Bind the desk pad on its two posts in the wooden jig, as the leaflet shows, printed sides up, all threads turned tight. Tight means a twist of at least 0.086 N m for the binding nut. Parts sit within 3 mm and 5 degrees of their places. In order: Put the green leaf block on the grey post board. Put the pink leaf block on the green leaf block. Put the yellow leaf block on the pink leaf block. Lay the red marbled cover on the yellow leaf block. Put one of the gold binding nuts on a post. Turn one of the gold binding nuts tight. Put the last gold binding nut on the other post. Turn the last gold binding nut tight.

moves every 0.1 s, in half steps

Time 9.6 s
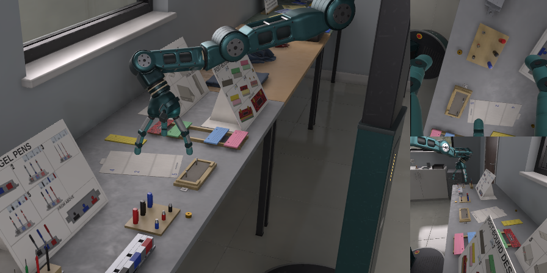C524 R475670612500600500411500546148t500416653i573542653m427542653e521602641

hold
R491500495496492506500t500506500i495497500m505497500
R476498487490480516500t500512500i490494500m510494500
R458494478482464528500i490494500m510494500
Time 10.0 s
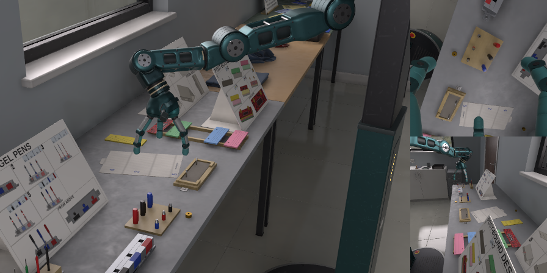C524 R471670610493600495408496538135t500424653i566538653m434538653e521602641

R446490470477450540500t500509500i491495500m509495500
R442482461474438548500t500506500i491495500m509495500
R441474455475426554500t500505500i491495500m509495500
R449464453478418555500t500505500i491495500m509495500
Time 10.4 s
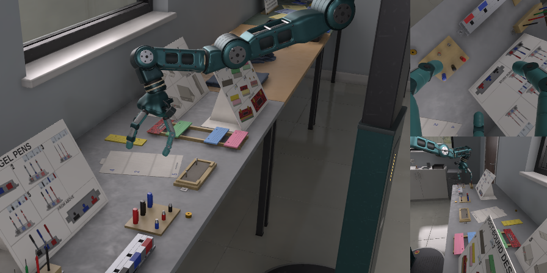C524 R460666603471592472404471503116t500432653i556533653m444533653e522607641

R463462455482414555500t500507500i491495500m509495500
R477460460487412553500t500508500i490495500m510495500
R490462465492412553500t500508500i490494500m510494500
R501462475497410550500t500508500i490495500m510494500
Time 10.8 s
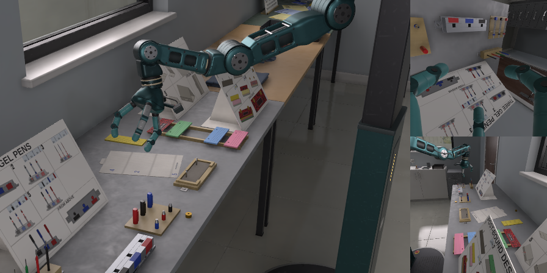C524 R454657593466575443435438456093t500441653i546526653m454526653e524612641

R514468482504410549500t500508500i496498500m504498500
R522470494512408548500t500508500i496498500m504498500
R529478506517408545500t500508500
R531484518522410542500t500502500i494496499m506496499
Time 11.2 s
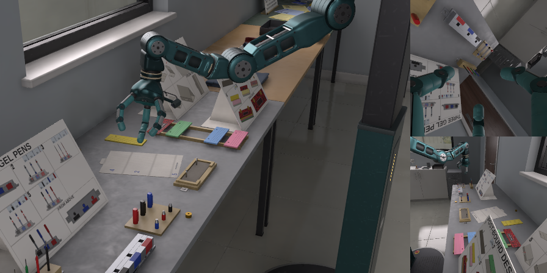C524 R460651592487571431505431428077t500451653i540523653m460523653e527617641

R533492531528410540500t500513498i481489495m519489495
R532494544536412538500t500502500i499499500m501499500
R530494559544412537500t500502500i505503501m495503501
R527496571549416534500
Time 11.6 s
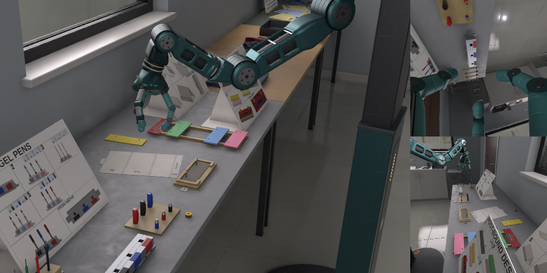C524 R466650601503584446559455433065t500456652i534519652m466519652e530623641

R521494581554418530500
R516490585554426525500i502501500m498501500
R509484584552436522500
R505486571545452516500
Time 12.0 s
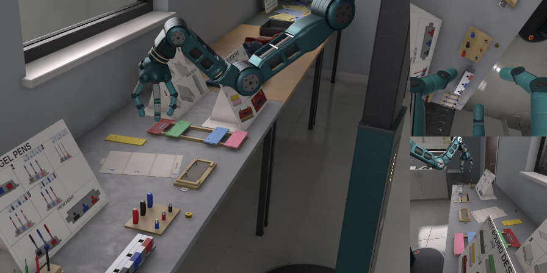C524 R469648621503599487594493467074t500455653i539523653m461523653e533628642

R503488554536466511500
R502492532523480507500
hold
hold
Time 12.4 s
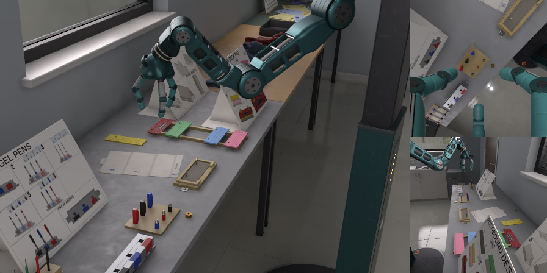C524 R469646627500600500598501479074t500455653i539523653m461523653e534630642

R500500500
hold
hold
B500500495
B500500488
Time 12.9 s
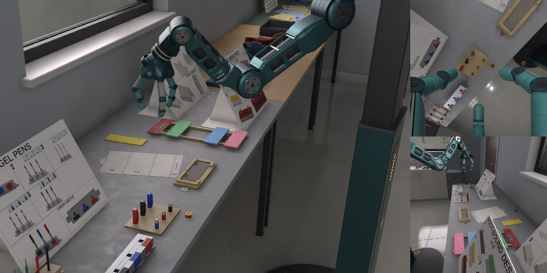C524 R469646628500600500597500478074t500455653i539523653m461523653e534630642

B500500478
R500500504 B500500469
B500500460
B500500453
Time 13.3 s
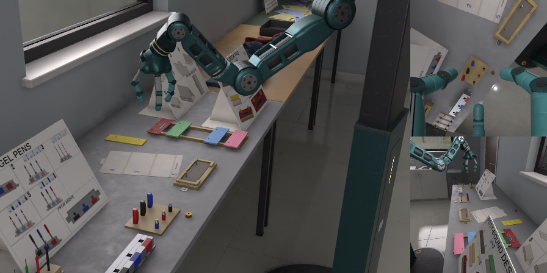C524 R466647642500600500595500469074t500455653i539523653m461523653e533630649

B500500446
B500500439
R501500502 B500500433
B500500427
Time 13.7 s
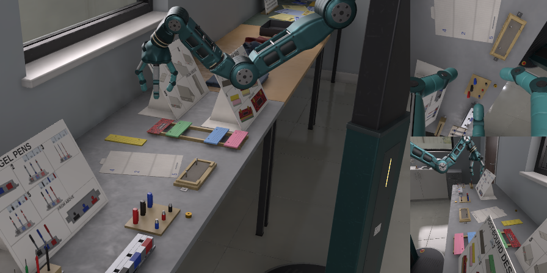C524 R466647669500600500588500452074t500455653i539523653m461523653e533630663

B500500422
B500500418
B500500416
B500500414
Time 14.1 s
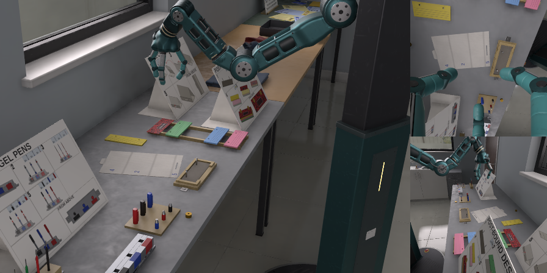C524 R472647703500600500575500433074t500455653i539523653m461523653e536630682

B500500412
R501498503 B500500411
B500500411
B500500413
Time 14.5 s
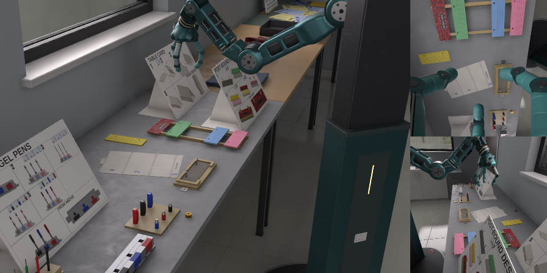C524 R488646738500600500556500417074t500455653i539523653m461523653e544630702

R501500498 B500500416
B500500419
B500500423
B500500428
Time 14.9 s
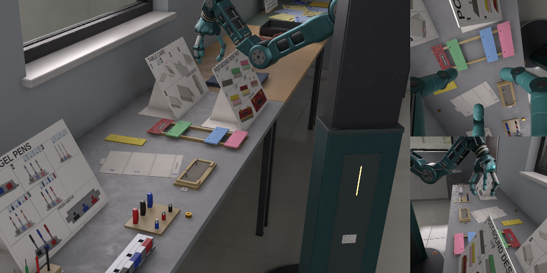C524 R509646765500600500535500407074t500455653i539523653m461523653e556630717

B500500433
B500500440
R498500498 B500500447
B500500455
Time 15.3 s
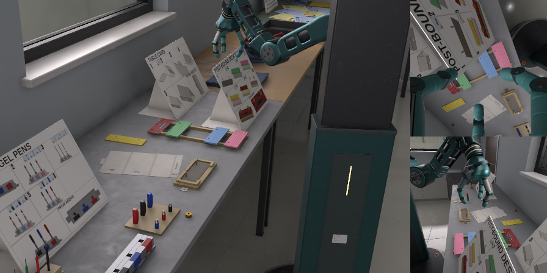C524 R528646781500600500520500402074t500455653i539523653m461523653e568630727

B500500463
B500500471
R498500500 B500500479
B500500488
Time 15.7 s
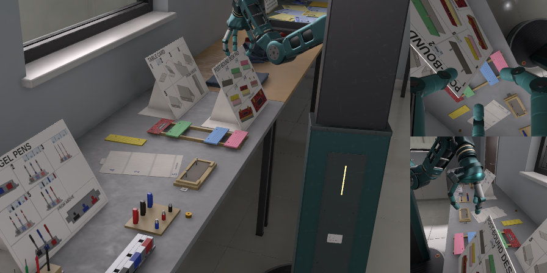C524 R538647788500600500512500401074t500455653i539523653m461523653e574630731

R498500498 B502500498
B508500510
B518500523
R498502502 B529501536
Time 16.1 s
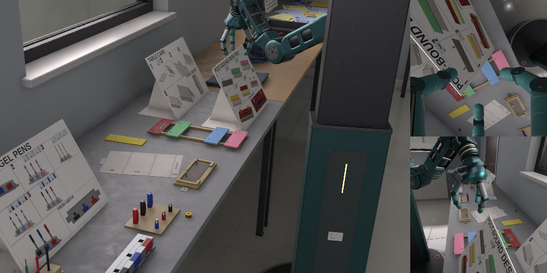C524 R534646788500600501515501401074t500455653i539523653m461523653e573630733

B540502548
B549503558
B556503566
R496502502 B561504572
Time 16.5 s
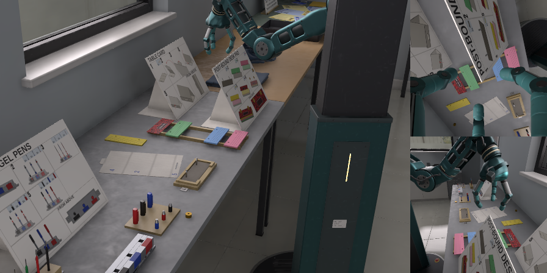C524 R514647794500600500532500405074t500455653i539523653m461523653e563630744

B565505578
R496500498500498500500 B568505582
B569505582
B569505581
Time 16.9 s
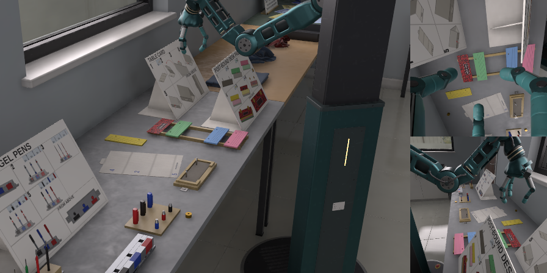C524 R487646794500600500554500416074t500455653i539523653m461523653e546630756

B567505579
B562504573
B555504565
R502498496 B548503556
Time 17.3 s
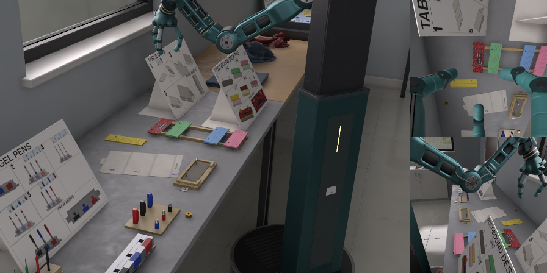C524 R465647790500600500568500427074t500455653i539523653m461523653e528630765

B540502546
R503498499 B530502534
B519501523
R503498500 B509501510
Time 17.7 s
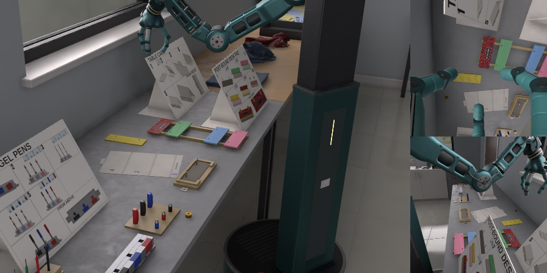C524 R452647786500600500576500435074t500455653i539523653m461523653e518630768

R506496499500502500500
hold
hold
hold
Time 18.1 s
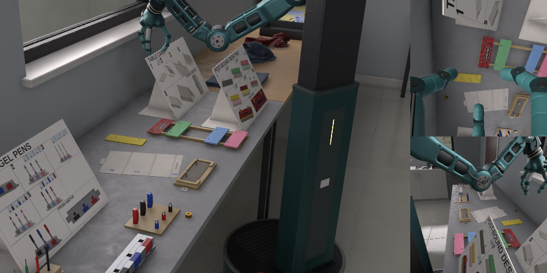C524 R453646786500600500575500434074t500455653i539523653m461523653e517630768

hold
hold
hold
hold
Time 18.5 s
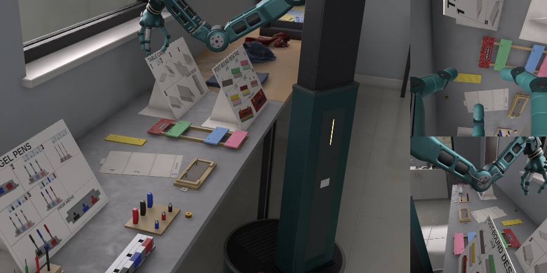C524 R453647786500600500575500434074t500455653i539523653m461523653e517630768

R511518495500496500500 B500500500
R520540490500494500500
R533566482500490500500
R544582477500486500500
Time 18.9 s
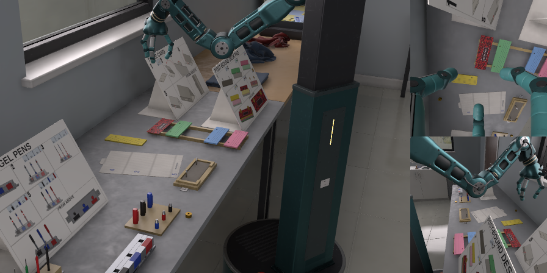C524 R457656784500600500579500438074t500455653i539523653m461523653e522636767

R552600473500482500500
R557612469500482500500
R561618467500480500500
R561618467500480500500
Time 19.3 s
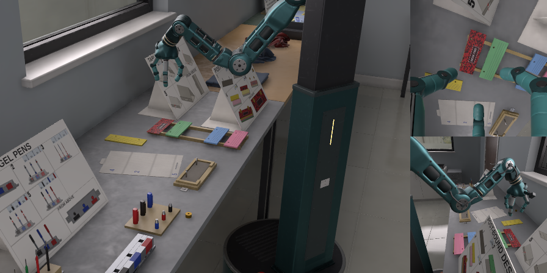C524 R467676778500600500585500448074t500455653i539523653m461523653e539651764

R559616469500480500500
R558614471499482502500
R552602473499484502500
R545586476500486500500
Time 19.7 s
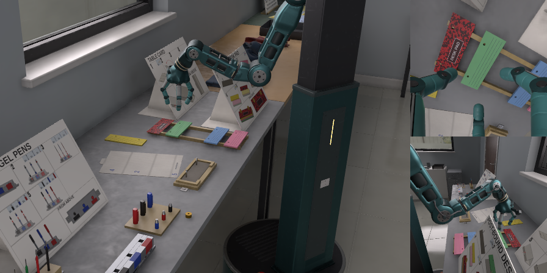C524 R480701772500600500592500461074t500455653i539523653m461523653e558661761

R533564482500488500500
R524546488500492500500
R512524494
hold
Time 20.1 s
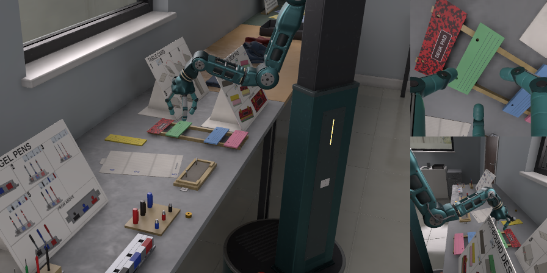C524 R484709769500600500594500465074t500455653i539523653m461523653e566663761

hold
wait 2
R499526504
R499552509
R500562510498500499500
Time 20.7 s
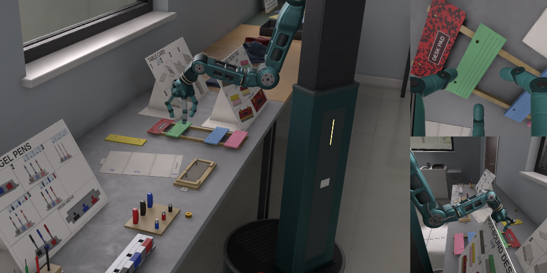C524 R484714770500600500594500465074t500455653i539523653m461523653e566663761

R497554508
R499542504
R499530502
R500514500
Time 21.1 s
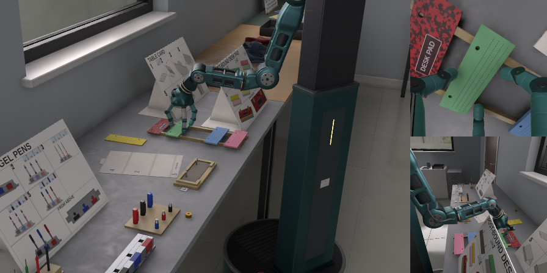C524 R484723771500600500594499465074t500455653i539523653m461523653e566663761

R500504500
hold
Ri495497500m505497500
Ri490494500m510494500
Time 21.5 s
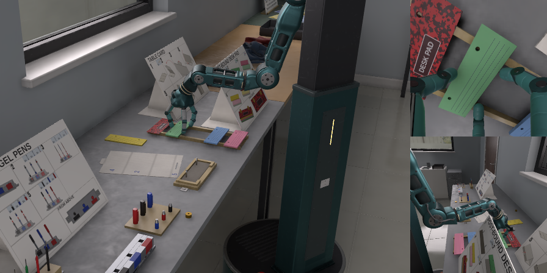C524 R484723771500600500594500465071t500455653i537522653m463522653e566663761

Ri489494500m511494500
Ri489494500m511494500
Ri489494500m511493500
Rt500503500i497498499m502499499
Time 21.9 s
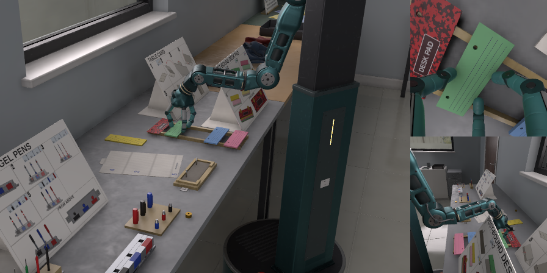C524 R484723771500600500594500465054t500454653i526515653m474515653e566663761

Rt500507499i496497497m504498497
Rt500511499i494497497m506497497
hold
hold
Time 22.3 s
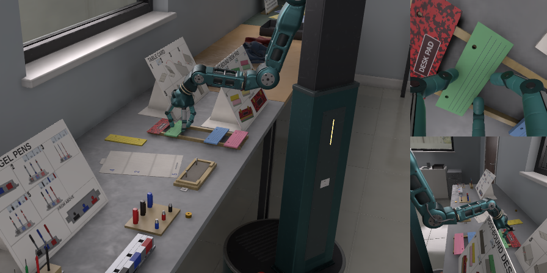C524 R484723771500600500594500465050t500457653i525514652m475514652e566664761

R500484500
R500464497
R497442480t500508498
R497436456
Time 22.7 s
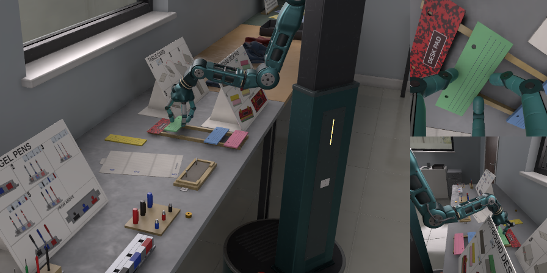C524 R484715769500600500594500465050t500456653i524514652m476514652e566664761

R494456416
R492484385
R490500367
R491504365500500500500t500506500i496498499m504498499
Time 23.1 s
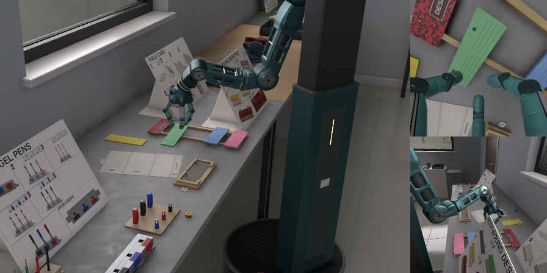C524 R482711746500600500594500465039t500464651i520512650m480512650e563663755

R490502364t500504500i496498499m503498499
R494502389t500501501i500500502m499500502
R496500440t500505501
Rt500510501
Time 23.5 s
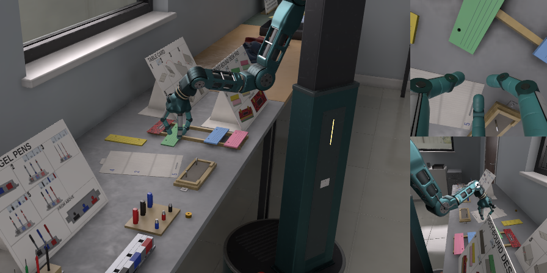C524 R481712727500600500594500465035t500469652i520511652m480512652e558660748

Rt500502499i498499499m503498499
R502500501500500500500t500501500i500500501m500500501
R502500501t500499500i504502500m496502500
R500500517t500495501i510506501m490506501
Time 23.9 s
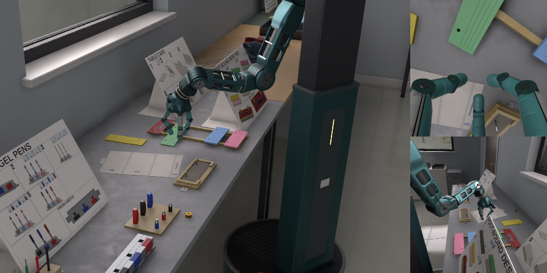C524 R481712728500600500594500465035t500472652i521512652m479512652e558660747

R496498539504500498500t500490500i514508500m486508500
R496496564511500495500t500484500i516509500m484509500
R496496581516500495500i512507500m488507500
R497496589517500493500
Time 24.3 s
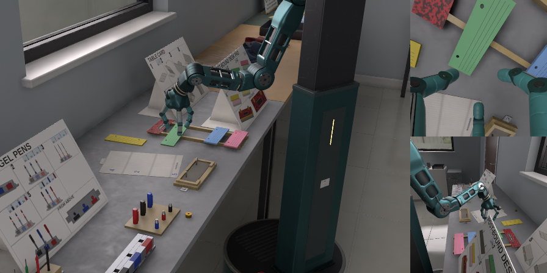C524 R481711739502600507594500465067t500458652i536521653m464521653e558661750

R496496584517500493500t500497500
R497496569514500495500
R498498550
R500498527503500500500
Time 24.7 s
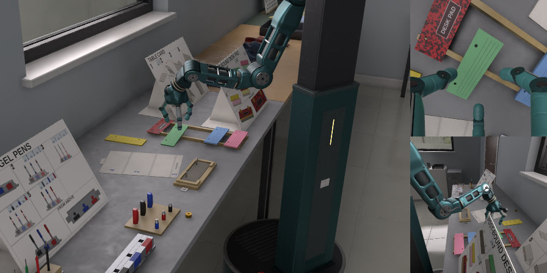C524 R480711755506599515594500465073t500455652i539522653m461522653e557661753

R500500510
hold
hold
hold
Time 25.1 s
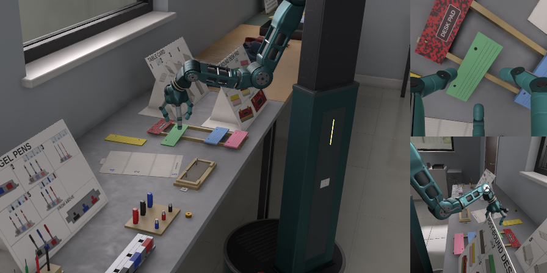C524 R480711755506599516594500465073t500455652i539522653m461522653e558661754

R501524498
R501546498
R501554498
R500546497
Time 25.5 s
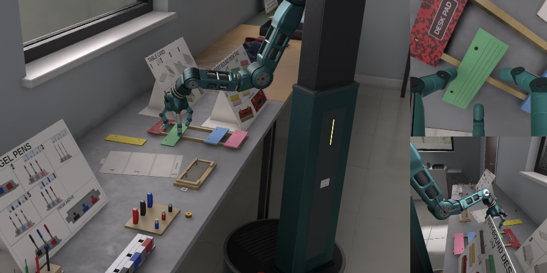C524 R480719755506599516594500465073t500455652i539522653m461522653e558661754

R500536497500500503500
R500528500
R502516501
hold
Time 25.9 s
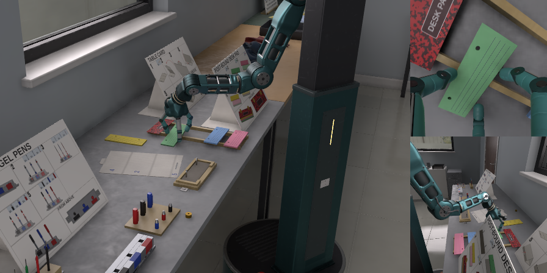C524 R480724755505599516594501465073t500455652i539522653m461522653e558661753

hold
Ri498499500m502499500
Ri493496500m507496500
Ri490494500m510494500
Ri489494500m511494500
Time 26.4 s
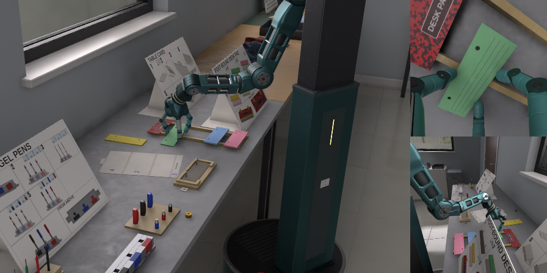C524 R480724755505599516594501465064t500454652i533519653m467519653e558661754

Ri489494500m511494500
Ri489494500m511494500
Rt500505500i496498499m504498499
Rt500510499i494496497m506496497
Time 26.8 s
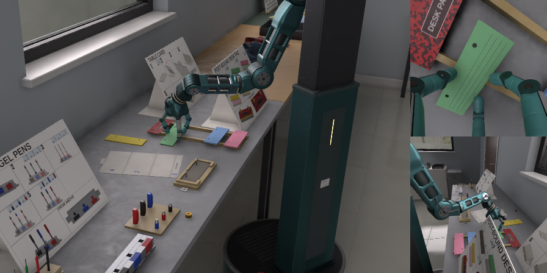C524 R480724755505599516594501465050t500456652i524514653m476514653e558661754

Rt500511499i495497497m506497497
hold
hold
R500484500
R498462499
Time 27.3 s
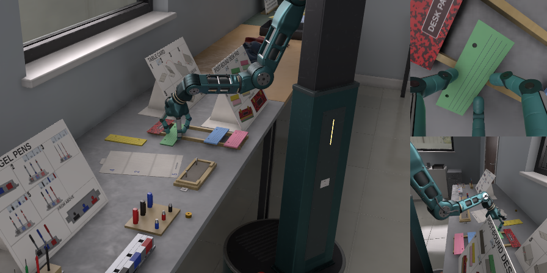C524 R480723755505599516594501465049t500456653i524514652m476514652e558661754

R499432492497500500500
R499420474493500503500
R499442433490500503500
R497476392490500503500
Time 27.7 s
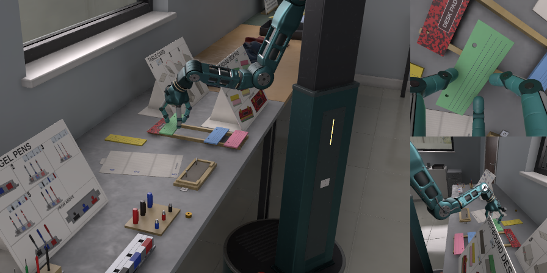C524 R480709749503599512594501465049t500456653i524514652m477514652e558661752

R497500367492500501500
R495506363492500501500
R495508363490500503500
R497508364490500503500
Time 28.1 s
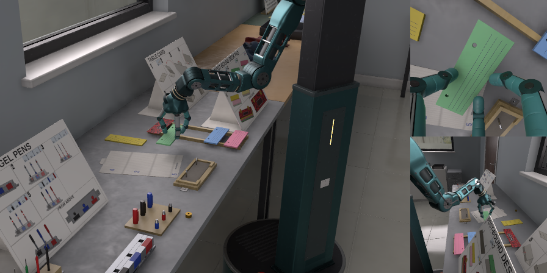C524 R479710721501600507594501465049t500456653i524514652m477514652e553657742

R497508364490500503500
R496506366492500504500
R496506376492500504500
R497506392
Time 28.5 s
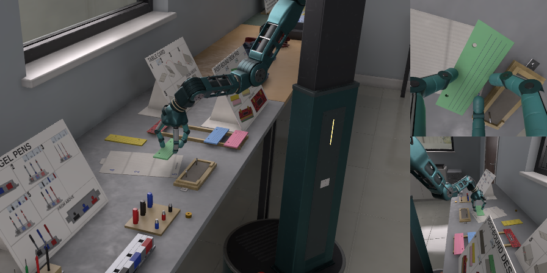C524 R479712697499600502594501465049t500456653i524514652m477514652e547649728

R499504416
R499500440
R501500471
hold
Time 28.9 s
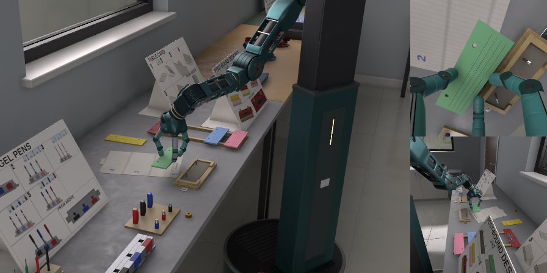C524 R479712681499600501594501465049t500456653i524514652m477513652e543641718

R499500502
hold
hold
hold
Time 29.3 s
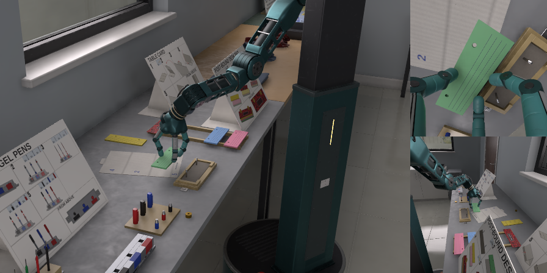C524 R478712681499600500594501465049t500456653i524514652m477513652e543641719

R520500497
R542500493
R567502489
R578500487500498500500
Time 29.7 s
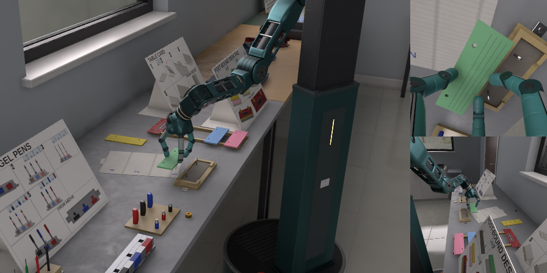C524 R484713680499600500594501465049t500456653i524514652m477513652e548646720

R583502488
R575506488
R559508491
R539508494
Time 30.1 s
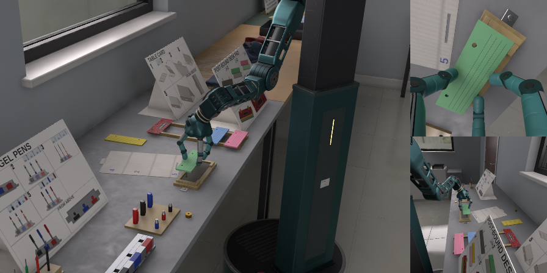C524 R501713677498600500594502465049t500456653i524514652m477513652e558652723

R520506497
hold
hold
hold
hold
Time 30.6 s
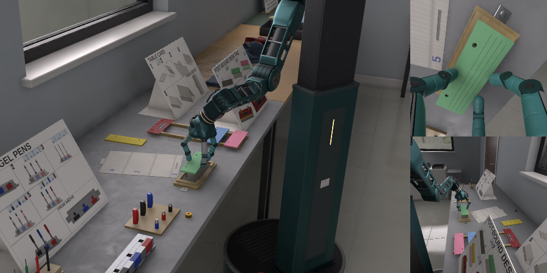C524 R503714677499600500594501465049t500456653i524514652m477513652e560653724

R500500500
R500502500
R500504500
R500504500
R502504501
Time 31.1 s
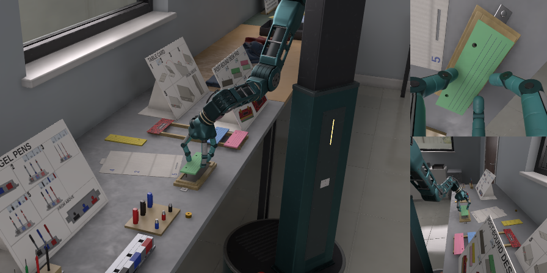C524 R503715677499600500594501465049t500456653i524514652m477513652e560653723

R502506501
R502506501
R500506500
R500506500
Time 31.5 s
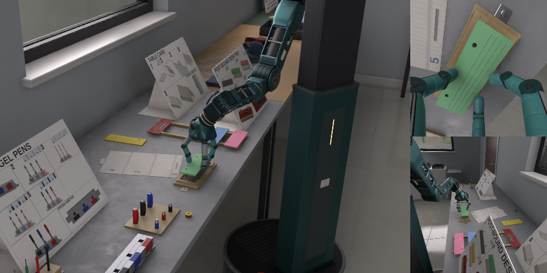C524 R503716677499600500594501465049t500456653i524514652m477513652e560653723

R500508500
R500510500
R500510500
R500510500
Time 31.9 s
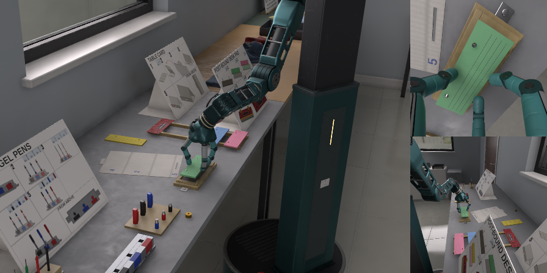C524 R503718677499600500594501465049t500456653i524514652m477513652e560653723

R500510500
R500510500
R500510500
R500510500
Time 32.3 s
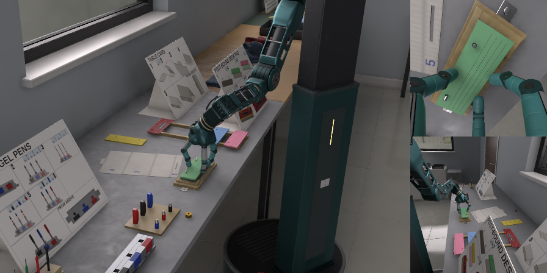C524 R503721677499600500594501465049t500456653i524514652m477513652e559653723

R500510500
R500510500
R500510500
R502508501
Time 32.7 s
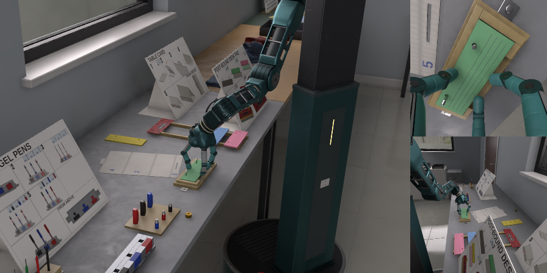C524 R503723677499600500594501465049t500456653i524514652m477513652e559652723

hold
hold
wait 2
Rt500508499i499500499m501500499
Rt500505499i506504500m494504500
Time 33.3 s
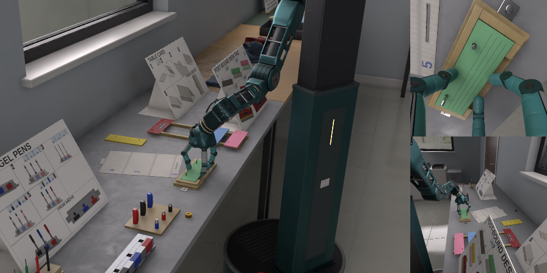C524 R503723677499600500594501465049t500456653i524514652m477514652e559652723

Rt500504500i511506501m489506501
Ri511507501m488507501
Rt500503500
R501498498
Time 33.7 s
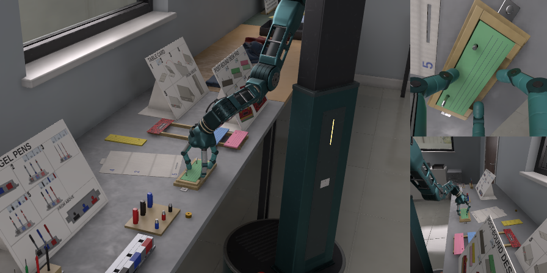C524 R503723677499600500594501465065t500458653i535520652m465520653e559652723

R501478498t500498499i505503500m495503500
R504456505t500497499
R516446529
R531452559t500498500
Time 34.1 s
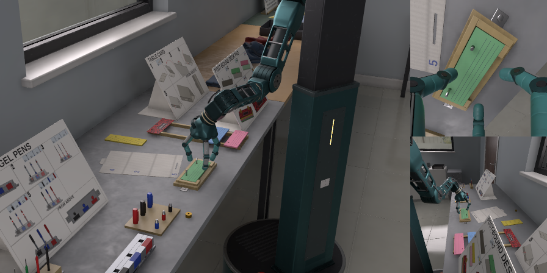C524 R504716679499600500594501465072t500455652i538522652m461522653e561655726

R548470594
R562486616
R568496628501500498500
R568498628
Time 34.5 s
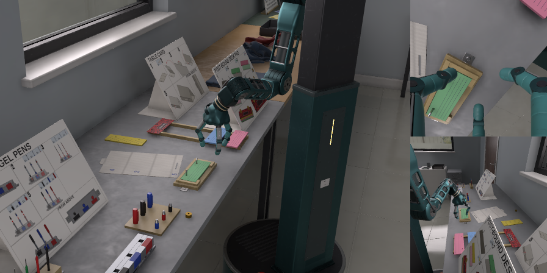C524 R517711703499600500594501466074t500455652i539522652m461522652e574664745

R568498628
R568500628501500498500
R566498627
R565498621
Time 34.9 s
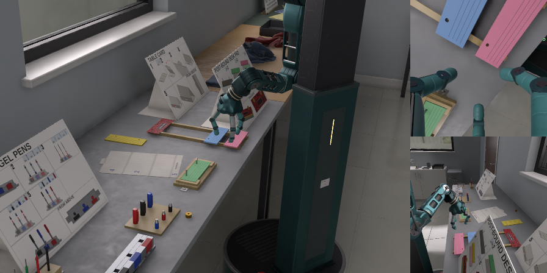C524 R531711729499600499594500466074t500455652i539522652m461522652e592666765

R559498609501500498500
R551498594
R538498570
R526500549
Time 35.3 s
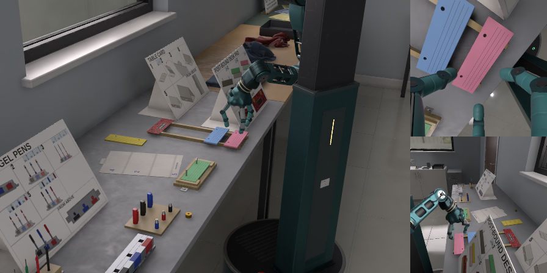C524 R540710746500600499594500466074t500455652i539522652m461522652e611661776

R513500527
hold
hold
hold
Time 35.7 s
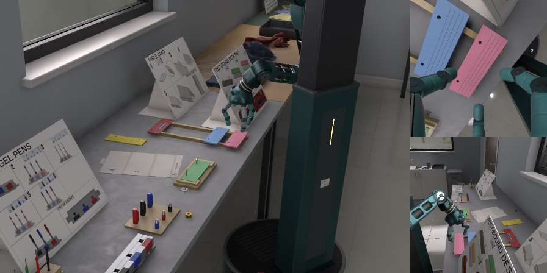C524 R541710749500600500594500466074t500455652i539522652m461522652e614660776

hold
R503524502
R505546504500502500500
R506554505
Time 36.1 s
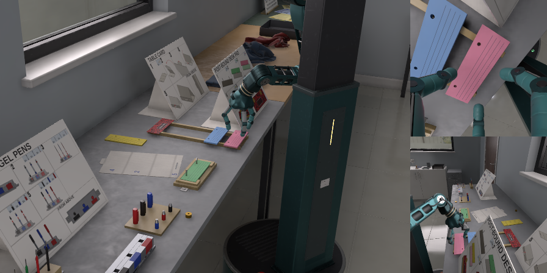C524 R542716749500600500594500465074t500455652i539522652m461522652e615659777

R504546505
R502538504
R502528501
R501514498
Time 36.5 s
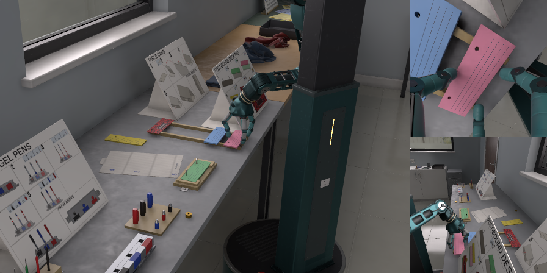C524 R542723750500600500594500465074t500455652i539522652m461522652e615659777

hold
R500500500
Ri498499500m502499500
Ri493496500m507496500
Ri490494500m510494500
Ri490494500m511494500
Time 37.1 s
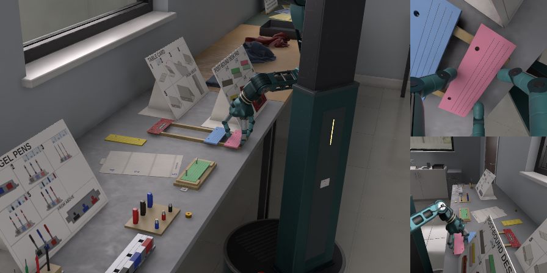C524 R542723749500600500594500465066t500455652i534520652m466520653e615659777

Ri490494500m511494500
Ri490494500m511494500
Rt500504500i498499499m503498499
Rt500510499i494497497m506497497
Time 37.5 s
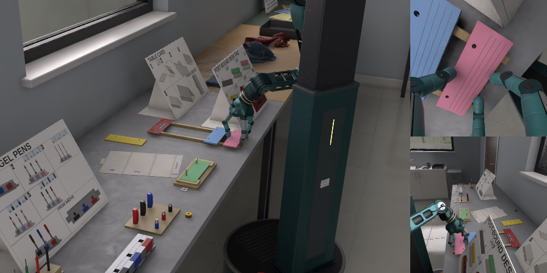C524 R542723749500600500594500465052t500454652i524514653m475514653e615659777

Rt500510499i495497497m506497497
Rt500508499
hold
hold
R500486500
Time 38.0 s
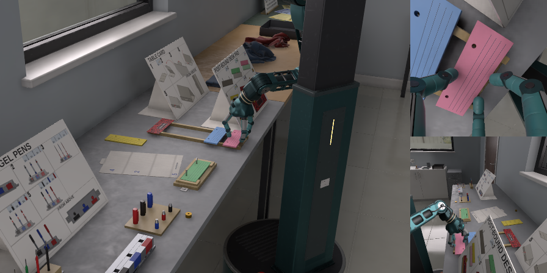C524 R542723749500600500594500465050t500456652i524514651m476514652e615659777

R498466499
R489444487
R481434472
R459452441
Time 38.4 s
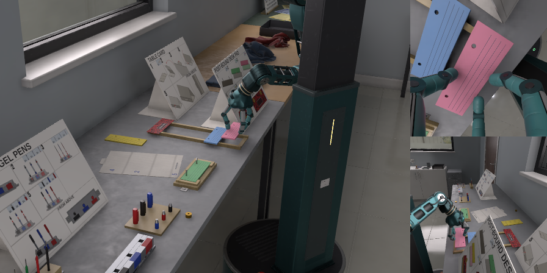C524 R540712746500600500594500465049t500456653i523514651m477514652e613660777

R438478411
R426494394
R425496392
R427496393
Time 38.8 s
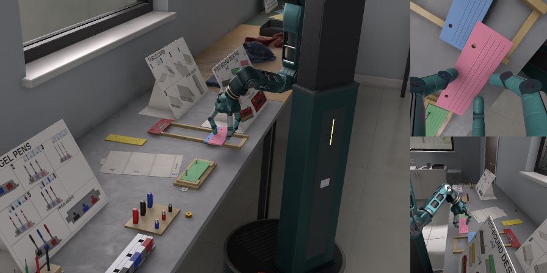C524 R526711725500600500594500465049t500456653i523514651m477514652e592666765

R429496394500500503500
R429496394
R430498392
R435502389
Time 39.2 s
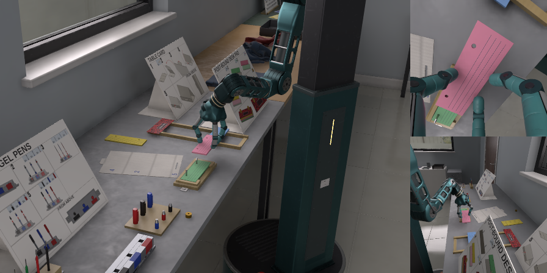C524 R513710706499600501594501465049t500456653i523514651m477514652e574664746

R445506389
R463512394
R478516408
R490516429
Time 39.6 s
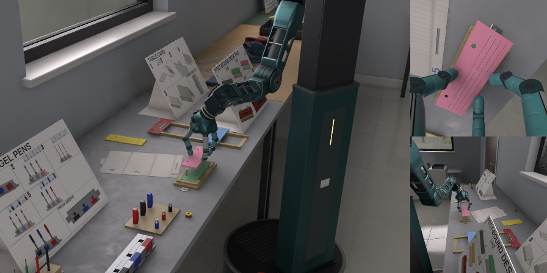C524 R504713684499600501594501465049t500456653i523513651m477513652e562656729

R495510449
R497506473
hold
hold
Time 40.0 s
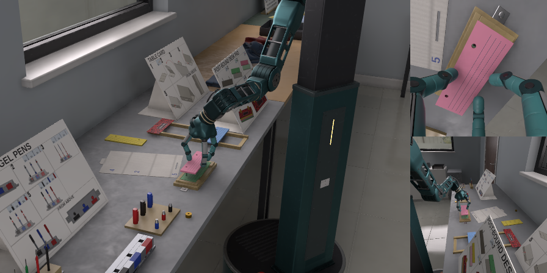C524 R504714677499600501594501465049t500456653i523513651m477513652e560653723

hold
hold
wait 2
R500504500499500502500
R502506501
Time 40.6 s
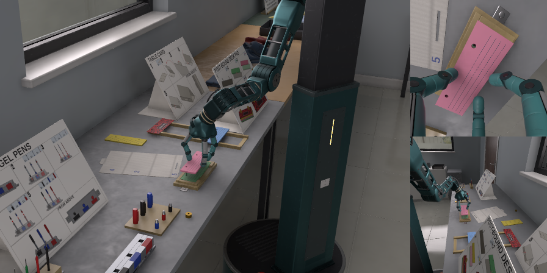C524 R504714677499600500594501465049t500456653i523513651m477513652e560653724

R502506501
R500504500
R500506500
R500506500
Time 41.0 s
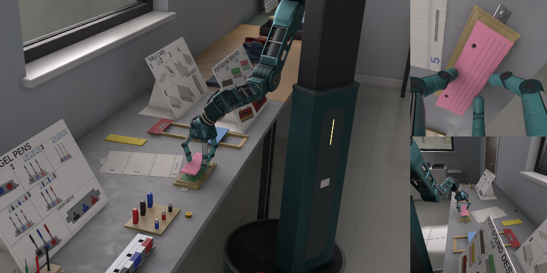C524 R504716677498600500594502465049t500456653i523513651m477513652e560653724

R502506501
R500506500
R500508500
R500508500
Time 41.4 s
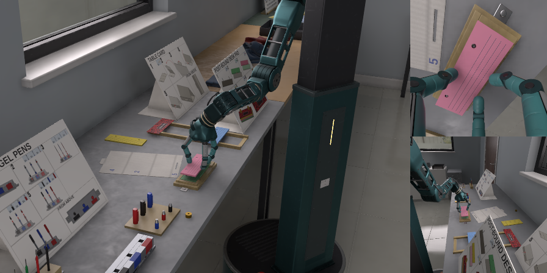C524 R504717677498600500594502465049t500456653i523513651m477513652e560653724

R500510500
R500510500
R500510500
R500508500
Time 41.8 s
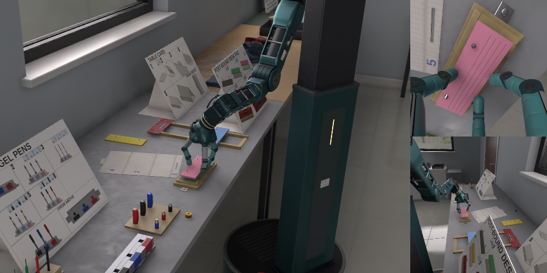C524 R504719677498600500594502465049t500456653i523513651m477513652e560653724

R500508500
R500508500
R500508500
R500508500
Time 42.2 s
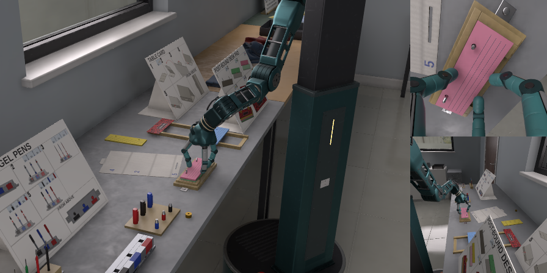C524 R504721677498600500594502465049t500456653i523513651m477513652e560653723

hold
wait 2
Ri497499499m503498499
Rt500507499i503502500m497502500
Rt500505500i509505501m491505501
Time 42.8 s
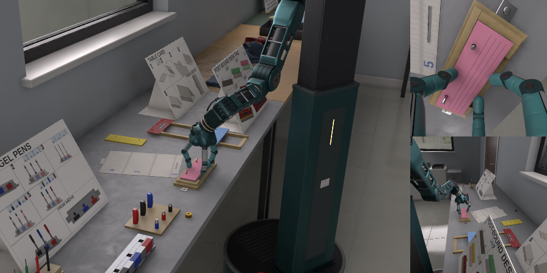C524 R504722677498600500594502465050t500456653i524514651m476514652e560653723

Rt500504500i511507501m489507501
Ri511506501m489506501
Rt500503500i506503501m494503500
R502488501t500499500i505503501m495503500
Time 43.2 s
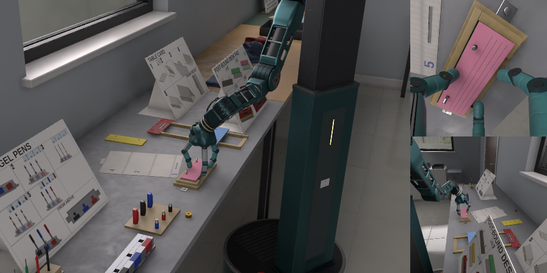C524 R504721677498600500594502465066t500458653i535520653m465520653e560653723

R502468501t500497500i504502500m496502500
R507450517498506499500t500497499
R518444547500518497500
R531450584500530497500t500499500
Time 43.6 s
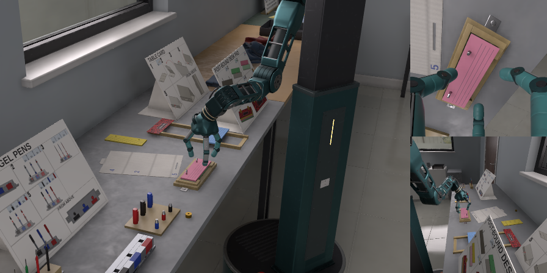C524 R505713681499600499592501460072t500455652i538522653m462522653e562656727

R541460611501538498500
R544470620501540498500
R539476610501538498500
R530482588501532498500
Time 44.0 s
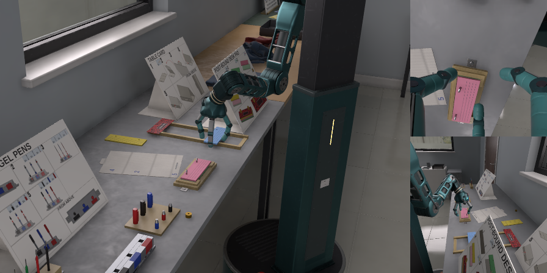C524 R514705705499600499577500436073t500455653i539522653m462522653e570662741

R523488564502524497500
R513492539501514498500
R506496519
R501500506503502500500
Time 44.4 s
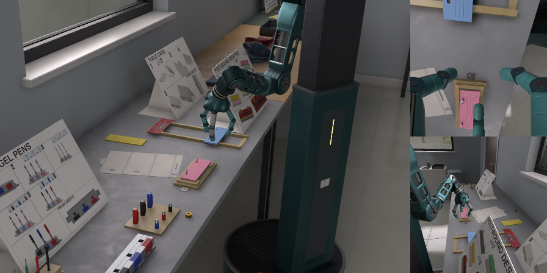C524 R516704712500600499571500429073t500455653i539522653m462522653e573664746

R500500500
hold
hold
B499500502
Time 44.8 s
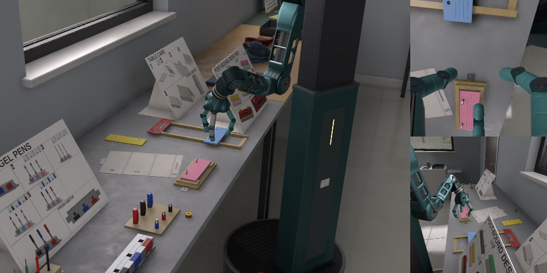C524 R516704712500600500570500429073t500455653i539522653m462522653e573664746

B494500510
B487500521
B480499533
R504500495500500500500 B474499544
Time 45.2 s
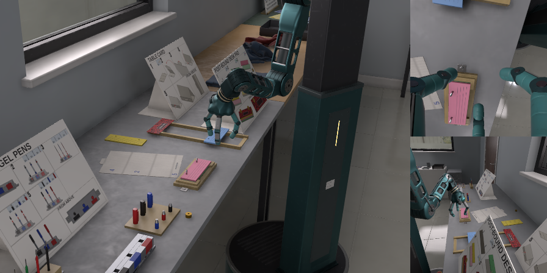C524 R522704702500600500575500434073t500455653i539522653m462522653e576664741

R504500495 B468498554
B462498562
B458497569
B455497574
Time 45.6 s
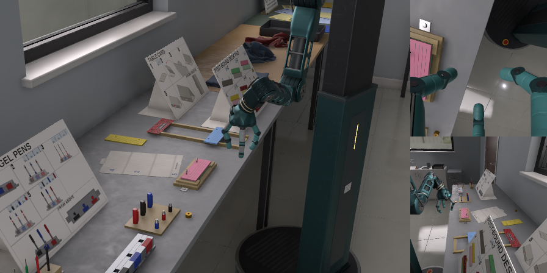C524 R541704677500600500586500449073t500455653i539522653m462522653e585664725

B452497579
R502500499 B450496582
B449496585
B449496584
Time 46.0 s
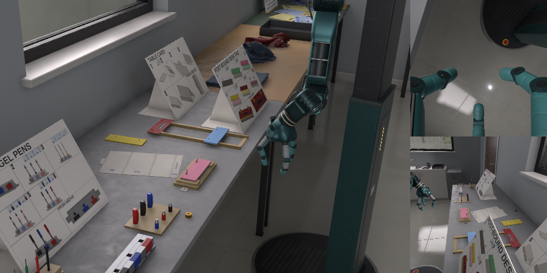C524 R567704652500600500595500468073t500455653i539522653m462522653e603664708

B451496580
B453496578
B456497572
B460497564
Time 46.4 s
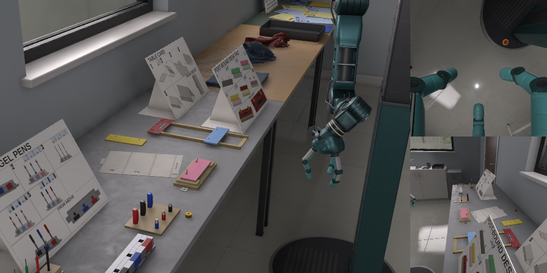C524 R604704632500600500600500491073t500455653i539522653m462522653e623664695

B465498557
B470498549
B476499538
B483499528
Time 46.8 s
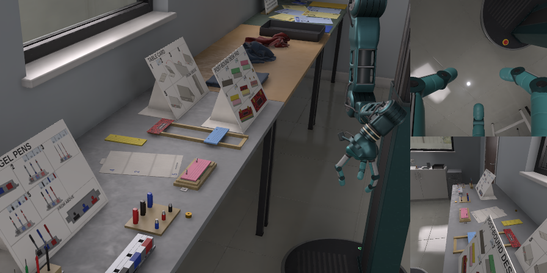C524 R626704624500600500600500505073t500455653i539522653m462522653e638664689

R496500502 B491499516
R494500503 B498499507
B507499501
B517499501
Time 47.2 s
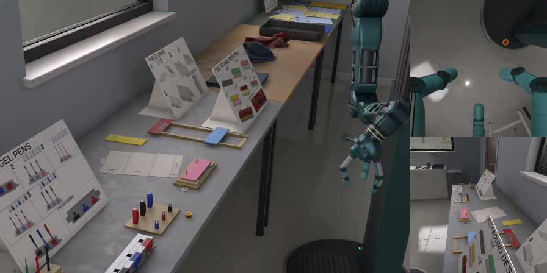C524 R627704624500600500600500506073t500455653i539522653m462522653e640664689

B527499502
B536500504
B545500505
B553500503
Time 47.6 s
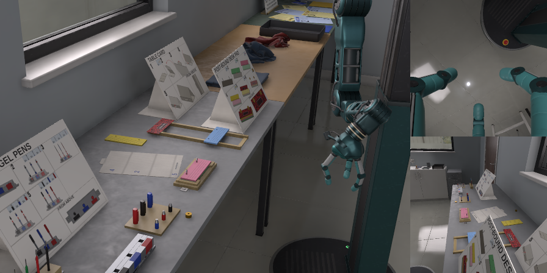C524 R611704626500600500600500506073t500455653i539522653m462522653e626664691

B560500501
B566500501
B570500501
B572500501
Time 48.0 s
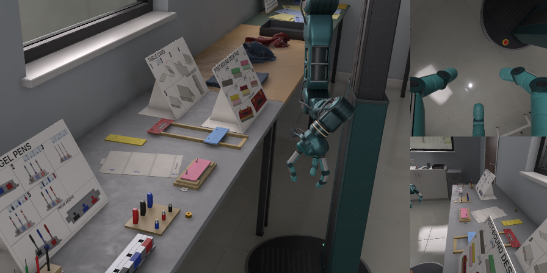C524 R584704630500600500600500506073t500455653i539522653m462522653e600664694

B574500501
B574500500
B572500500
B569501500
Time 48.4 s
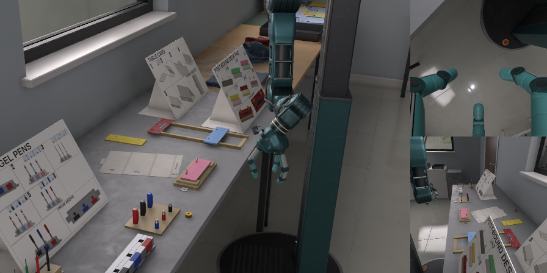C524 R554704634500600500600500505073t500455653i539522653m462522653e571664698

B565501500
B559500499
B551500497
B544500499
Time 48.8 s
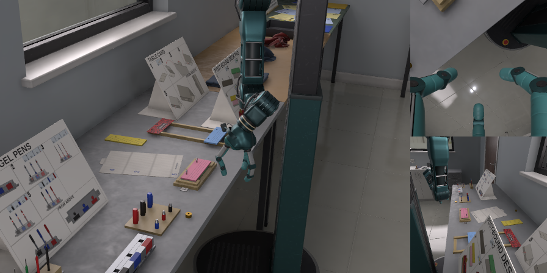C524 R531704637500600500600500505073t500455653i539522653m462522653e546664701

B535500500
B526500500
B515500500
hold
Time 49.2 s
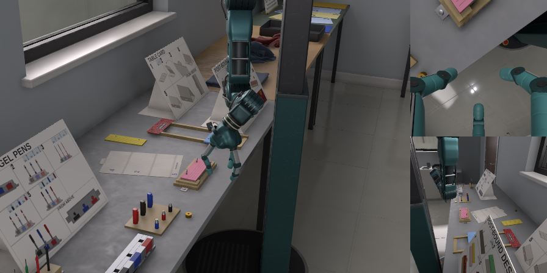C524 R521704639501600500600499505073t500455653i539522653m462522653e535664703

hold
hold
hold
hold
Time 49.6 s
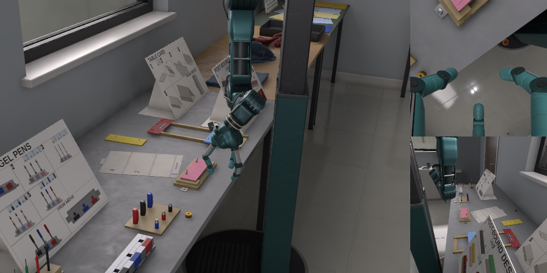C524 R522704639500600500600500505073t500455653i539522653m462522653e535664703

hold
hold
hold
R486502518500510500500
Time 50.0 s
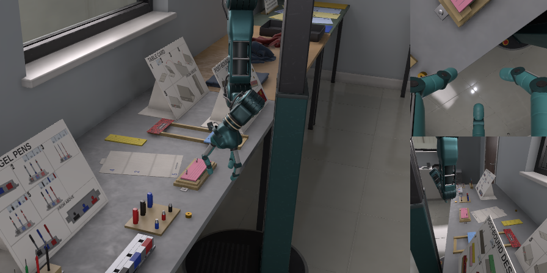C524 R522704639500600500600500505073t500455653i539522653m462522653e535664703

R464504540500520500500
R441506567500534500500
R426506584500542500500
R414508600500550500500
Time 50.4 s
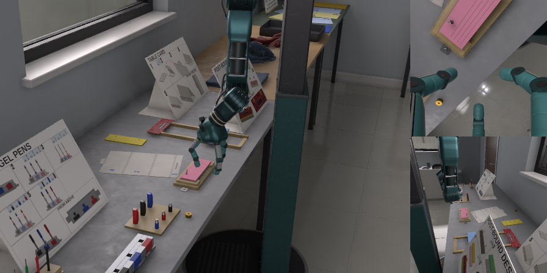C524 R509705653501600500598499480073t500455653i539522653m462522653e533665711

R407510608500556500500
R403510611502558502500
R401510611502558502500
R399510611502558502500
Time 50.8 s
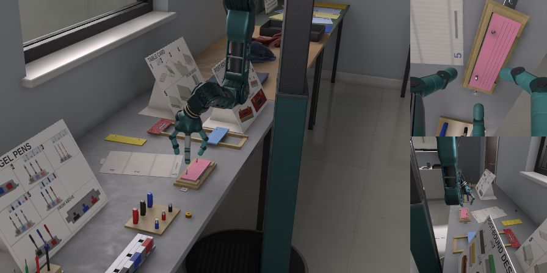C524 R492707672501600500585499447073t500455653i539522653m462522653e533666721

R399512613502558502500
R401512613502558502500
R401510611502558502500
R399510613502558502500
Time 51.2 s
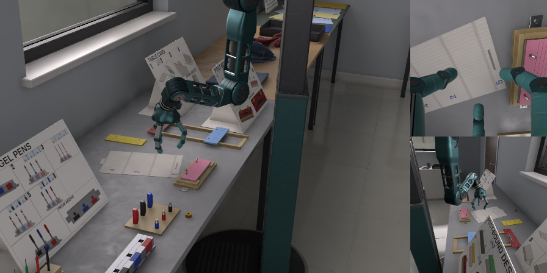C524 R469710698501600499552498415073t500455653i539522653m462522653e532666721

R397510611502556502500
R399510611502556502500
R397508611504558502500
R399510613504558502500
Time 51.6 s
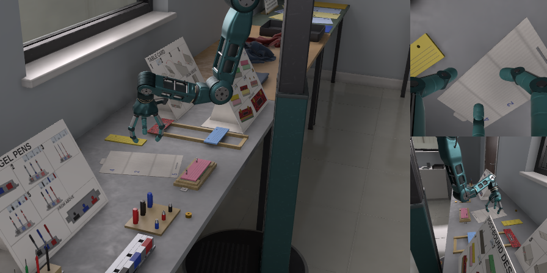C524 R449712721501600499515499401073t500455653i539522653m462522653e517664718

R399508611504556502500
R410508602502552502500
R419506589502546502500
R439504567502534502500
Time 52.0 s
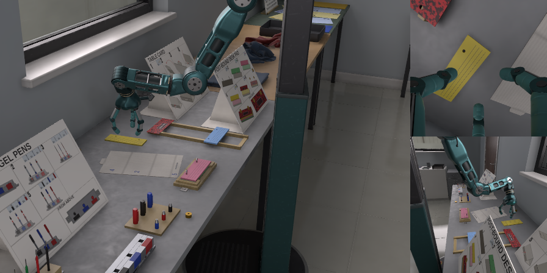C524 R432714740501600499480499402073t500455653i539522653m462522653e496657722

R456500545502524502500
R478500522
hold
R500500500
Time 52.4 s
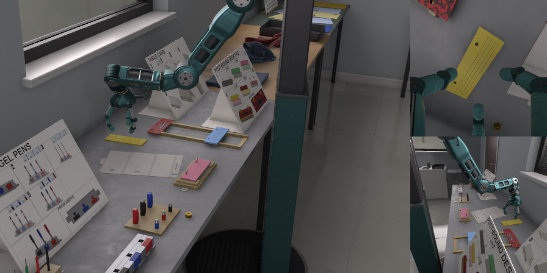C524 R428714745501600500473500404073t500455653i539522653m462522653e488653725

hold
hold
R500500500500502500500
hold
R500512500
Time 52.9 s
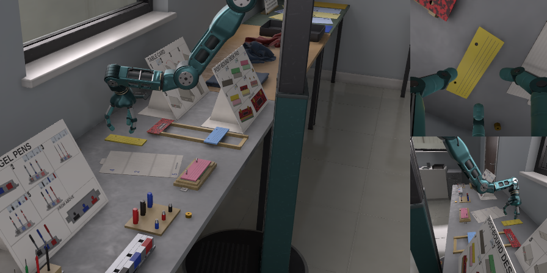C524 R428714745500600500472500404073t500455653i539522653m462522653e489653725

R498534502
R498550502500502500500
R498550504
R500542502
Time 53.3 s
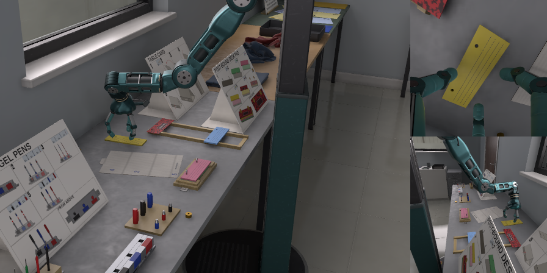C524 R427722745500600500471500404073t500455653i539522653m462522653e487652725

R500532502
R500520500
R500508500
hold
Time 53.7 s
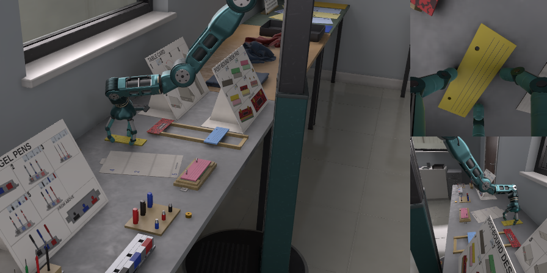C524 R427727745500600500471500404073t500455653i539522653m462522653e486651725

hold
Rt500506500i495497500m505497500
Rt500512500i490494500m510494500
Rt500512500i490494500m511494500
Rt500513500m511494500
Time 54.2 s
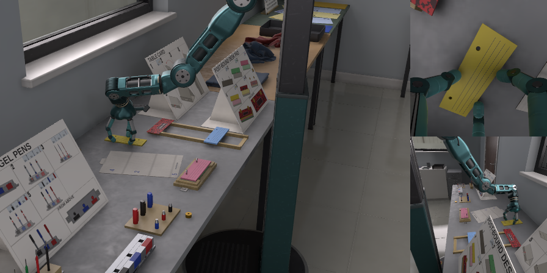C524 R427727745500600500471500404060t500462653i533519653m466519653e486651725

Rt500504499i502501499m512493499
Ri497498499m504497498
Rt500508497i492496497m509495496
Rt500510498i490494498m510494496
Rt500510498
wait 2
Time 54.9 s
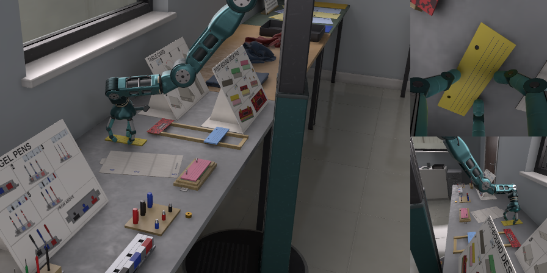C524 R427727745500600500471500404056t500460653i530517652m470517653e486651725

R500486502
R502466500
R502438498498498500500
R511424487500492500500
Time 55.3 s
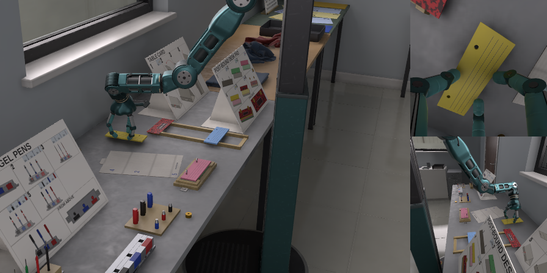C524 R428720745500600500471500404055t500459654i529517652m471517652e488653725

R534438456500470500500
R560466421500448500500
R578490401500434500500
R582498397500430500500
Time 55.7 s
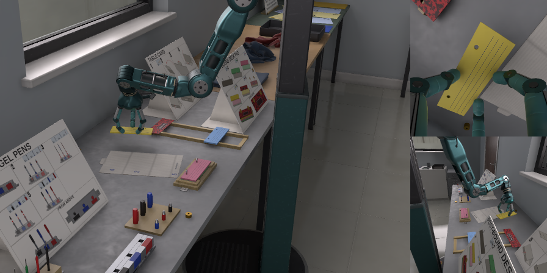C524 R436711735500600500495500400055t500459654i529517652m471517652e504661720

R581504395500430500500
R580504397500430498500
R580504397500430498500
R580504397498430498500
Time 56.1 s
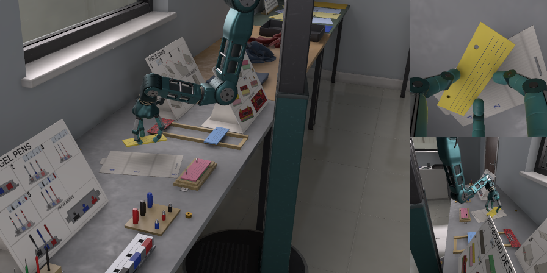C524 R454712711500600501549501413055t500459654i529517652m471517652e524665719

R580504397498430500500
R578502397498430500500
R572502406498436500500
R564504417498446498500
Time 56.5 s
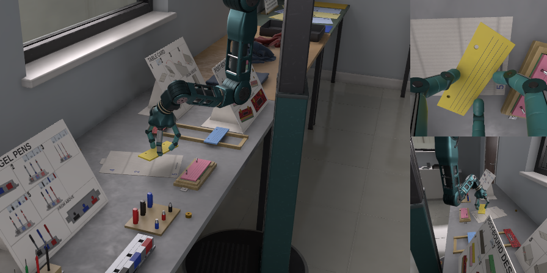C524 R468712693499600501580502441055t500459654i529517652m471516652e534666723

R548504437498458498500
R534502456498470498500
R518502476498484498500
hold
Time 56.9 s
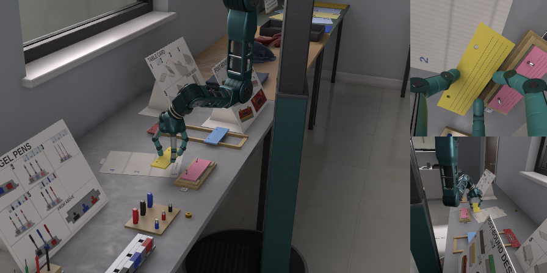C524 R477712682499600501593501464055t500459654i529517652m471516652e536666725

hold
hold
hold
R518498496
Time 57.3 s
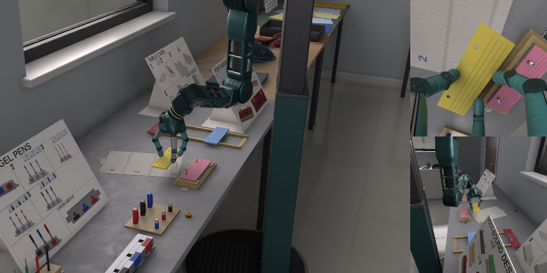C524 R478713681500600500594500465055t500459654i529517652m471516652e536666725

R541498492
R565500489
R579502490
R583502487500498498500
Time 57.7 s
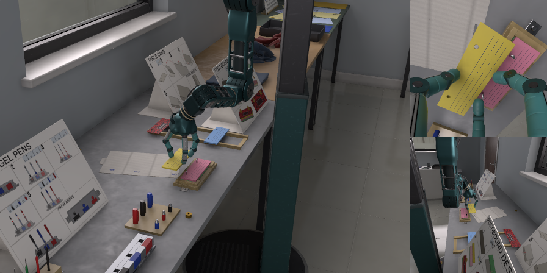C524 R489712679499600500594501465055t500459654i529517652m471516652e538666730

R577504488
R559506490
R540508494
R520506496
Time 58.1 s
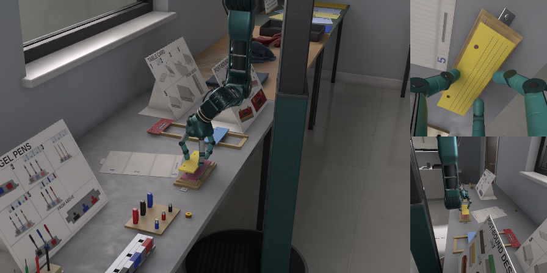C524 R502714677500600500594500466055t500459654i529517652m471516652e537665734

hold
hold
R500500500
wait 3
R500502500502500500500
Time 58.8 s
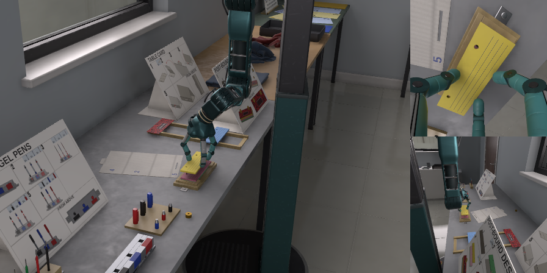C524 R503714677500600500594500466055t500459654i529517652m471516652e537665734

R500504500
R500506500
R500506500
R500506500
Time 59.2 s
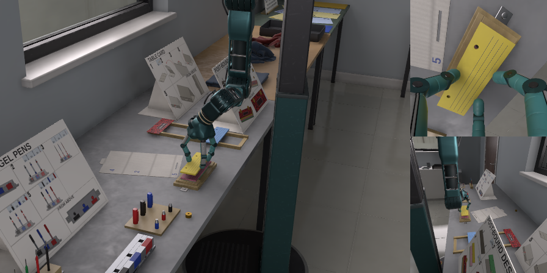C524 R503715677500600501594500466055t500459654i529517652m471516652e537665734

R500506500
R500506500
R500508500
R500510500
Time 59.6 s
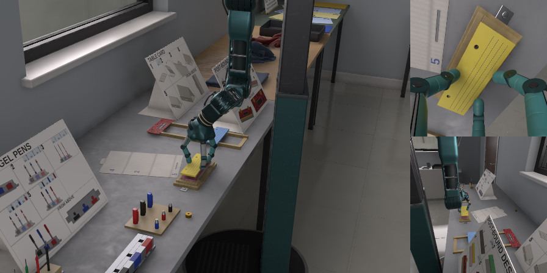C524 R503717677500600501594500466055t500459654i529517652m472516652e537665734

R500510500
R500510500
R500512500
R500500500
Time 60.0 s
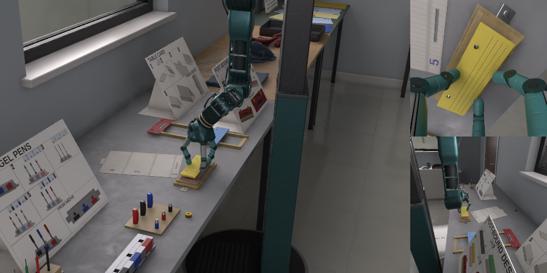C524 R503718677500600501594501466055t500459653i529517652m472516652e537665734

hold
hold
hold
hold
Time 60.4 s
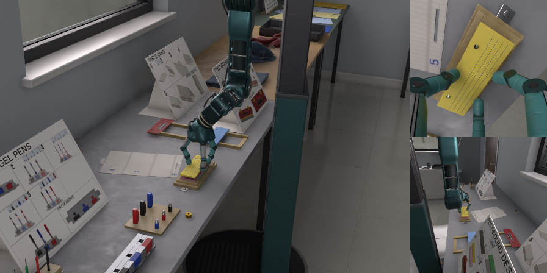C524 R503718677500600501594500466055t500459654i529517652m472516652e537665734

hold
hold
R500498500
R500496500
R500496500
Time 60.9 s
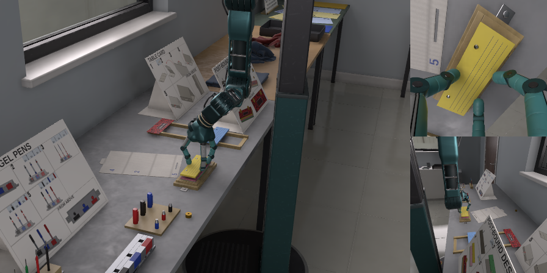C524 R503717677500600501594500466055t500459654i529517652m472516652e537665734

hold
R500500500
R500504500
R500506500
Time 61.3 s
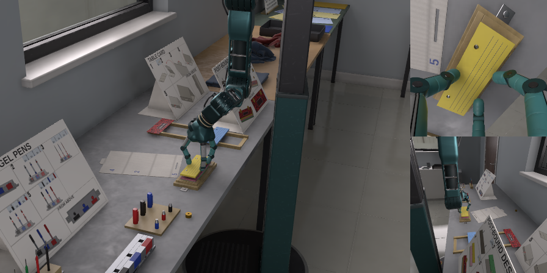C524 R503718677500600501594500466055t500459654i529517652m472516652e537665734

R500506500
R500508500
R500510500
R500508500
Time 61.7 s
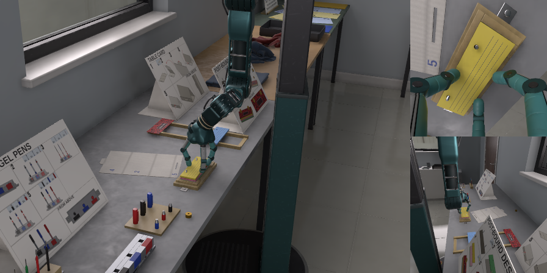C524 R503720677500600501594500466055t500459654i529517652m472516652e537665734

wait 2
Ri495497498m506497498
Rt500511497i496498498m504498498
Rt500506498i500500499m500500499
Rt500502499i505503500m495503500
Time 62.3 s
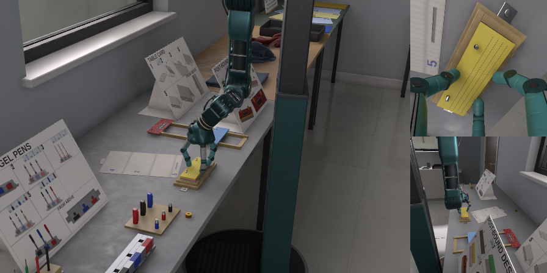C524 R503720677500600501594500466055t500459653i529517652m472516652e537665734

Rt500501499i506503500m494504500
Ri506504501m493504501
Rt500501500i503502501m497502501
R500486498t500495500i505503501m495503501
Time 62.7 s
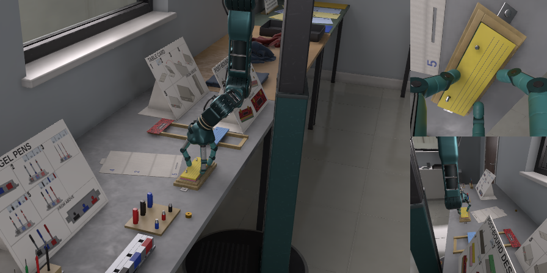C524 R503720677500600501594500466064t500460652i535520652m465520653e537665734

R498462496498502498500
R493454477483520494500t500495500i504502500m496502500
R487468451465546490500
R474478428452568485500
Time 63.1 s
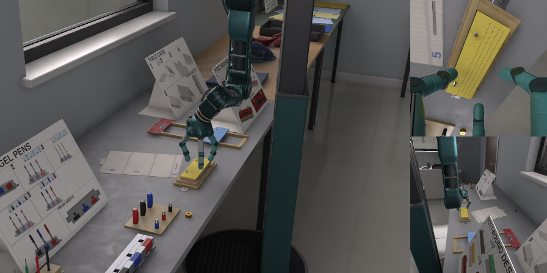C524 R501713672503599488588492453073t500455652i539522653m461522653e537665731

R459480420446580482500
R443472422444586480500
R432466431446590480500
R420458446450592479500
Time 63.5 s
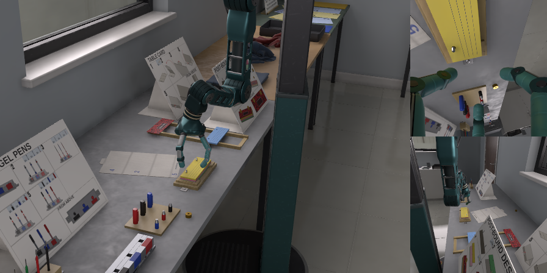C524 R491707655498587451545457422074t500455653i539523653m461523653e534666724

R411454459452592479500
R401452474453592477500
R396450487455592475500
R392450505457594472500
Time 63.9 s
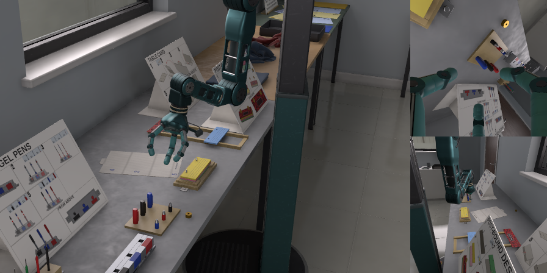C524 R471697648472570434485429431074t500455653i539523653m461523653e529666718

R393450519459594470500
R397452535460592466500
R399454549462592462500
R406458564462592460500
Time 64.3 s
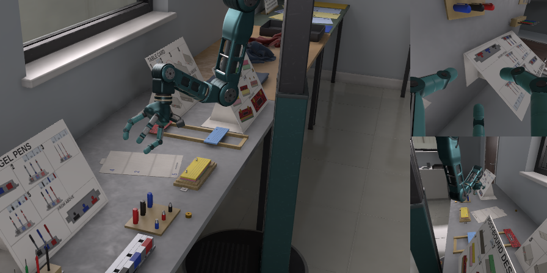C524 R449687655446562443436426480074t500455653i539523653m461523653e520665715

R414462578463590458500
R423468591465590455500
R433476604467592455500
R448488614469592455500
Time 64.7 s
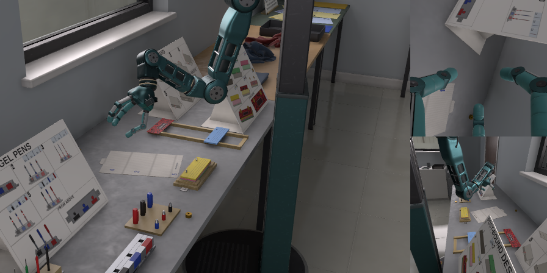C524 R432680673437569465424452543074t500455653i539523653m461523653e511663716

R461496623471592455500
R473506628473594457500
R486514632475596458500
R500526635478598460500
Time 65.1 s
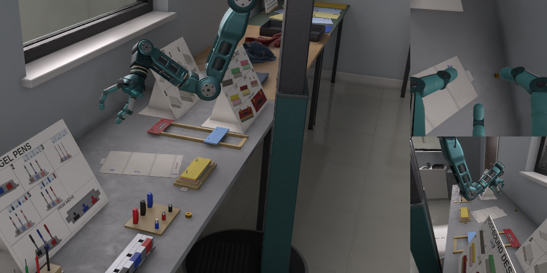C524 R426681700447584490459485590074t500455653i539523653m461523653e508662722

R512534633480598462500
R526544632484598465500
R536548631487600471500
R546552628489602475500
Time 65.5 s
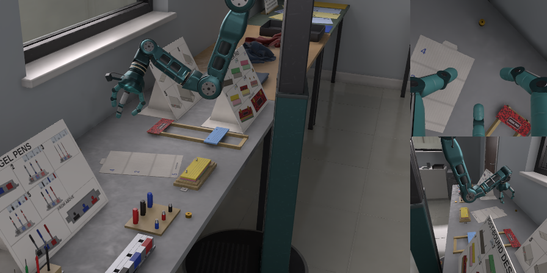C524 R431690727469595508526500597074t500455653i539523653m461523653e512663727

R555552623490602477500
R563552616488602479500
R570550609486604483500
R573548601485604488500
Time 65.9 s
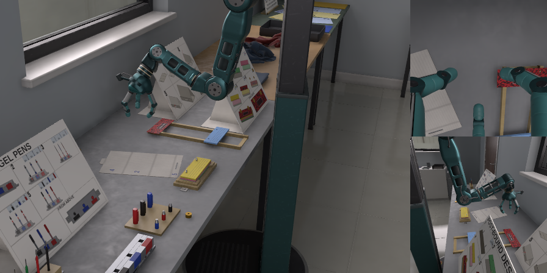C524 R441699749490599512578500563074t500455653i539523653m461523653e520665729

R576546594485604492500
R575542585488598497500
R568536571490588499500
R556528554494572501500
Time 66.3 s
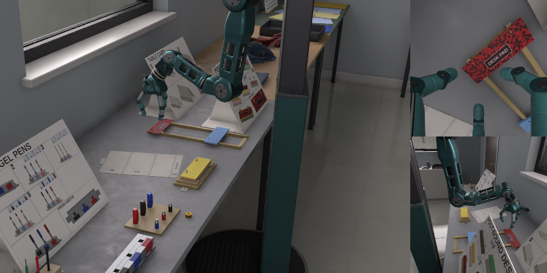C524 R458709769501600502599499490074t500455653i539523653m461523653e527666727

R540520540496552502500
R525512524500530502500
R511506509500512500500
hold
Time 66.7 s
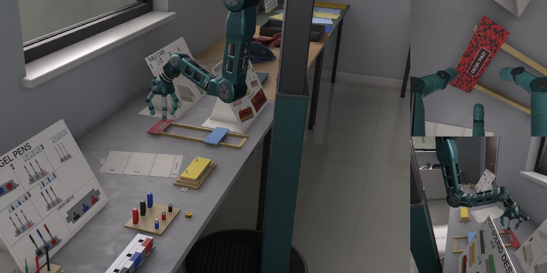C524 R464712774500600499593500464074t500455653i539523653m461523653e530666726

hold
hold
R498522504502500500500
R497544506
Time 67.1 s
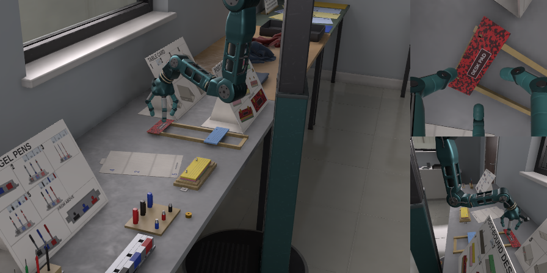C524 R464714775500600500593500464074t500455653i539523653m461523653e530666726

R499554506
R499546506502498500500
R498536504
R498526500
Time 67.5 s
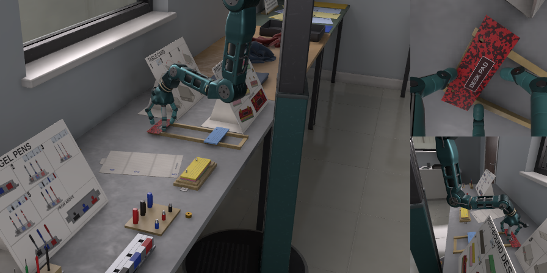C524 R463723776500600501594500465074t500455653i539523653m461523653e530666726

R500514500500500500500
hold
hold
Rt500503500i497498500m503499500
Rt500508500i492496500m507496500
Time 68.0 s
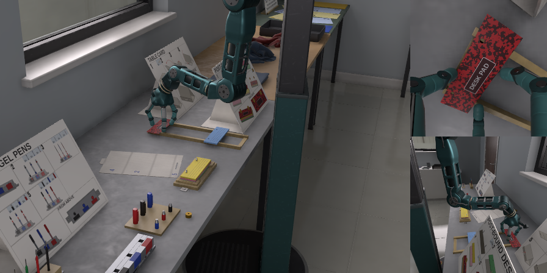C524 R463724776500600500594500465073t500455653i539523653m461523653e530666726

Rt500512500i489494500m511494500
Rt500512500i489494500
Rt500512500i501500500m511494500
R500504500t500501499m512493499
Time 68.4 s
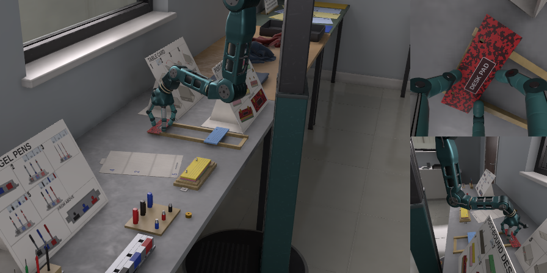C524 R463724776500600500594500465059t500462654i532519654m467519654e530666726

Ri502501499m513493499
Rt500507498i491495498m507496497
Rt500511498i487493497m509495496
hold
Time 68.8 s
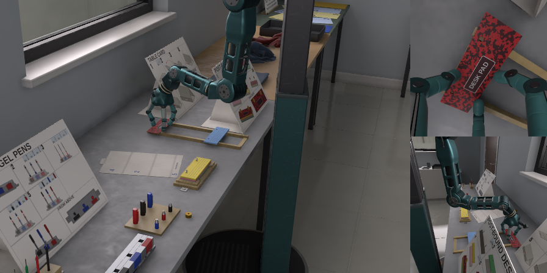C524 R463724776500600501594500465056t500460653i530517653m470517653e530666726

hold
hold
R500484500
R498462500500498498500
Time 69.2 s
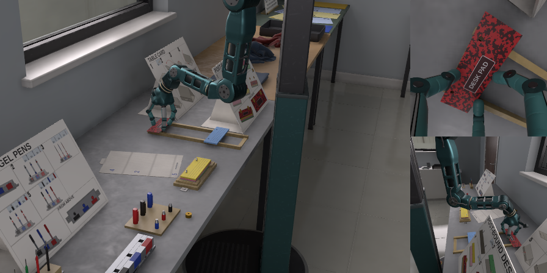C524 R463722776500600500594500465055t500460654i529516652m470517653e530666726

R494438497503488494500
R491430493505474489500
R480448486510450483500
R470476481512430477500
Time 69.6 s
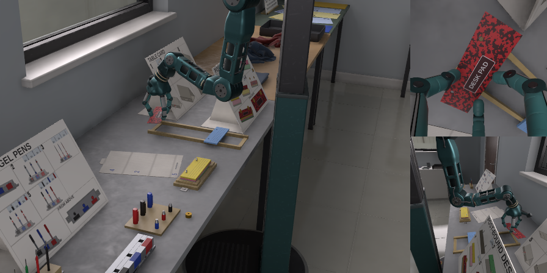C524 R461711774508599507599493490055t500460654i529516652m470517653e526665728

R459490476513418474500
R455490477514416478500
R451486473514414482500
R447486471512414485500
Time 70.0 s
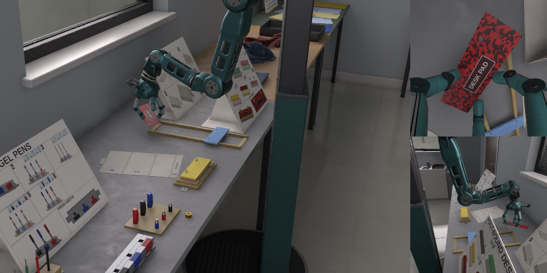C524 R452708769513596525586476546055t500460654i529516652m470517653e517664732

R442486468513414489500
R438488464511414491500
R433488459511414493500
R431490453512414495500
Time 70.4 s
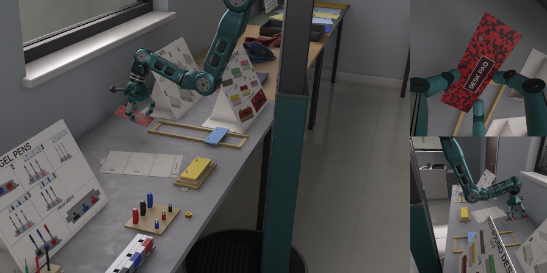C524 R438706762500593538543466584055t500460654i529516652m470517653e508661733

R430492443512414497500
R429494435510412497500
R430496427510412499500
R433498419508412499500
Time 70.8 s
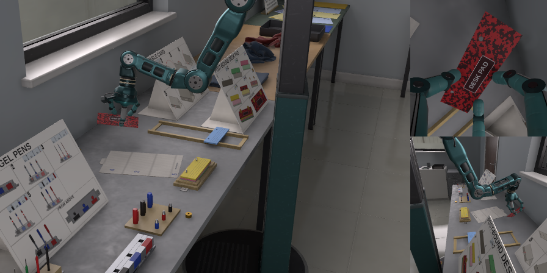C524 R424705748477590538487458590055t500460654i529516652m470517653e499658730

R440498406506412499500
R445496397502412500500
R456498390500412500500
R464498385500412500500
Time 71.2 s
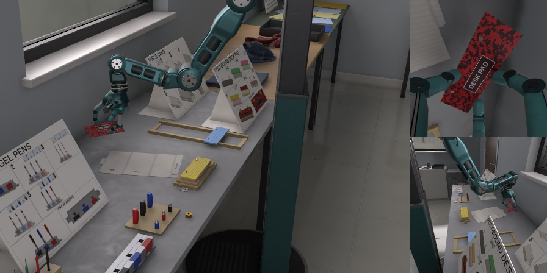C524 R413704726459589520437457564055t500460654i529516652m470517653e491655725

R476498386502412500500
R482496391504412502500
R492500406510412501500
R498502420516414502500
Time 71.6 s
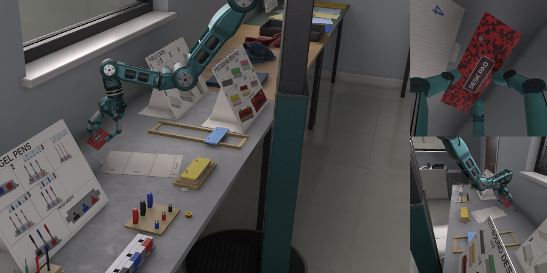C524 R410704704454588497412454513055t500460654i529516652m470517653e487652718

R509504429521414504500
R519504430521416506500
R536504420521416506500
R550502406519416504500
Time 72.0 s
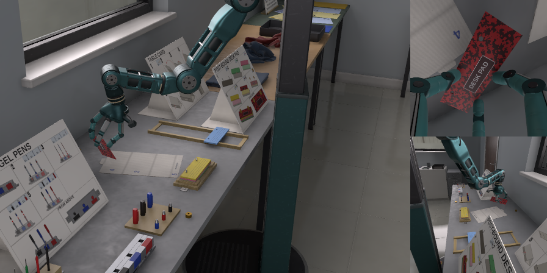C524 R415705688456588482424453455055t500460654i529516652m470517653e488652711

R569502396517416504500
R583500393515416504500
R596500399513416505500
R605498408515416504500
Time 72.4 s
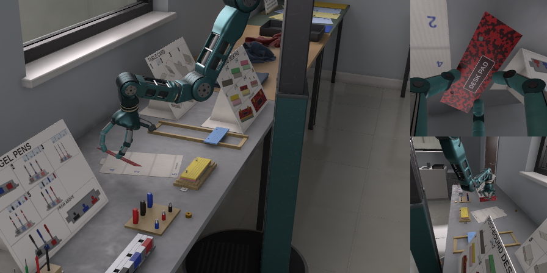C524 R433705667469590469465458416055t500460654i528516652m470517653e499656704

R613498424516416502500
R620496435518416502500
R624498451520416502500
R619500465522420502500
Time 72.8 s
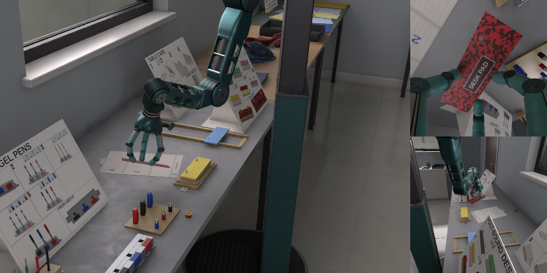C524 R458705655486594468520471406055t500460654i528516652m470517653e512661702

R577500484514448501500
R530500495
R502500500500496500500
hold
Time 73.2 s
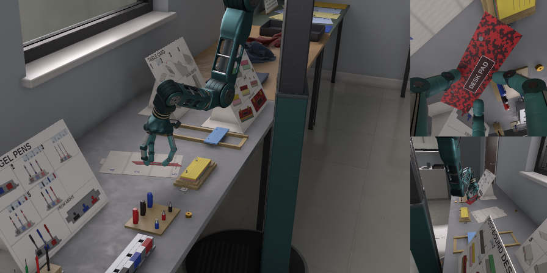C524 R465705654490595471535476410055t500460654i528516652m470517653e518662704

hold
R553508506510470501500
R606518517522438502500
R631530536528422503500
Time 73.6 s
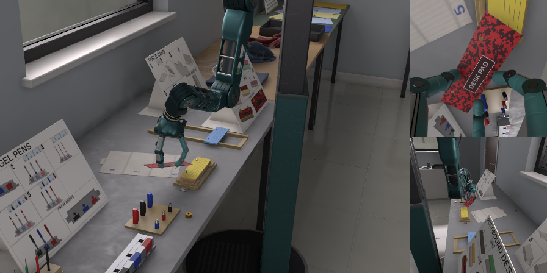C524 R478707656497598479559485421055t500460654i528516652m470517653e523664707

R620536552528426503500
R603536565528432503500
R584530570524440503500
R557522560519454504500
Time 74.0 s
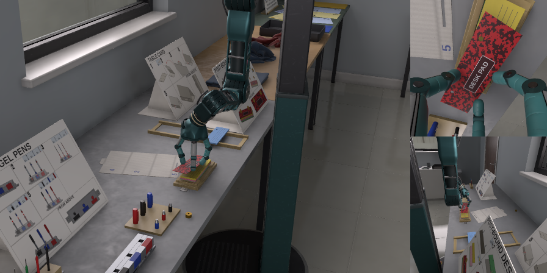C524 R498714670499600497589499454055t500460654i528516652m470517653e534666724

R537514544514468503500
R518506522508482501500
hold
R500500500
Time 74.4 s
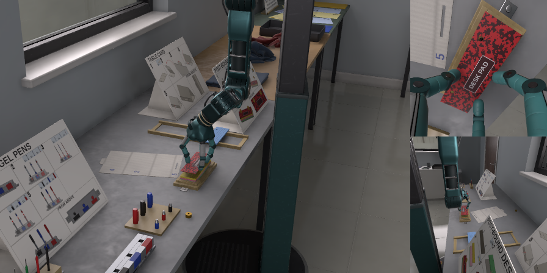C524 R501715674498600502593503464055t500460654i528516652m470517653e536666731

hold
hold
R500500500
R500504498502500500500
R500508496502498500500
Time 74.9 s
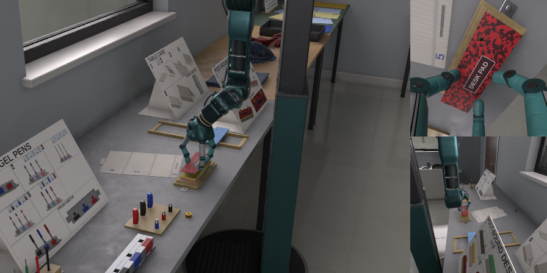C524 R501715674498600502593502464055t500460654i528516652m470517653e536666730

R500508496
R500506498
R500504500
R500506502
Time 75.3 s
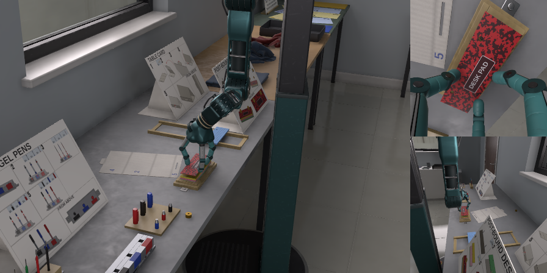C524 R501717674498600502594503465055t500460654i528516652m470517653e535666730

R502508502
R502510502
R500500500500500500500
hold
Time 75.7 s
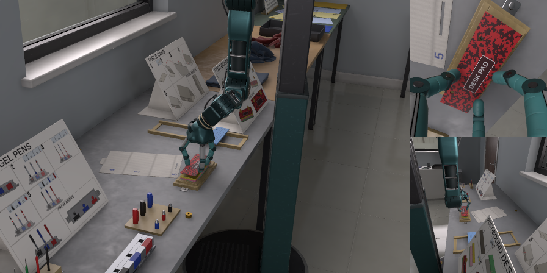C524 R501717674497600502594503465055t500460654i528516652m470517652e535666730

hold
hold
hold
hold
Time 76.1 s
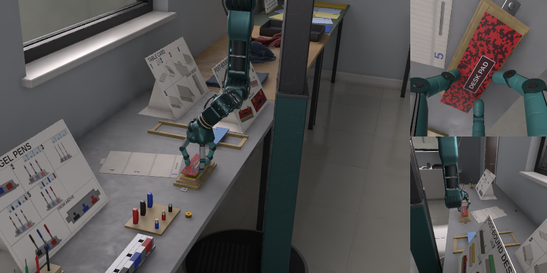C524 R501717674497600502594503465055t500460654i528516652m470517652e536666730

R500500500502500498500
R500498502
R500496502
hold
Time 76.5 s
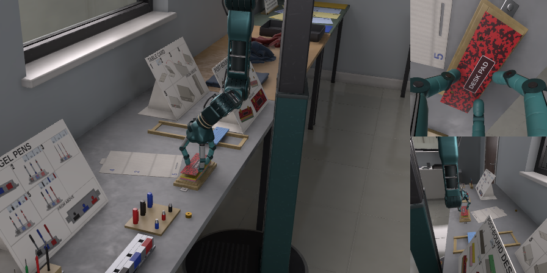C524 R501716674498600503594502465055t500460654i528516652m470517652e536666730

hold
R500502500
R500506500
R500506500
R500506502
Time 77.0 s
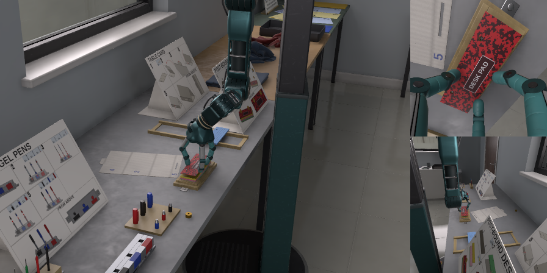C524 R501717674498600503594502465055t500460654i528516652m470517652e536666730

R500508500
R500510500
R500510500
R500510500
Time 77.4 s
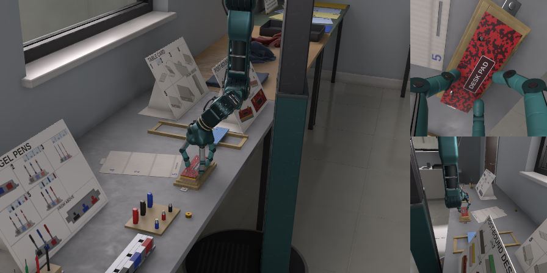C524 R501719674498600503594502465055t500460654i528516652m470517652e536666730

hold
R500504500
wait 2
R500500500500500500500
hold
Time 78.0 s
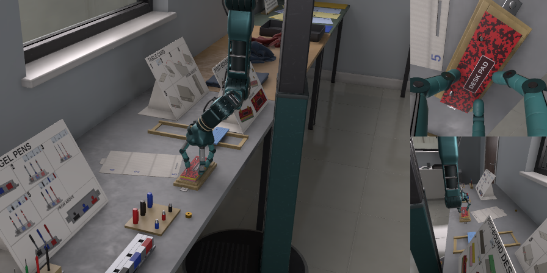C524 R501719674498600502594502465055t500460654i528516652m470517652e536666730

hold
hold
R500500500
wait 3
Rt500512497m507496498
Rt500510498i496498499m504497499
Rt500504499i502501500m499500500
Rt500500499i506503500m495503500
Ri507504500m494503500
Ri507504500m494504500
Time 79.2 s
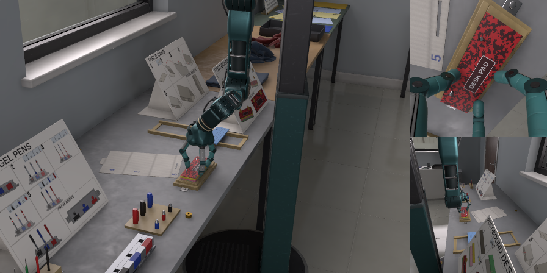C524 R501719674498600502594502465060t500460653i532519652m468519652e536666730

hold
Ri501500500m499501500
R500498500t500497500i501501500m499501500
R500482500t500495500i503502500m497502500
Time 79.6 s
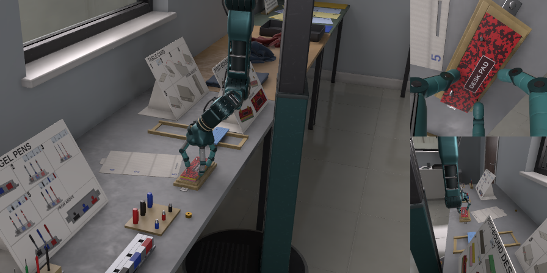C524 R501719674498600502594502465066t500459653i536521652m464521652e536666730

R500464500t500495500
R500450500
R500448500
R500466500
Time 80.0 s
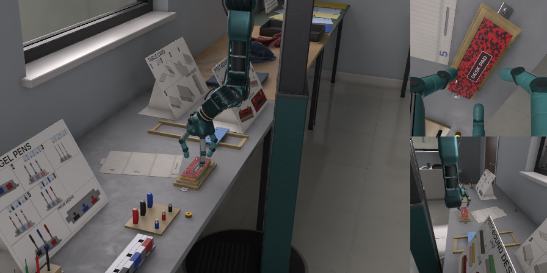C524 R501709674498600502594502465073t500455653i539522652m462522652e535666729

R500486500
hold
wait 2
Rt500495501i505503501m495503501
Rt500483503i515509503m485509503
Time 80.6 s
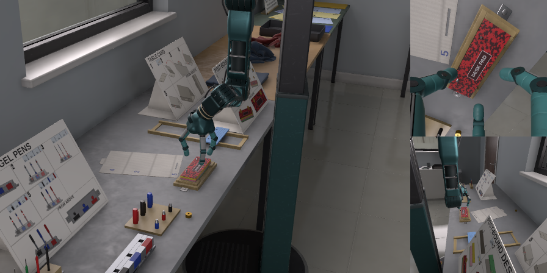C524 R501709674498600502594502465073t500455653i539522652m461522652e535666729

Rt500472502i526515502m474515502
Rt500468499i529517499m472516499
Rt500479498i521512497m479512497
Rt500486497
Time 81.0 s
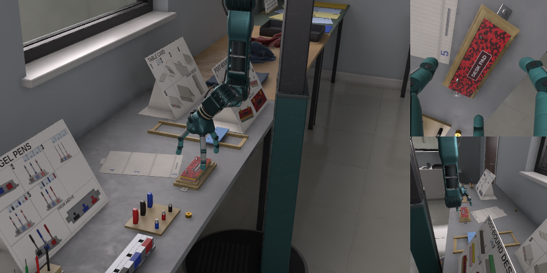C524 R501709674498600502594502465142t500421654i569540654m432539654e535666729

hold
Rt500496499
Rt500499500
R496498500t500506500i498499500m502499500
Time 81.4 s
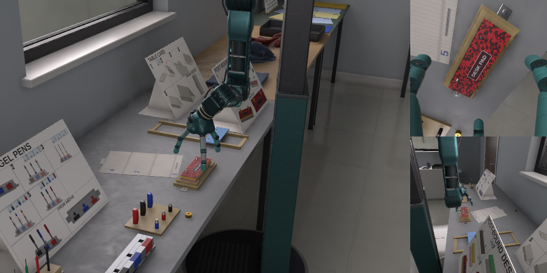C524 R501709674498600502594502465148t500414652i572542652m428542652e535666729

R480488504t500514500i493496500m507496500
R459474508500502500500i490494500m511494500
R433456511500504498500t500510500i490494500m510494500
R409442516t500506500i490494500m510494500
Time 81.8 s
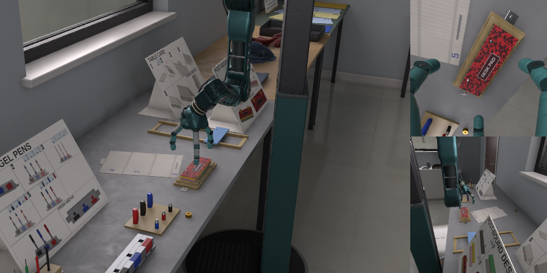C524 R494704675499600502593502464127t500429653i563536653m438536653e535666726

R391432520498502500500t500505500i490494500m510494500
R382426523498504500500t500504500i490494500m510494500
R388428522t500505500i490494500m510494500
R399434519500504500500t500507500i490494500m510494500
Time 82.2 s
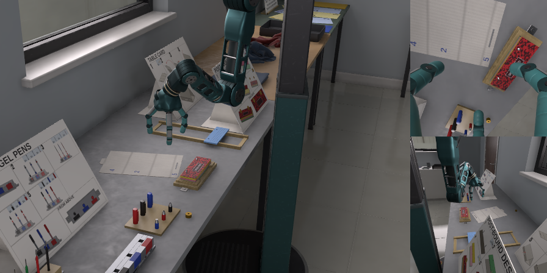C524 R474691679500600501592500462108t500434653i553530653m448530653e526665714

R423452514500502500500t500508500i490494500m510494500
R447466510t500509500i490494500m510494499
R472482505t500509500i490494495m510494494
Rt500509500i490494490m510494490
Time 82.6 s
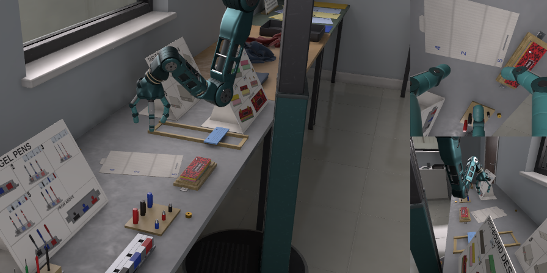C524 R459682681501600500592499461080t500445653i539523652m461522651e516663708

Rt500508500i490494487m511494486
Rt500511496i490494488m510494489
Rt500512491i490494492m510494493
Rt500512488i491495496m508495497
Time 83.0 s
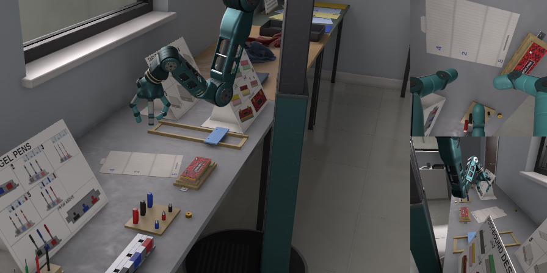C524 R459682682500600501592500461055t500456651i528516639m473516638e516663708

R500510500t500512487m503498499e500510500
R500526500t500510492i497498500m503498500e500526500
R500542500t500508495e500540500
R500552500t500506499e504546504
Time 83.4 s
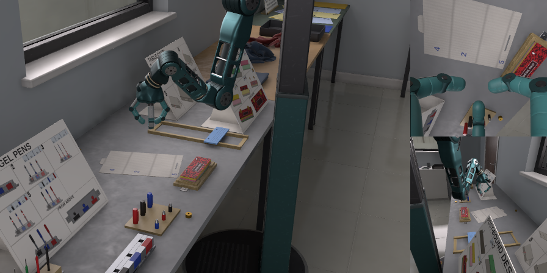C524 R459687682500600501592500461035t500471637i521512636m479512637e516667708

R500552500t500503501e504546504
R500550500t500495502i497498498m503498498e502544502
R500544500t500502500i499500500m500500499e500544500
R500544500m499500500e500544500
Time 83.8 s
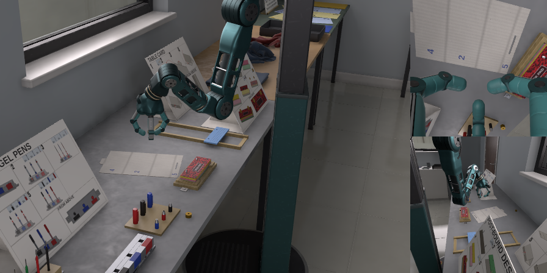C524 R459697681500600500592500461032t500471638i519511636m481511635e517677709

R500542500i501501501e500544500
R500542500e500544500
R500538502e498544498
R500532500e493542495
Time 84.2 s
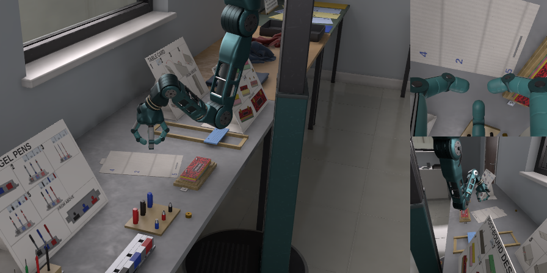C524 R459706682500600501592500461031t500476637i520512636m480512636e517686709

R500518500e493528495
hold
hold
hold
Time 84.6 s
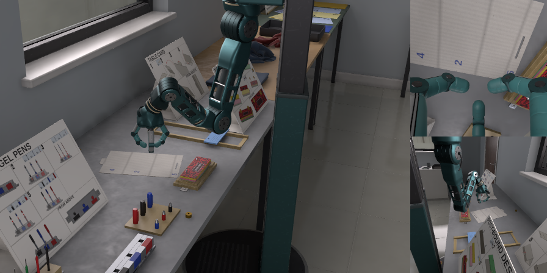C524 R459708681500600500592500461031t500476637i520512636m480512636e516689708

hold
R479504512500506500500
R454508525500510500500
R424512540500516500500
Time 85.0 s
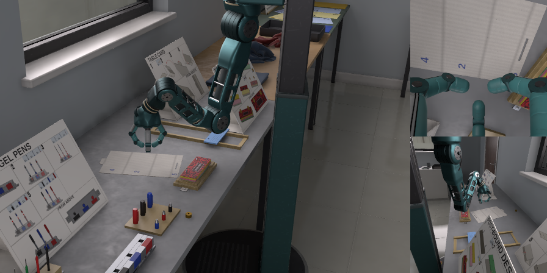C524 R455708684500600501591500458031t500476637i520512636m480512636e514689708

R405516552500522500500
R386518562500526502500
R376518567500528502500
R371518570500530502500
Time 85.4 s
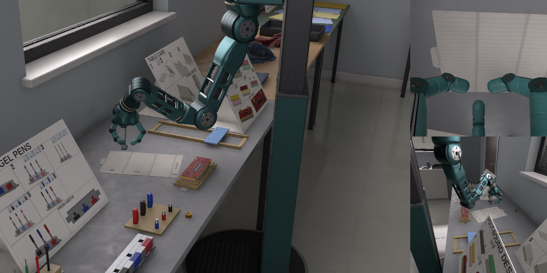C524 R433712695501600500582499443031t500476637i520512636m480512636e501684708

R369518572500530502500
R369520572500530502500
R373520570500528504500
R384516563500526504500
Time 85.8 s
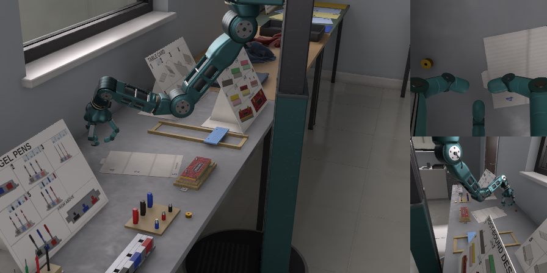C524 R407716710501600500569499427031t500476637i520512636m480512636e481673711

R399514555500522504500
R424510540500518504500
R447506528500512502500
R471502513500506502500
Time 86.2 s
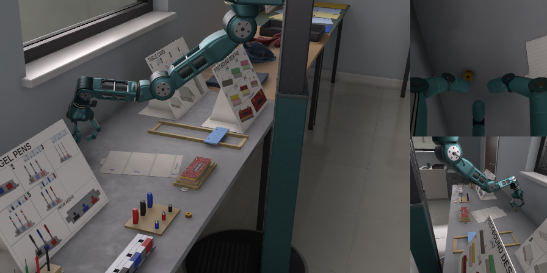C524 R392718718501600499559499419031t500476637i520512636m480512636e466658714

hold
R500502500
hold
hold
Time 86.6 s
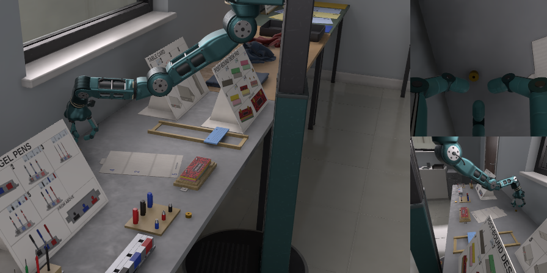C524 R389719719500600500558500418031t500476637i520512636m480512636e465657714

R496512500500492500500
R494524503500484500500
R492534503502476500500
R490538503502474502500
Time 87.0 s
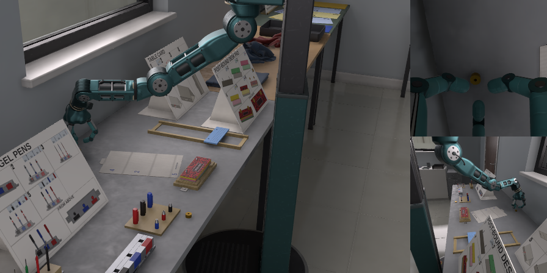C524 R388722720500600500564500423031t500476637i520512636m480512636e464657714

R492536503500480502500
R496530502500488502500
R498528500
R498526500
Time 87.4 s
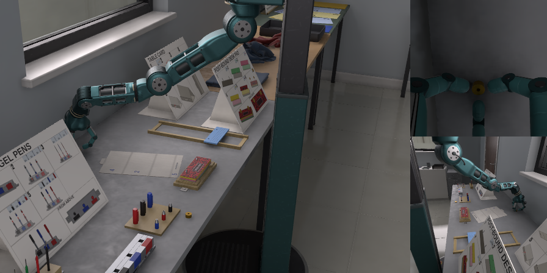C524 R387729720500600501573501432031t500476637i520512636m480512636e464656715

R498516500
hold
hold
Rt500503500i498499500m502499500
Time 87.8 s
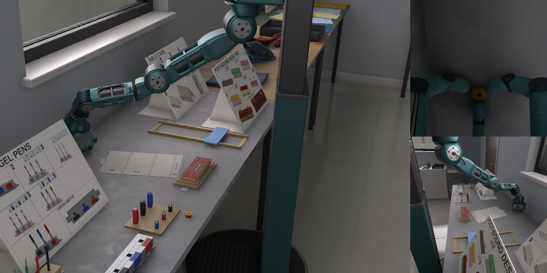C524 R387731720499600501573501432031t500476637i520512636m480512636e463654715

Rt500505500i496498500m504498500
hold
Rt500504500i496497500m504498500
Rt500504500i496497500m504498500
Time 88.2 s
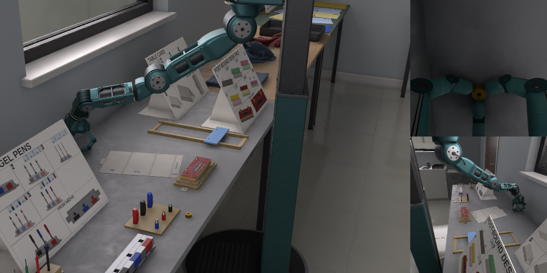C524 R387731720499600501573501432021t500482637i516509637m484509636e463654715

Rt500504500i496498500m504498500
Rt500504500i496497500m504498500
Rt500500499i498499499m502499499
Rt500502497i495497496m504497496
Rt500504496i493496494m507496494
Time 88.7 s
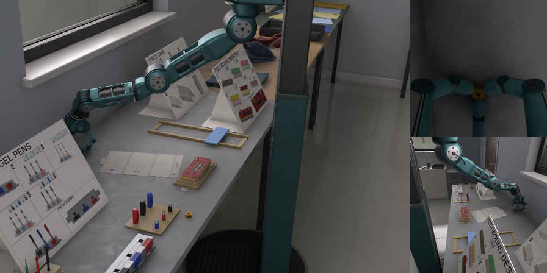C524 R387731720499600501573501432017t500483637i514508637m485509637e463654715

Rt500505496i492496494m507496494
Rm507496496
hold
hold
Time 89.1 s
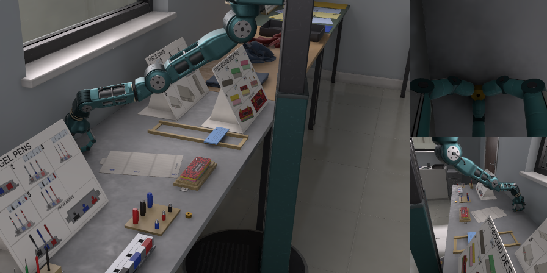C524 R387732720499600501573501432015t500484635i513508636m486508635e463654715

R500480500t500504498
R502458500
R510434501
R521420504500498498500
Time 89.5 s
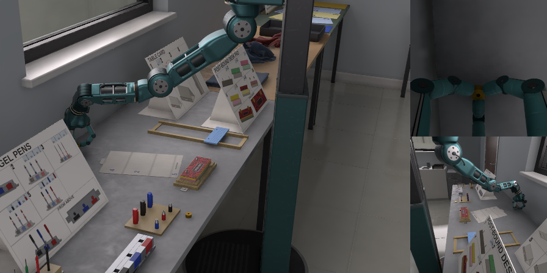C524 R387724720499600501573501431015t500484636i513508636m486508636e466659715

R547430511500496498500
R576454518500494498500
R599476522498492498500
R615476526500490498500
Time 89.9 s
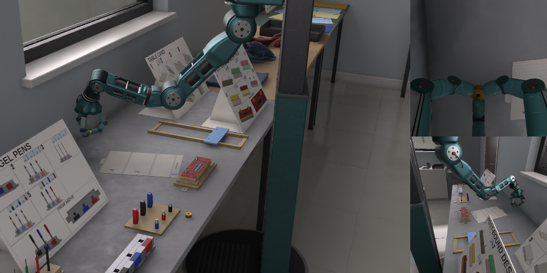C524 R401713723499600500576501434015t500484636i513508636m486508636e478672717

R634476530500488498500
R644474533500488498500
R646476533500488498500
R634476532500490498500
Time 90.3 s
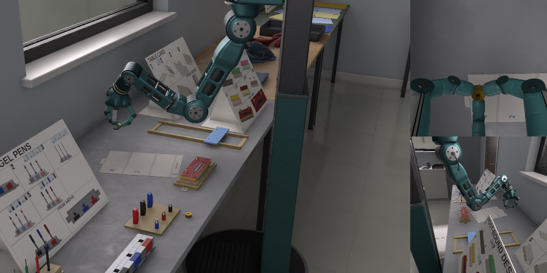C524 R425708729498600500580501440015t500484636i513508636m486508636e500685721

R618480528500492496500
R589484521500494496500
R562490514500494498500
R533496509
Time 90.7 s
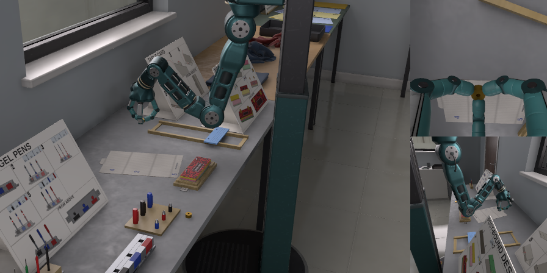C524 R448704734499600500584501445015t500484636i513508636m486508636e513690723

hold
hold
R500500500502500498500
R500500500
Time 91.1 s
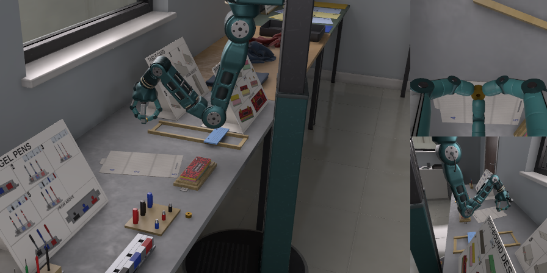C524 R450704734499600500584501446015t500484636i513508636m486508636e514690723

hold
hold
B496500505
Ri494496496m507495495 B488500516
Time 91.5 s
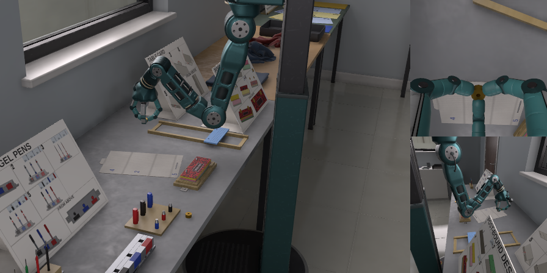C524 R450704734500600501584500446015t500484636i513508636m486508636e515690723

B478499530
B469499542
R506496498 B461498552
R504498498 B453498562
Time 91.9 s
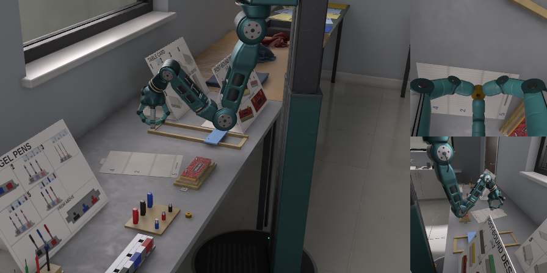C524 R460704722500600501590500455015t500484636i513508636m486508636e526690718

B447497571
B443496576
R502498500 B441496581
B439495581
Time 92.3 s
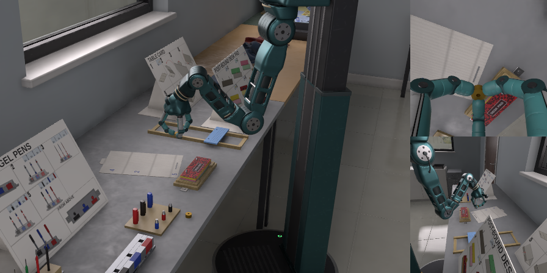C524 R485704701500600501597501475015t500484636i513508636m486508636e550690711

B440495581
Ri494495496m506495495 B441496578
Ri494495496m506495495 B445496572
Ri494495496m506495495 B450497566
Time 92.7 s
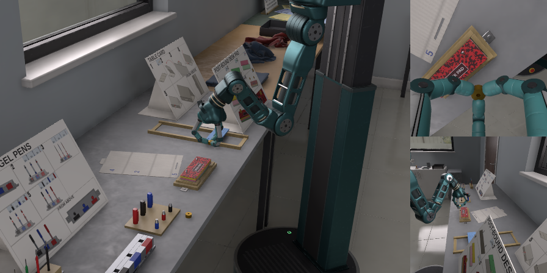C524 R515704685499600501600501498015t500484636i513508636m486508635e576690710

Rm506495495 B457497558
Ri494495495m506495495 B464498546
Ri494495495m506495495 B473498536
Rt500504498i494495495m506495495 B482499523
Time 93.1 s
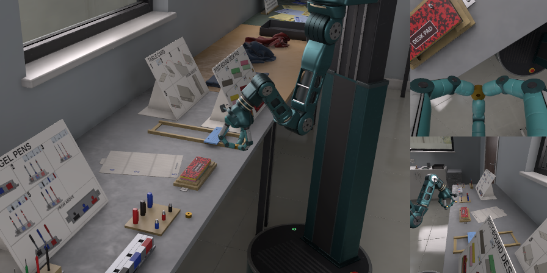C524 R534704680499600500599501511015t500484636i513508636m486508635e592690712

R497502501i494495495m506495495 B493499511
R494502501i494495496m506495495 B503499508
Ri494495496m506495495 B515499516
R497502498i494495496m506495495 B527500532
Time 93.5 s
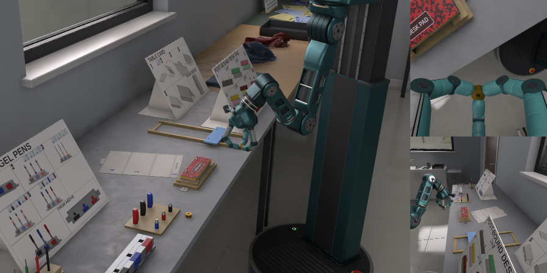C524 R537704677499600500599501515015t500484636i513508636m486508635e593690711

Ri494495495m506495495 B539501548
R499502494i494495495m506495495 B549502560
Ri494495495m506494495 B557503568
Ri494495496m506494495 B564504575
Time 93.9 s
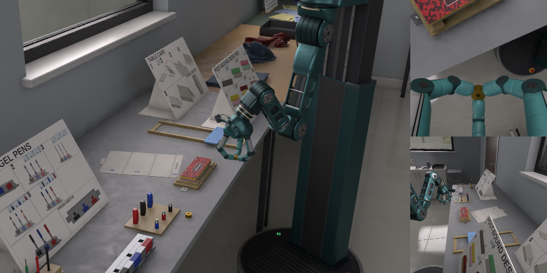C524 R531704654499600500596501529015t500484636i513508635m486508635e582690696

Ri494495496m506494495 B568505580
Ri494495496m506494495 B570506581
Ri494495495m506494495 B570506581
Ri494495495m506494495 B569506577
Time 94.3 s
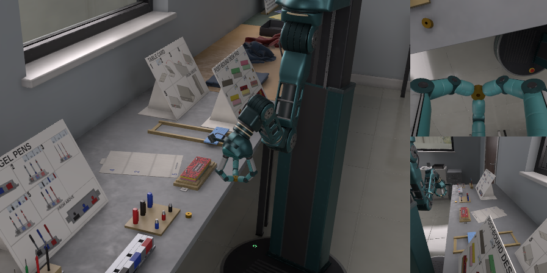C524 R530704617499600500587500549015t500484636i513508636m486508635e570690669

Ri494495495m506494495 B564505571
Ri494495496m506494495 B557504564
Ri494495496m506494495 B549504554
Ri494495496m506494495 B539503543
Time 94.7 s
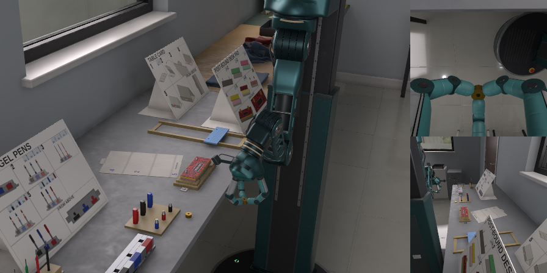C524 R535704586499600500576500565015t500484636i513508636m486508635e564690645

Ri494495495m506494495 B528502529
Ri494495495m506494495 B516502514
R498498505i494495495m506494495
Ri494495496m506494495
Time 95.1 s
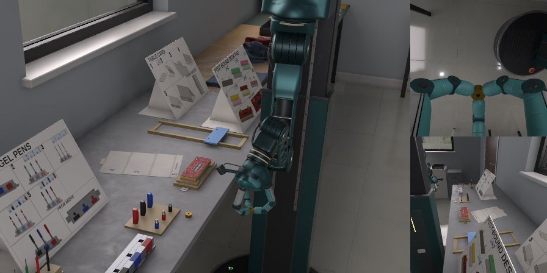C524 R537704576499600500572500569015t500484636i513508636m486508635e563690637

Ri494495496m506494495
Ri494495496m506494495
Ri494495495m506494495
Ri494495495m506494495
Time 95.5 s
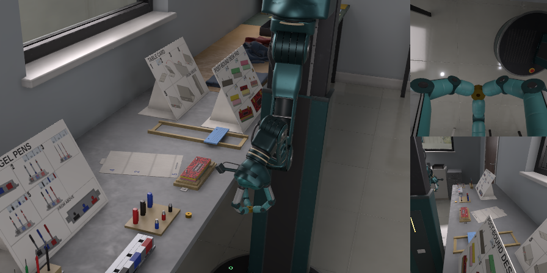C524 R537704577499600500573501569015t500484636i513508636m486508635e563690638

Ri494495495m506494495
R501498502i494495496m506494495
Ri494495496m506494495
Ri494495496m506494495
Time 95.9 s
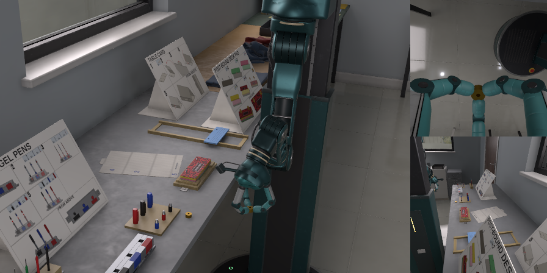C524 R537704578499600500573501569015t500484636i513508636m486508635e563690638

Ri494495495m506494495 B500500500
R500496500i494495495m506494495
R500486500i494495495m506494495e500486500
R500472500i494495496m506494495e501472502
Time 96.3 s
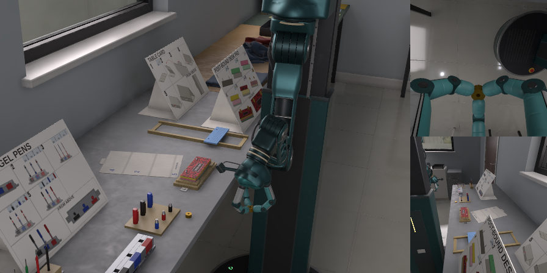C524 R537703577499600500573500569015t500484636i513508636m486508635e563689637

R500462500i495495496m506494495e501458502
R500454500i495495496m506494495e500456500
R500446500i494495496m506494495e498452494
R500442500i494495496m506494495e497452492
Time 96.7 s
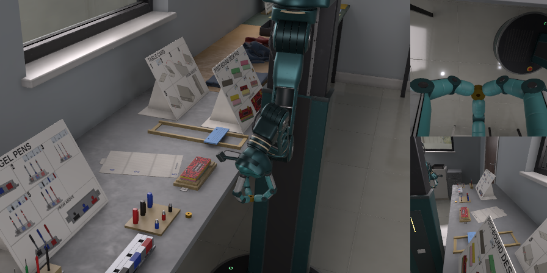C524 R537694577499600500573501569015t500484636i513508636m486508635e563680637

R500448500i495495496m506494495e499454496
R500454500i494495495m506494495e499456498
R500460500i494495495m506494495e501458502
R500458500i495495496m506494495e500458500
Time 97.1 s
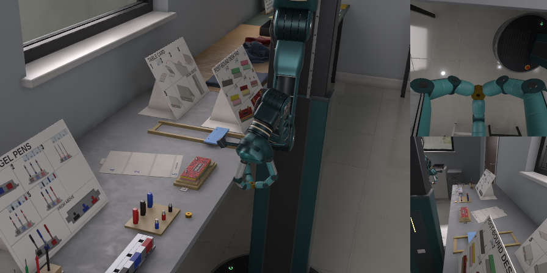C524 R537684577499600500573501569015t500484636i513508636m486508635e563671636

R500460500i495495496m506494495e501458502
R500456500i495495496m506494495e500456500
R500456500i495495496m506494495e500456500
R500456500i495495496m506494495e500456500
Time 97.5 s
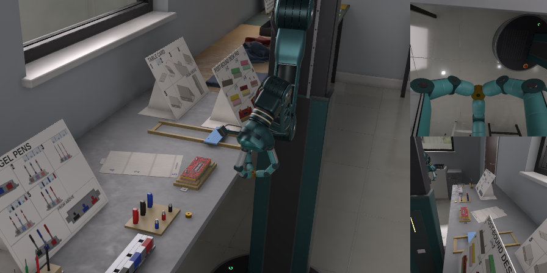C524 R537675577499600500573501569015t500484636i513508636m486508635e563662636

R500458500i495495496m506494495e500456500
R500458500i495495496m506494495e501456502
R500454500i495495496m506494495e500456500
R500454500i495495496m506494495e500456500
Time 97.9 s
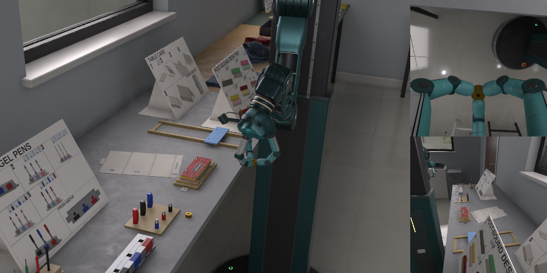C524 R537667577499600500573501569015t500484636i513508636m486508635e563653636

R500456500i495495496m506494495e500456500
R500456500i495495496m506494495e500456500
R500458500i495495496m506494495e501456502
R500462500i495495496m506494495e502456506
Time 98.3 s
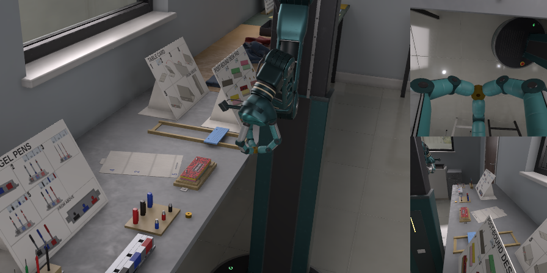C524 R537657577499600500573501569015t500484636i513508636m486508635e563644636

R500472500i495494496m505494495e503462509
R500484500i495494496m505494495e502476506
Ri495494496m505494496
Ri495494496m506494496
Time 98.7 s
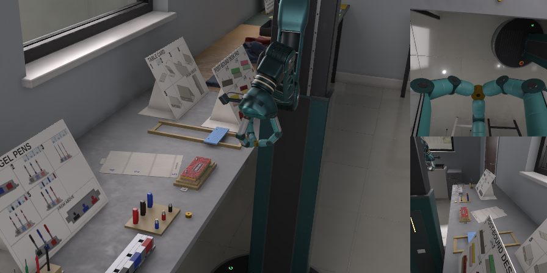C524 R537653577499600500573501569015t500484636i513508636m486508635e563639638

Ri495494496m506494496
Ri495494496m506494495
Ri495494496m506494495
R496500506500502500500i495494496m505494495
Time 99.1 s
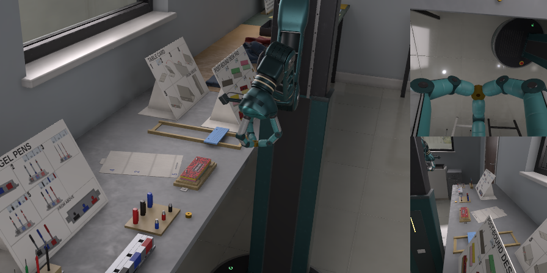C524 R537653577499600500573501569015t500484636i513508636m486508635e563639638

R485508518500506500500i495494496m505494495
R472516534500512500500i495494496m505494495
R455526552500520500500i495494496m505494496
R440536568500526500500i495494496m505494496
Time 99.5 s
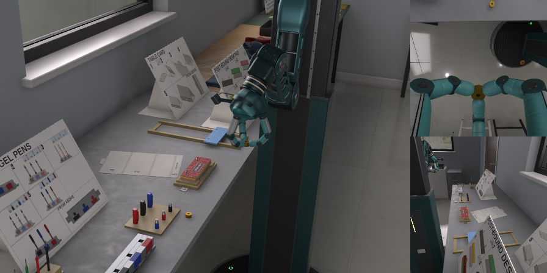C524 R531656583500600500578500563015t500484636i513508636m486508635e563640643

R426544584500532500500i495494496m505494496
R419548593500534500500i495494496m505493496
R418550597501536502500i495494496m505493496
R419552599501538502500i495494496m505493495
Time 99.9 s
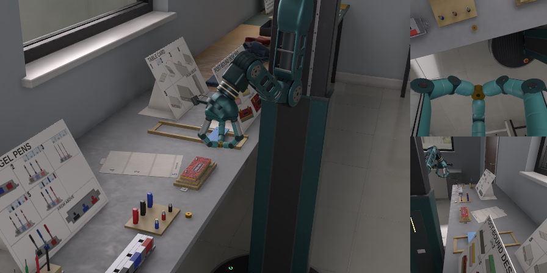C524 R513667604500600500592500540015t500484636i513508636m486508635e566641654

R423554604501538502500i495494496m505493495
R430556608501538502500i495494496m505493495
R440558611501538502500i495494496m505493496
R452562615501540502500i495494496m505493496
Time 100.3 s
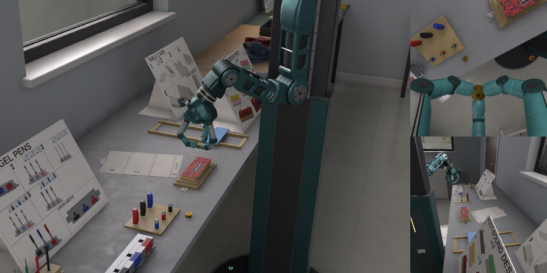C524 R500679626501600499599499514015t500484636i513508636m486508635e572641658

R464564619503540501500i495494496m505493496
R475564621503540501500i495494496m505493495
R485564624503538503500i495494496m505493495
R498566624503538503500i495494496m505493495
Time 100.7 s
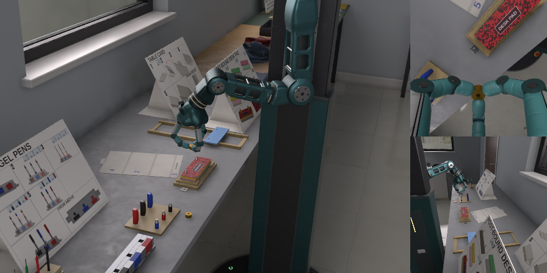C524 R495690647501600499599499489015t500484636i513508636m486508635e577641658

R506566623503538501500i495494496m505493496
R512566623503536501500i495494496m505493496
R514564622503536501500i495494496m505493496
R514562616503534501500i495494496m505493495
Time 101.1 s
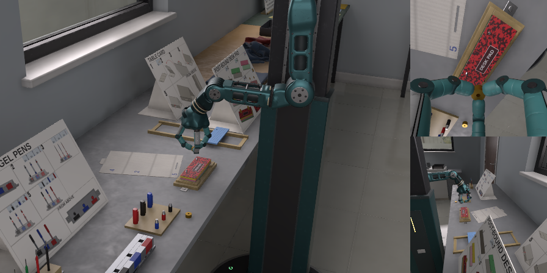C524 R497705675500600499592499461015t500484636i513508636m486508635e578641654

R512554604503530501500i495494496m505493495
R509544584504524499500i495494496m505493495
R506532564504518499500i495494496m505493496
R502520540503512501500i495494496m505493496
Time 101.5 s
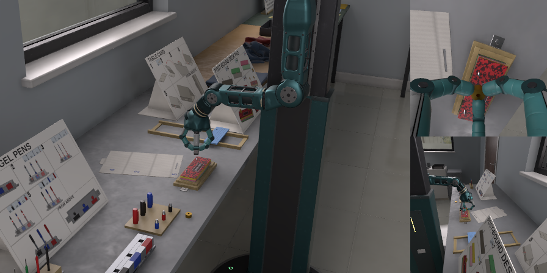C524 R499714691500600499585499447015t500484636i513508636m486508635e572641654

R502508518i495494496m505493496
Ri495494496m505493495
R500500500502500499500i495494496m505493495
Rt500505498i495494496m505493495
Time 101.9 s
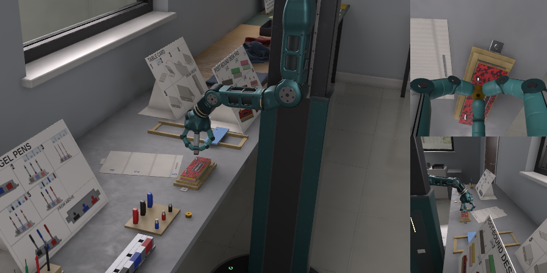C524 R499714692500600500584500446015t500484636i513508636m486508635e572641654

R500500500i495494496m505493496
Ri495494496m505493496
Ri495494496m505493495
Ri495494496m505493495
Ri495494496m505493495
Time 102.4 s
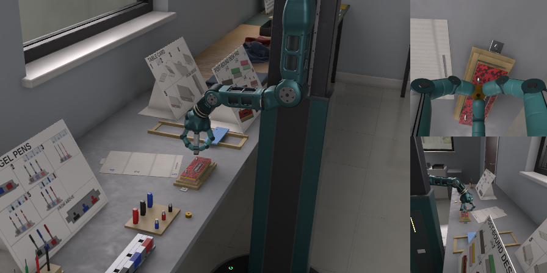C524 R499714692500600500584500446015t500484636i513508636m486508635e572641654

Ri495494496m505493495
R500502500i495494496m505493495
R499506498i495494496m505493496
R499510498i495494496m505493496
R499510498i495494496m505493496
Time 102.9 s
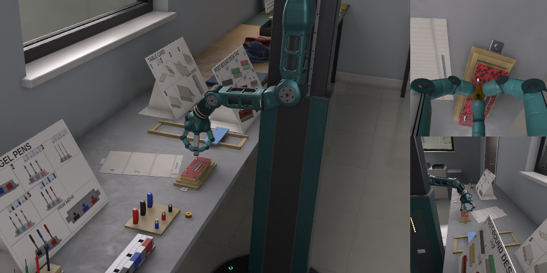C524 R499716692500600500584500446015t500484636i513508636m486508635e572641654

R500512500i495494496m505493495
R500512500i495494496m505493495
R500512500i495494496m505493495
R500510500t500505497i495494496m505493496
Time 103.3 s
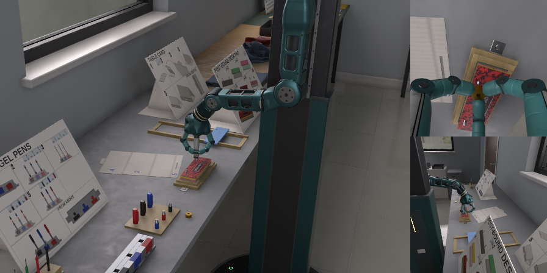C524 R499718692500600500584500446015t500484636i513508636m486508635e571641655

R500510500i495494496m505493496
R500508500i495494496m505493496
R500508500i495494496m505493496
R500506500i495494496m505493496
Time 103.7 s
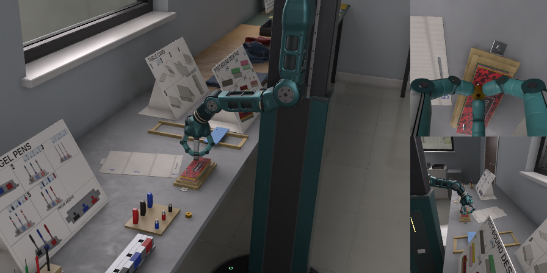C524 R499720692500600500584500446015t500484636i513508636m486508635e570641655

R500506500i495494496m505493496
R500506500i495494496m505493495
R500506500i495494496m505493495
R500506500i495494496m505493495
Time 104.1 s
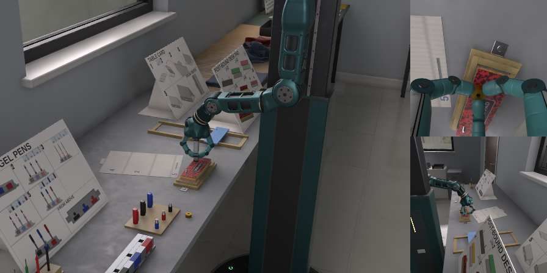C524 R499721692500600500584500446015t500484636i513508636m486508635e570641655

R502506499i495494496m505493496
Ri495494496m505493496
R500502500i495494496m505493496
Ri495494496m505493496
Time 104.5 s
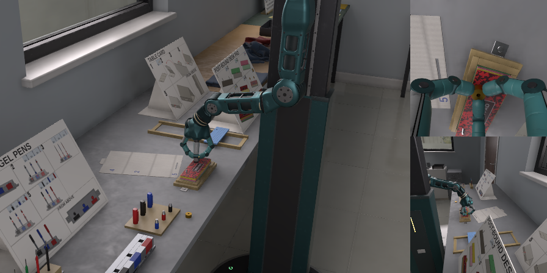C524 R499722692500600500584500446015t500484636i513508636m486508635e570641655

R500500500i495494496m505493496
R500500500500504500500i495494496m505493495
R502500499499526498500i495494495m506493494
R501500497499552498500i495494495m506492494
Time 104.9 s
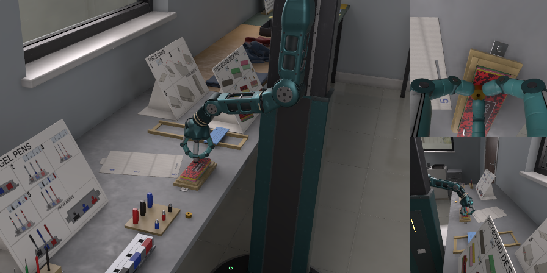C524 R500722692500600500580500440015t500484636i513508636m486508635e569641656

R499500498500568500500i495494495m506492495
R500500500500580500500i495494495m505493495
R500500500500596500500i494494495m505493495
R500500500500610500500i495494495m505493495
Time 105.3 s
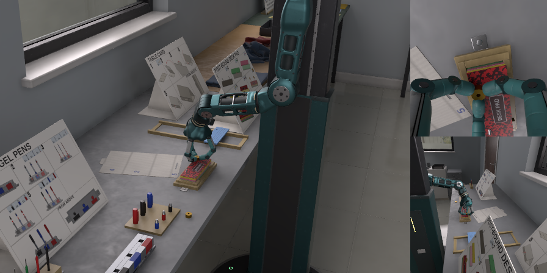C524 R500722692500600499537499407015t500484636i513508635m486508635e565641657

R499500498500618500500i495494496m506493495
R497500499500622500500i495494496m506492495
R497500499500624500500t500505496i495494496m506493495
R497498499499624498500i495494496m506493495
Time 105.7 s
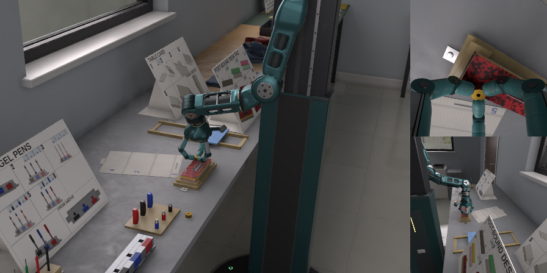C524 R500722692499600500455499411015t500484636i513508635m486508635e551639661

R499500498499624498500i495494496m506493495
R497500499497624499500t500505497i495494496m506493495
R499500498497624499500i495494496m506493495
R500498500498624501500i495494496m506492495
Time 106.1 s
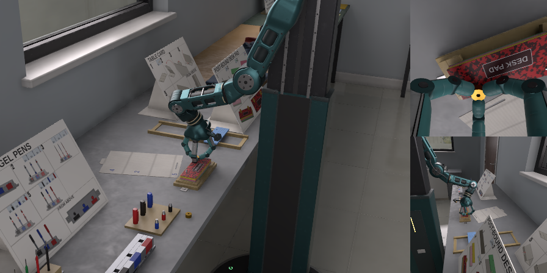C524 R499722692499600500403499477015t500484635i513508635m486508635e538635667

R500498500500624500500i495494496m506492495
R498500501500624500500i495494496m506492495
R498500501498624501500i495494496m506492495
R498498501498624501500i495494496m506492495
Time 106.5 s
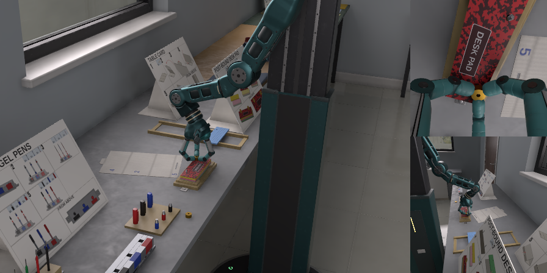C524 R499722692500600501420499560015t500484635i513508635m486508635e536633674

R500500500498624501500i495494496m506492495
R500500500500622500500i495494496m506492495
R500500500500622500500i495494496m506492495
R500500500501624502500i495494496m506492495
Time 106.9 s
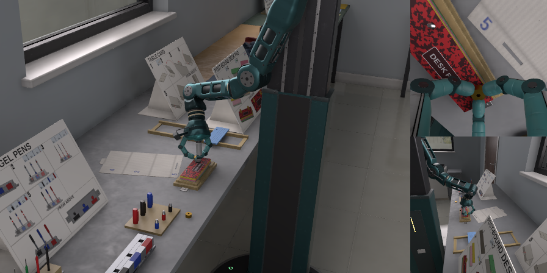C524 R499722692501600501483499599015t500484635i513508635m486508635e545636673

R502500499501624502500i495494496m506492495
R502500499501624502500i495494496m506492495
R502500499498622501500i495494496m506492495
R502500499501620502500i495494496m506492495
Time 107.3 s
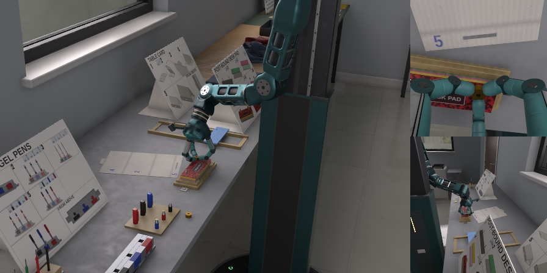C524 R499722692501600500573499569015t500484635i513508636m486508635e558640664

R502500499501616502500i495494495m506492494
R502500499503610501500t500504498i496495497m504495496
R502500499502596499500t500501499i499499499m501498499
R500500500502582499500t500499500i501500500m499500500
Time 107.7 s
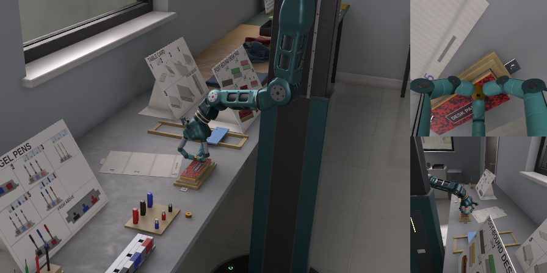C524 R499722692501600499600499498016t500484636i514508636m486508635e567641657

R500500500502572499500t500498500i501501500m499501500
R500500500503550501500t500498500i502501500m498501500
R498500501501524502500t500498500
R500500500
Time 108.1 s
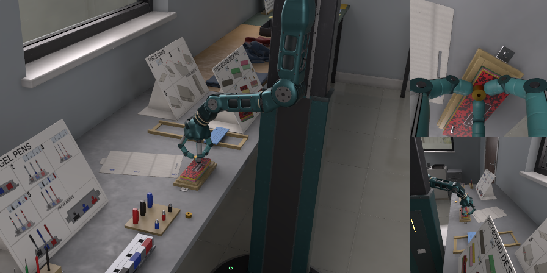C524 R499722692500600500593500463020t500482636i516509636m484509636e569641655

hold
Rt500499500i501501500
hold
R501500497500492500500m499500500
R501500497500466500500
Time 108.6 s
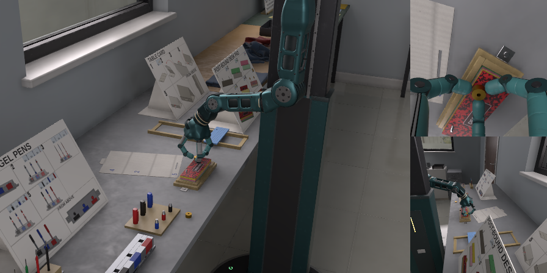C524 R499722692500600500594500467023t500480636i517510636m483510636e569641655

R502500499500442500500t500499501
R498500501500428500500m499500501
R498500501500414500500i501500500
R498500501500400500500
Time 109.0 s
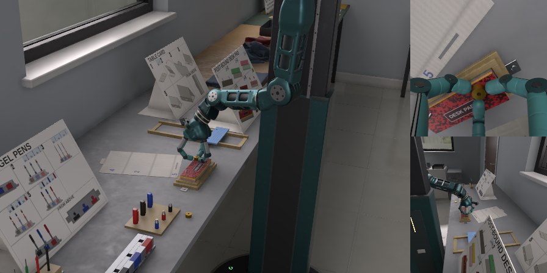C524 R500723692501600500598499520024t500479637i517510636m482510637e567641657

R499500503500388500500
R499500503500380500500
R499500503500376500500
R498500501499376498500
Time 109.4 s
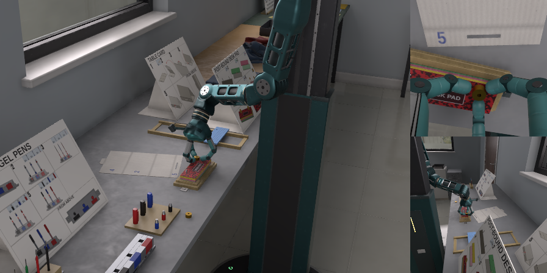C524 R499723692499600501550499586024t500479637i518510636m482510637e557640666

R500500500499376498500
R501500502499376498500
R501500502499376498500
R501500502501376497500
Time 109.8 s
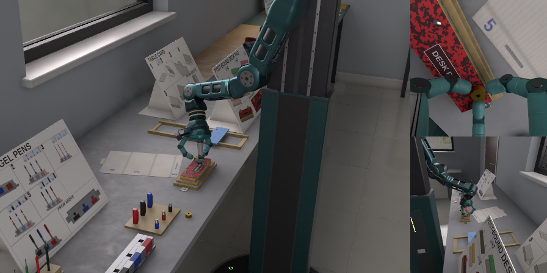C524 R499723692499600500467500594024t500479637i518510636m482510637e544636674

R500500500501376497500
R500500500501376497500
R500498500501376497500
R500498500502376499500
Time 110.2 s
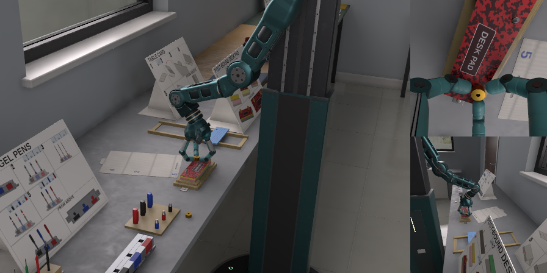C524 R499722692500600500406500535024t500479637i518510636m482510637e535633673

R500500500502376499500
R501502497502376499500
R499500498500376500500
R501500497500376500500
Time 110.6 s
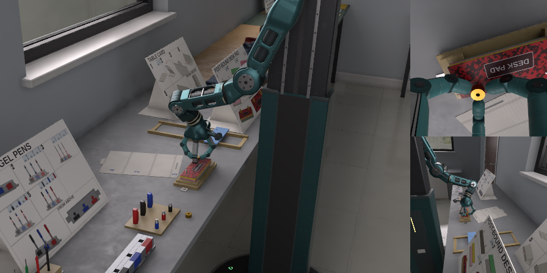C524 R499723692500600499413499451024t500479637i518510636m482510637e539636666

R500500500500376500500
R502500499503376501500
R502500499501378502500
R502500499501378502500
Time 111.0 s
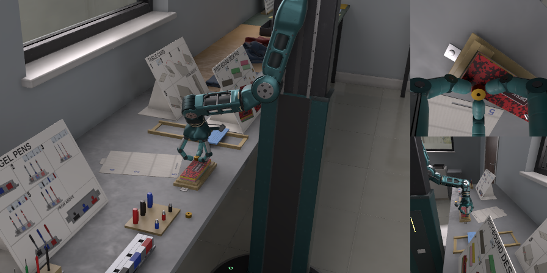C524 R499723692501600499481499402024t500479637i518510636m482510637e553640660

R500500500501380502500
R501500497501384502500
R499500498501394502500t500505500i496498501m505497500
R500500500499408503500
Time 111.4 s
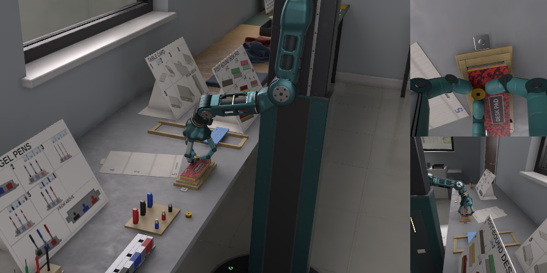C524 R499723692501600500550499413023t500480637i517510636m483510637e566641657

R500500500499422503500t500505500i496498500
R500502500499432503500t500499500m505497500
R500500500501456502500t500501498i497498498m502499498
R501500502t500504497i494496496m505497496
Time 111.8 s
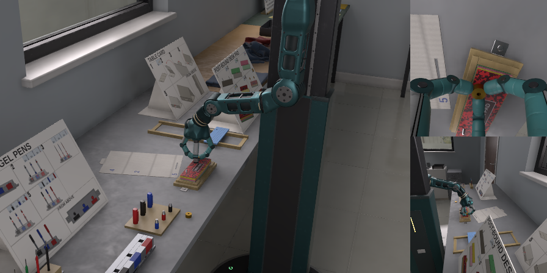C524 R499722692500600500584500446017t500482637i515509637m487508637e569641656

Rt500507495i491495493m508496493
Rt500507496
R500500500500504500500i491495494
R502500499500528500500
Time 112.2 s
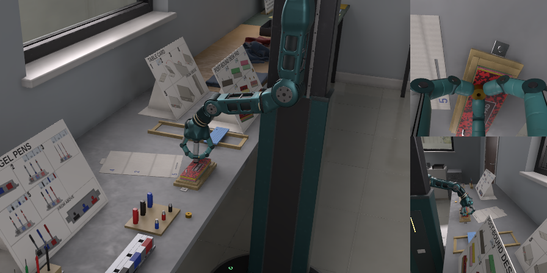C524 R499723692500600500584500445015t500484636i514508636m487507636e570641655

R501500497500554500500
R499498498500570500500
R500498500500584500500
R498500501500598500500
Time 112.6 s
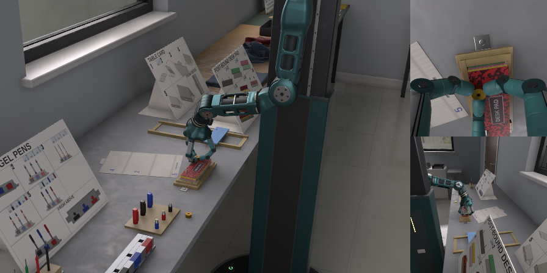C524 R500723692500600499543499410015t500484636i514508636m487507636e567641657

R498500501500610500500
R498500501500618500500
R500500500500624500500
R500498500499624498500
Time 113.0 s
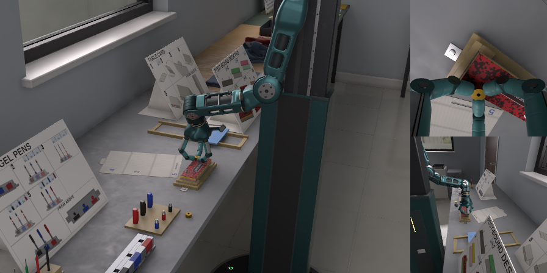C524 R499723692499600500462500407015t500484636i514508636m487507636e554640660

R499498498499624498500
R499500498499624498500
R500500500499624498500
R500498500498624501500
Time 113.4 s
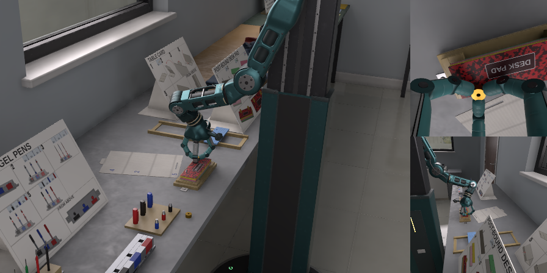C524 R499723692500600500405500469015t500484636i514508636m487507636e540636666

R500498500498622501500
R500500500500622500500
R500500500499622498500
R499498498497624499500
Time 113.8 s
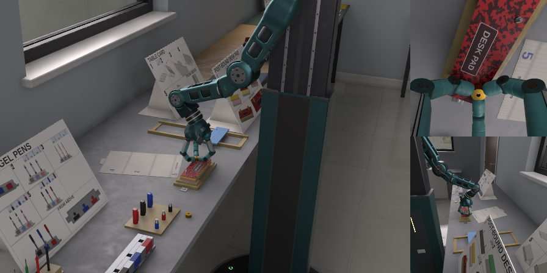C524 R499723692500600501415500553015t500484636i514508636m487507636e535633673

R499498498498624501500
R499500498500624500500
R502500499500624500500
R501500497501624502500
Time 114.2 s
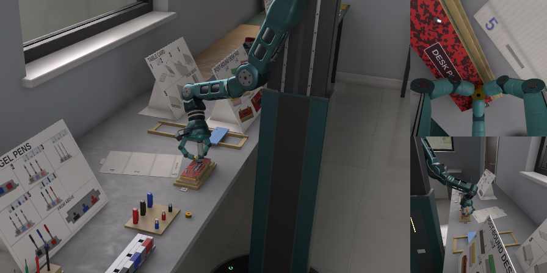C524 R499723692501600501486500599015t500484636i514508636m487508636e543635674

R499500498501622502500
R500500500501622502500
R500500500501624502500
R502500499501624502500
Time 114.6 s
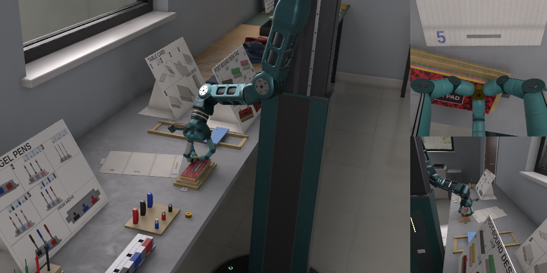C524 R499723692501600500567499575015t500484636i514508636m487508636e556640667

R501498497501620502500
R502498499500616500500
R500500500501610502500t500503498i495496497m505496496
R500500500503594501500t500501499i499499499m501499499
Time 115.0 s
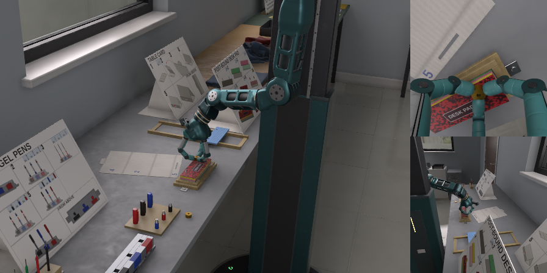C524 R500723692500600499600500504015t500484636i514508636m487508636e566641658

R500500500502580499500t500499500i501500500m499500500
R500500500502570499500t500499500i501501500m499501500
R497500499503550501500t500498500i502501500m498501500
Rt500497500m498501500
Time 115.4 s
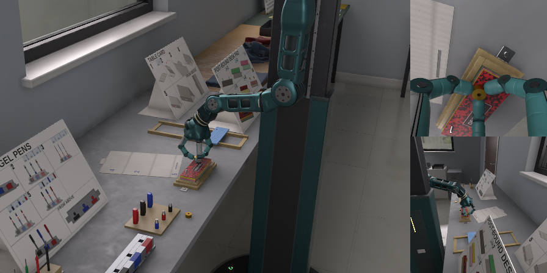C524 R499723692500600500593500463020t500482636i516509637m485509636e569641655

Ri502501499
R502500499t500499500
R502500499500498500500
R502500499499478498500m499501500
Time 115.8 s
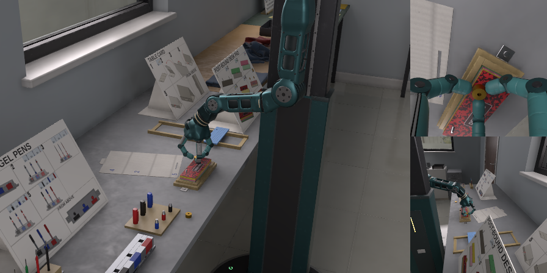C524 R499723692500600500593500464022t500480636i517510636m484509636e570641655

R502500499499450498500
R500500500500432500500t500499500i500500501
R498500501498420501500
R499500503498404501500
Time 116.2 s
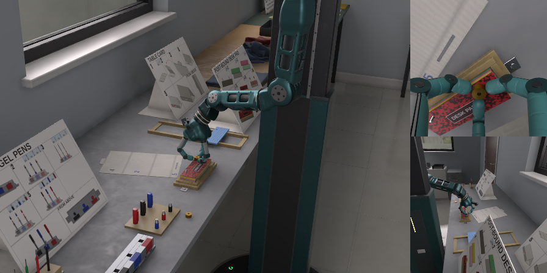C524 R500723692501600500599499513024t500480636i518510637m483510637e567641657

R499500503500392500500
R498500501501384502500
R498498501500378500500
R499498503499376498500
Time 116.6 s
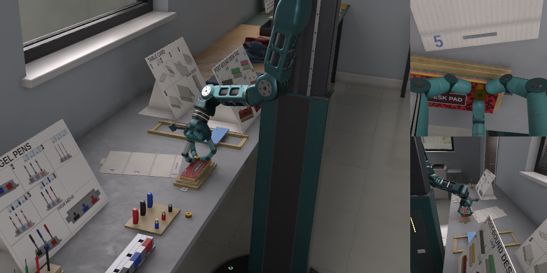C524 R499723692500600501558499582024t500479636i517510637m483510637e558640665

R499500503499376498500
R500500500499376498500
R500500500499376498500
R501500502499376498500
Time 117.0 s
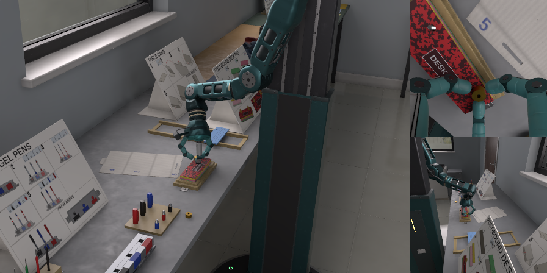C524 R499723692499600500475500597024t500479636i517510637m483510637e545636673

R501500502501376497500
R500500500501376497500
R500500500501376497500
R500500500502376499500
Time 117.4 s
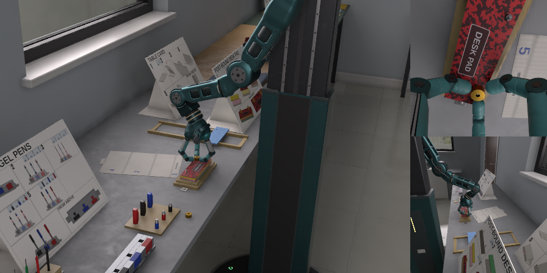C524 R499723692499600500415500553024t500479636i517510637m483510637e535633674

R500500500502376499500
R501500497502376499500
R499498498502376499500
R502500499502376499500
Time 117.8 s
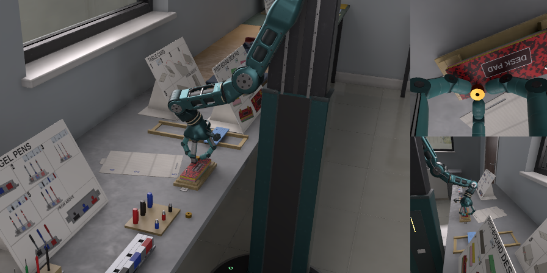C524 R499723692500600500409499458024t500479636i517510637m483510637e538635667

R500500500500376500500
R502500499500378500500
R501500497501378502500
R502500499501376502500
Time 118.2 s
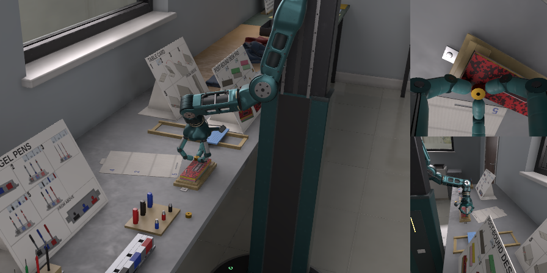C524 R499723692500600499473499404024t500479636i517510637m483510637e551639661

R502500499501378502500
R500500500501382502500
R499500498501388502500t500503500i497498500m503499500
R499500498499402503500t500505500i495497500m504497500
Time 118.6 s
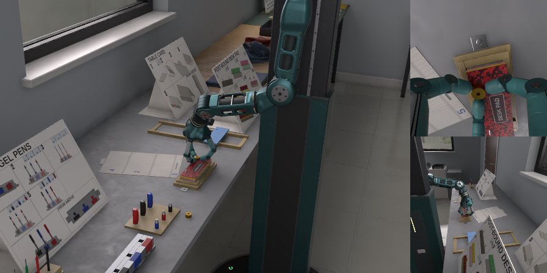C524 R499722692502600500552499415022t500481636i516509637m484509637e565641657

R500500500499418503500
R500500500499428503500t500499501i498499500m505497500
R500500500501446502500t500499500i499499499m501500500
R500500500501474502500t500502498i495497496m503498497
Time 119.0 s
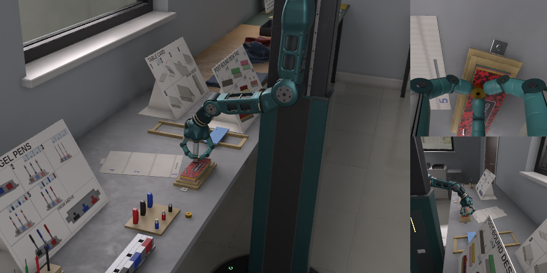C524 R499722692501600500584499445017t500481637i515508637m487508637e569641656

Rt500506497i492496495m506497495
hold
hold
R500500500500516500500t500504498
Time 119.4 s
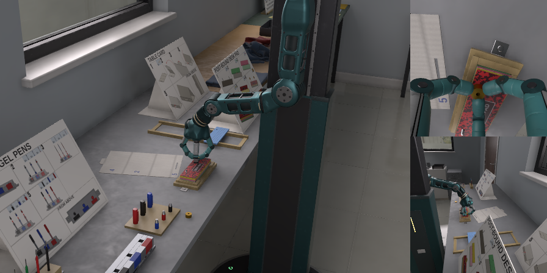C524 R499723692500600500583500445015t500483636i513508636m487507636e570641655

R500500500500544500500
R500500500500566500500
R500498500500578500500
R498498501500592500500t500505497i493496495m506496496
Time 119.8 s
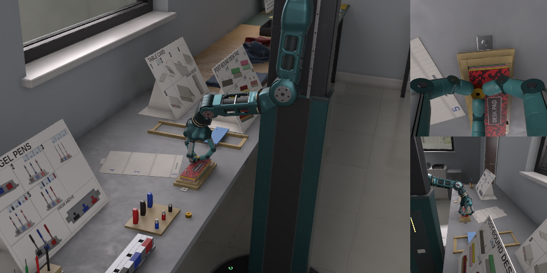C524 R500723692500600499550499413015t500483636i513508636m487507636e567641656

R498500501500606500500t500506496i492496494m507496495
R498500501500616500500i491495494m508496495
R498500501500620500500i492496494
R497500499500624500500i492496495
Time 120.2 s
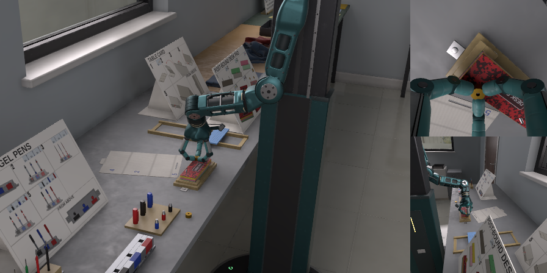C524 R499723692499600500482499402015t500483636i513508636m487507636e556640659

R499498498499624498500i491496495
R500498500499624498500
R500500500497624499500
R500500500497624499500
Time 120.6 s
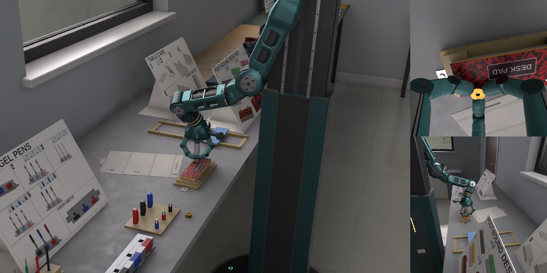C524 R499723692499600500408499461014t500483636i513508636m487507636e541636665

R500500500497624499500
R500498500500624500500
R502498499500622500500
R502498499500624500500
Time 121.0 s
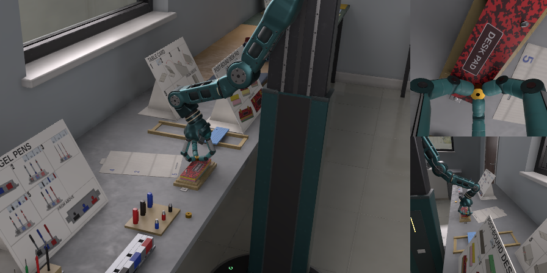C524 R499723692500600501411499545014t500483636i513507636m487507636e535633672

R501500497498624501500
R499500498498624501500
R501500497498622501500i491496494
R501500497500622500500
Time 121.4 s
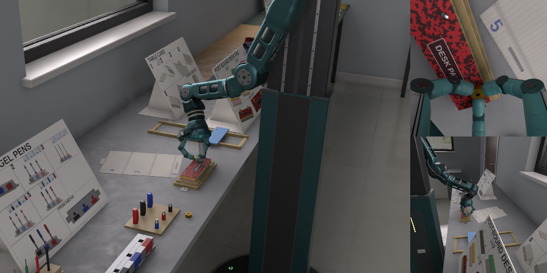C524 R499723692500600500467500594015t500483636i513508636m487507636e542635675

R501500497500624500500i491496494
R499500498501624502500i491496494
R499500498501624502500i491496494
R499500498501624502500i491496494
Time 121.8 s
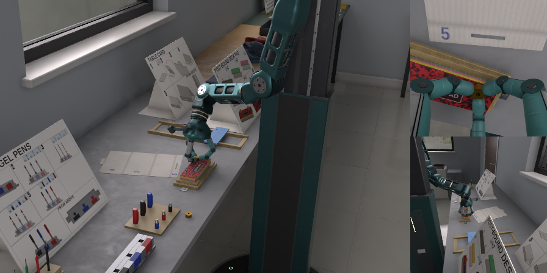C524 R499723692501600500560500580015t500483636i513508636m487507636e554639668

R499500498503622501500i491496494
R499500498503618501500i491496494
R499500498503614501500t500505497i492497495m507496496
R500498500503602501500t500502499i496499498m503498498
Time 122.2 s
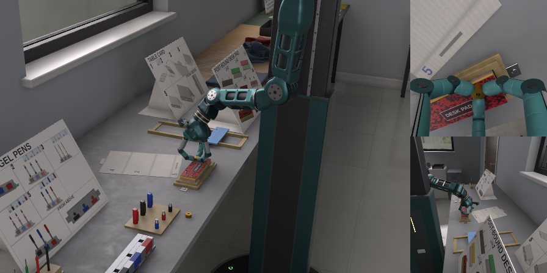C524 R500723692501600499599499511015t500483636i513508637m487507636e565641659

R500498500503584501500t500499500i500500501m499500500
R500500500504574501500t500499500i501500500m499501500
R498500501504560501500t500498500i501501500m498501500
R498498501503532501500t500498499i502501499m498501499
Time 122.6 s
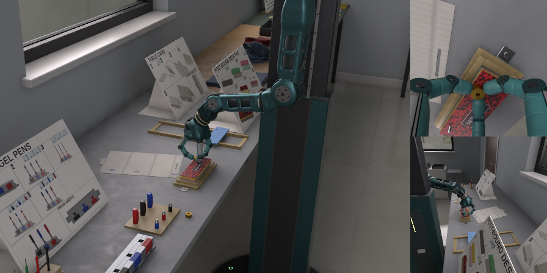C524 R500723692501600500594499467018t500481636i515508637m486508637e569641656

R498498501501510502500t500497499i503501499m497501499
Rt500499500m498501500
hold
R502502499500488500500i501501500m499501500
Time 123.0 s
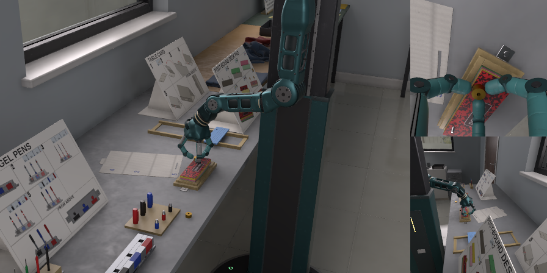C524 R499723692500600500593500463023t500480636i517510636m483510636e570641655

R502502499499460498500m499501500
R500500500499438498500
R496498501500426500500
R498498501501412502500
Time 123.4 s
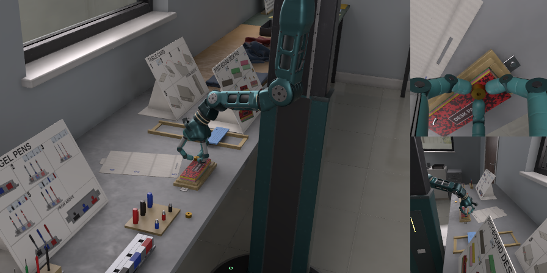C524 R499723692501600500600499506024t500480636i518510636m482510636e567641657

R500500500501396502500
R499500503500384500500
R499500503500380500500
R499498503497378499500
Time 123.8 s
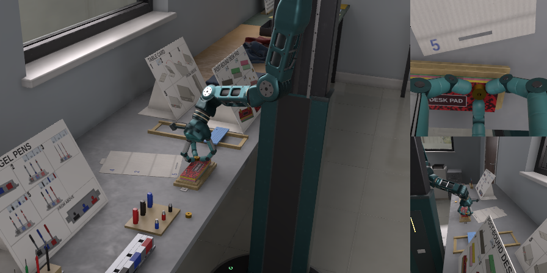C524 R499723692499600501565500576024t500480636i518510636m482510636e559640664

R499500503499376498500
R499500503499374498500
R500500500499376498500
R500498500499376498500
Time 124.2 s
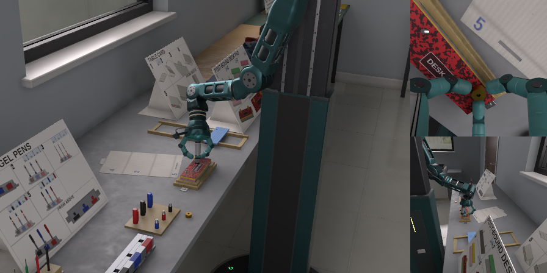C524 R499723692499600500483500599024t500480636i518510636m482510636e546637673

R502500499501376497500
R502500499501376497500
R500500500501376497500
R500498500502376499500
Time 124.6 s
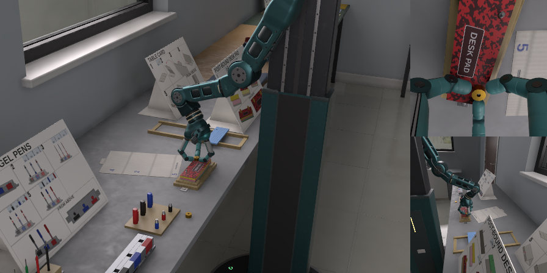C524 R499723692499600500414500551024t500480636i518510636m482510636e536633674

R500500500502376499500
R500500500502376499500
R500500500502376499500
R500500500500376500500
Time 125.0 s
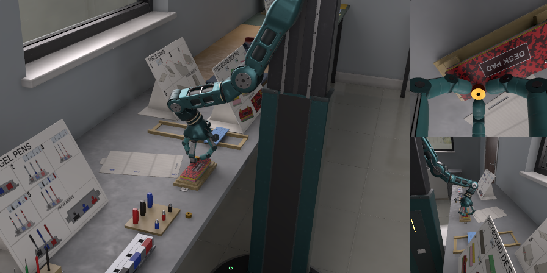C524 R499723692499600500406499466024t500480636i518510636m482510636e538635668

R502500499500378500500
R500500500502378499500
R501500497503376501500
R501500497501376502500
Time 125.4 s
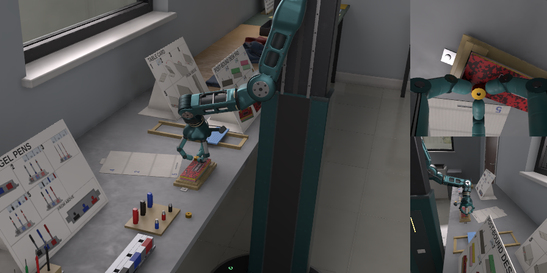C524 R499723692500600500465500406024t500480636i518510636m482510636e550639661

R502500499501378502500
R500500500501380502500
R499500498499384503500
R500500500499396503500t500505500i496498500m504498500
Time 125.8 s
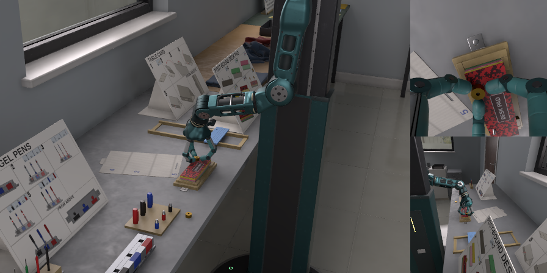C524 R499723692501600499537499407024t500480636i518510636m482510636e564641657

R500500500499414503500
R500500500501426502500i496498500m504498500
R500500500501436502500t500499500i496497500m504498500
R500500500501462502500t500500499i499500500m501500500
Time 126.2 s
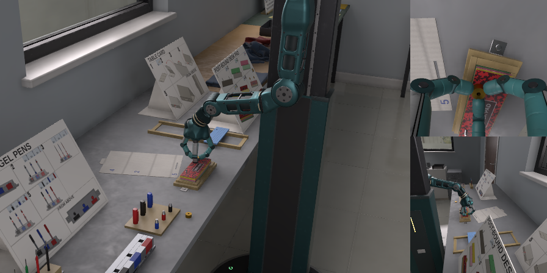C524 R499722692501600500583499444017t500482637i514508637m486508637e569641656

Rt500503498i496498497m503498498
Rt500506497i494496495m506496495
Rt500507496i491495493m508495494
R500500500500508500500i492495494
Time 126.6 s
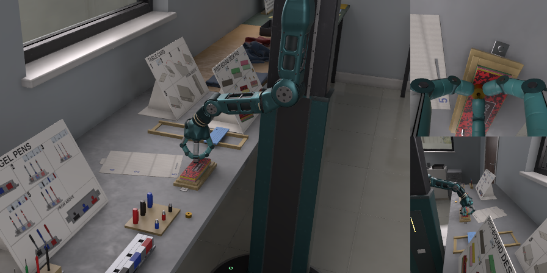C524 R499723692500600500584500445015t500484636i514508636m487508636e569641655

R502500499500532500500
R502500499500558500500t500505497i493496495m507496495
R500498500500572500500t500504498i495497497m505497497
R498498501500586500500i494496496m506496496
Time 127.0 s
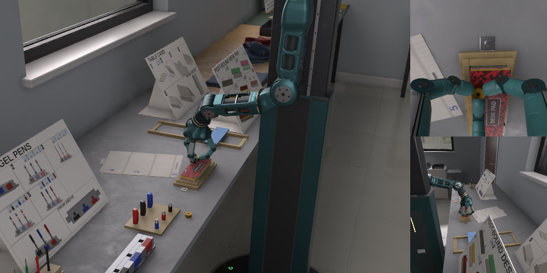C524 R500723692500600500561499421015t500484636i514508636m487508636e568641656

R498500501500602500500t500505497i493496495
R498500501500614500500i493495495m507496495
R497500499500620500500i493495495
R497500499500622500500i493495495
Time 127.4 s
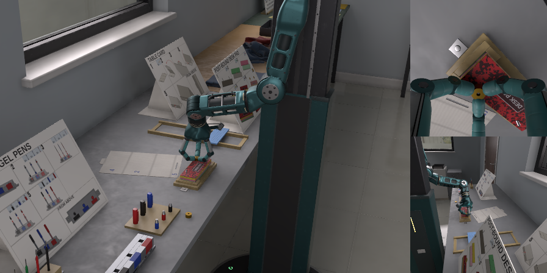C524 R499723692500600500479500402015t500484636i514508636m487508636e557640659

R499500498500624500500i493495495
R500498500499624498500
R500498500497624499500
R500500500497624499500
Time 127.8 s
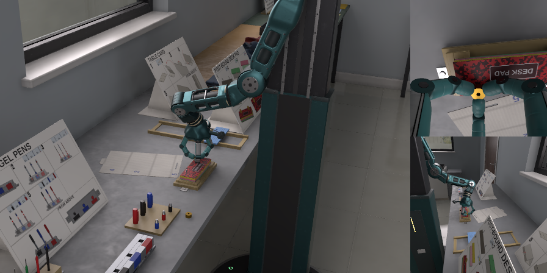C524 R499723692499600500412499453015t500484636i513508636m487508636e542637664

R500500500498624501500
R499498498500624500500
R499498498500622500500
R500500500497622499500
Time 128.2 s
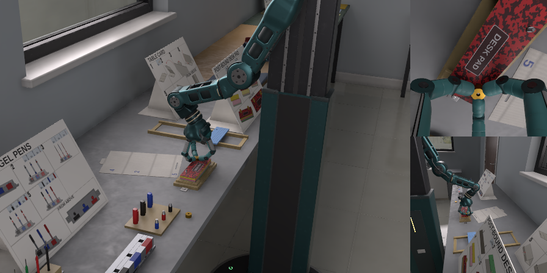C524 R499723692499600501404499527015t500484636i513508636m487508636e535633671

R500500500498624501500
R500500500498624501500
R502500499500622500500
R502500499500622500500
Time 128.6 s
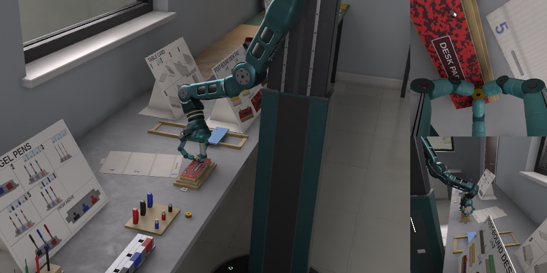C524 R499723692501600501468500595015t500484636i513508636m487508636e540634675

R502500499501624502500
R501500497501624502500
R501498497501624502500
R501498497501624502500i493495496m507495495
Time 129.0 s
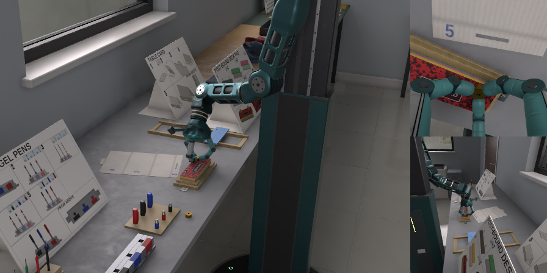C524 R499723692501600500553499585015t500484636i513508636m487508636e553639669

R502500499501624502500i493495496m507495495
R500500500501620502500i493495495m507495495
R500500500503616501500i493495495m507495495
R500500500503606501500t500503498i496497497m504497497
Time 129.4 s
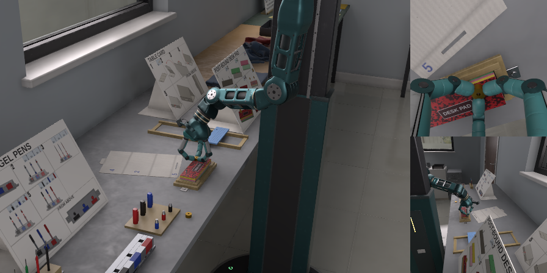C524 R500723692501600499598499518015t500484636i514508636m487508636e564641659

R500500500503590501500t500501500i499500500m501500500
R500500500503578501500t500499500i501500500m499500500
R500500500502568499500t500498500i501501500m499501500
R497500499503544501500t500498500i502501500m498501500
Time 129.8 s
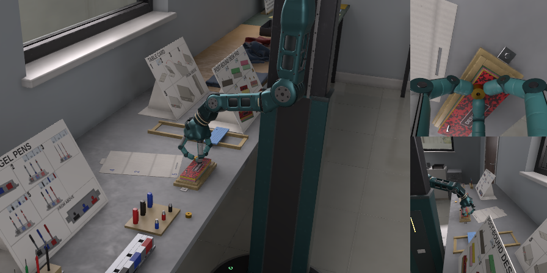C524 R500723692501600499594499466018t500482636i515509637m485508636e569641656

Rt500497500i502501500m498501500
Ri502501500m498501500
Rt500499499i502501499
R502500499500494500500i501500499
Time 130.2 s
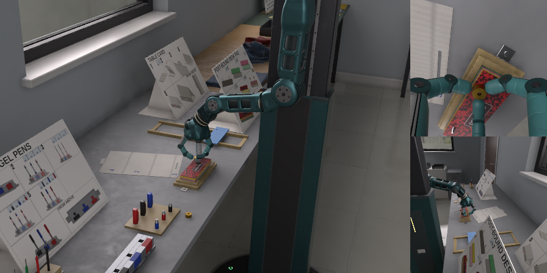C524 R499723692500600500593500463023t500480636i517510636m484509636e570641655

R502500499499472498500t500501500i501500500
R503500501499446498500t500500501m499501500
R499500503500430500500
R498498501500418500500
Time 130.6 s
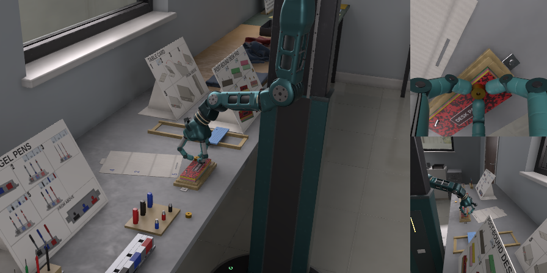C524 R499723692501600500600499500024t500480637i518510636m483510636e568641656

R498498501500402500500
R499500503498388501500
R499500503498382501500
R499500503500378500500
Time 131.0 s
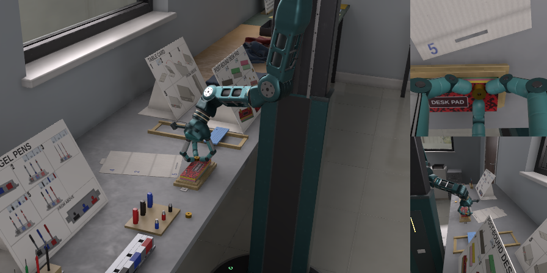C524 R499723692500600500578500562024t500480637i518510636m482510636e560641663

R500500500500376500500
R500500500499376498500
R500500500499376498500
R501500502499374498500
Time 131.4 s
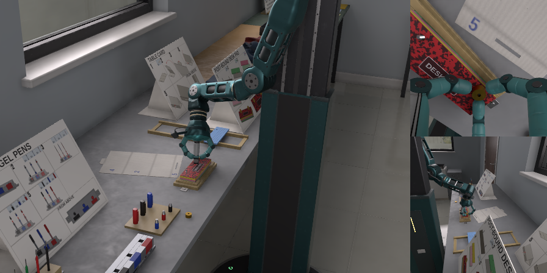C524 R499723692499600500492500600024t500480637i518510636m482510636e548637672

R501500502501376497500
R501498502501376497500
R500498500501376497500
R500500500501376497500
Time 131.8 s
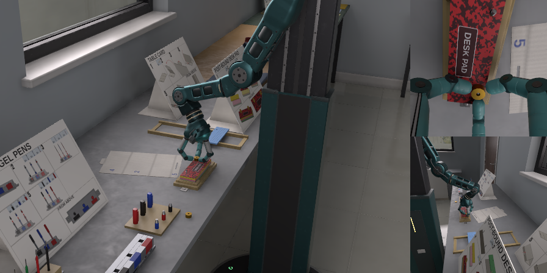C524 R499723692499600500418499558024t500480637i518510636m482510636e537633674

R500500500502376499500
R500500500502376499500
R501500497502376499500
R499500498502378499500
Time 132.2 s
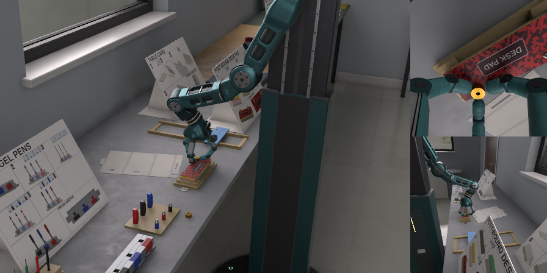C524 R499723692499600500401499485024t500480637i518510636m482510636e537634668

R501500497500378500500
R500500500500376500500
R502500499502376499500
R502500499503378501500
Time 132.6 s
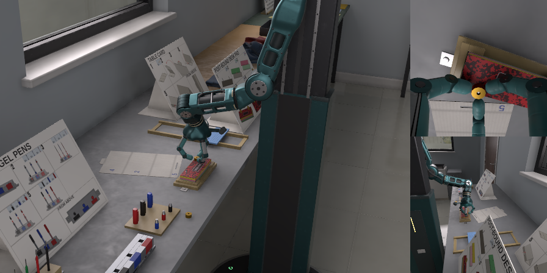C524 R499723692500600499447499415024t500480637i518510636m482510636e548639662

R502500499501378502500
R501500497499378503500
R501500497501382502500
R500500500501390502500t500504500i497498500m503498500
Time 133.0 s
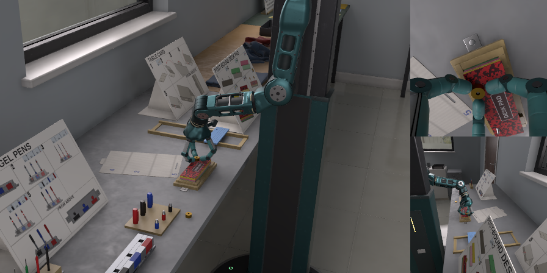C524 R500723692501600500539499408024t500480637i518510636m482510636e563641658

R500500500499406503500t500505500i496498500m504498500
R500500500499420503500t500505500i496498500m504498500
R500500500499430503500t500499500i496497500m504498500
R500500500501452502500i500500499m504498500
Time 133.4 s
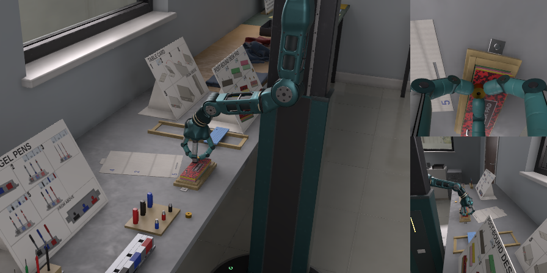C524 R499723692501600499581499442017t500483637i514508637m486508637e569641656

R500500500501478502500t500502498i497498498m502499498
Rt500510494i490494492m509495492
Rt500513492i485491489m513492489
hold
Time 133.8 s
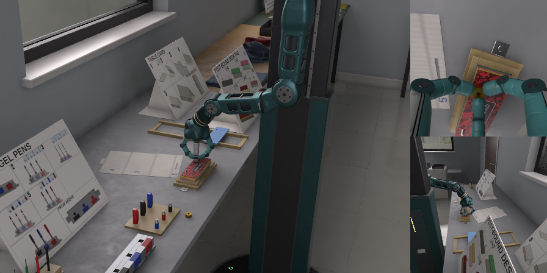C524 R499723692500600500584500446014t500484636i514508636m487507635e570641655

R500500500500504500500i487492490
R502500499500528500500
R502500499499554498500i487492490
R500500500500570500500
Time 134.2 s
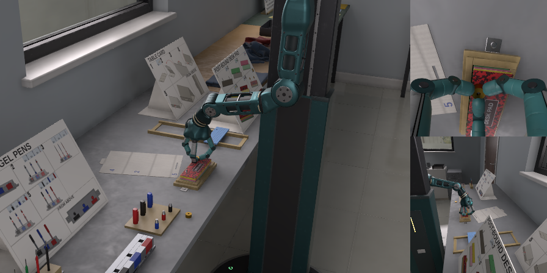C524 R500723692501600499568499427014t500484636i514508636m487507635e569641656

R498500501500582500500t500511492i485491488m514491489
R500500500500596500500t500513491i483490486m516490487
R500500500500608500500t500514490i482489484m518489485
R500500500502616499500i482489484m518489485
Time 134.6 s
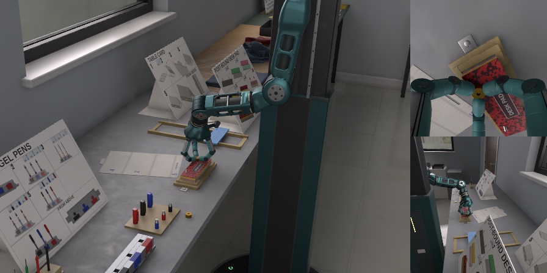C524 R499723692500600499517499401014t500484636i514508636m487507635e562641658

R500500500502620499500i482489484m518489485
R500500500500624500500i482489484m518489485
R499500498499624498500
R500500500499624498500
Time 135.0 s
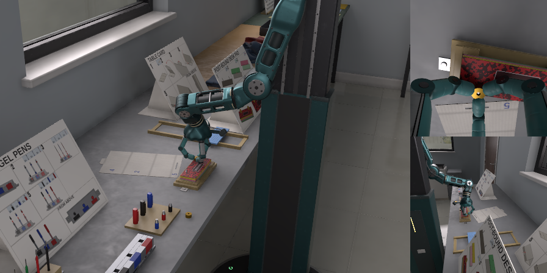C524 R499723692499600500428500430014t500484636i514508636m487507635e547638662

R500500500499622498500
R500500500498624501500
R500500500498622501500
R499500498500624500500
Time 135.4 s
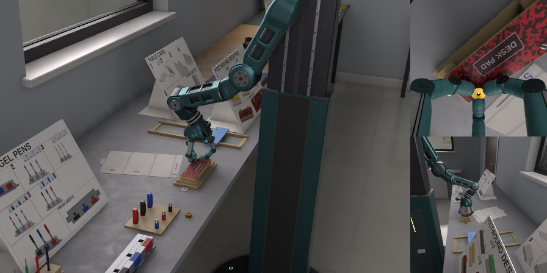C524 R499723692499600500400499510014t500484636i514508636m487507635e536634669

R499500498499622498500
R499500498498622501500
R499500498498624501500
R499500498500624500500
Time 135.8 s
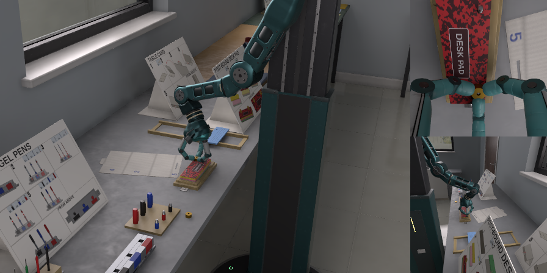C524 R499723692500600501435499576014t500484636i514508636m487507635e538633675

R499500498500624500500
R499500498498624501500t500513491i483489485m517490486
R499500498499624503500t500510493i486491489m513491489
R499500498501622502500t500512492i484490487m515490487
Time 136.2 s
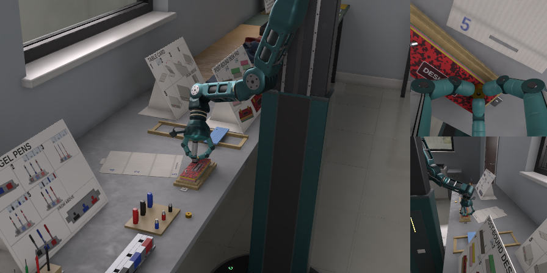C524 R499723692500600500526500596014t500484636i514508636m487507636e549638672

R499500498500624500500t500513491i483489485m517489485
R499500498500624500500t500514490i482488484m518489484
R500500500501622502500i482488484m518489484
R502500499503618501500i482488484m518489484
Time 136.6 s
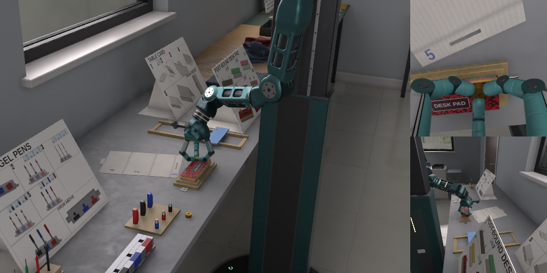C524 R499723692501600499590500543014t500485636i514508636m487507636e561641662

R500500500503612501500i482488484m518489484
R500500500503598501500
R500500500503582501500
R500500500502574499500
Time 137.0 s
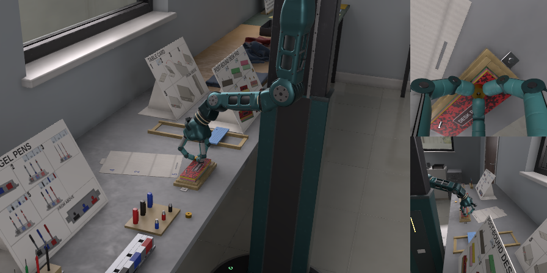C524 R500723692501600500598499480014t500484636i514508636m487507636e568641656

R498500501500554500500i482488484m517489484
R497498499501526502500t500513491i483489485m517489485
Rt500514490i482488484m518489484
Ri482488484m518489484
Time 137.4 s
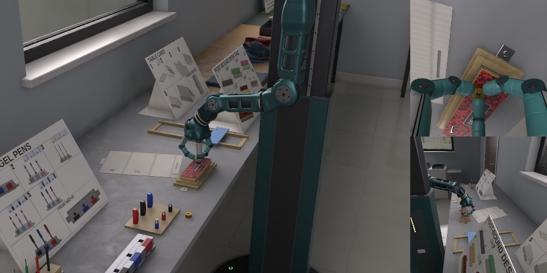C524 R499723692500600500593500463014t500484636i514508636m487508636e570641655

Ri482488484m518489484
Rt500511493i485490488m515490488
Rt500504497i494496496m506496496
R500500500t500499500i499500500m500500501
Ri501501500m499501500
Rt500498500i502501500m498501500
Rt500498499i502501499m498501499
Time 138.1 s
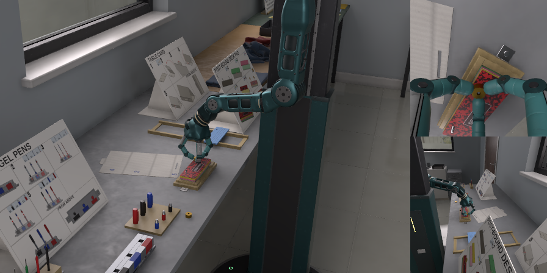C524 R499723692500600500593500463018t500483637i515509637m485508637e570641655

Rt500497499i502501499m497501499
hold
Rt500498500i501501500m498501500
hold
Rt500500501
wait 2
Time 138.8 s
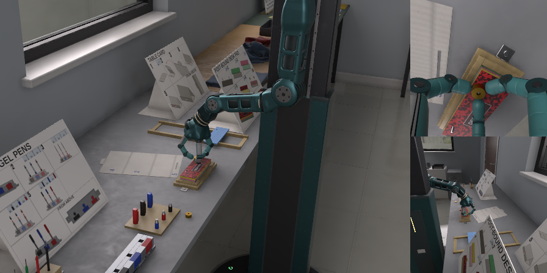C524 R499723692500600500593500463024t500480636i517510636m483510636e570641655

R500496500500484500500t500497500i503502501m497502501
R500494500500464500500
R500496500500442500500
R500498500500426500500
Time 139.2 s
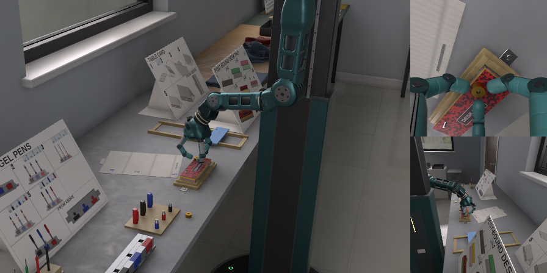C524 R500722692501600500599499484029t500477637i520511637m480511637e569641656

R499498503500410500500
R497498503500400500500
R499500503500396500500
R498500501500396500500
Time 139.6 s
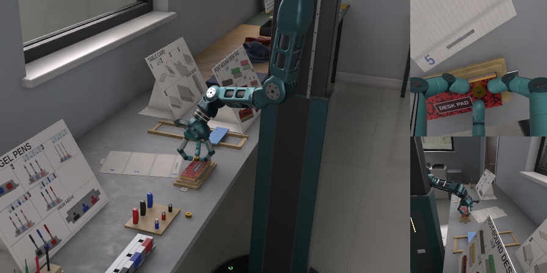C524 R499722692500600501587499549030t500477637i520512637m480512637e562641661

R500500500500396500500
R500500500499396498500
R501500502499396498500
R499500503499396498500
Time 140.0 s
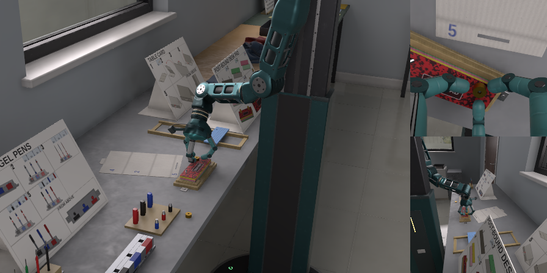C524 R499722692500600501532499595030t500477637i520512637m480512637e552639669

R500500500499396498500
R500500500499398498500
R500500500499398498500
R500500500500396500500
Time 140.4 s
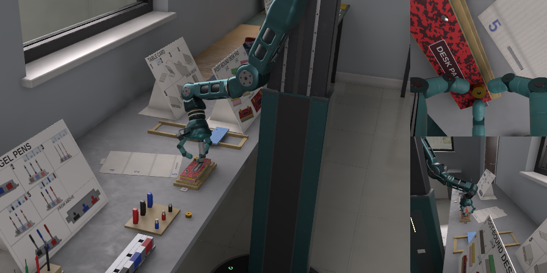C524 R499722692500600500461500592030t500477637i520512637m480512637e542635674

R498498501500396500500
R500498500500396500500
R499500498501398497500
R499498498501398497500
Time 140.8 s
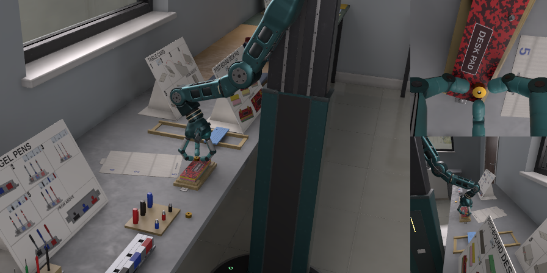C524 R500722692499600500414499550030t500477637i520512637m480512637e536633673

R497488499500396500500
R498476494500396500500
R491468469500398500500
R480468437502402499500
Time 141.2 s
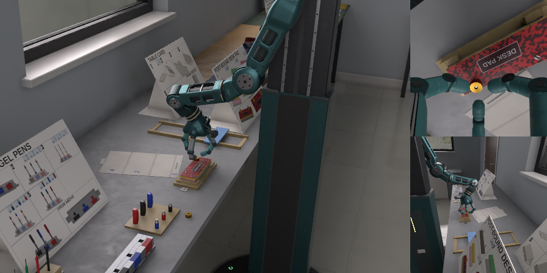C524 R498718690500600499404499471030t500477637i520512637m480512637e540636666

R469478401502410499500
R460488376500418500500
R459494362498420501500
R467498359498422501500
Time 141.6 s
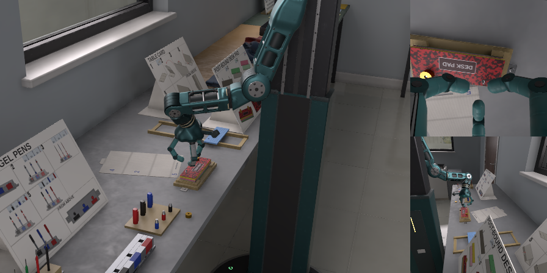C524 R491714667500600500438500422030t500477637i520512637m480512637e543638655

R480502356498422501500
R494506358498422501500
R508512357498422501500
R516514360498426501500
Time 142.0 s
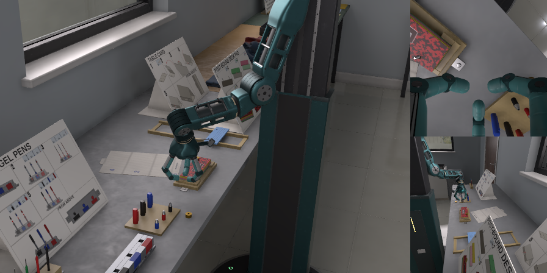C524 R490715638500600501489501401030t500477637i520512637m480512637e545637646

R521514374498434501500
R518514391497444499500
R515512418497458499500
R509508442496470499500
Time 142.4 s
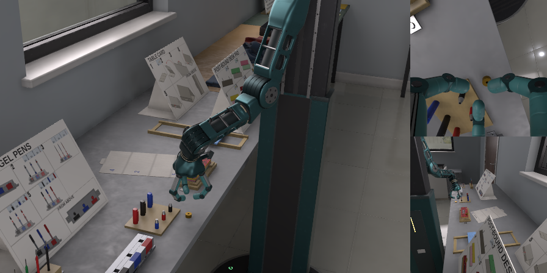C524 R494718615500600501530501404030t500477637i520512637m480512637e546636637

R504504471
R503500490498496501500
R500500500
R500500500500500500500
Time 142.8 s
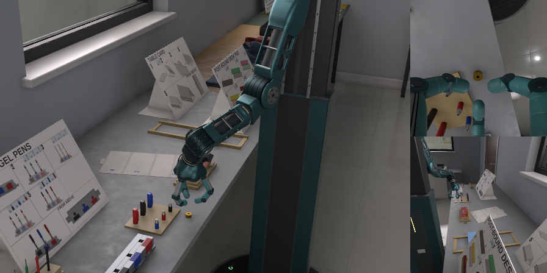C524 R494718612500600500536500407030t500477637i520512637m480512637e546636636

hold
hold
hold
R498524501
R496546501
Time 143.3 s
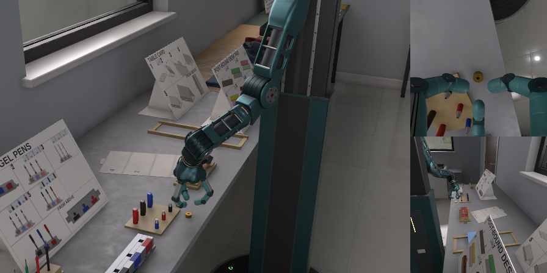C524 R494721612500600500536500407030t500477637i520512637m480512637e545635635

R496552501
R497544499
R499536498
R500528500
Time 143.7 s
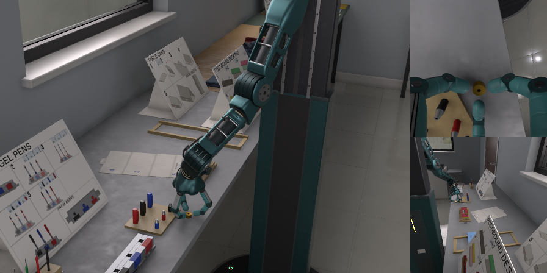C524 R494730611500600500536500407030t500477637i520512637m480512637e539632630

R500516500
hold
hold
Rt500504500i497498500m503498500
Rt500506500i495497500m505497500
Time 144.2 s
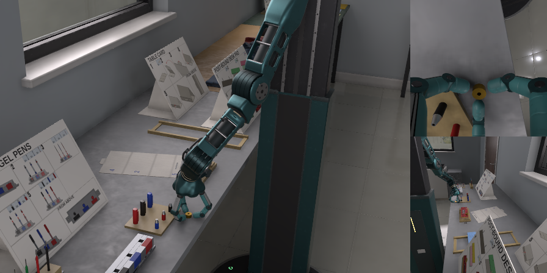C524 R494732611500600500536500407029t500477637i520511637m480511637e537630628

Rt500506500
Rt500504500i495497500m505497500
Rt500503500i495497500m505497500
Rt500503500i498499500m505497500
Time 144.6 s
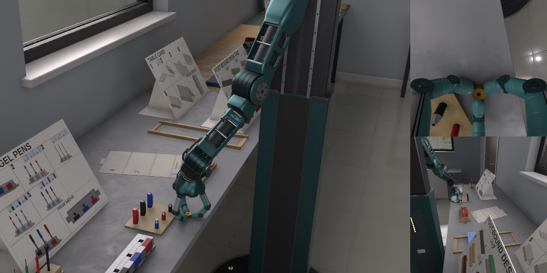C524 R494731611500600500536500407017t500483637i515509637m485508637e537630628

Rt500500499i498499498m502499498
Rt500502497i495497495m504497495
Rt500504496i492496494m506496494
Rt500503497i495497496m505497496
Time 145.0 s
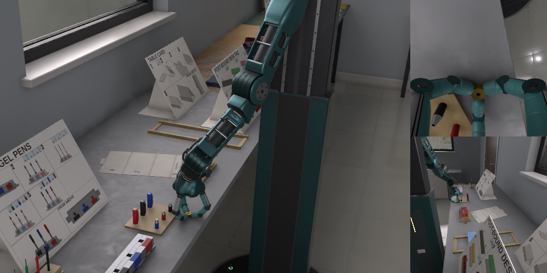C524 R494732611500600500536500407016t500483636i514508636m487508636e537630628

Rm504498498
Rt500502499
hold
Ri496497498
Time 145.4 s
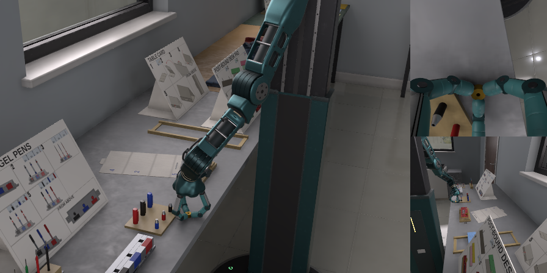C524 R494732611500600500536500407016t500483635i514508636m487508636e537630628

hold
R500496500
R500482500
R501466502t500503498i495496497m504497497
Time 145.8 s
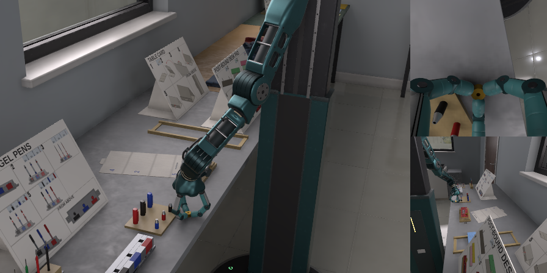C524 R493730611500600500536500407016t500483636i514508636m487508636e538631629

R500442506500498500500
R501426515500492500500t500504498i495496496m505496496
R498436554500474500500i494496496m506496496
R495462599500452500500i494495496m506496496
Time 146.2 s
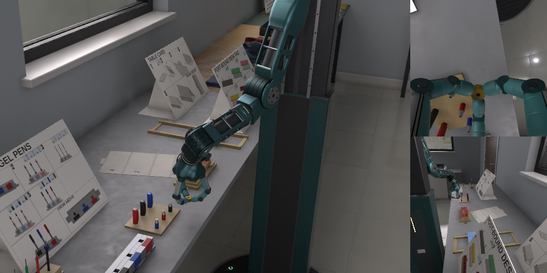C524 R493717615500600500543500410015t500483635i514508636m487508636e548637640

R497484633499438498500t500504498i494495496m506496496
R496492642500434500500i494495496m506496496
R495496640501434502500i494495496m506496496
R494498636501434502500
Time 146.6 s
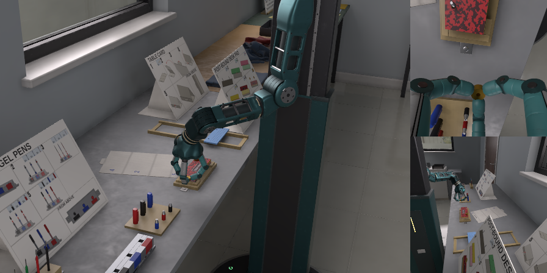C524 R492715643501600499577498437015t500484635i513508636m487508636e565641655

R495498623501440502500i494495496m506495496
R494498608501448504500i494495496m506495496
R494498583501460504500i494495496m506495496
R496500561503474503500i494495496m506495496
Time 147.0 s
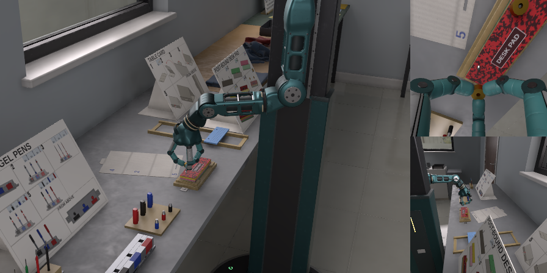C524 R491715664501600499595499468015t500484635i513508636m487508636e571641656

R497500533503486501500i494495496m506495496
R498500513i494495496m506495496
Ri494495496m506495496
Ri494495496m506495496
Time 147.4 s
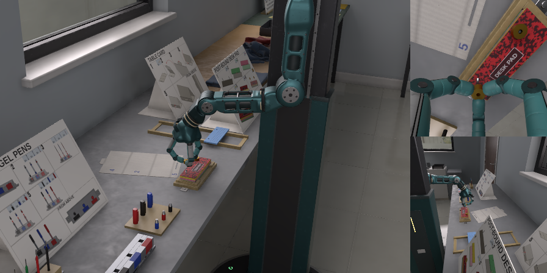C524 R491715669501600500597499474015t500484635i513508636m487508636e571641656

Ri494495496m505495496
Ri494494496m505495496
Ri494494496m505495496
Ri494494495m505495496
Ri494494495m505495496
Ri494494495m505495496
Ri494494495m505495496
R501504497i494494495m505495496
R501508497i494494495m505495496
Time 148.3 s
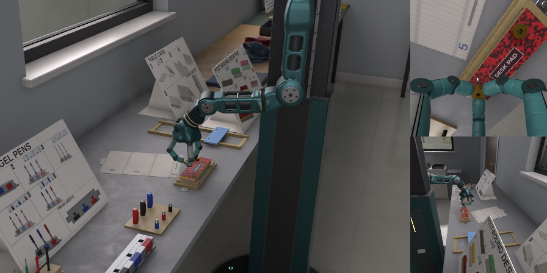C524 R491715669501600500597499474015t500484635i513508636m487508636e571641656

R501512497i494494495m505495496
R500512500i494494496m505495496
R498512501501498502500i494494496m505495496
R498512501i494494495m505495496
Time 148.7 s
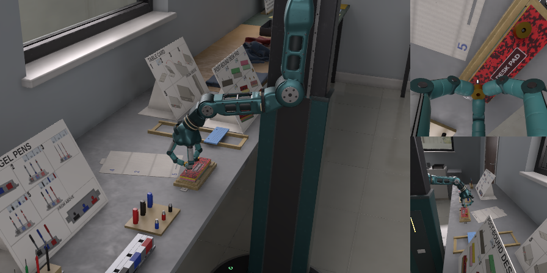C524 R491717668500600500597500474015t500484635i513508636m487508636e571641656

R500512500500500500500i494494495m505495496
R500510500i494494495m505495496
R502508499i495494495m505495496
R502508499i495494495m505495496
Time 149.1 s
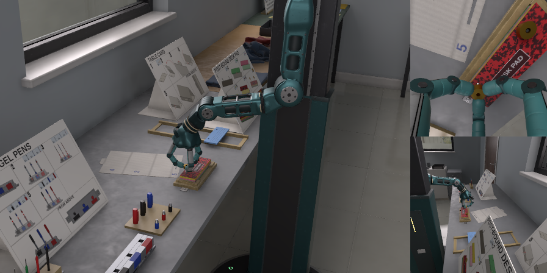C524 R491720668500600500597500475015t500484635i513508636m487508636e570641656

R500506500i495494495m505495496
R500506500i495494496m505495496
R500506500i495494496m505495496
R500508500i495494496m505495496
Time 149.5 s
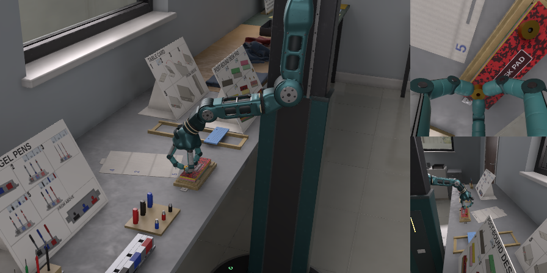C524 R491721668500600500597500475015t500484635i513508636m487508636e570641656

R500506500i495494496m505495496
R500506500i495494496m505494496
Ri495494496m505494496
Ri495494496m505494496
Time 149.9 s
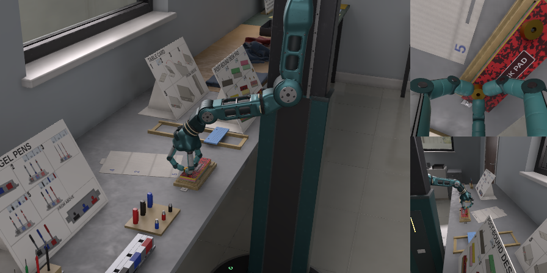C524 R491722668500600500597500475015t500484636i513508636m487508636e569641656

Ri495494495m505494496
Ri495494495m505494496
Rt500505497i494494495m505494495
R500500500500520500500i494493495m505494495
R500500500500548500500i494493495m506494495
R500500500500566500500i494493495m506494495
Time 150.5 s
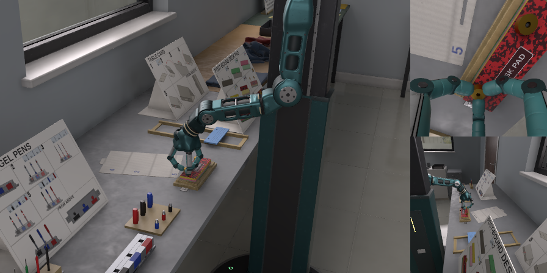C524 R491722668501600500592499461015t500484635i513508636m487508636e568641656

R500500500500578500500i494493495m505494495
R499500498500594500500i494493495m505494495
R497500499500608500500i494493495m505494496
R497500499500616500500i494493495m505494496
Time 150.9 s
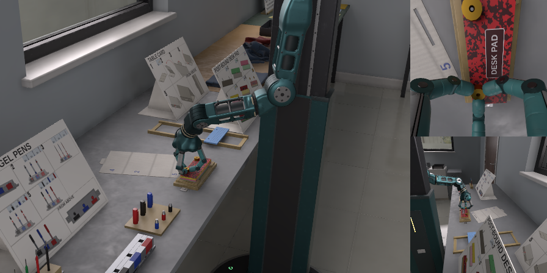C524 R491722668500600500559500419015t500484635i513508636m487508635e561641656

R497500499500622500500i494493495m505494496
R499500498500624500500i494493495m505494496
R499500498499624498500i494493495m505494496
R500500500499624498500i494493495m505494496
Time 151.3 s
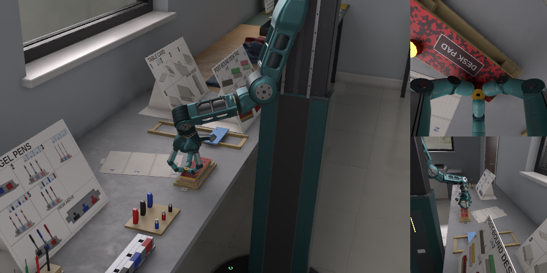C524 R491722668499600500479500402015t500484635i513508636m487508636e546638655

R500500500499624498500t500505497i494493495m505494495
R500500500497624499500i494493495m505494495
R499500498497624499500i494493495m505494495
R500498500497624499500i495493495m505493496
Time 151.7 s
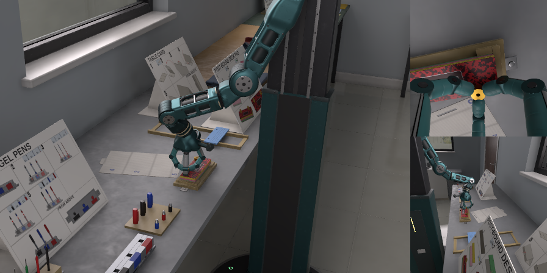C524 R491722668499600500407499463015t500484635i513508636m487508635e533634658

R500498500500624500500i495493495m505493496
R500500500500624500500i495493495m505493496
R500500500498624501500i495493495m505493495
R500500500498624501500i495493495m505493495
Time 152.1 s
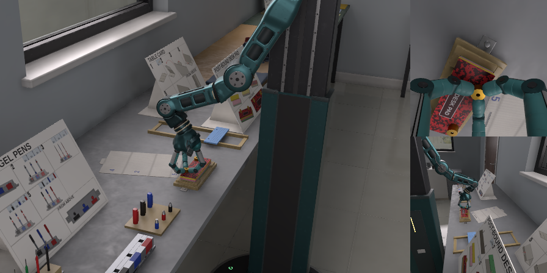C524 R491722668500600501412499548015t500484635i513508636m487508636e532633664

R500500500498622501500i495493495m505493495
R500498500500622500500i495493496m505493496
R500500500500622500500i495493496m505493496
R502500499500624500500i495493496m505493496
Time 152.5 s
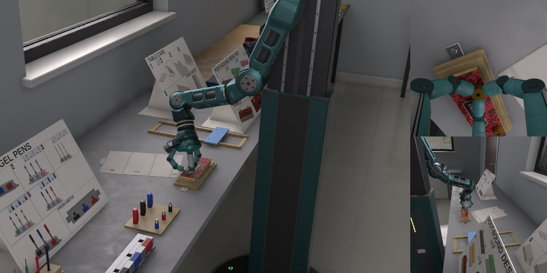C524 R490722669500600501479499598015t500484635i513508636m486508636e543637665

R502500499499624503500t500505497i495493495m505493495
R502500499501624502500i495493495m505493495
R502500499500622500500i495493495m505493495
R502500499500618500500i495493495m505493495
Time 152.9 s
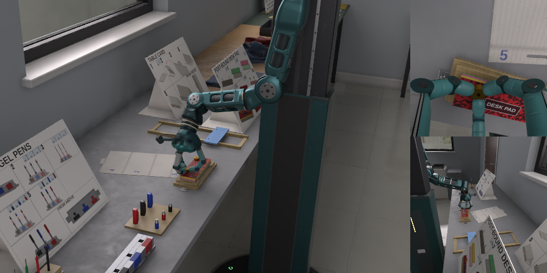C524 R491722669501600500553499585015t500484635i513508636m487508636e558641660

R502500499501612502500t500504497i496494496m504494496
R502500499503598501500t500502499i498498499m502498499
R502500499503582501500t500499500i501500500m499500500
R502500499503574501500t500499500
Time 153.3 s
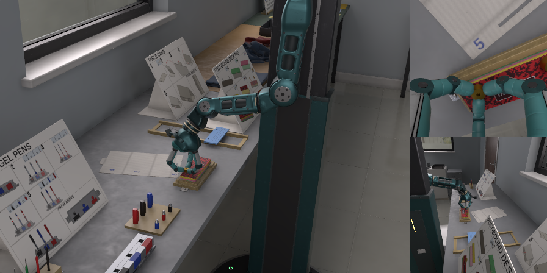C524 R491722669501600500598499520016t500483636i514508636m486508636e567641656

R500500500501556502500t500498500i502501500m498501500
R499500498501530502500t500498500i502501500m498501500
hold
hold
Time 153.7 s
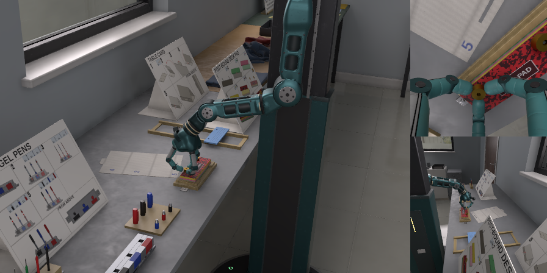C524 R491722668500600500600500494021t500481636i516509636m484509636e569641656

R500500500i501501500
R500500500499484498500m499501500
R500500500499458498500t500499500
R501500502500436500500t500499501
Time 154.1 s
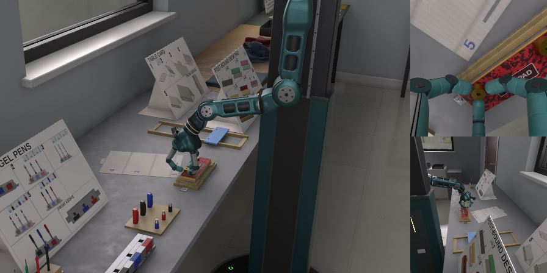C524 R491722668501600500600499507023t500480636i517510636m483510636e568641656

R501500502500424500500
R498500501500410500500
R498500501500396500500i501500500
R498500501498386501500
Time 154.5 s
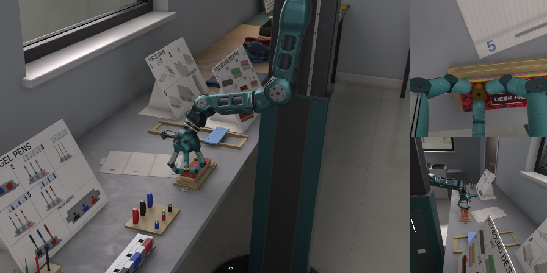C524 R491722668500600501583499555024t500480637i517510636m483510636e562641658

R498500501498378501500
R498500501500376500500
R499500503499376498500
R501500502501376497500
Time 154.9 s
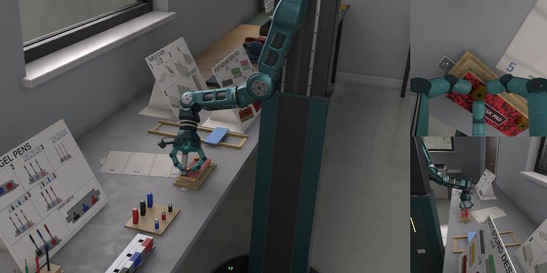C524 R491723668499600500503500600024t500479637i518510636m483510636e548639664

R500500500501376497500
R500500500501376497500
R501500502501376497500
R501500502502376499500
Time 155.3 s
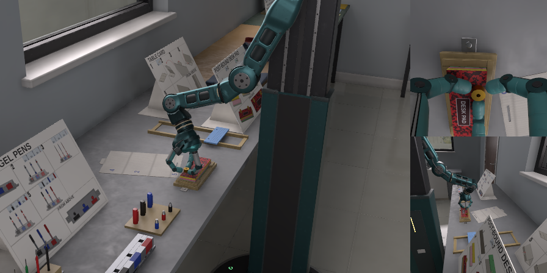C524 R491723668499600500426500567024t500479637i518510636m483510636e534634665

R500500500502376499500
R499498498502376499500
R499500498501376497500
R500500500502376499500
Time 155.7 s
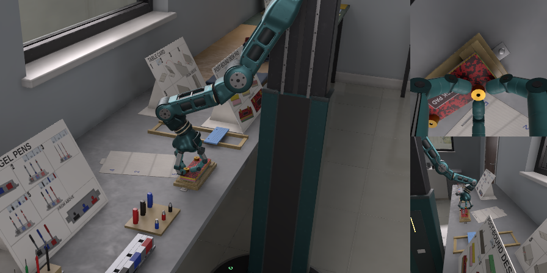C524 R490723668499600500401499486024t500479637i518510636m483510636e531632660

R502500499500376500500
R502500499500376500500
R502500499502376499500
R502500499503378501500
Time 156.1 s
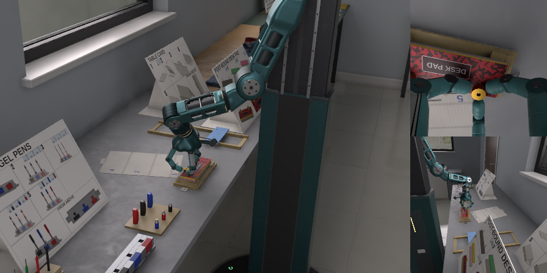C524 R490723669500600499447500415024t500479637i518510636m483510636e541637655

R502500499501378502500
R500500500499378503500
R500500500501376502500
R502502499501380502500
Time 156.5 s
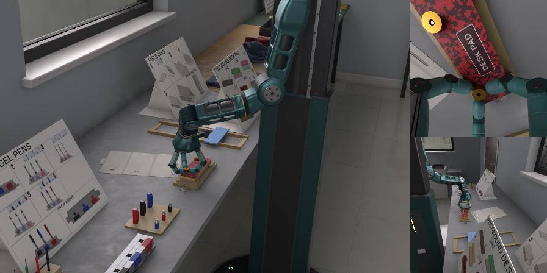C524 R491723669501600500531500405024t500479637i518510636m483510636e557640656

R501502497499386503500t500501500i499499500m501500500
R500500500499398503500t500505500i496498500m504498500
R500500500499414503500
R500500500498424501500t500505500i496498500m504498500
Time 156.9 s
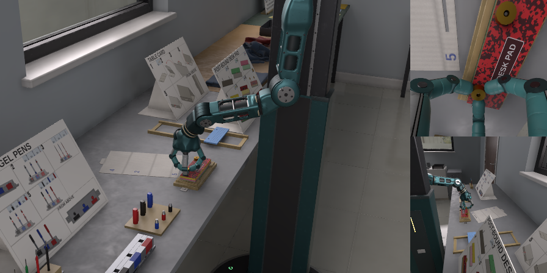C524 R491723668501600500586499449018t500483637i515509637m485509636e567641656

R500500500498438501500t500499500i496497500m502499500
R500500500499464503500t500501498i497498498m502499498
Rt500504496i494497495m506497495
Rt500507495i492495493m508495493
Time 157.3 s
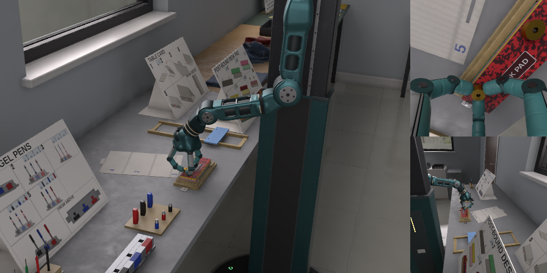C524 R491723668500600500597500476016t500483636i514508636m486508636e569641656

Rt500506496m508495495
R498498501500512500500i493496495
R500498500500538500500t500505497m507496496
R500498500500560500500
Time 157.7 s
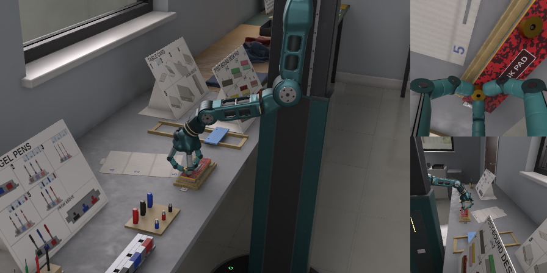C524 R491723668500600500595500470015t500484635i513508636m487508636e568641656

R500498500502572499500t500504498i494496496m506496496
R500500500502586499500t500505497i493496495m507496495
R500500500500598500500
R497500499500610500500
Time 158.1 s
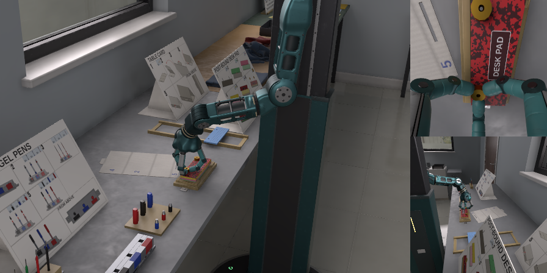C524 R491723668500600500559500419015t500484636i513508636m487508635e563641656

R497498499500618500500
R497498499500622500500
R499498498500624500500
R500500500499624498500
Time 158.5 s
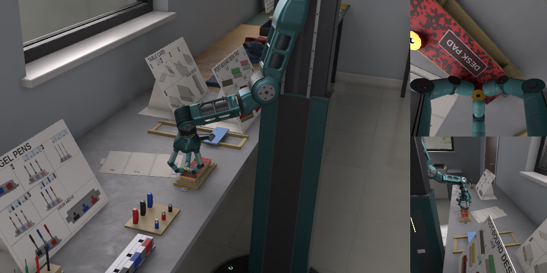C524 R491723668499600500479500402015t500484636i513508636m487508635e548639655

R500500500499624498500
R500500500497624499500
R500498500497624499500
R500498500497624499500
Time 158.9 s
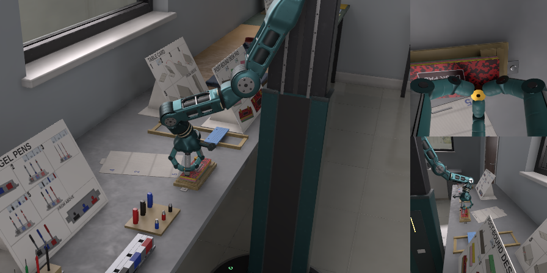C524 R491723668499600500412499453015t500484636i513508636m487508635e534634658

R500498500497624499500
R500498500498624501500
R500498500500624500500
R500498500500624500500
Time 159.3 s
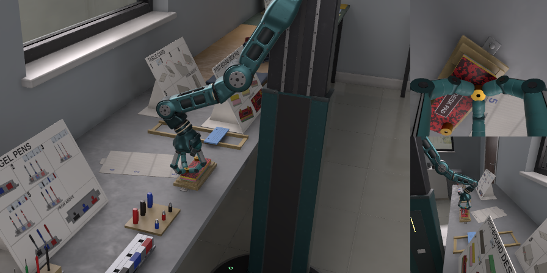C524 R491723668500600501407499538015t500484636i513508636m487508636e531632663

R500500500498624501500
R500500500498622501500
R500500500498622501500
R500500500500624500500
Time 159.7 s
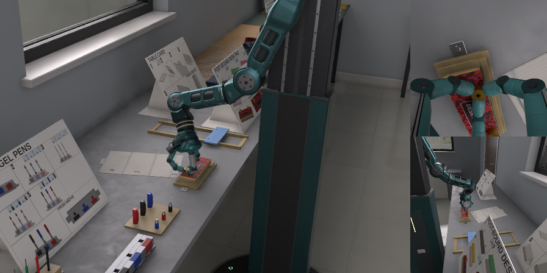C524 R491723669500600500469500595015t500484636i513508636m487508635e541636666

R502500499500624500500
R502498499501624502500
R502498499501622502500
R502500499501620502500
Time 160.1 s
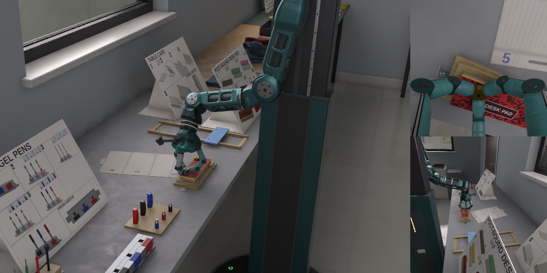C524 R491723669501600500553499585015t500484636i513508636m487508635e556640661

R502500499501616502500
R502500499501606502500t500503498i496497497m504497497
R500500500503590501500t500501500i499500500m501500500
R500500500502578499500t500499500i501500500m499500500
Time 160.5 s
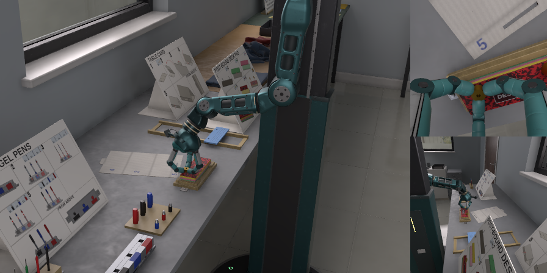C524 R491723669501600500597499526015t500484636i514508636m486508636e567641657

R499500498503568501500t500498500i501501500m499501500
R499500498501544502500t500498499i502501499m498501499
Rt500498499
Rt500498500m498501500
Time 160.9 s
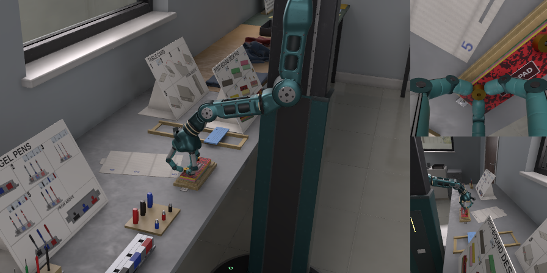C524 R491723669500600500600500494020t500481635i516509636m485509635e569641656

Rt500499500i501501500
R500500500500494500500
R502500499500472500500
R502500499499446498500
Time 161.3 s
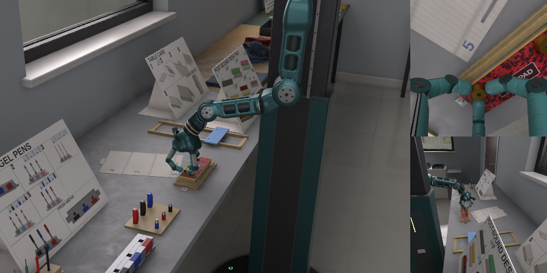C524 R491723668500600500600500501022t500480636i517510636m483510636e569641656

R500500500500430500500t500499501m499501501
R498500501500418500500
R500500500500402500500
R496498501500388500500
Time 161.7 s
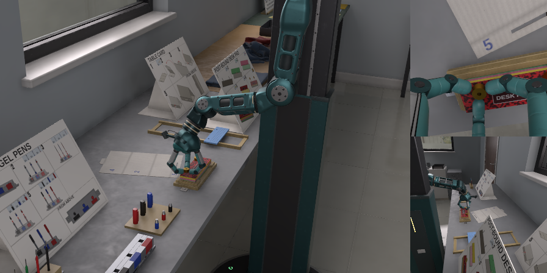C524 R491723668501600500584499555024t500480636i517510636m483510636e564641658

R498500501500380500500
R499500503500378500500
R499500503499378498500
R499500503499376498500
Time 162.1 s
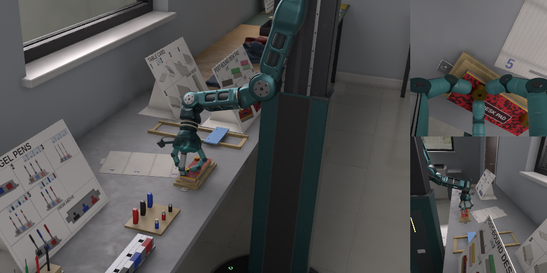C524 R491723668499600501525499597024t500480636i517510636m483510636e550639663

R500500500499376498500
R500500500501376497500
R500498500501376497500
R500498500501376497500
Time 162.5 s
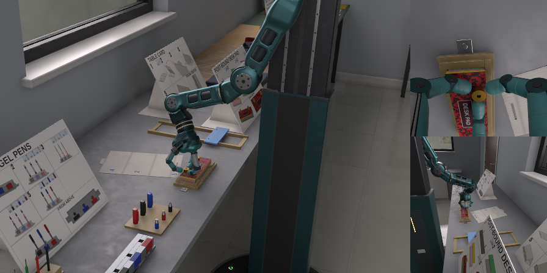C524 R490723668499600500434500575024t500480636i517510636m483510636e536634666

R500500500502376499500
R500500500502376499500
R502500499502376499500
R500498500502376499500
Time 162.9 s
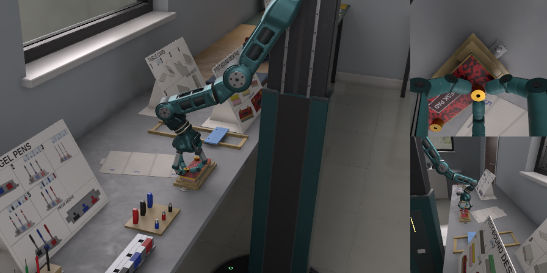C524 R490723668499600499400499497024t500480636i517510636m483510636e530632661

R500500500502376499500
R500500500502376499500
R502500499500376500500
R502500499500376500500
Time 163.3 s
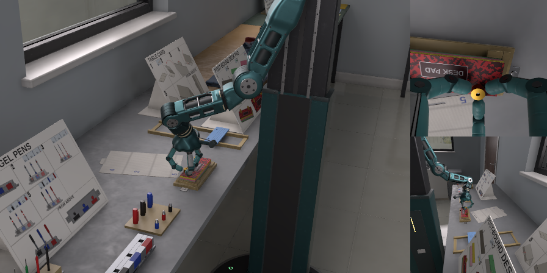C524 R490723669500600499438500421024t500480636i517510636m483510637e539636656

R502500499501376502500
R501500497501378502500
R502502499501378502500
R500502500499378503500
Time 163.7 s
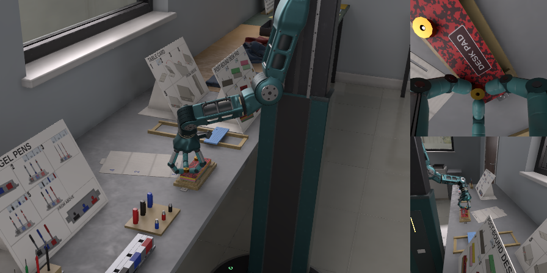C524 R491723668501600500520500402024t500480636i517510636m483510637e555640655

R500500500499382503500
R499498498499390503500t500504500i497498501m503498500
R502500499499406503500t500505500i496498501m504497500
R500500500499420503500t500505500
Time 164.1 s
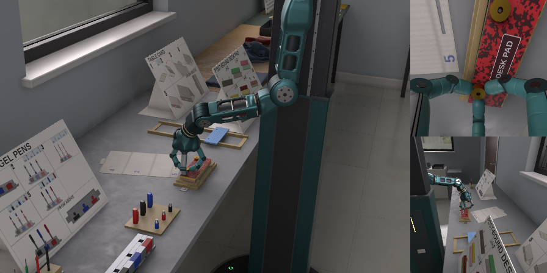C524 R491723668501600500582499443019t500482637i516509637m484509637e566641656

R500500500499430503500t500499500i495497500m505497500
R498500501499452503500t500500499i498499498m501499499
R498500501501478502500t500503498i495497496m504498497
R498500501t500506496i492496493m507496494
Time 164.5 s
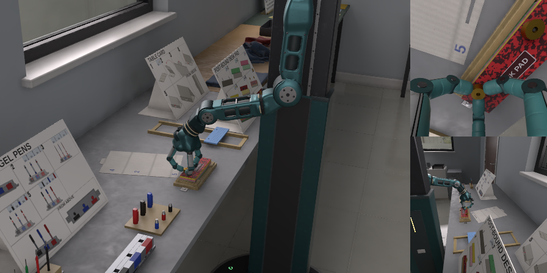C524 R491723668500600500597500475017t500482636i514508637m486508637e569641656

Rt500507496i491495494m508495494
R500500500500502500500
R502498499499522498500t500504498i494496497m505497497
R502498499499550498500t500503498i495497497
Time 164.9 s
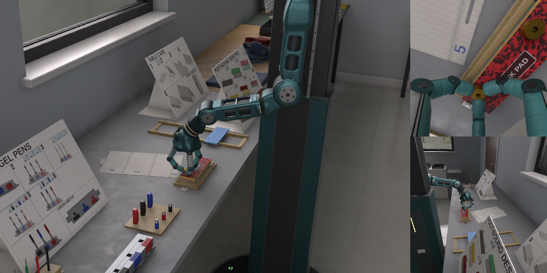C524 R491723668501600500595500470015t500484636i513508636m487508636e569641656

R500500500500568500500
R498500501501578502500t500504498i494496496m505497496
R500500500500592500500t500505497i493496495m506496495
R498498501500606500500i493495495m507496495
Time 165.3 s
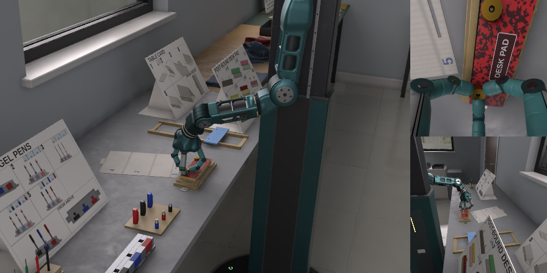C524 R491723668500600500567499425015t500484636i513508636m487508636e564641656

R497498499500616500500t500506497i492495494
R497500499500620500500
R497500499500622500500m507495495
R499500498499624498500
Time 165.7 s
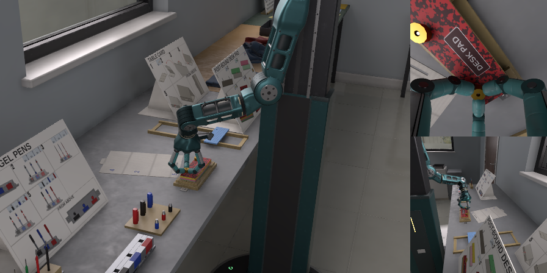C524 R491723669499600500501500400015t500484636i513508636m487508636e550639655

R499498498499624498500
R500498500499624498500
R500498500497626499500
R500500500497626499500
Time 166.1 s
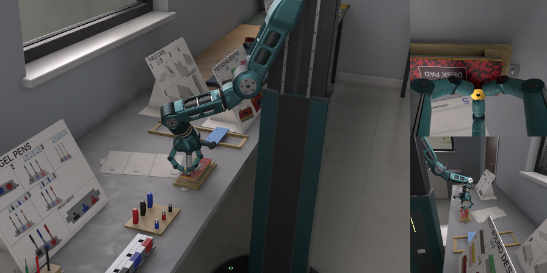C524 R491723669499600501417500444015t500484636i513508636m487508636e535635657

R500500500497624499500
R500498500498624501500
R500498500498624501500
R500498500498624501500
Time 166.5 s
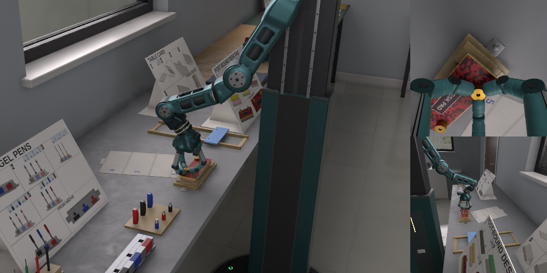C524 R491723669500600501401499517015t500484636i513508636m487508636e531632663

R500500500498624501500
R500500500500624500500
R500500500500624500500
R502500499498622501500
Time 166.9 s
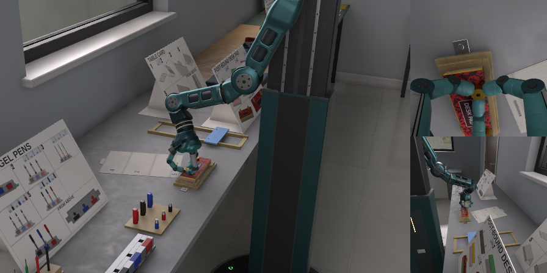C524 R490723669500600501459499591015t500484636i513508636m487508636e539636666

R502498499499622503500i493495495m507495495
R502498499500624500500
R502500499500624500500
R502500499501622502500
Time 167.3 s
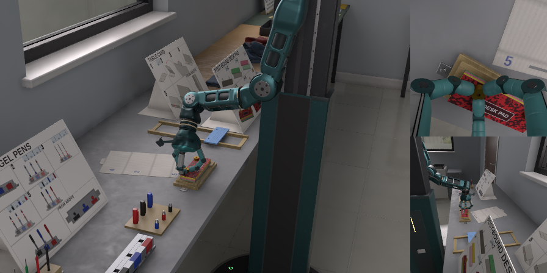C524 R491723669501600500543500590015t500484636i513508636m487508636e554640662

R502500499503618501500i493494495m507495495
R502500499503612501500t500504497i494495496m506496496
R500500500503598501500t500502499i498498499m502498499
R500500500503584501500t500499500i501500500m499500500
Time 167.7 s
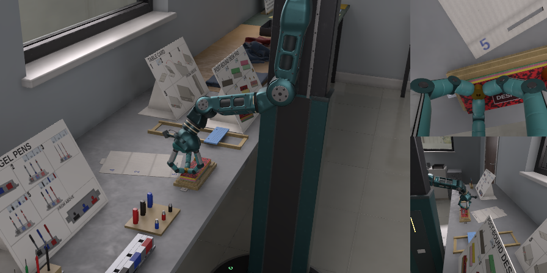C524 R491723669501600500594499533015t500484636i514508636m487508636e566641657

R500500500501574502500t500499500
R499500498501556502500t500498500i502501500m498501500
R499500498501530502500t500498499i502501499m498501499
Rt500497499i502501499m497501499
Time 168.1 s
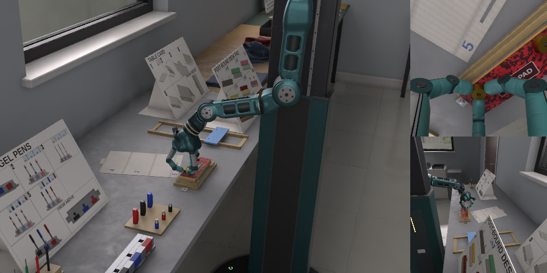C524 R491723668500600500600500495020t500482636i516509637m485509636e569641656

Rt500498500i502501499
Rm499501500
R502500499499484498500
R503500501499458498500m499500501
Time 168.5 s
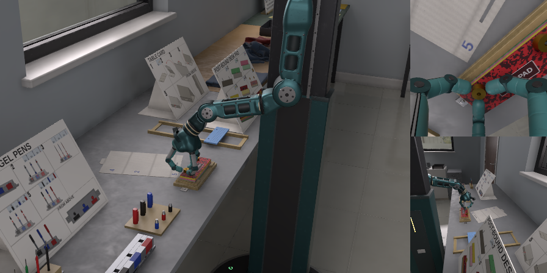C524 R491723668500600500600500495024t500479636i517510636m483510636e569641656

R501500502500436500500
R498500501500424500500
R498500501500410500500
R498500501500396500500
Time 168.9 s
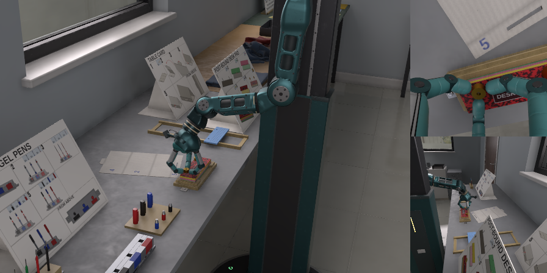C524 R491723668501600500588499547024t500479636i518510636m483510636e564641657

R498500501500384500500
R498498501500378500500
R499498503500376500500
R501500502499376498500
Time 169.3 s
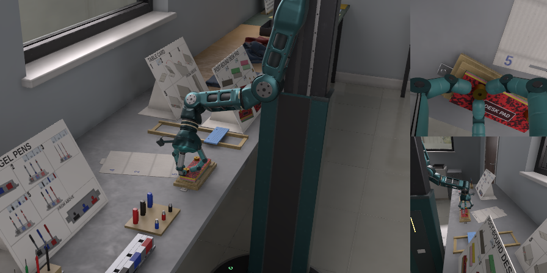C524 R491723668499600501524499597024t500479636i518510636m483510636e552639663

R500500500499376498500
R500500500499376498500
R500500500501376497500
R501500502501376497500
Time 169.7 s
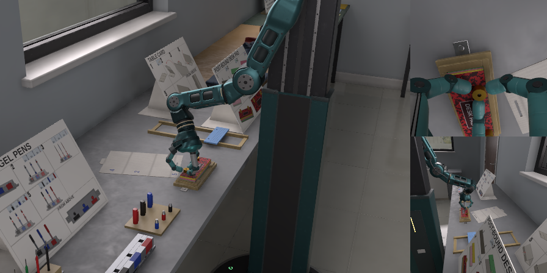C524 R491723668499600500442500581024t500479636i518510636m483510636e537635666

R501500502501376497500
R500500500502376499500
R499500498502376499500
R499498498502376499500
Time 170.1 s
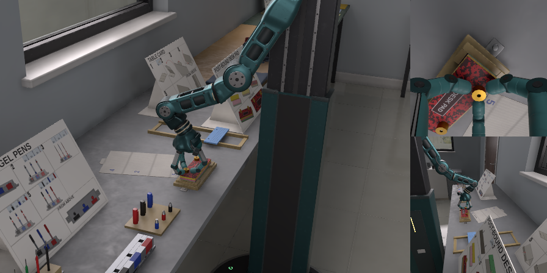C524 R491723668499600499400499507024t500479636i518510636m483510636e530632662

R500498500502378499500
R500500500502378499500
R502500499500376500500
R502500499501376502500
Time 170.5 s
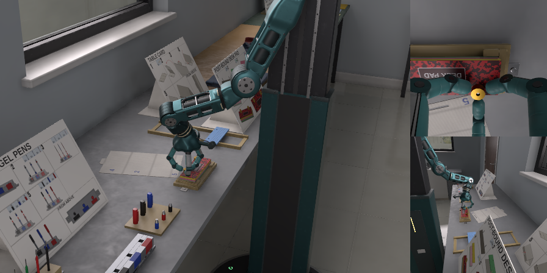C524 R490723668500600499430500429024t500479636i518510636m483510636e537635656

R502500499501376502500
R502500499501376502500
R502500499501378502500
R502502499501378502500
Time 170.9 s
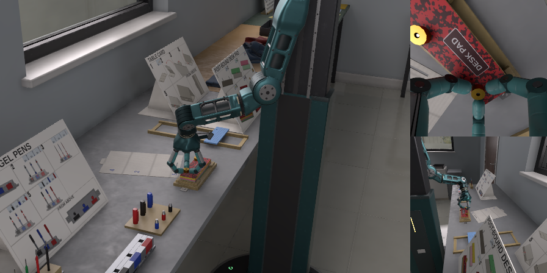C524 R491723668501600499509499400024t500479636i518510636m483510636e553640655

R500500500501380502500
R500500500499386503500t500501500m501499500
R500500500499398503500t500505500i496498500m504498500
R501500497499414503500
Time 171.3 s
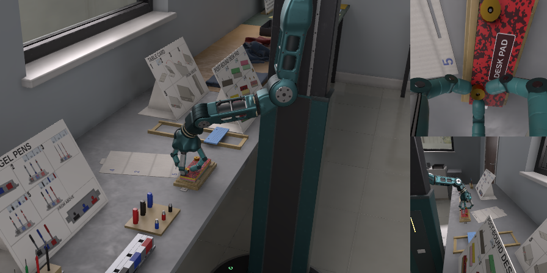C524 R491723669501600500578499437022t500481636i517510636m484510637e565641656

R499500498498424501500t500504500m504497500
R500500500499438503500t500498500i496498501m505497500
R499500503499464503500t500500499i499500500m501500500
Rt500502498i496498497m504498497
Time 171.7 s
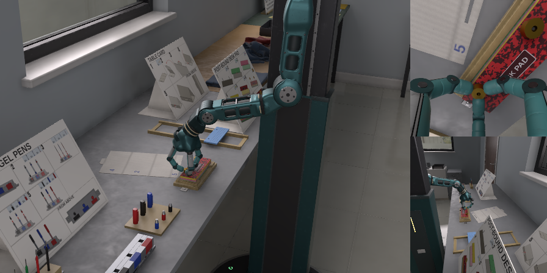C524 R491723668500600500597500475017t500482637i514508637m487508638e569641656

R498500501t500506497i493496495m507496494
Ri494497496m506496495
R500500500500512500500t500504498
R502500499500538500500
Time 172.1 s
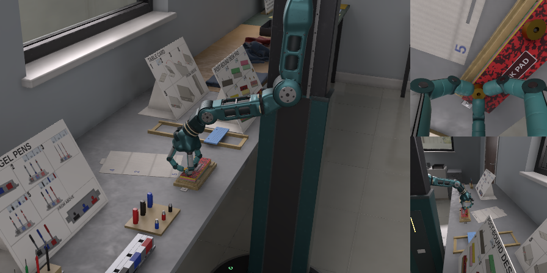C524 R491723669500600500596500473015t500484636i514508636m487507636e569641656

R502500499500560500500
R500500500500572500500
R500500500500586500500t500504497i493496495m507496495
R499500498500598500500t500505497
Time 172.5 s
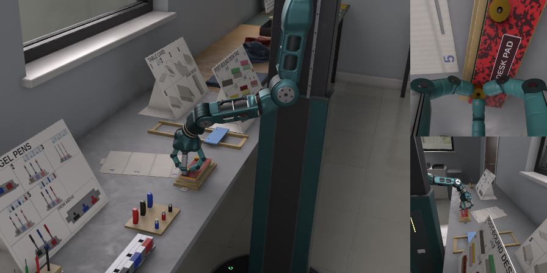C524 R491723668500600499578500438015t500484636i514508636m487507636e565641656

R497500499500610500500i492496495m508496495
R497498499500618500500i493496495
R497498499499622498500
R499500498499624498500
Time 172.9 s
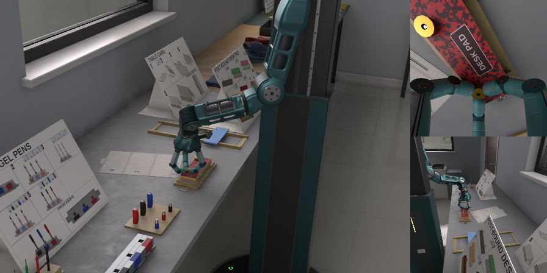C524 R491723668499600500501500400015t500484636i514508636m487507636e552640655

R500500500499624498500
R500498500499624498500
R500498500499624498500
R499498498499624498500
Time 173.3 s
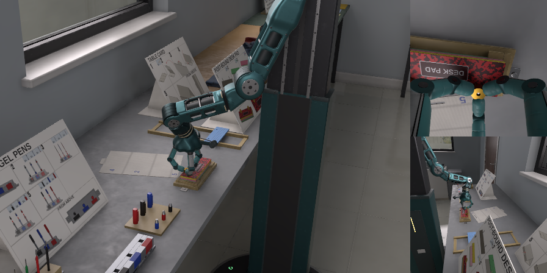C524 R491723669499600500431500427015t500484636i514508636m487507636e537635656

R500500500498624501500
R500500500498624501500
R500498500500624500500
R500498500499622498500
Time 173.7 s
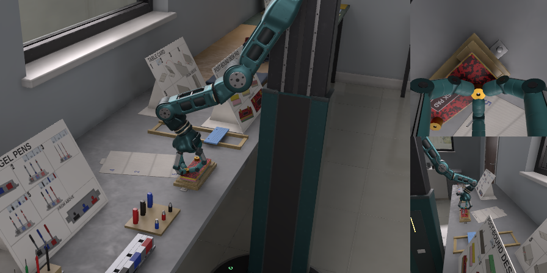C524 R491723669499600501401499517015t500484636i514508635m487507636e530632662

R500498500498622501500
R500500500498624501500
R500500500498624501500
R500500500500624500500t500506496i493497496m508496495
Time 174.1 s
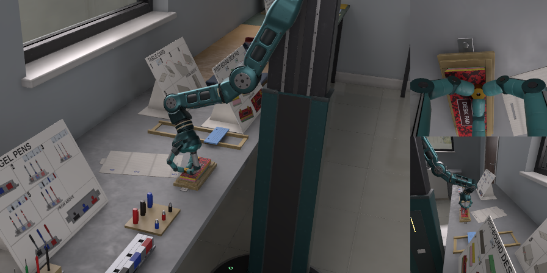C524 R491723669500600500450500586015t500484636i514508635m487507636e538635666

R500500500500622500500
R501500497500622500500
R501498497501622502500
R502498499501624502500
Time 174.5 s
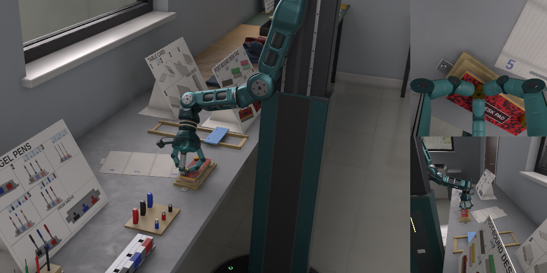C524 R491723669501600500522499597015t500484635i514508636m487507636e553640662

R500500500501622502500
R502500499501616502500
R502500499501606502500t500503498i496498498m505498497
R500500500501590502500t500501500i499500500m501500500
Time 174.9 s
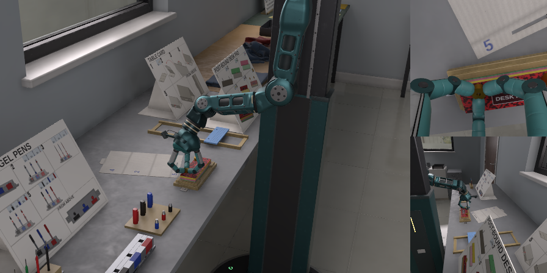C524 R491723669501600500592499540015t500484635i514508636m487507636e565641657

R500500500502578499500t500499500i501500500m499500500
R499500498502568499500t500498500i501501500m499501500
R499500498501544502500t500498499i502501499m498501499
Rt500497499i502501499m498501499
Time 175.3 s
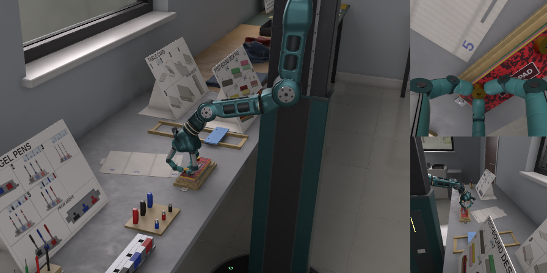C524 R491723669500600500600500495019t500482636i516509637m485508637e569641656

Rt500498500m498501500
Rt500499500i501501500
Rm498501500
R502500499500492500500t500500501
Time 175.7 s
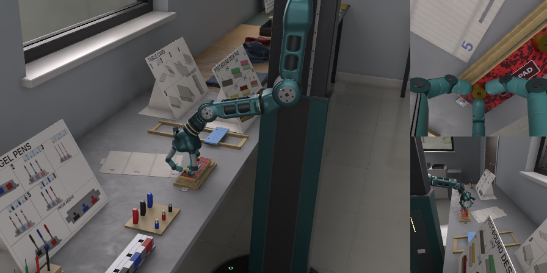C524 R491723668500600500600500494023t500480635i517510636m483510636e569641656

R502500499499466498500
R502500499499442498500
R498500501500428500500
R498500501500414500500
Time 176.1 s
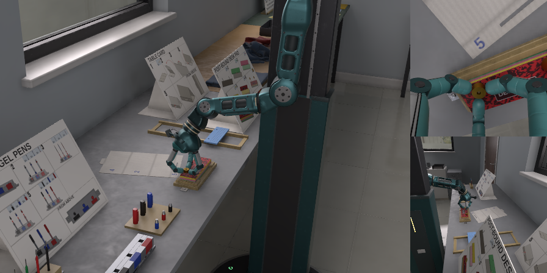C524 R491723668501600500596499528024t500480636i517510636m483510636e567641657

R498500501500400500500
R496498501498388501500
R499500503498380501500
R499500503500376500500
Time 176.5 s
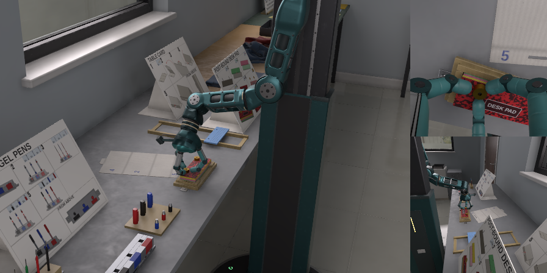C524 R491723668500600500541500591024t500480636i518510636m482510636e557640661

R500500500500376500500
R498500501499376498500
R500500500501376497500
R501500502501376497500
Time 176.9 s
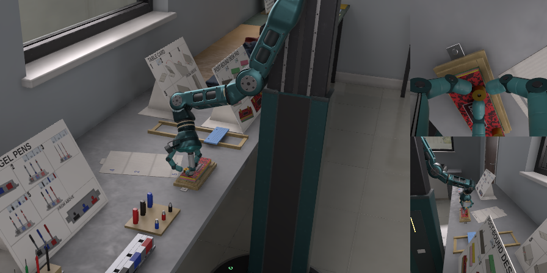C524 R491723668499600500457500590024t500480636i518510636m482510636e542636665

R501500502501376497500
R498498501501376497500
R500498500502376499500
R500500500502376499500
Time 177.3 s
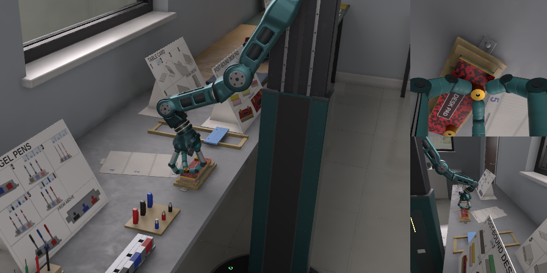C524 R491723669499600500403499525024t500480636i518510636m482510636e531632664

R502500499502376499500
R499498498502376499500
R500500500502376499500
R500500500500376500500
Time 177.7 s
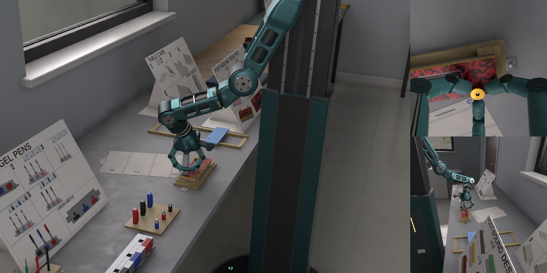C524 R490723669500600500419500442024t500480636i518510636m482510636e534634658

R502500499500378500500
R502500499501378502500
R502500499501376502500
R502500499501376502500
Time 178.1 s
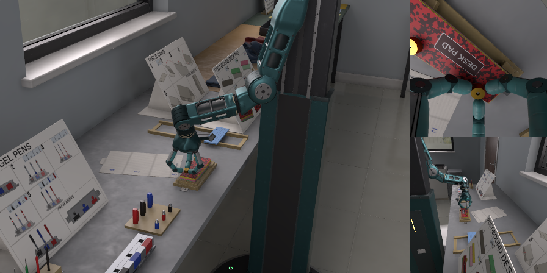C524 R491723669501600499492499400024t500480636i518510636m482510636e548639655

R502500499501376502500
R501502497501380502500
R499500498499384503500
R500500500499394503500t500505500i496498500m504498500
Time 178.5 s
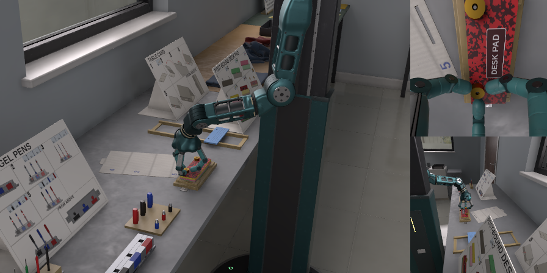C524 R491723668501600500569499427024t500480636i517510636m482510636e562641656

R500500500499410503500
R500500500499422503500t500505500m504498500
R500500500499432503500t500498500m504498500
R500500500501456502500t500500499i499500500m501500500
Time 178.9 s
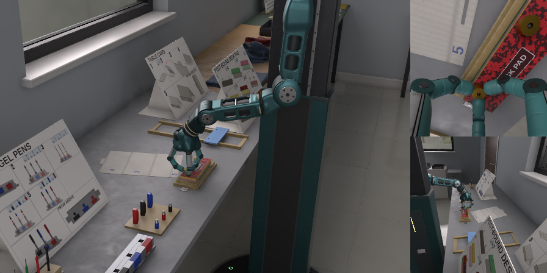C524 R491723668500600500596500472017t500483637i515509636m486508637e569641656

Rt500506496i492496495m508496495
Rt500512492i486492489m514492488
Rt500511493i486492489
Ri486492489
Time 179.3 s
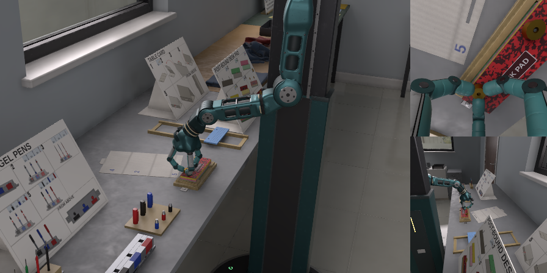C524 R491723668500600500597500475014t500485636i514508636m487507636e569641656

hold
R500500500500506500500
R500500500499530498500m514492489
R500500500499556498500
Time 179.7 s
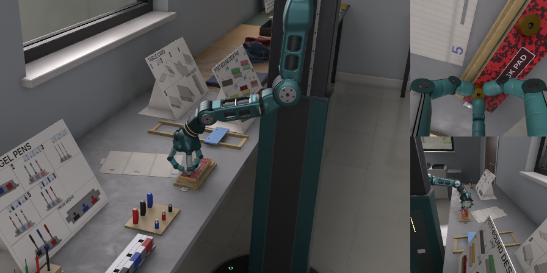C524 R491723668501600500593499462014t500485636i514508636m487507636e568641656

R500500500500572500500t500510493i485492489
R500500500501584502500t500512492i484491487m516491487
R500500500501596502500t500513491i482490485m518490485
R499500498500608500500
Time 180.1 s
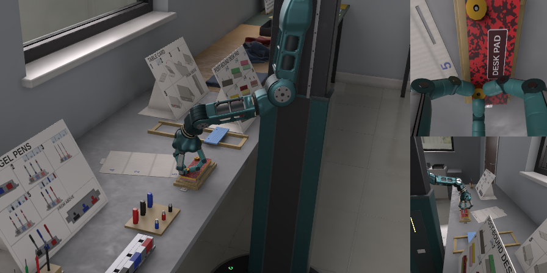C524 R491723669500600500554500416014t500485636i514508636m487508636e563641656

R499500498500616500500
R499500498500622500500i481490485
R499500498500624500500i481490485
R500500500499624498500
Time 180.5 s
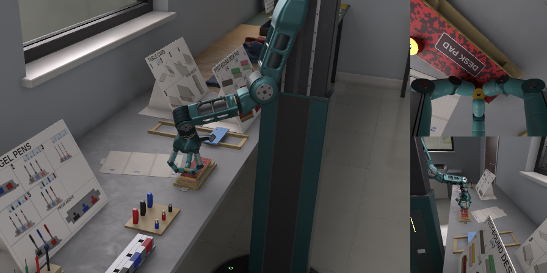C524 R491723668499600500473500404014t500485636i514508636m487508636e549639655

R500500500499624498500
R500500500499624498500
R499500498497624499500
R500500500498624501500
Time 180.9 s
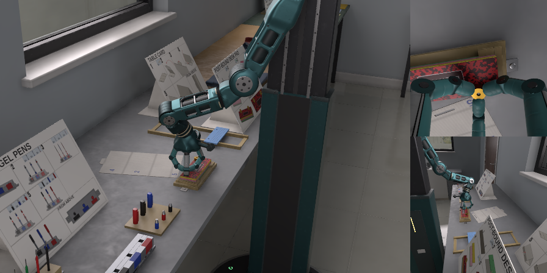C524 R491723668500600500414500449014t500485636i514508636m487508636e534634657

R500500500500624500500
R500500500500622500500
R500500500500624500500
R500500500498624501500
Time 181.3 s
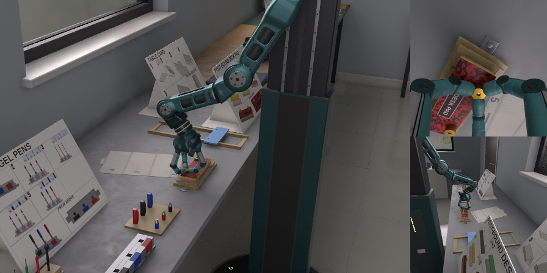C524 R491723669499600501406499534014t500485636i514508636m487508636e531632663

R498500501498622501500
R498500501498622501500
R500500500500624500500
R502500499500624500500t500514490i481491484
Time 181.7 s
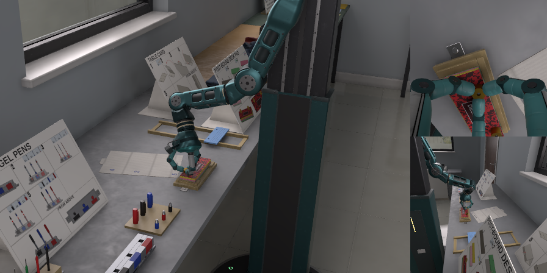C524 R491723669500600501475499597014t500485636i514508636m487508636e541636666

R502500499500624500500i481491484m519490484
R502500499500624500500i481491484m519490484
R502500499500624500500i481491484m519490484
R502500499501622502500i481491484m519490484
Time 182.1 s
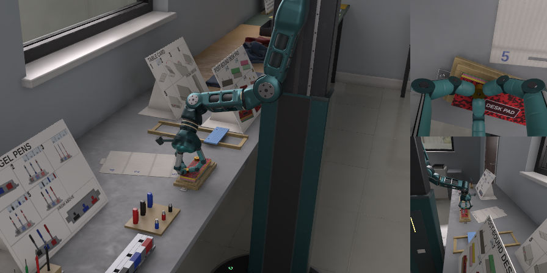C524 R491723669501600500549499587014t500485636i514508636m487508636e555640661

R502500499501616502500i481491484m519490484
R502500499501610502500i481491484m519490484
R502500499501594502500i481491484m519490484
R502500499503580501500i481491484m519490484
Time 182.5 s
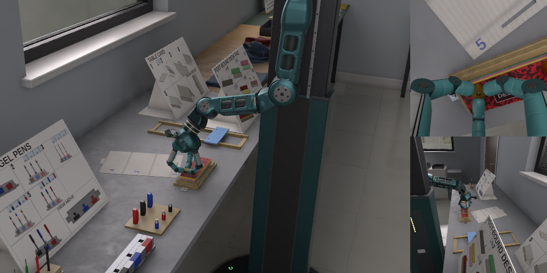C524 R491723669500600499597500523014t500485636i514508636m487508636e566641657

R502500499502572499500i481491484m519490484
R499500498500550500500i481491485m519491485
R499500498501524502500i481491484m519491484
Ri481491484m519491484
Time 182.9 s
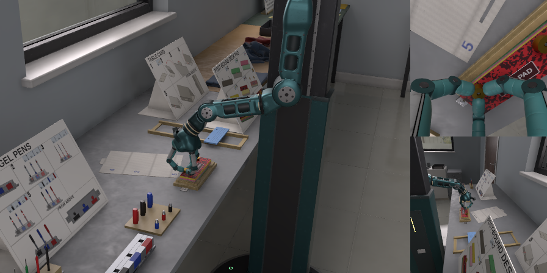C524 R491723668500600500600500495015t500485636i514508636m487508636e569641656

Ri480491484m519491484
R500500500t500512491i483492487m517492487
Rt500505496i492496495m508496495
Rt500499500i499500500m501500500
Ri501500500m499500500
Rt500498500i501501500m498501500
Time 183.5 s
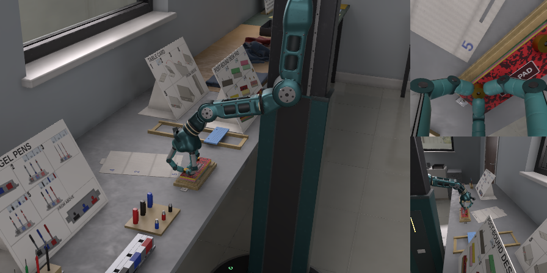C524 R491723668500600500600500495017t500483636i515509637m486508637e569641656

Rt500498500i502501500m498501500
Rt500497499i502501499m497502499
Ri502501500
Rt500498500m498501500
hold
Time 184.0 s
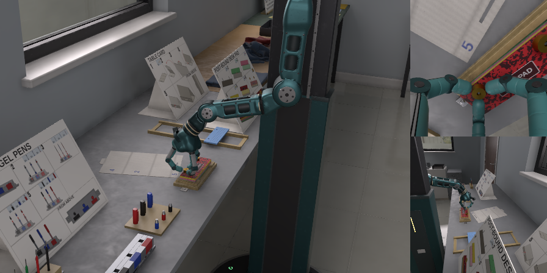C524 R491723668500600500600500494024t500480636i517510636m483510636e569641656

hold
hold
R502480499t500496500i504502500m496502500
R506460500t500490501i509505500m491505500
R520438497t500490501i509505500m491505500
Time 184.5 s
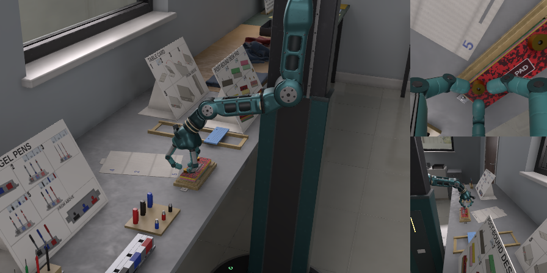C524 R491719668500600500600500494031t500476636i520512636m480512636e571641656

R536430494t500493500
R536436494
R528452496
R516474498
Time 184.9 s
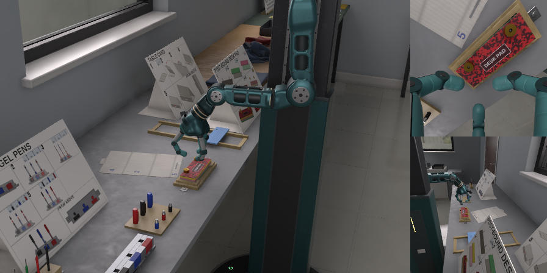C524 R497706667499600500600501494045t500469636i527515636m473515636e580640654

hold
hold
hold
hold
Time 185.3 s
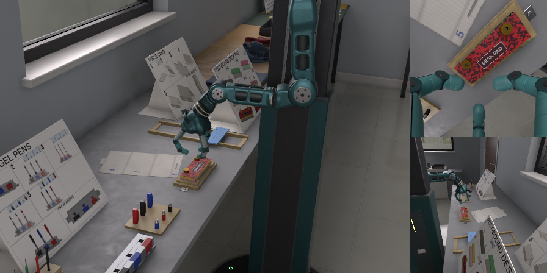C524 R498705667500600500600500494046t500469636i527515636m473515636e580640654

hold
hold
hold
hold
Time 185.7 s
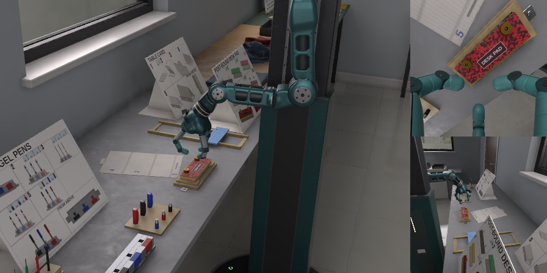C524 R498705667500600500600500494046t500469636i527515636m473515636e580640654

hold
hold
hold
hold
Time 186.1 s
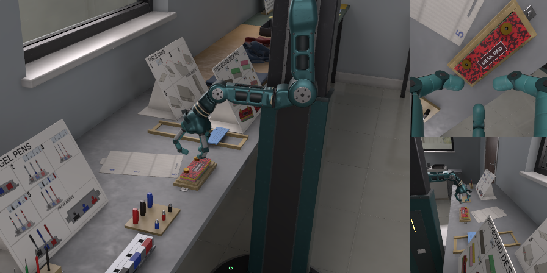C524 R498705667500600500600500494046t500469636i527515636m473515636e580640654

hold
hold
hold
hold
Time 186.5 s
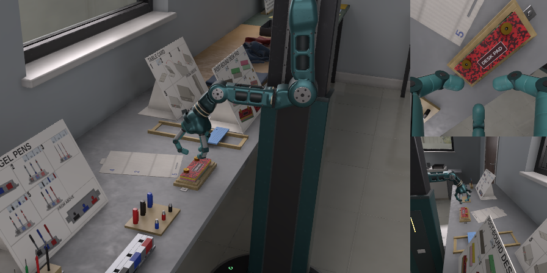C524 R498705667500600500600500494046t500469636i527515636m473515636e580640654

done
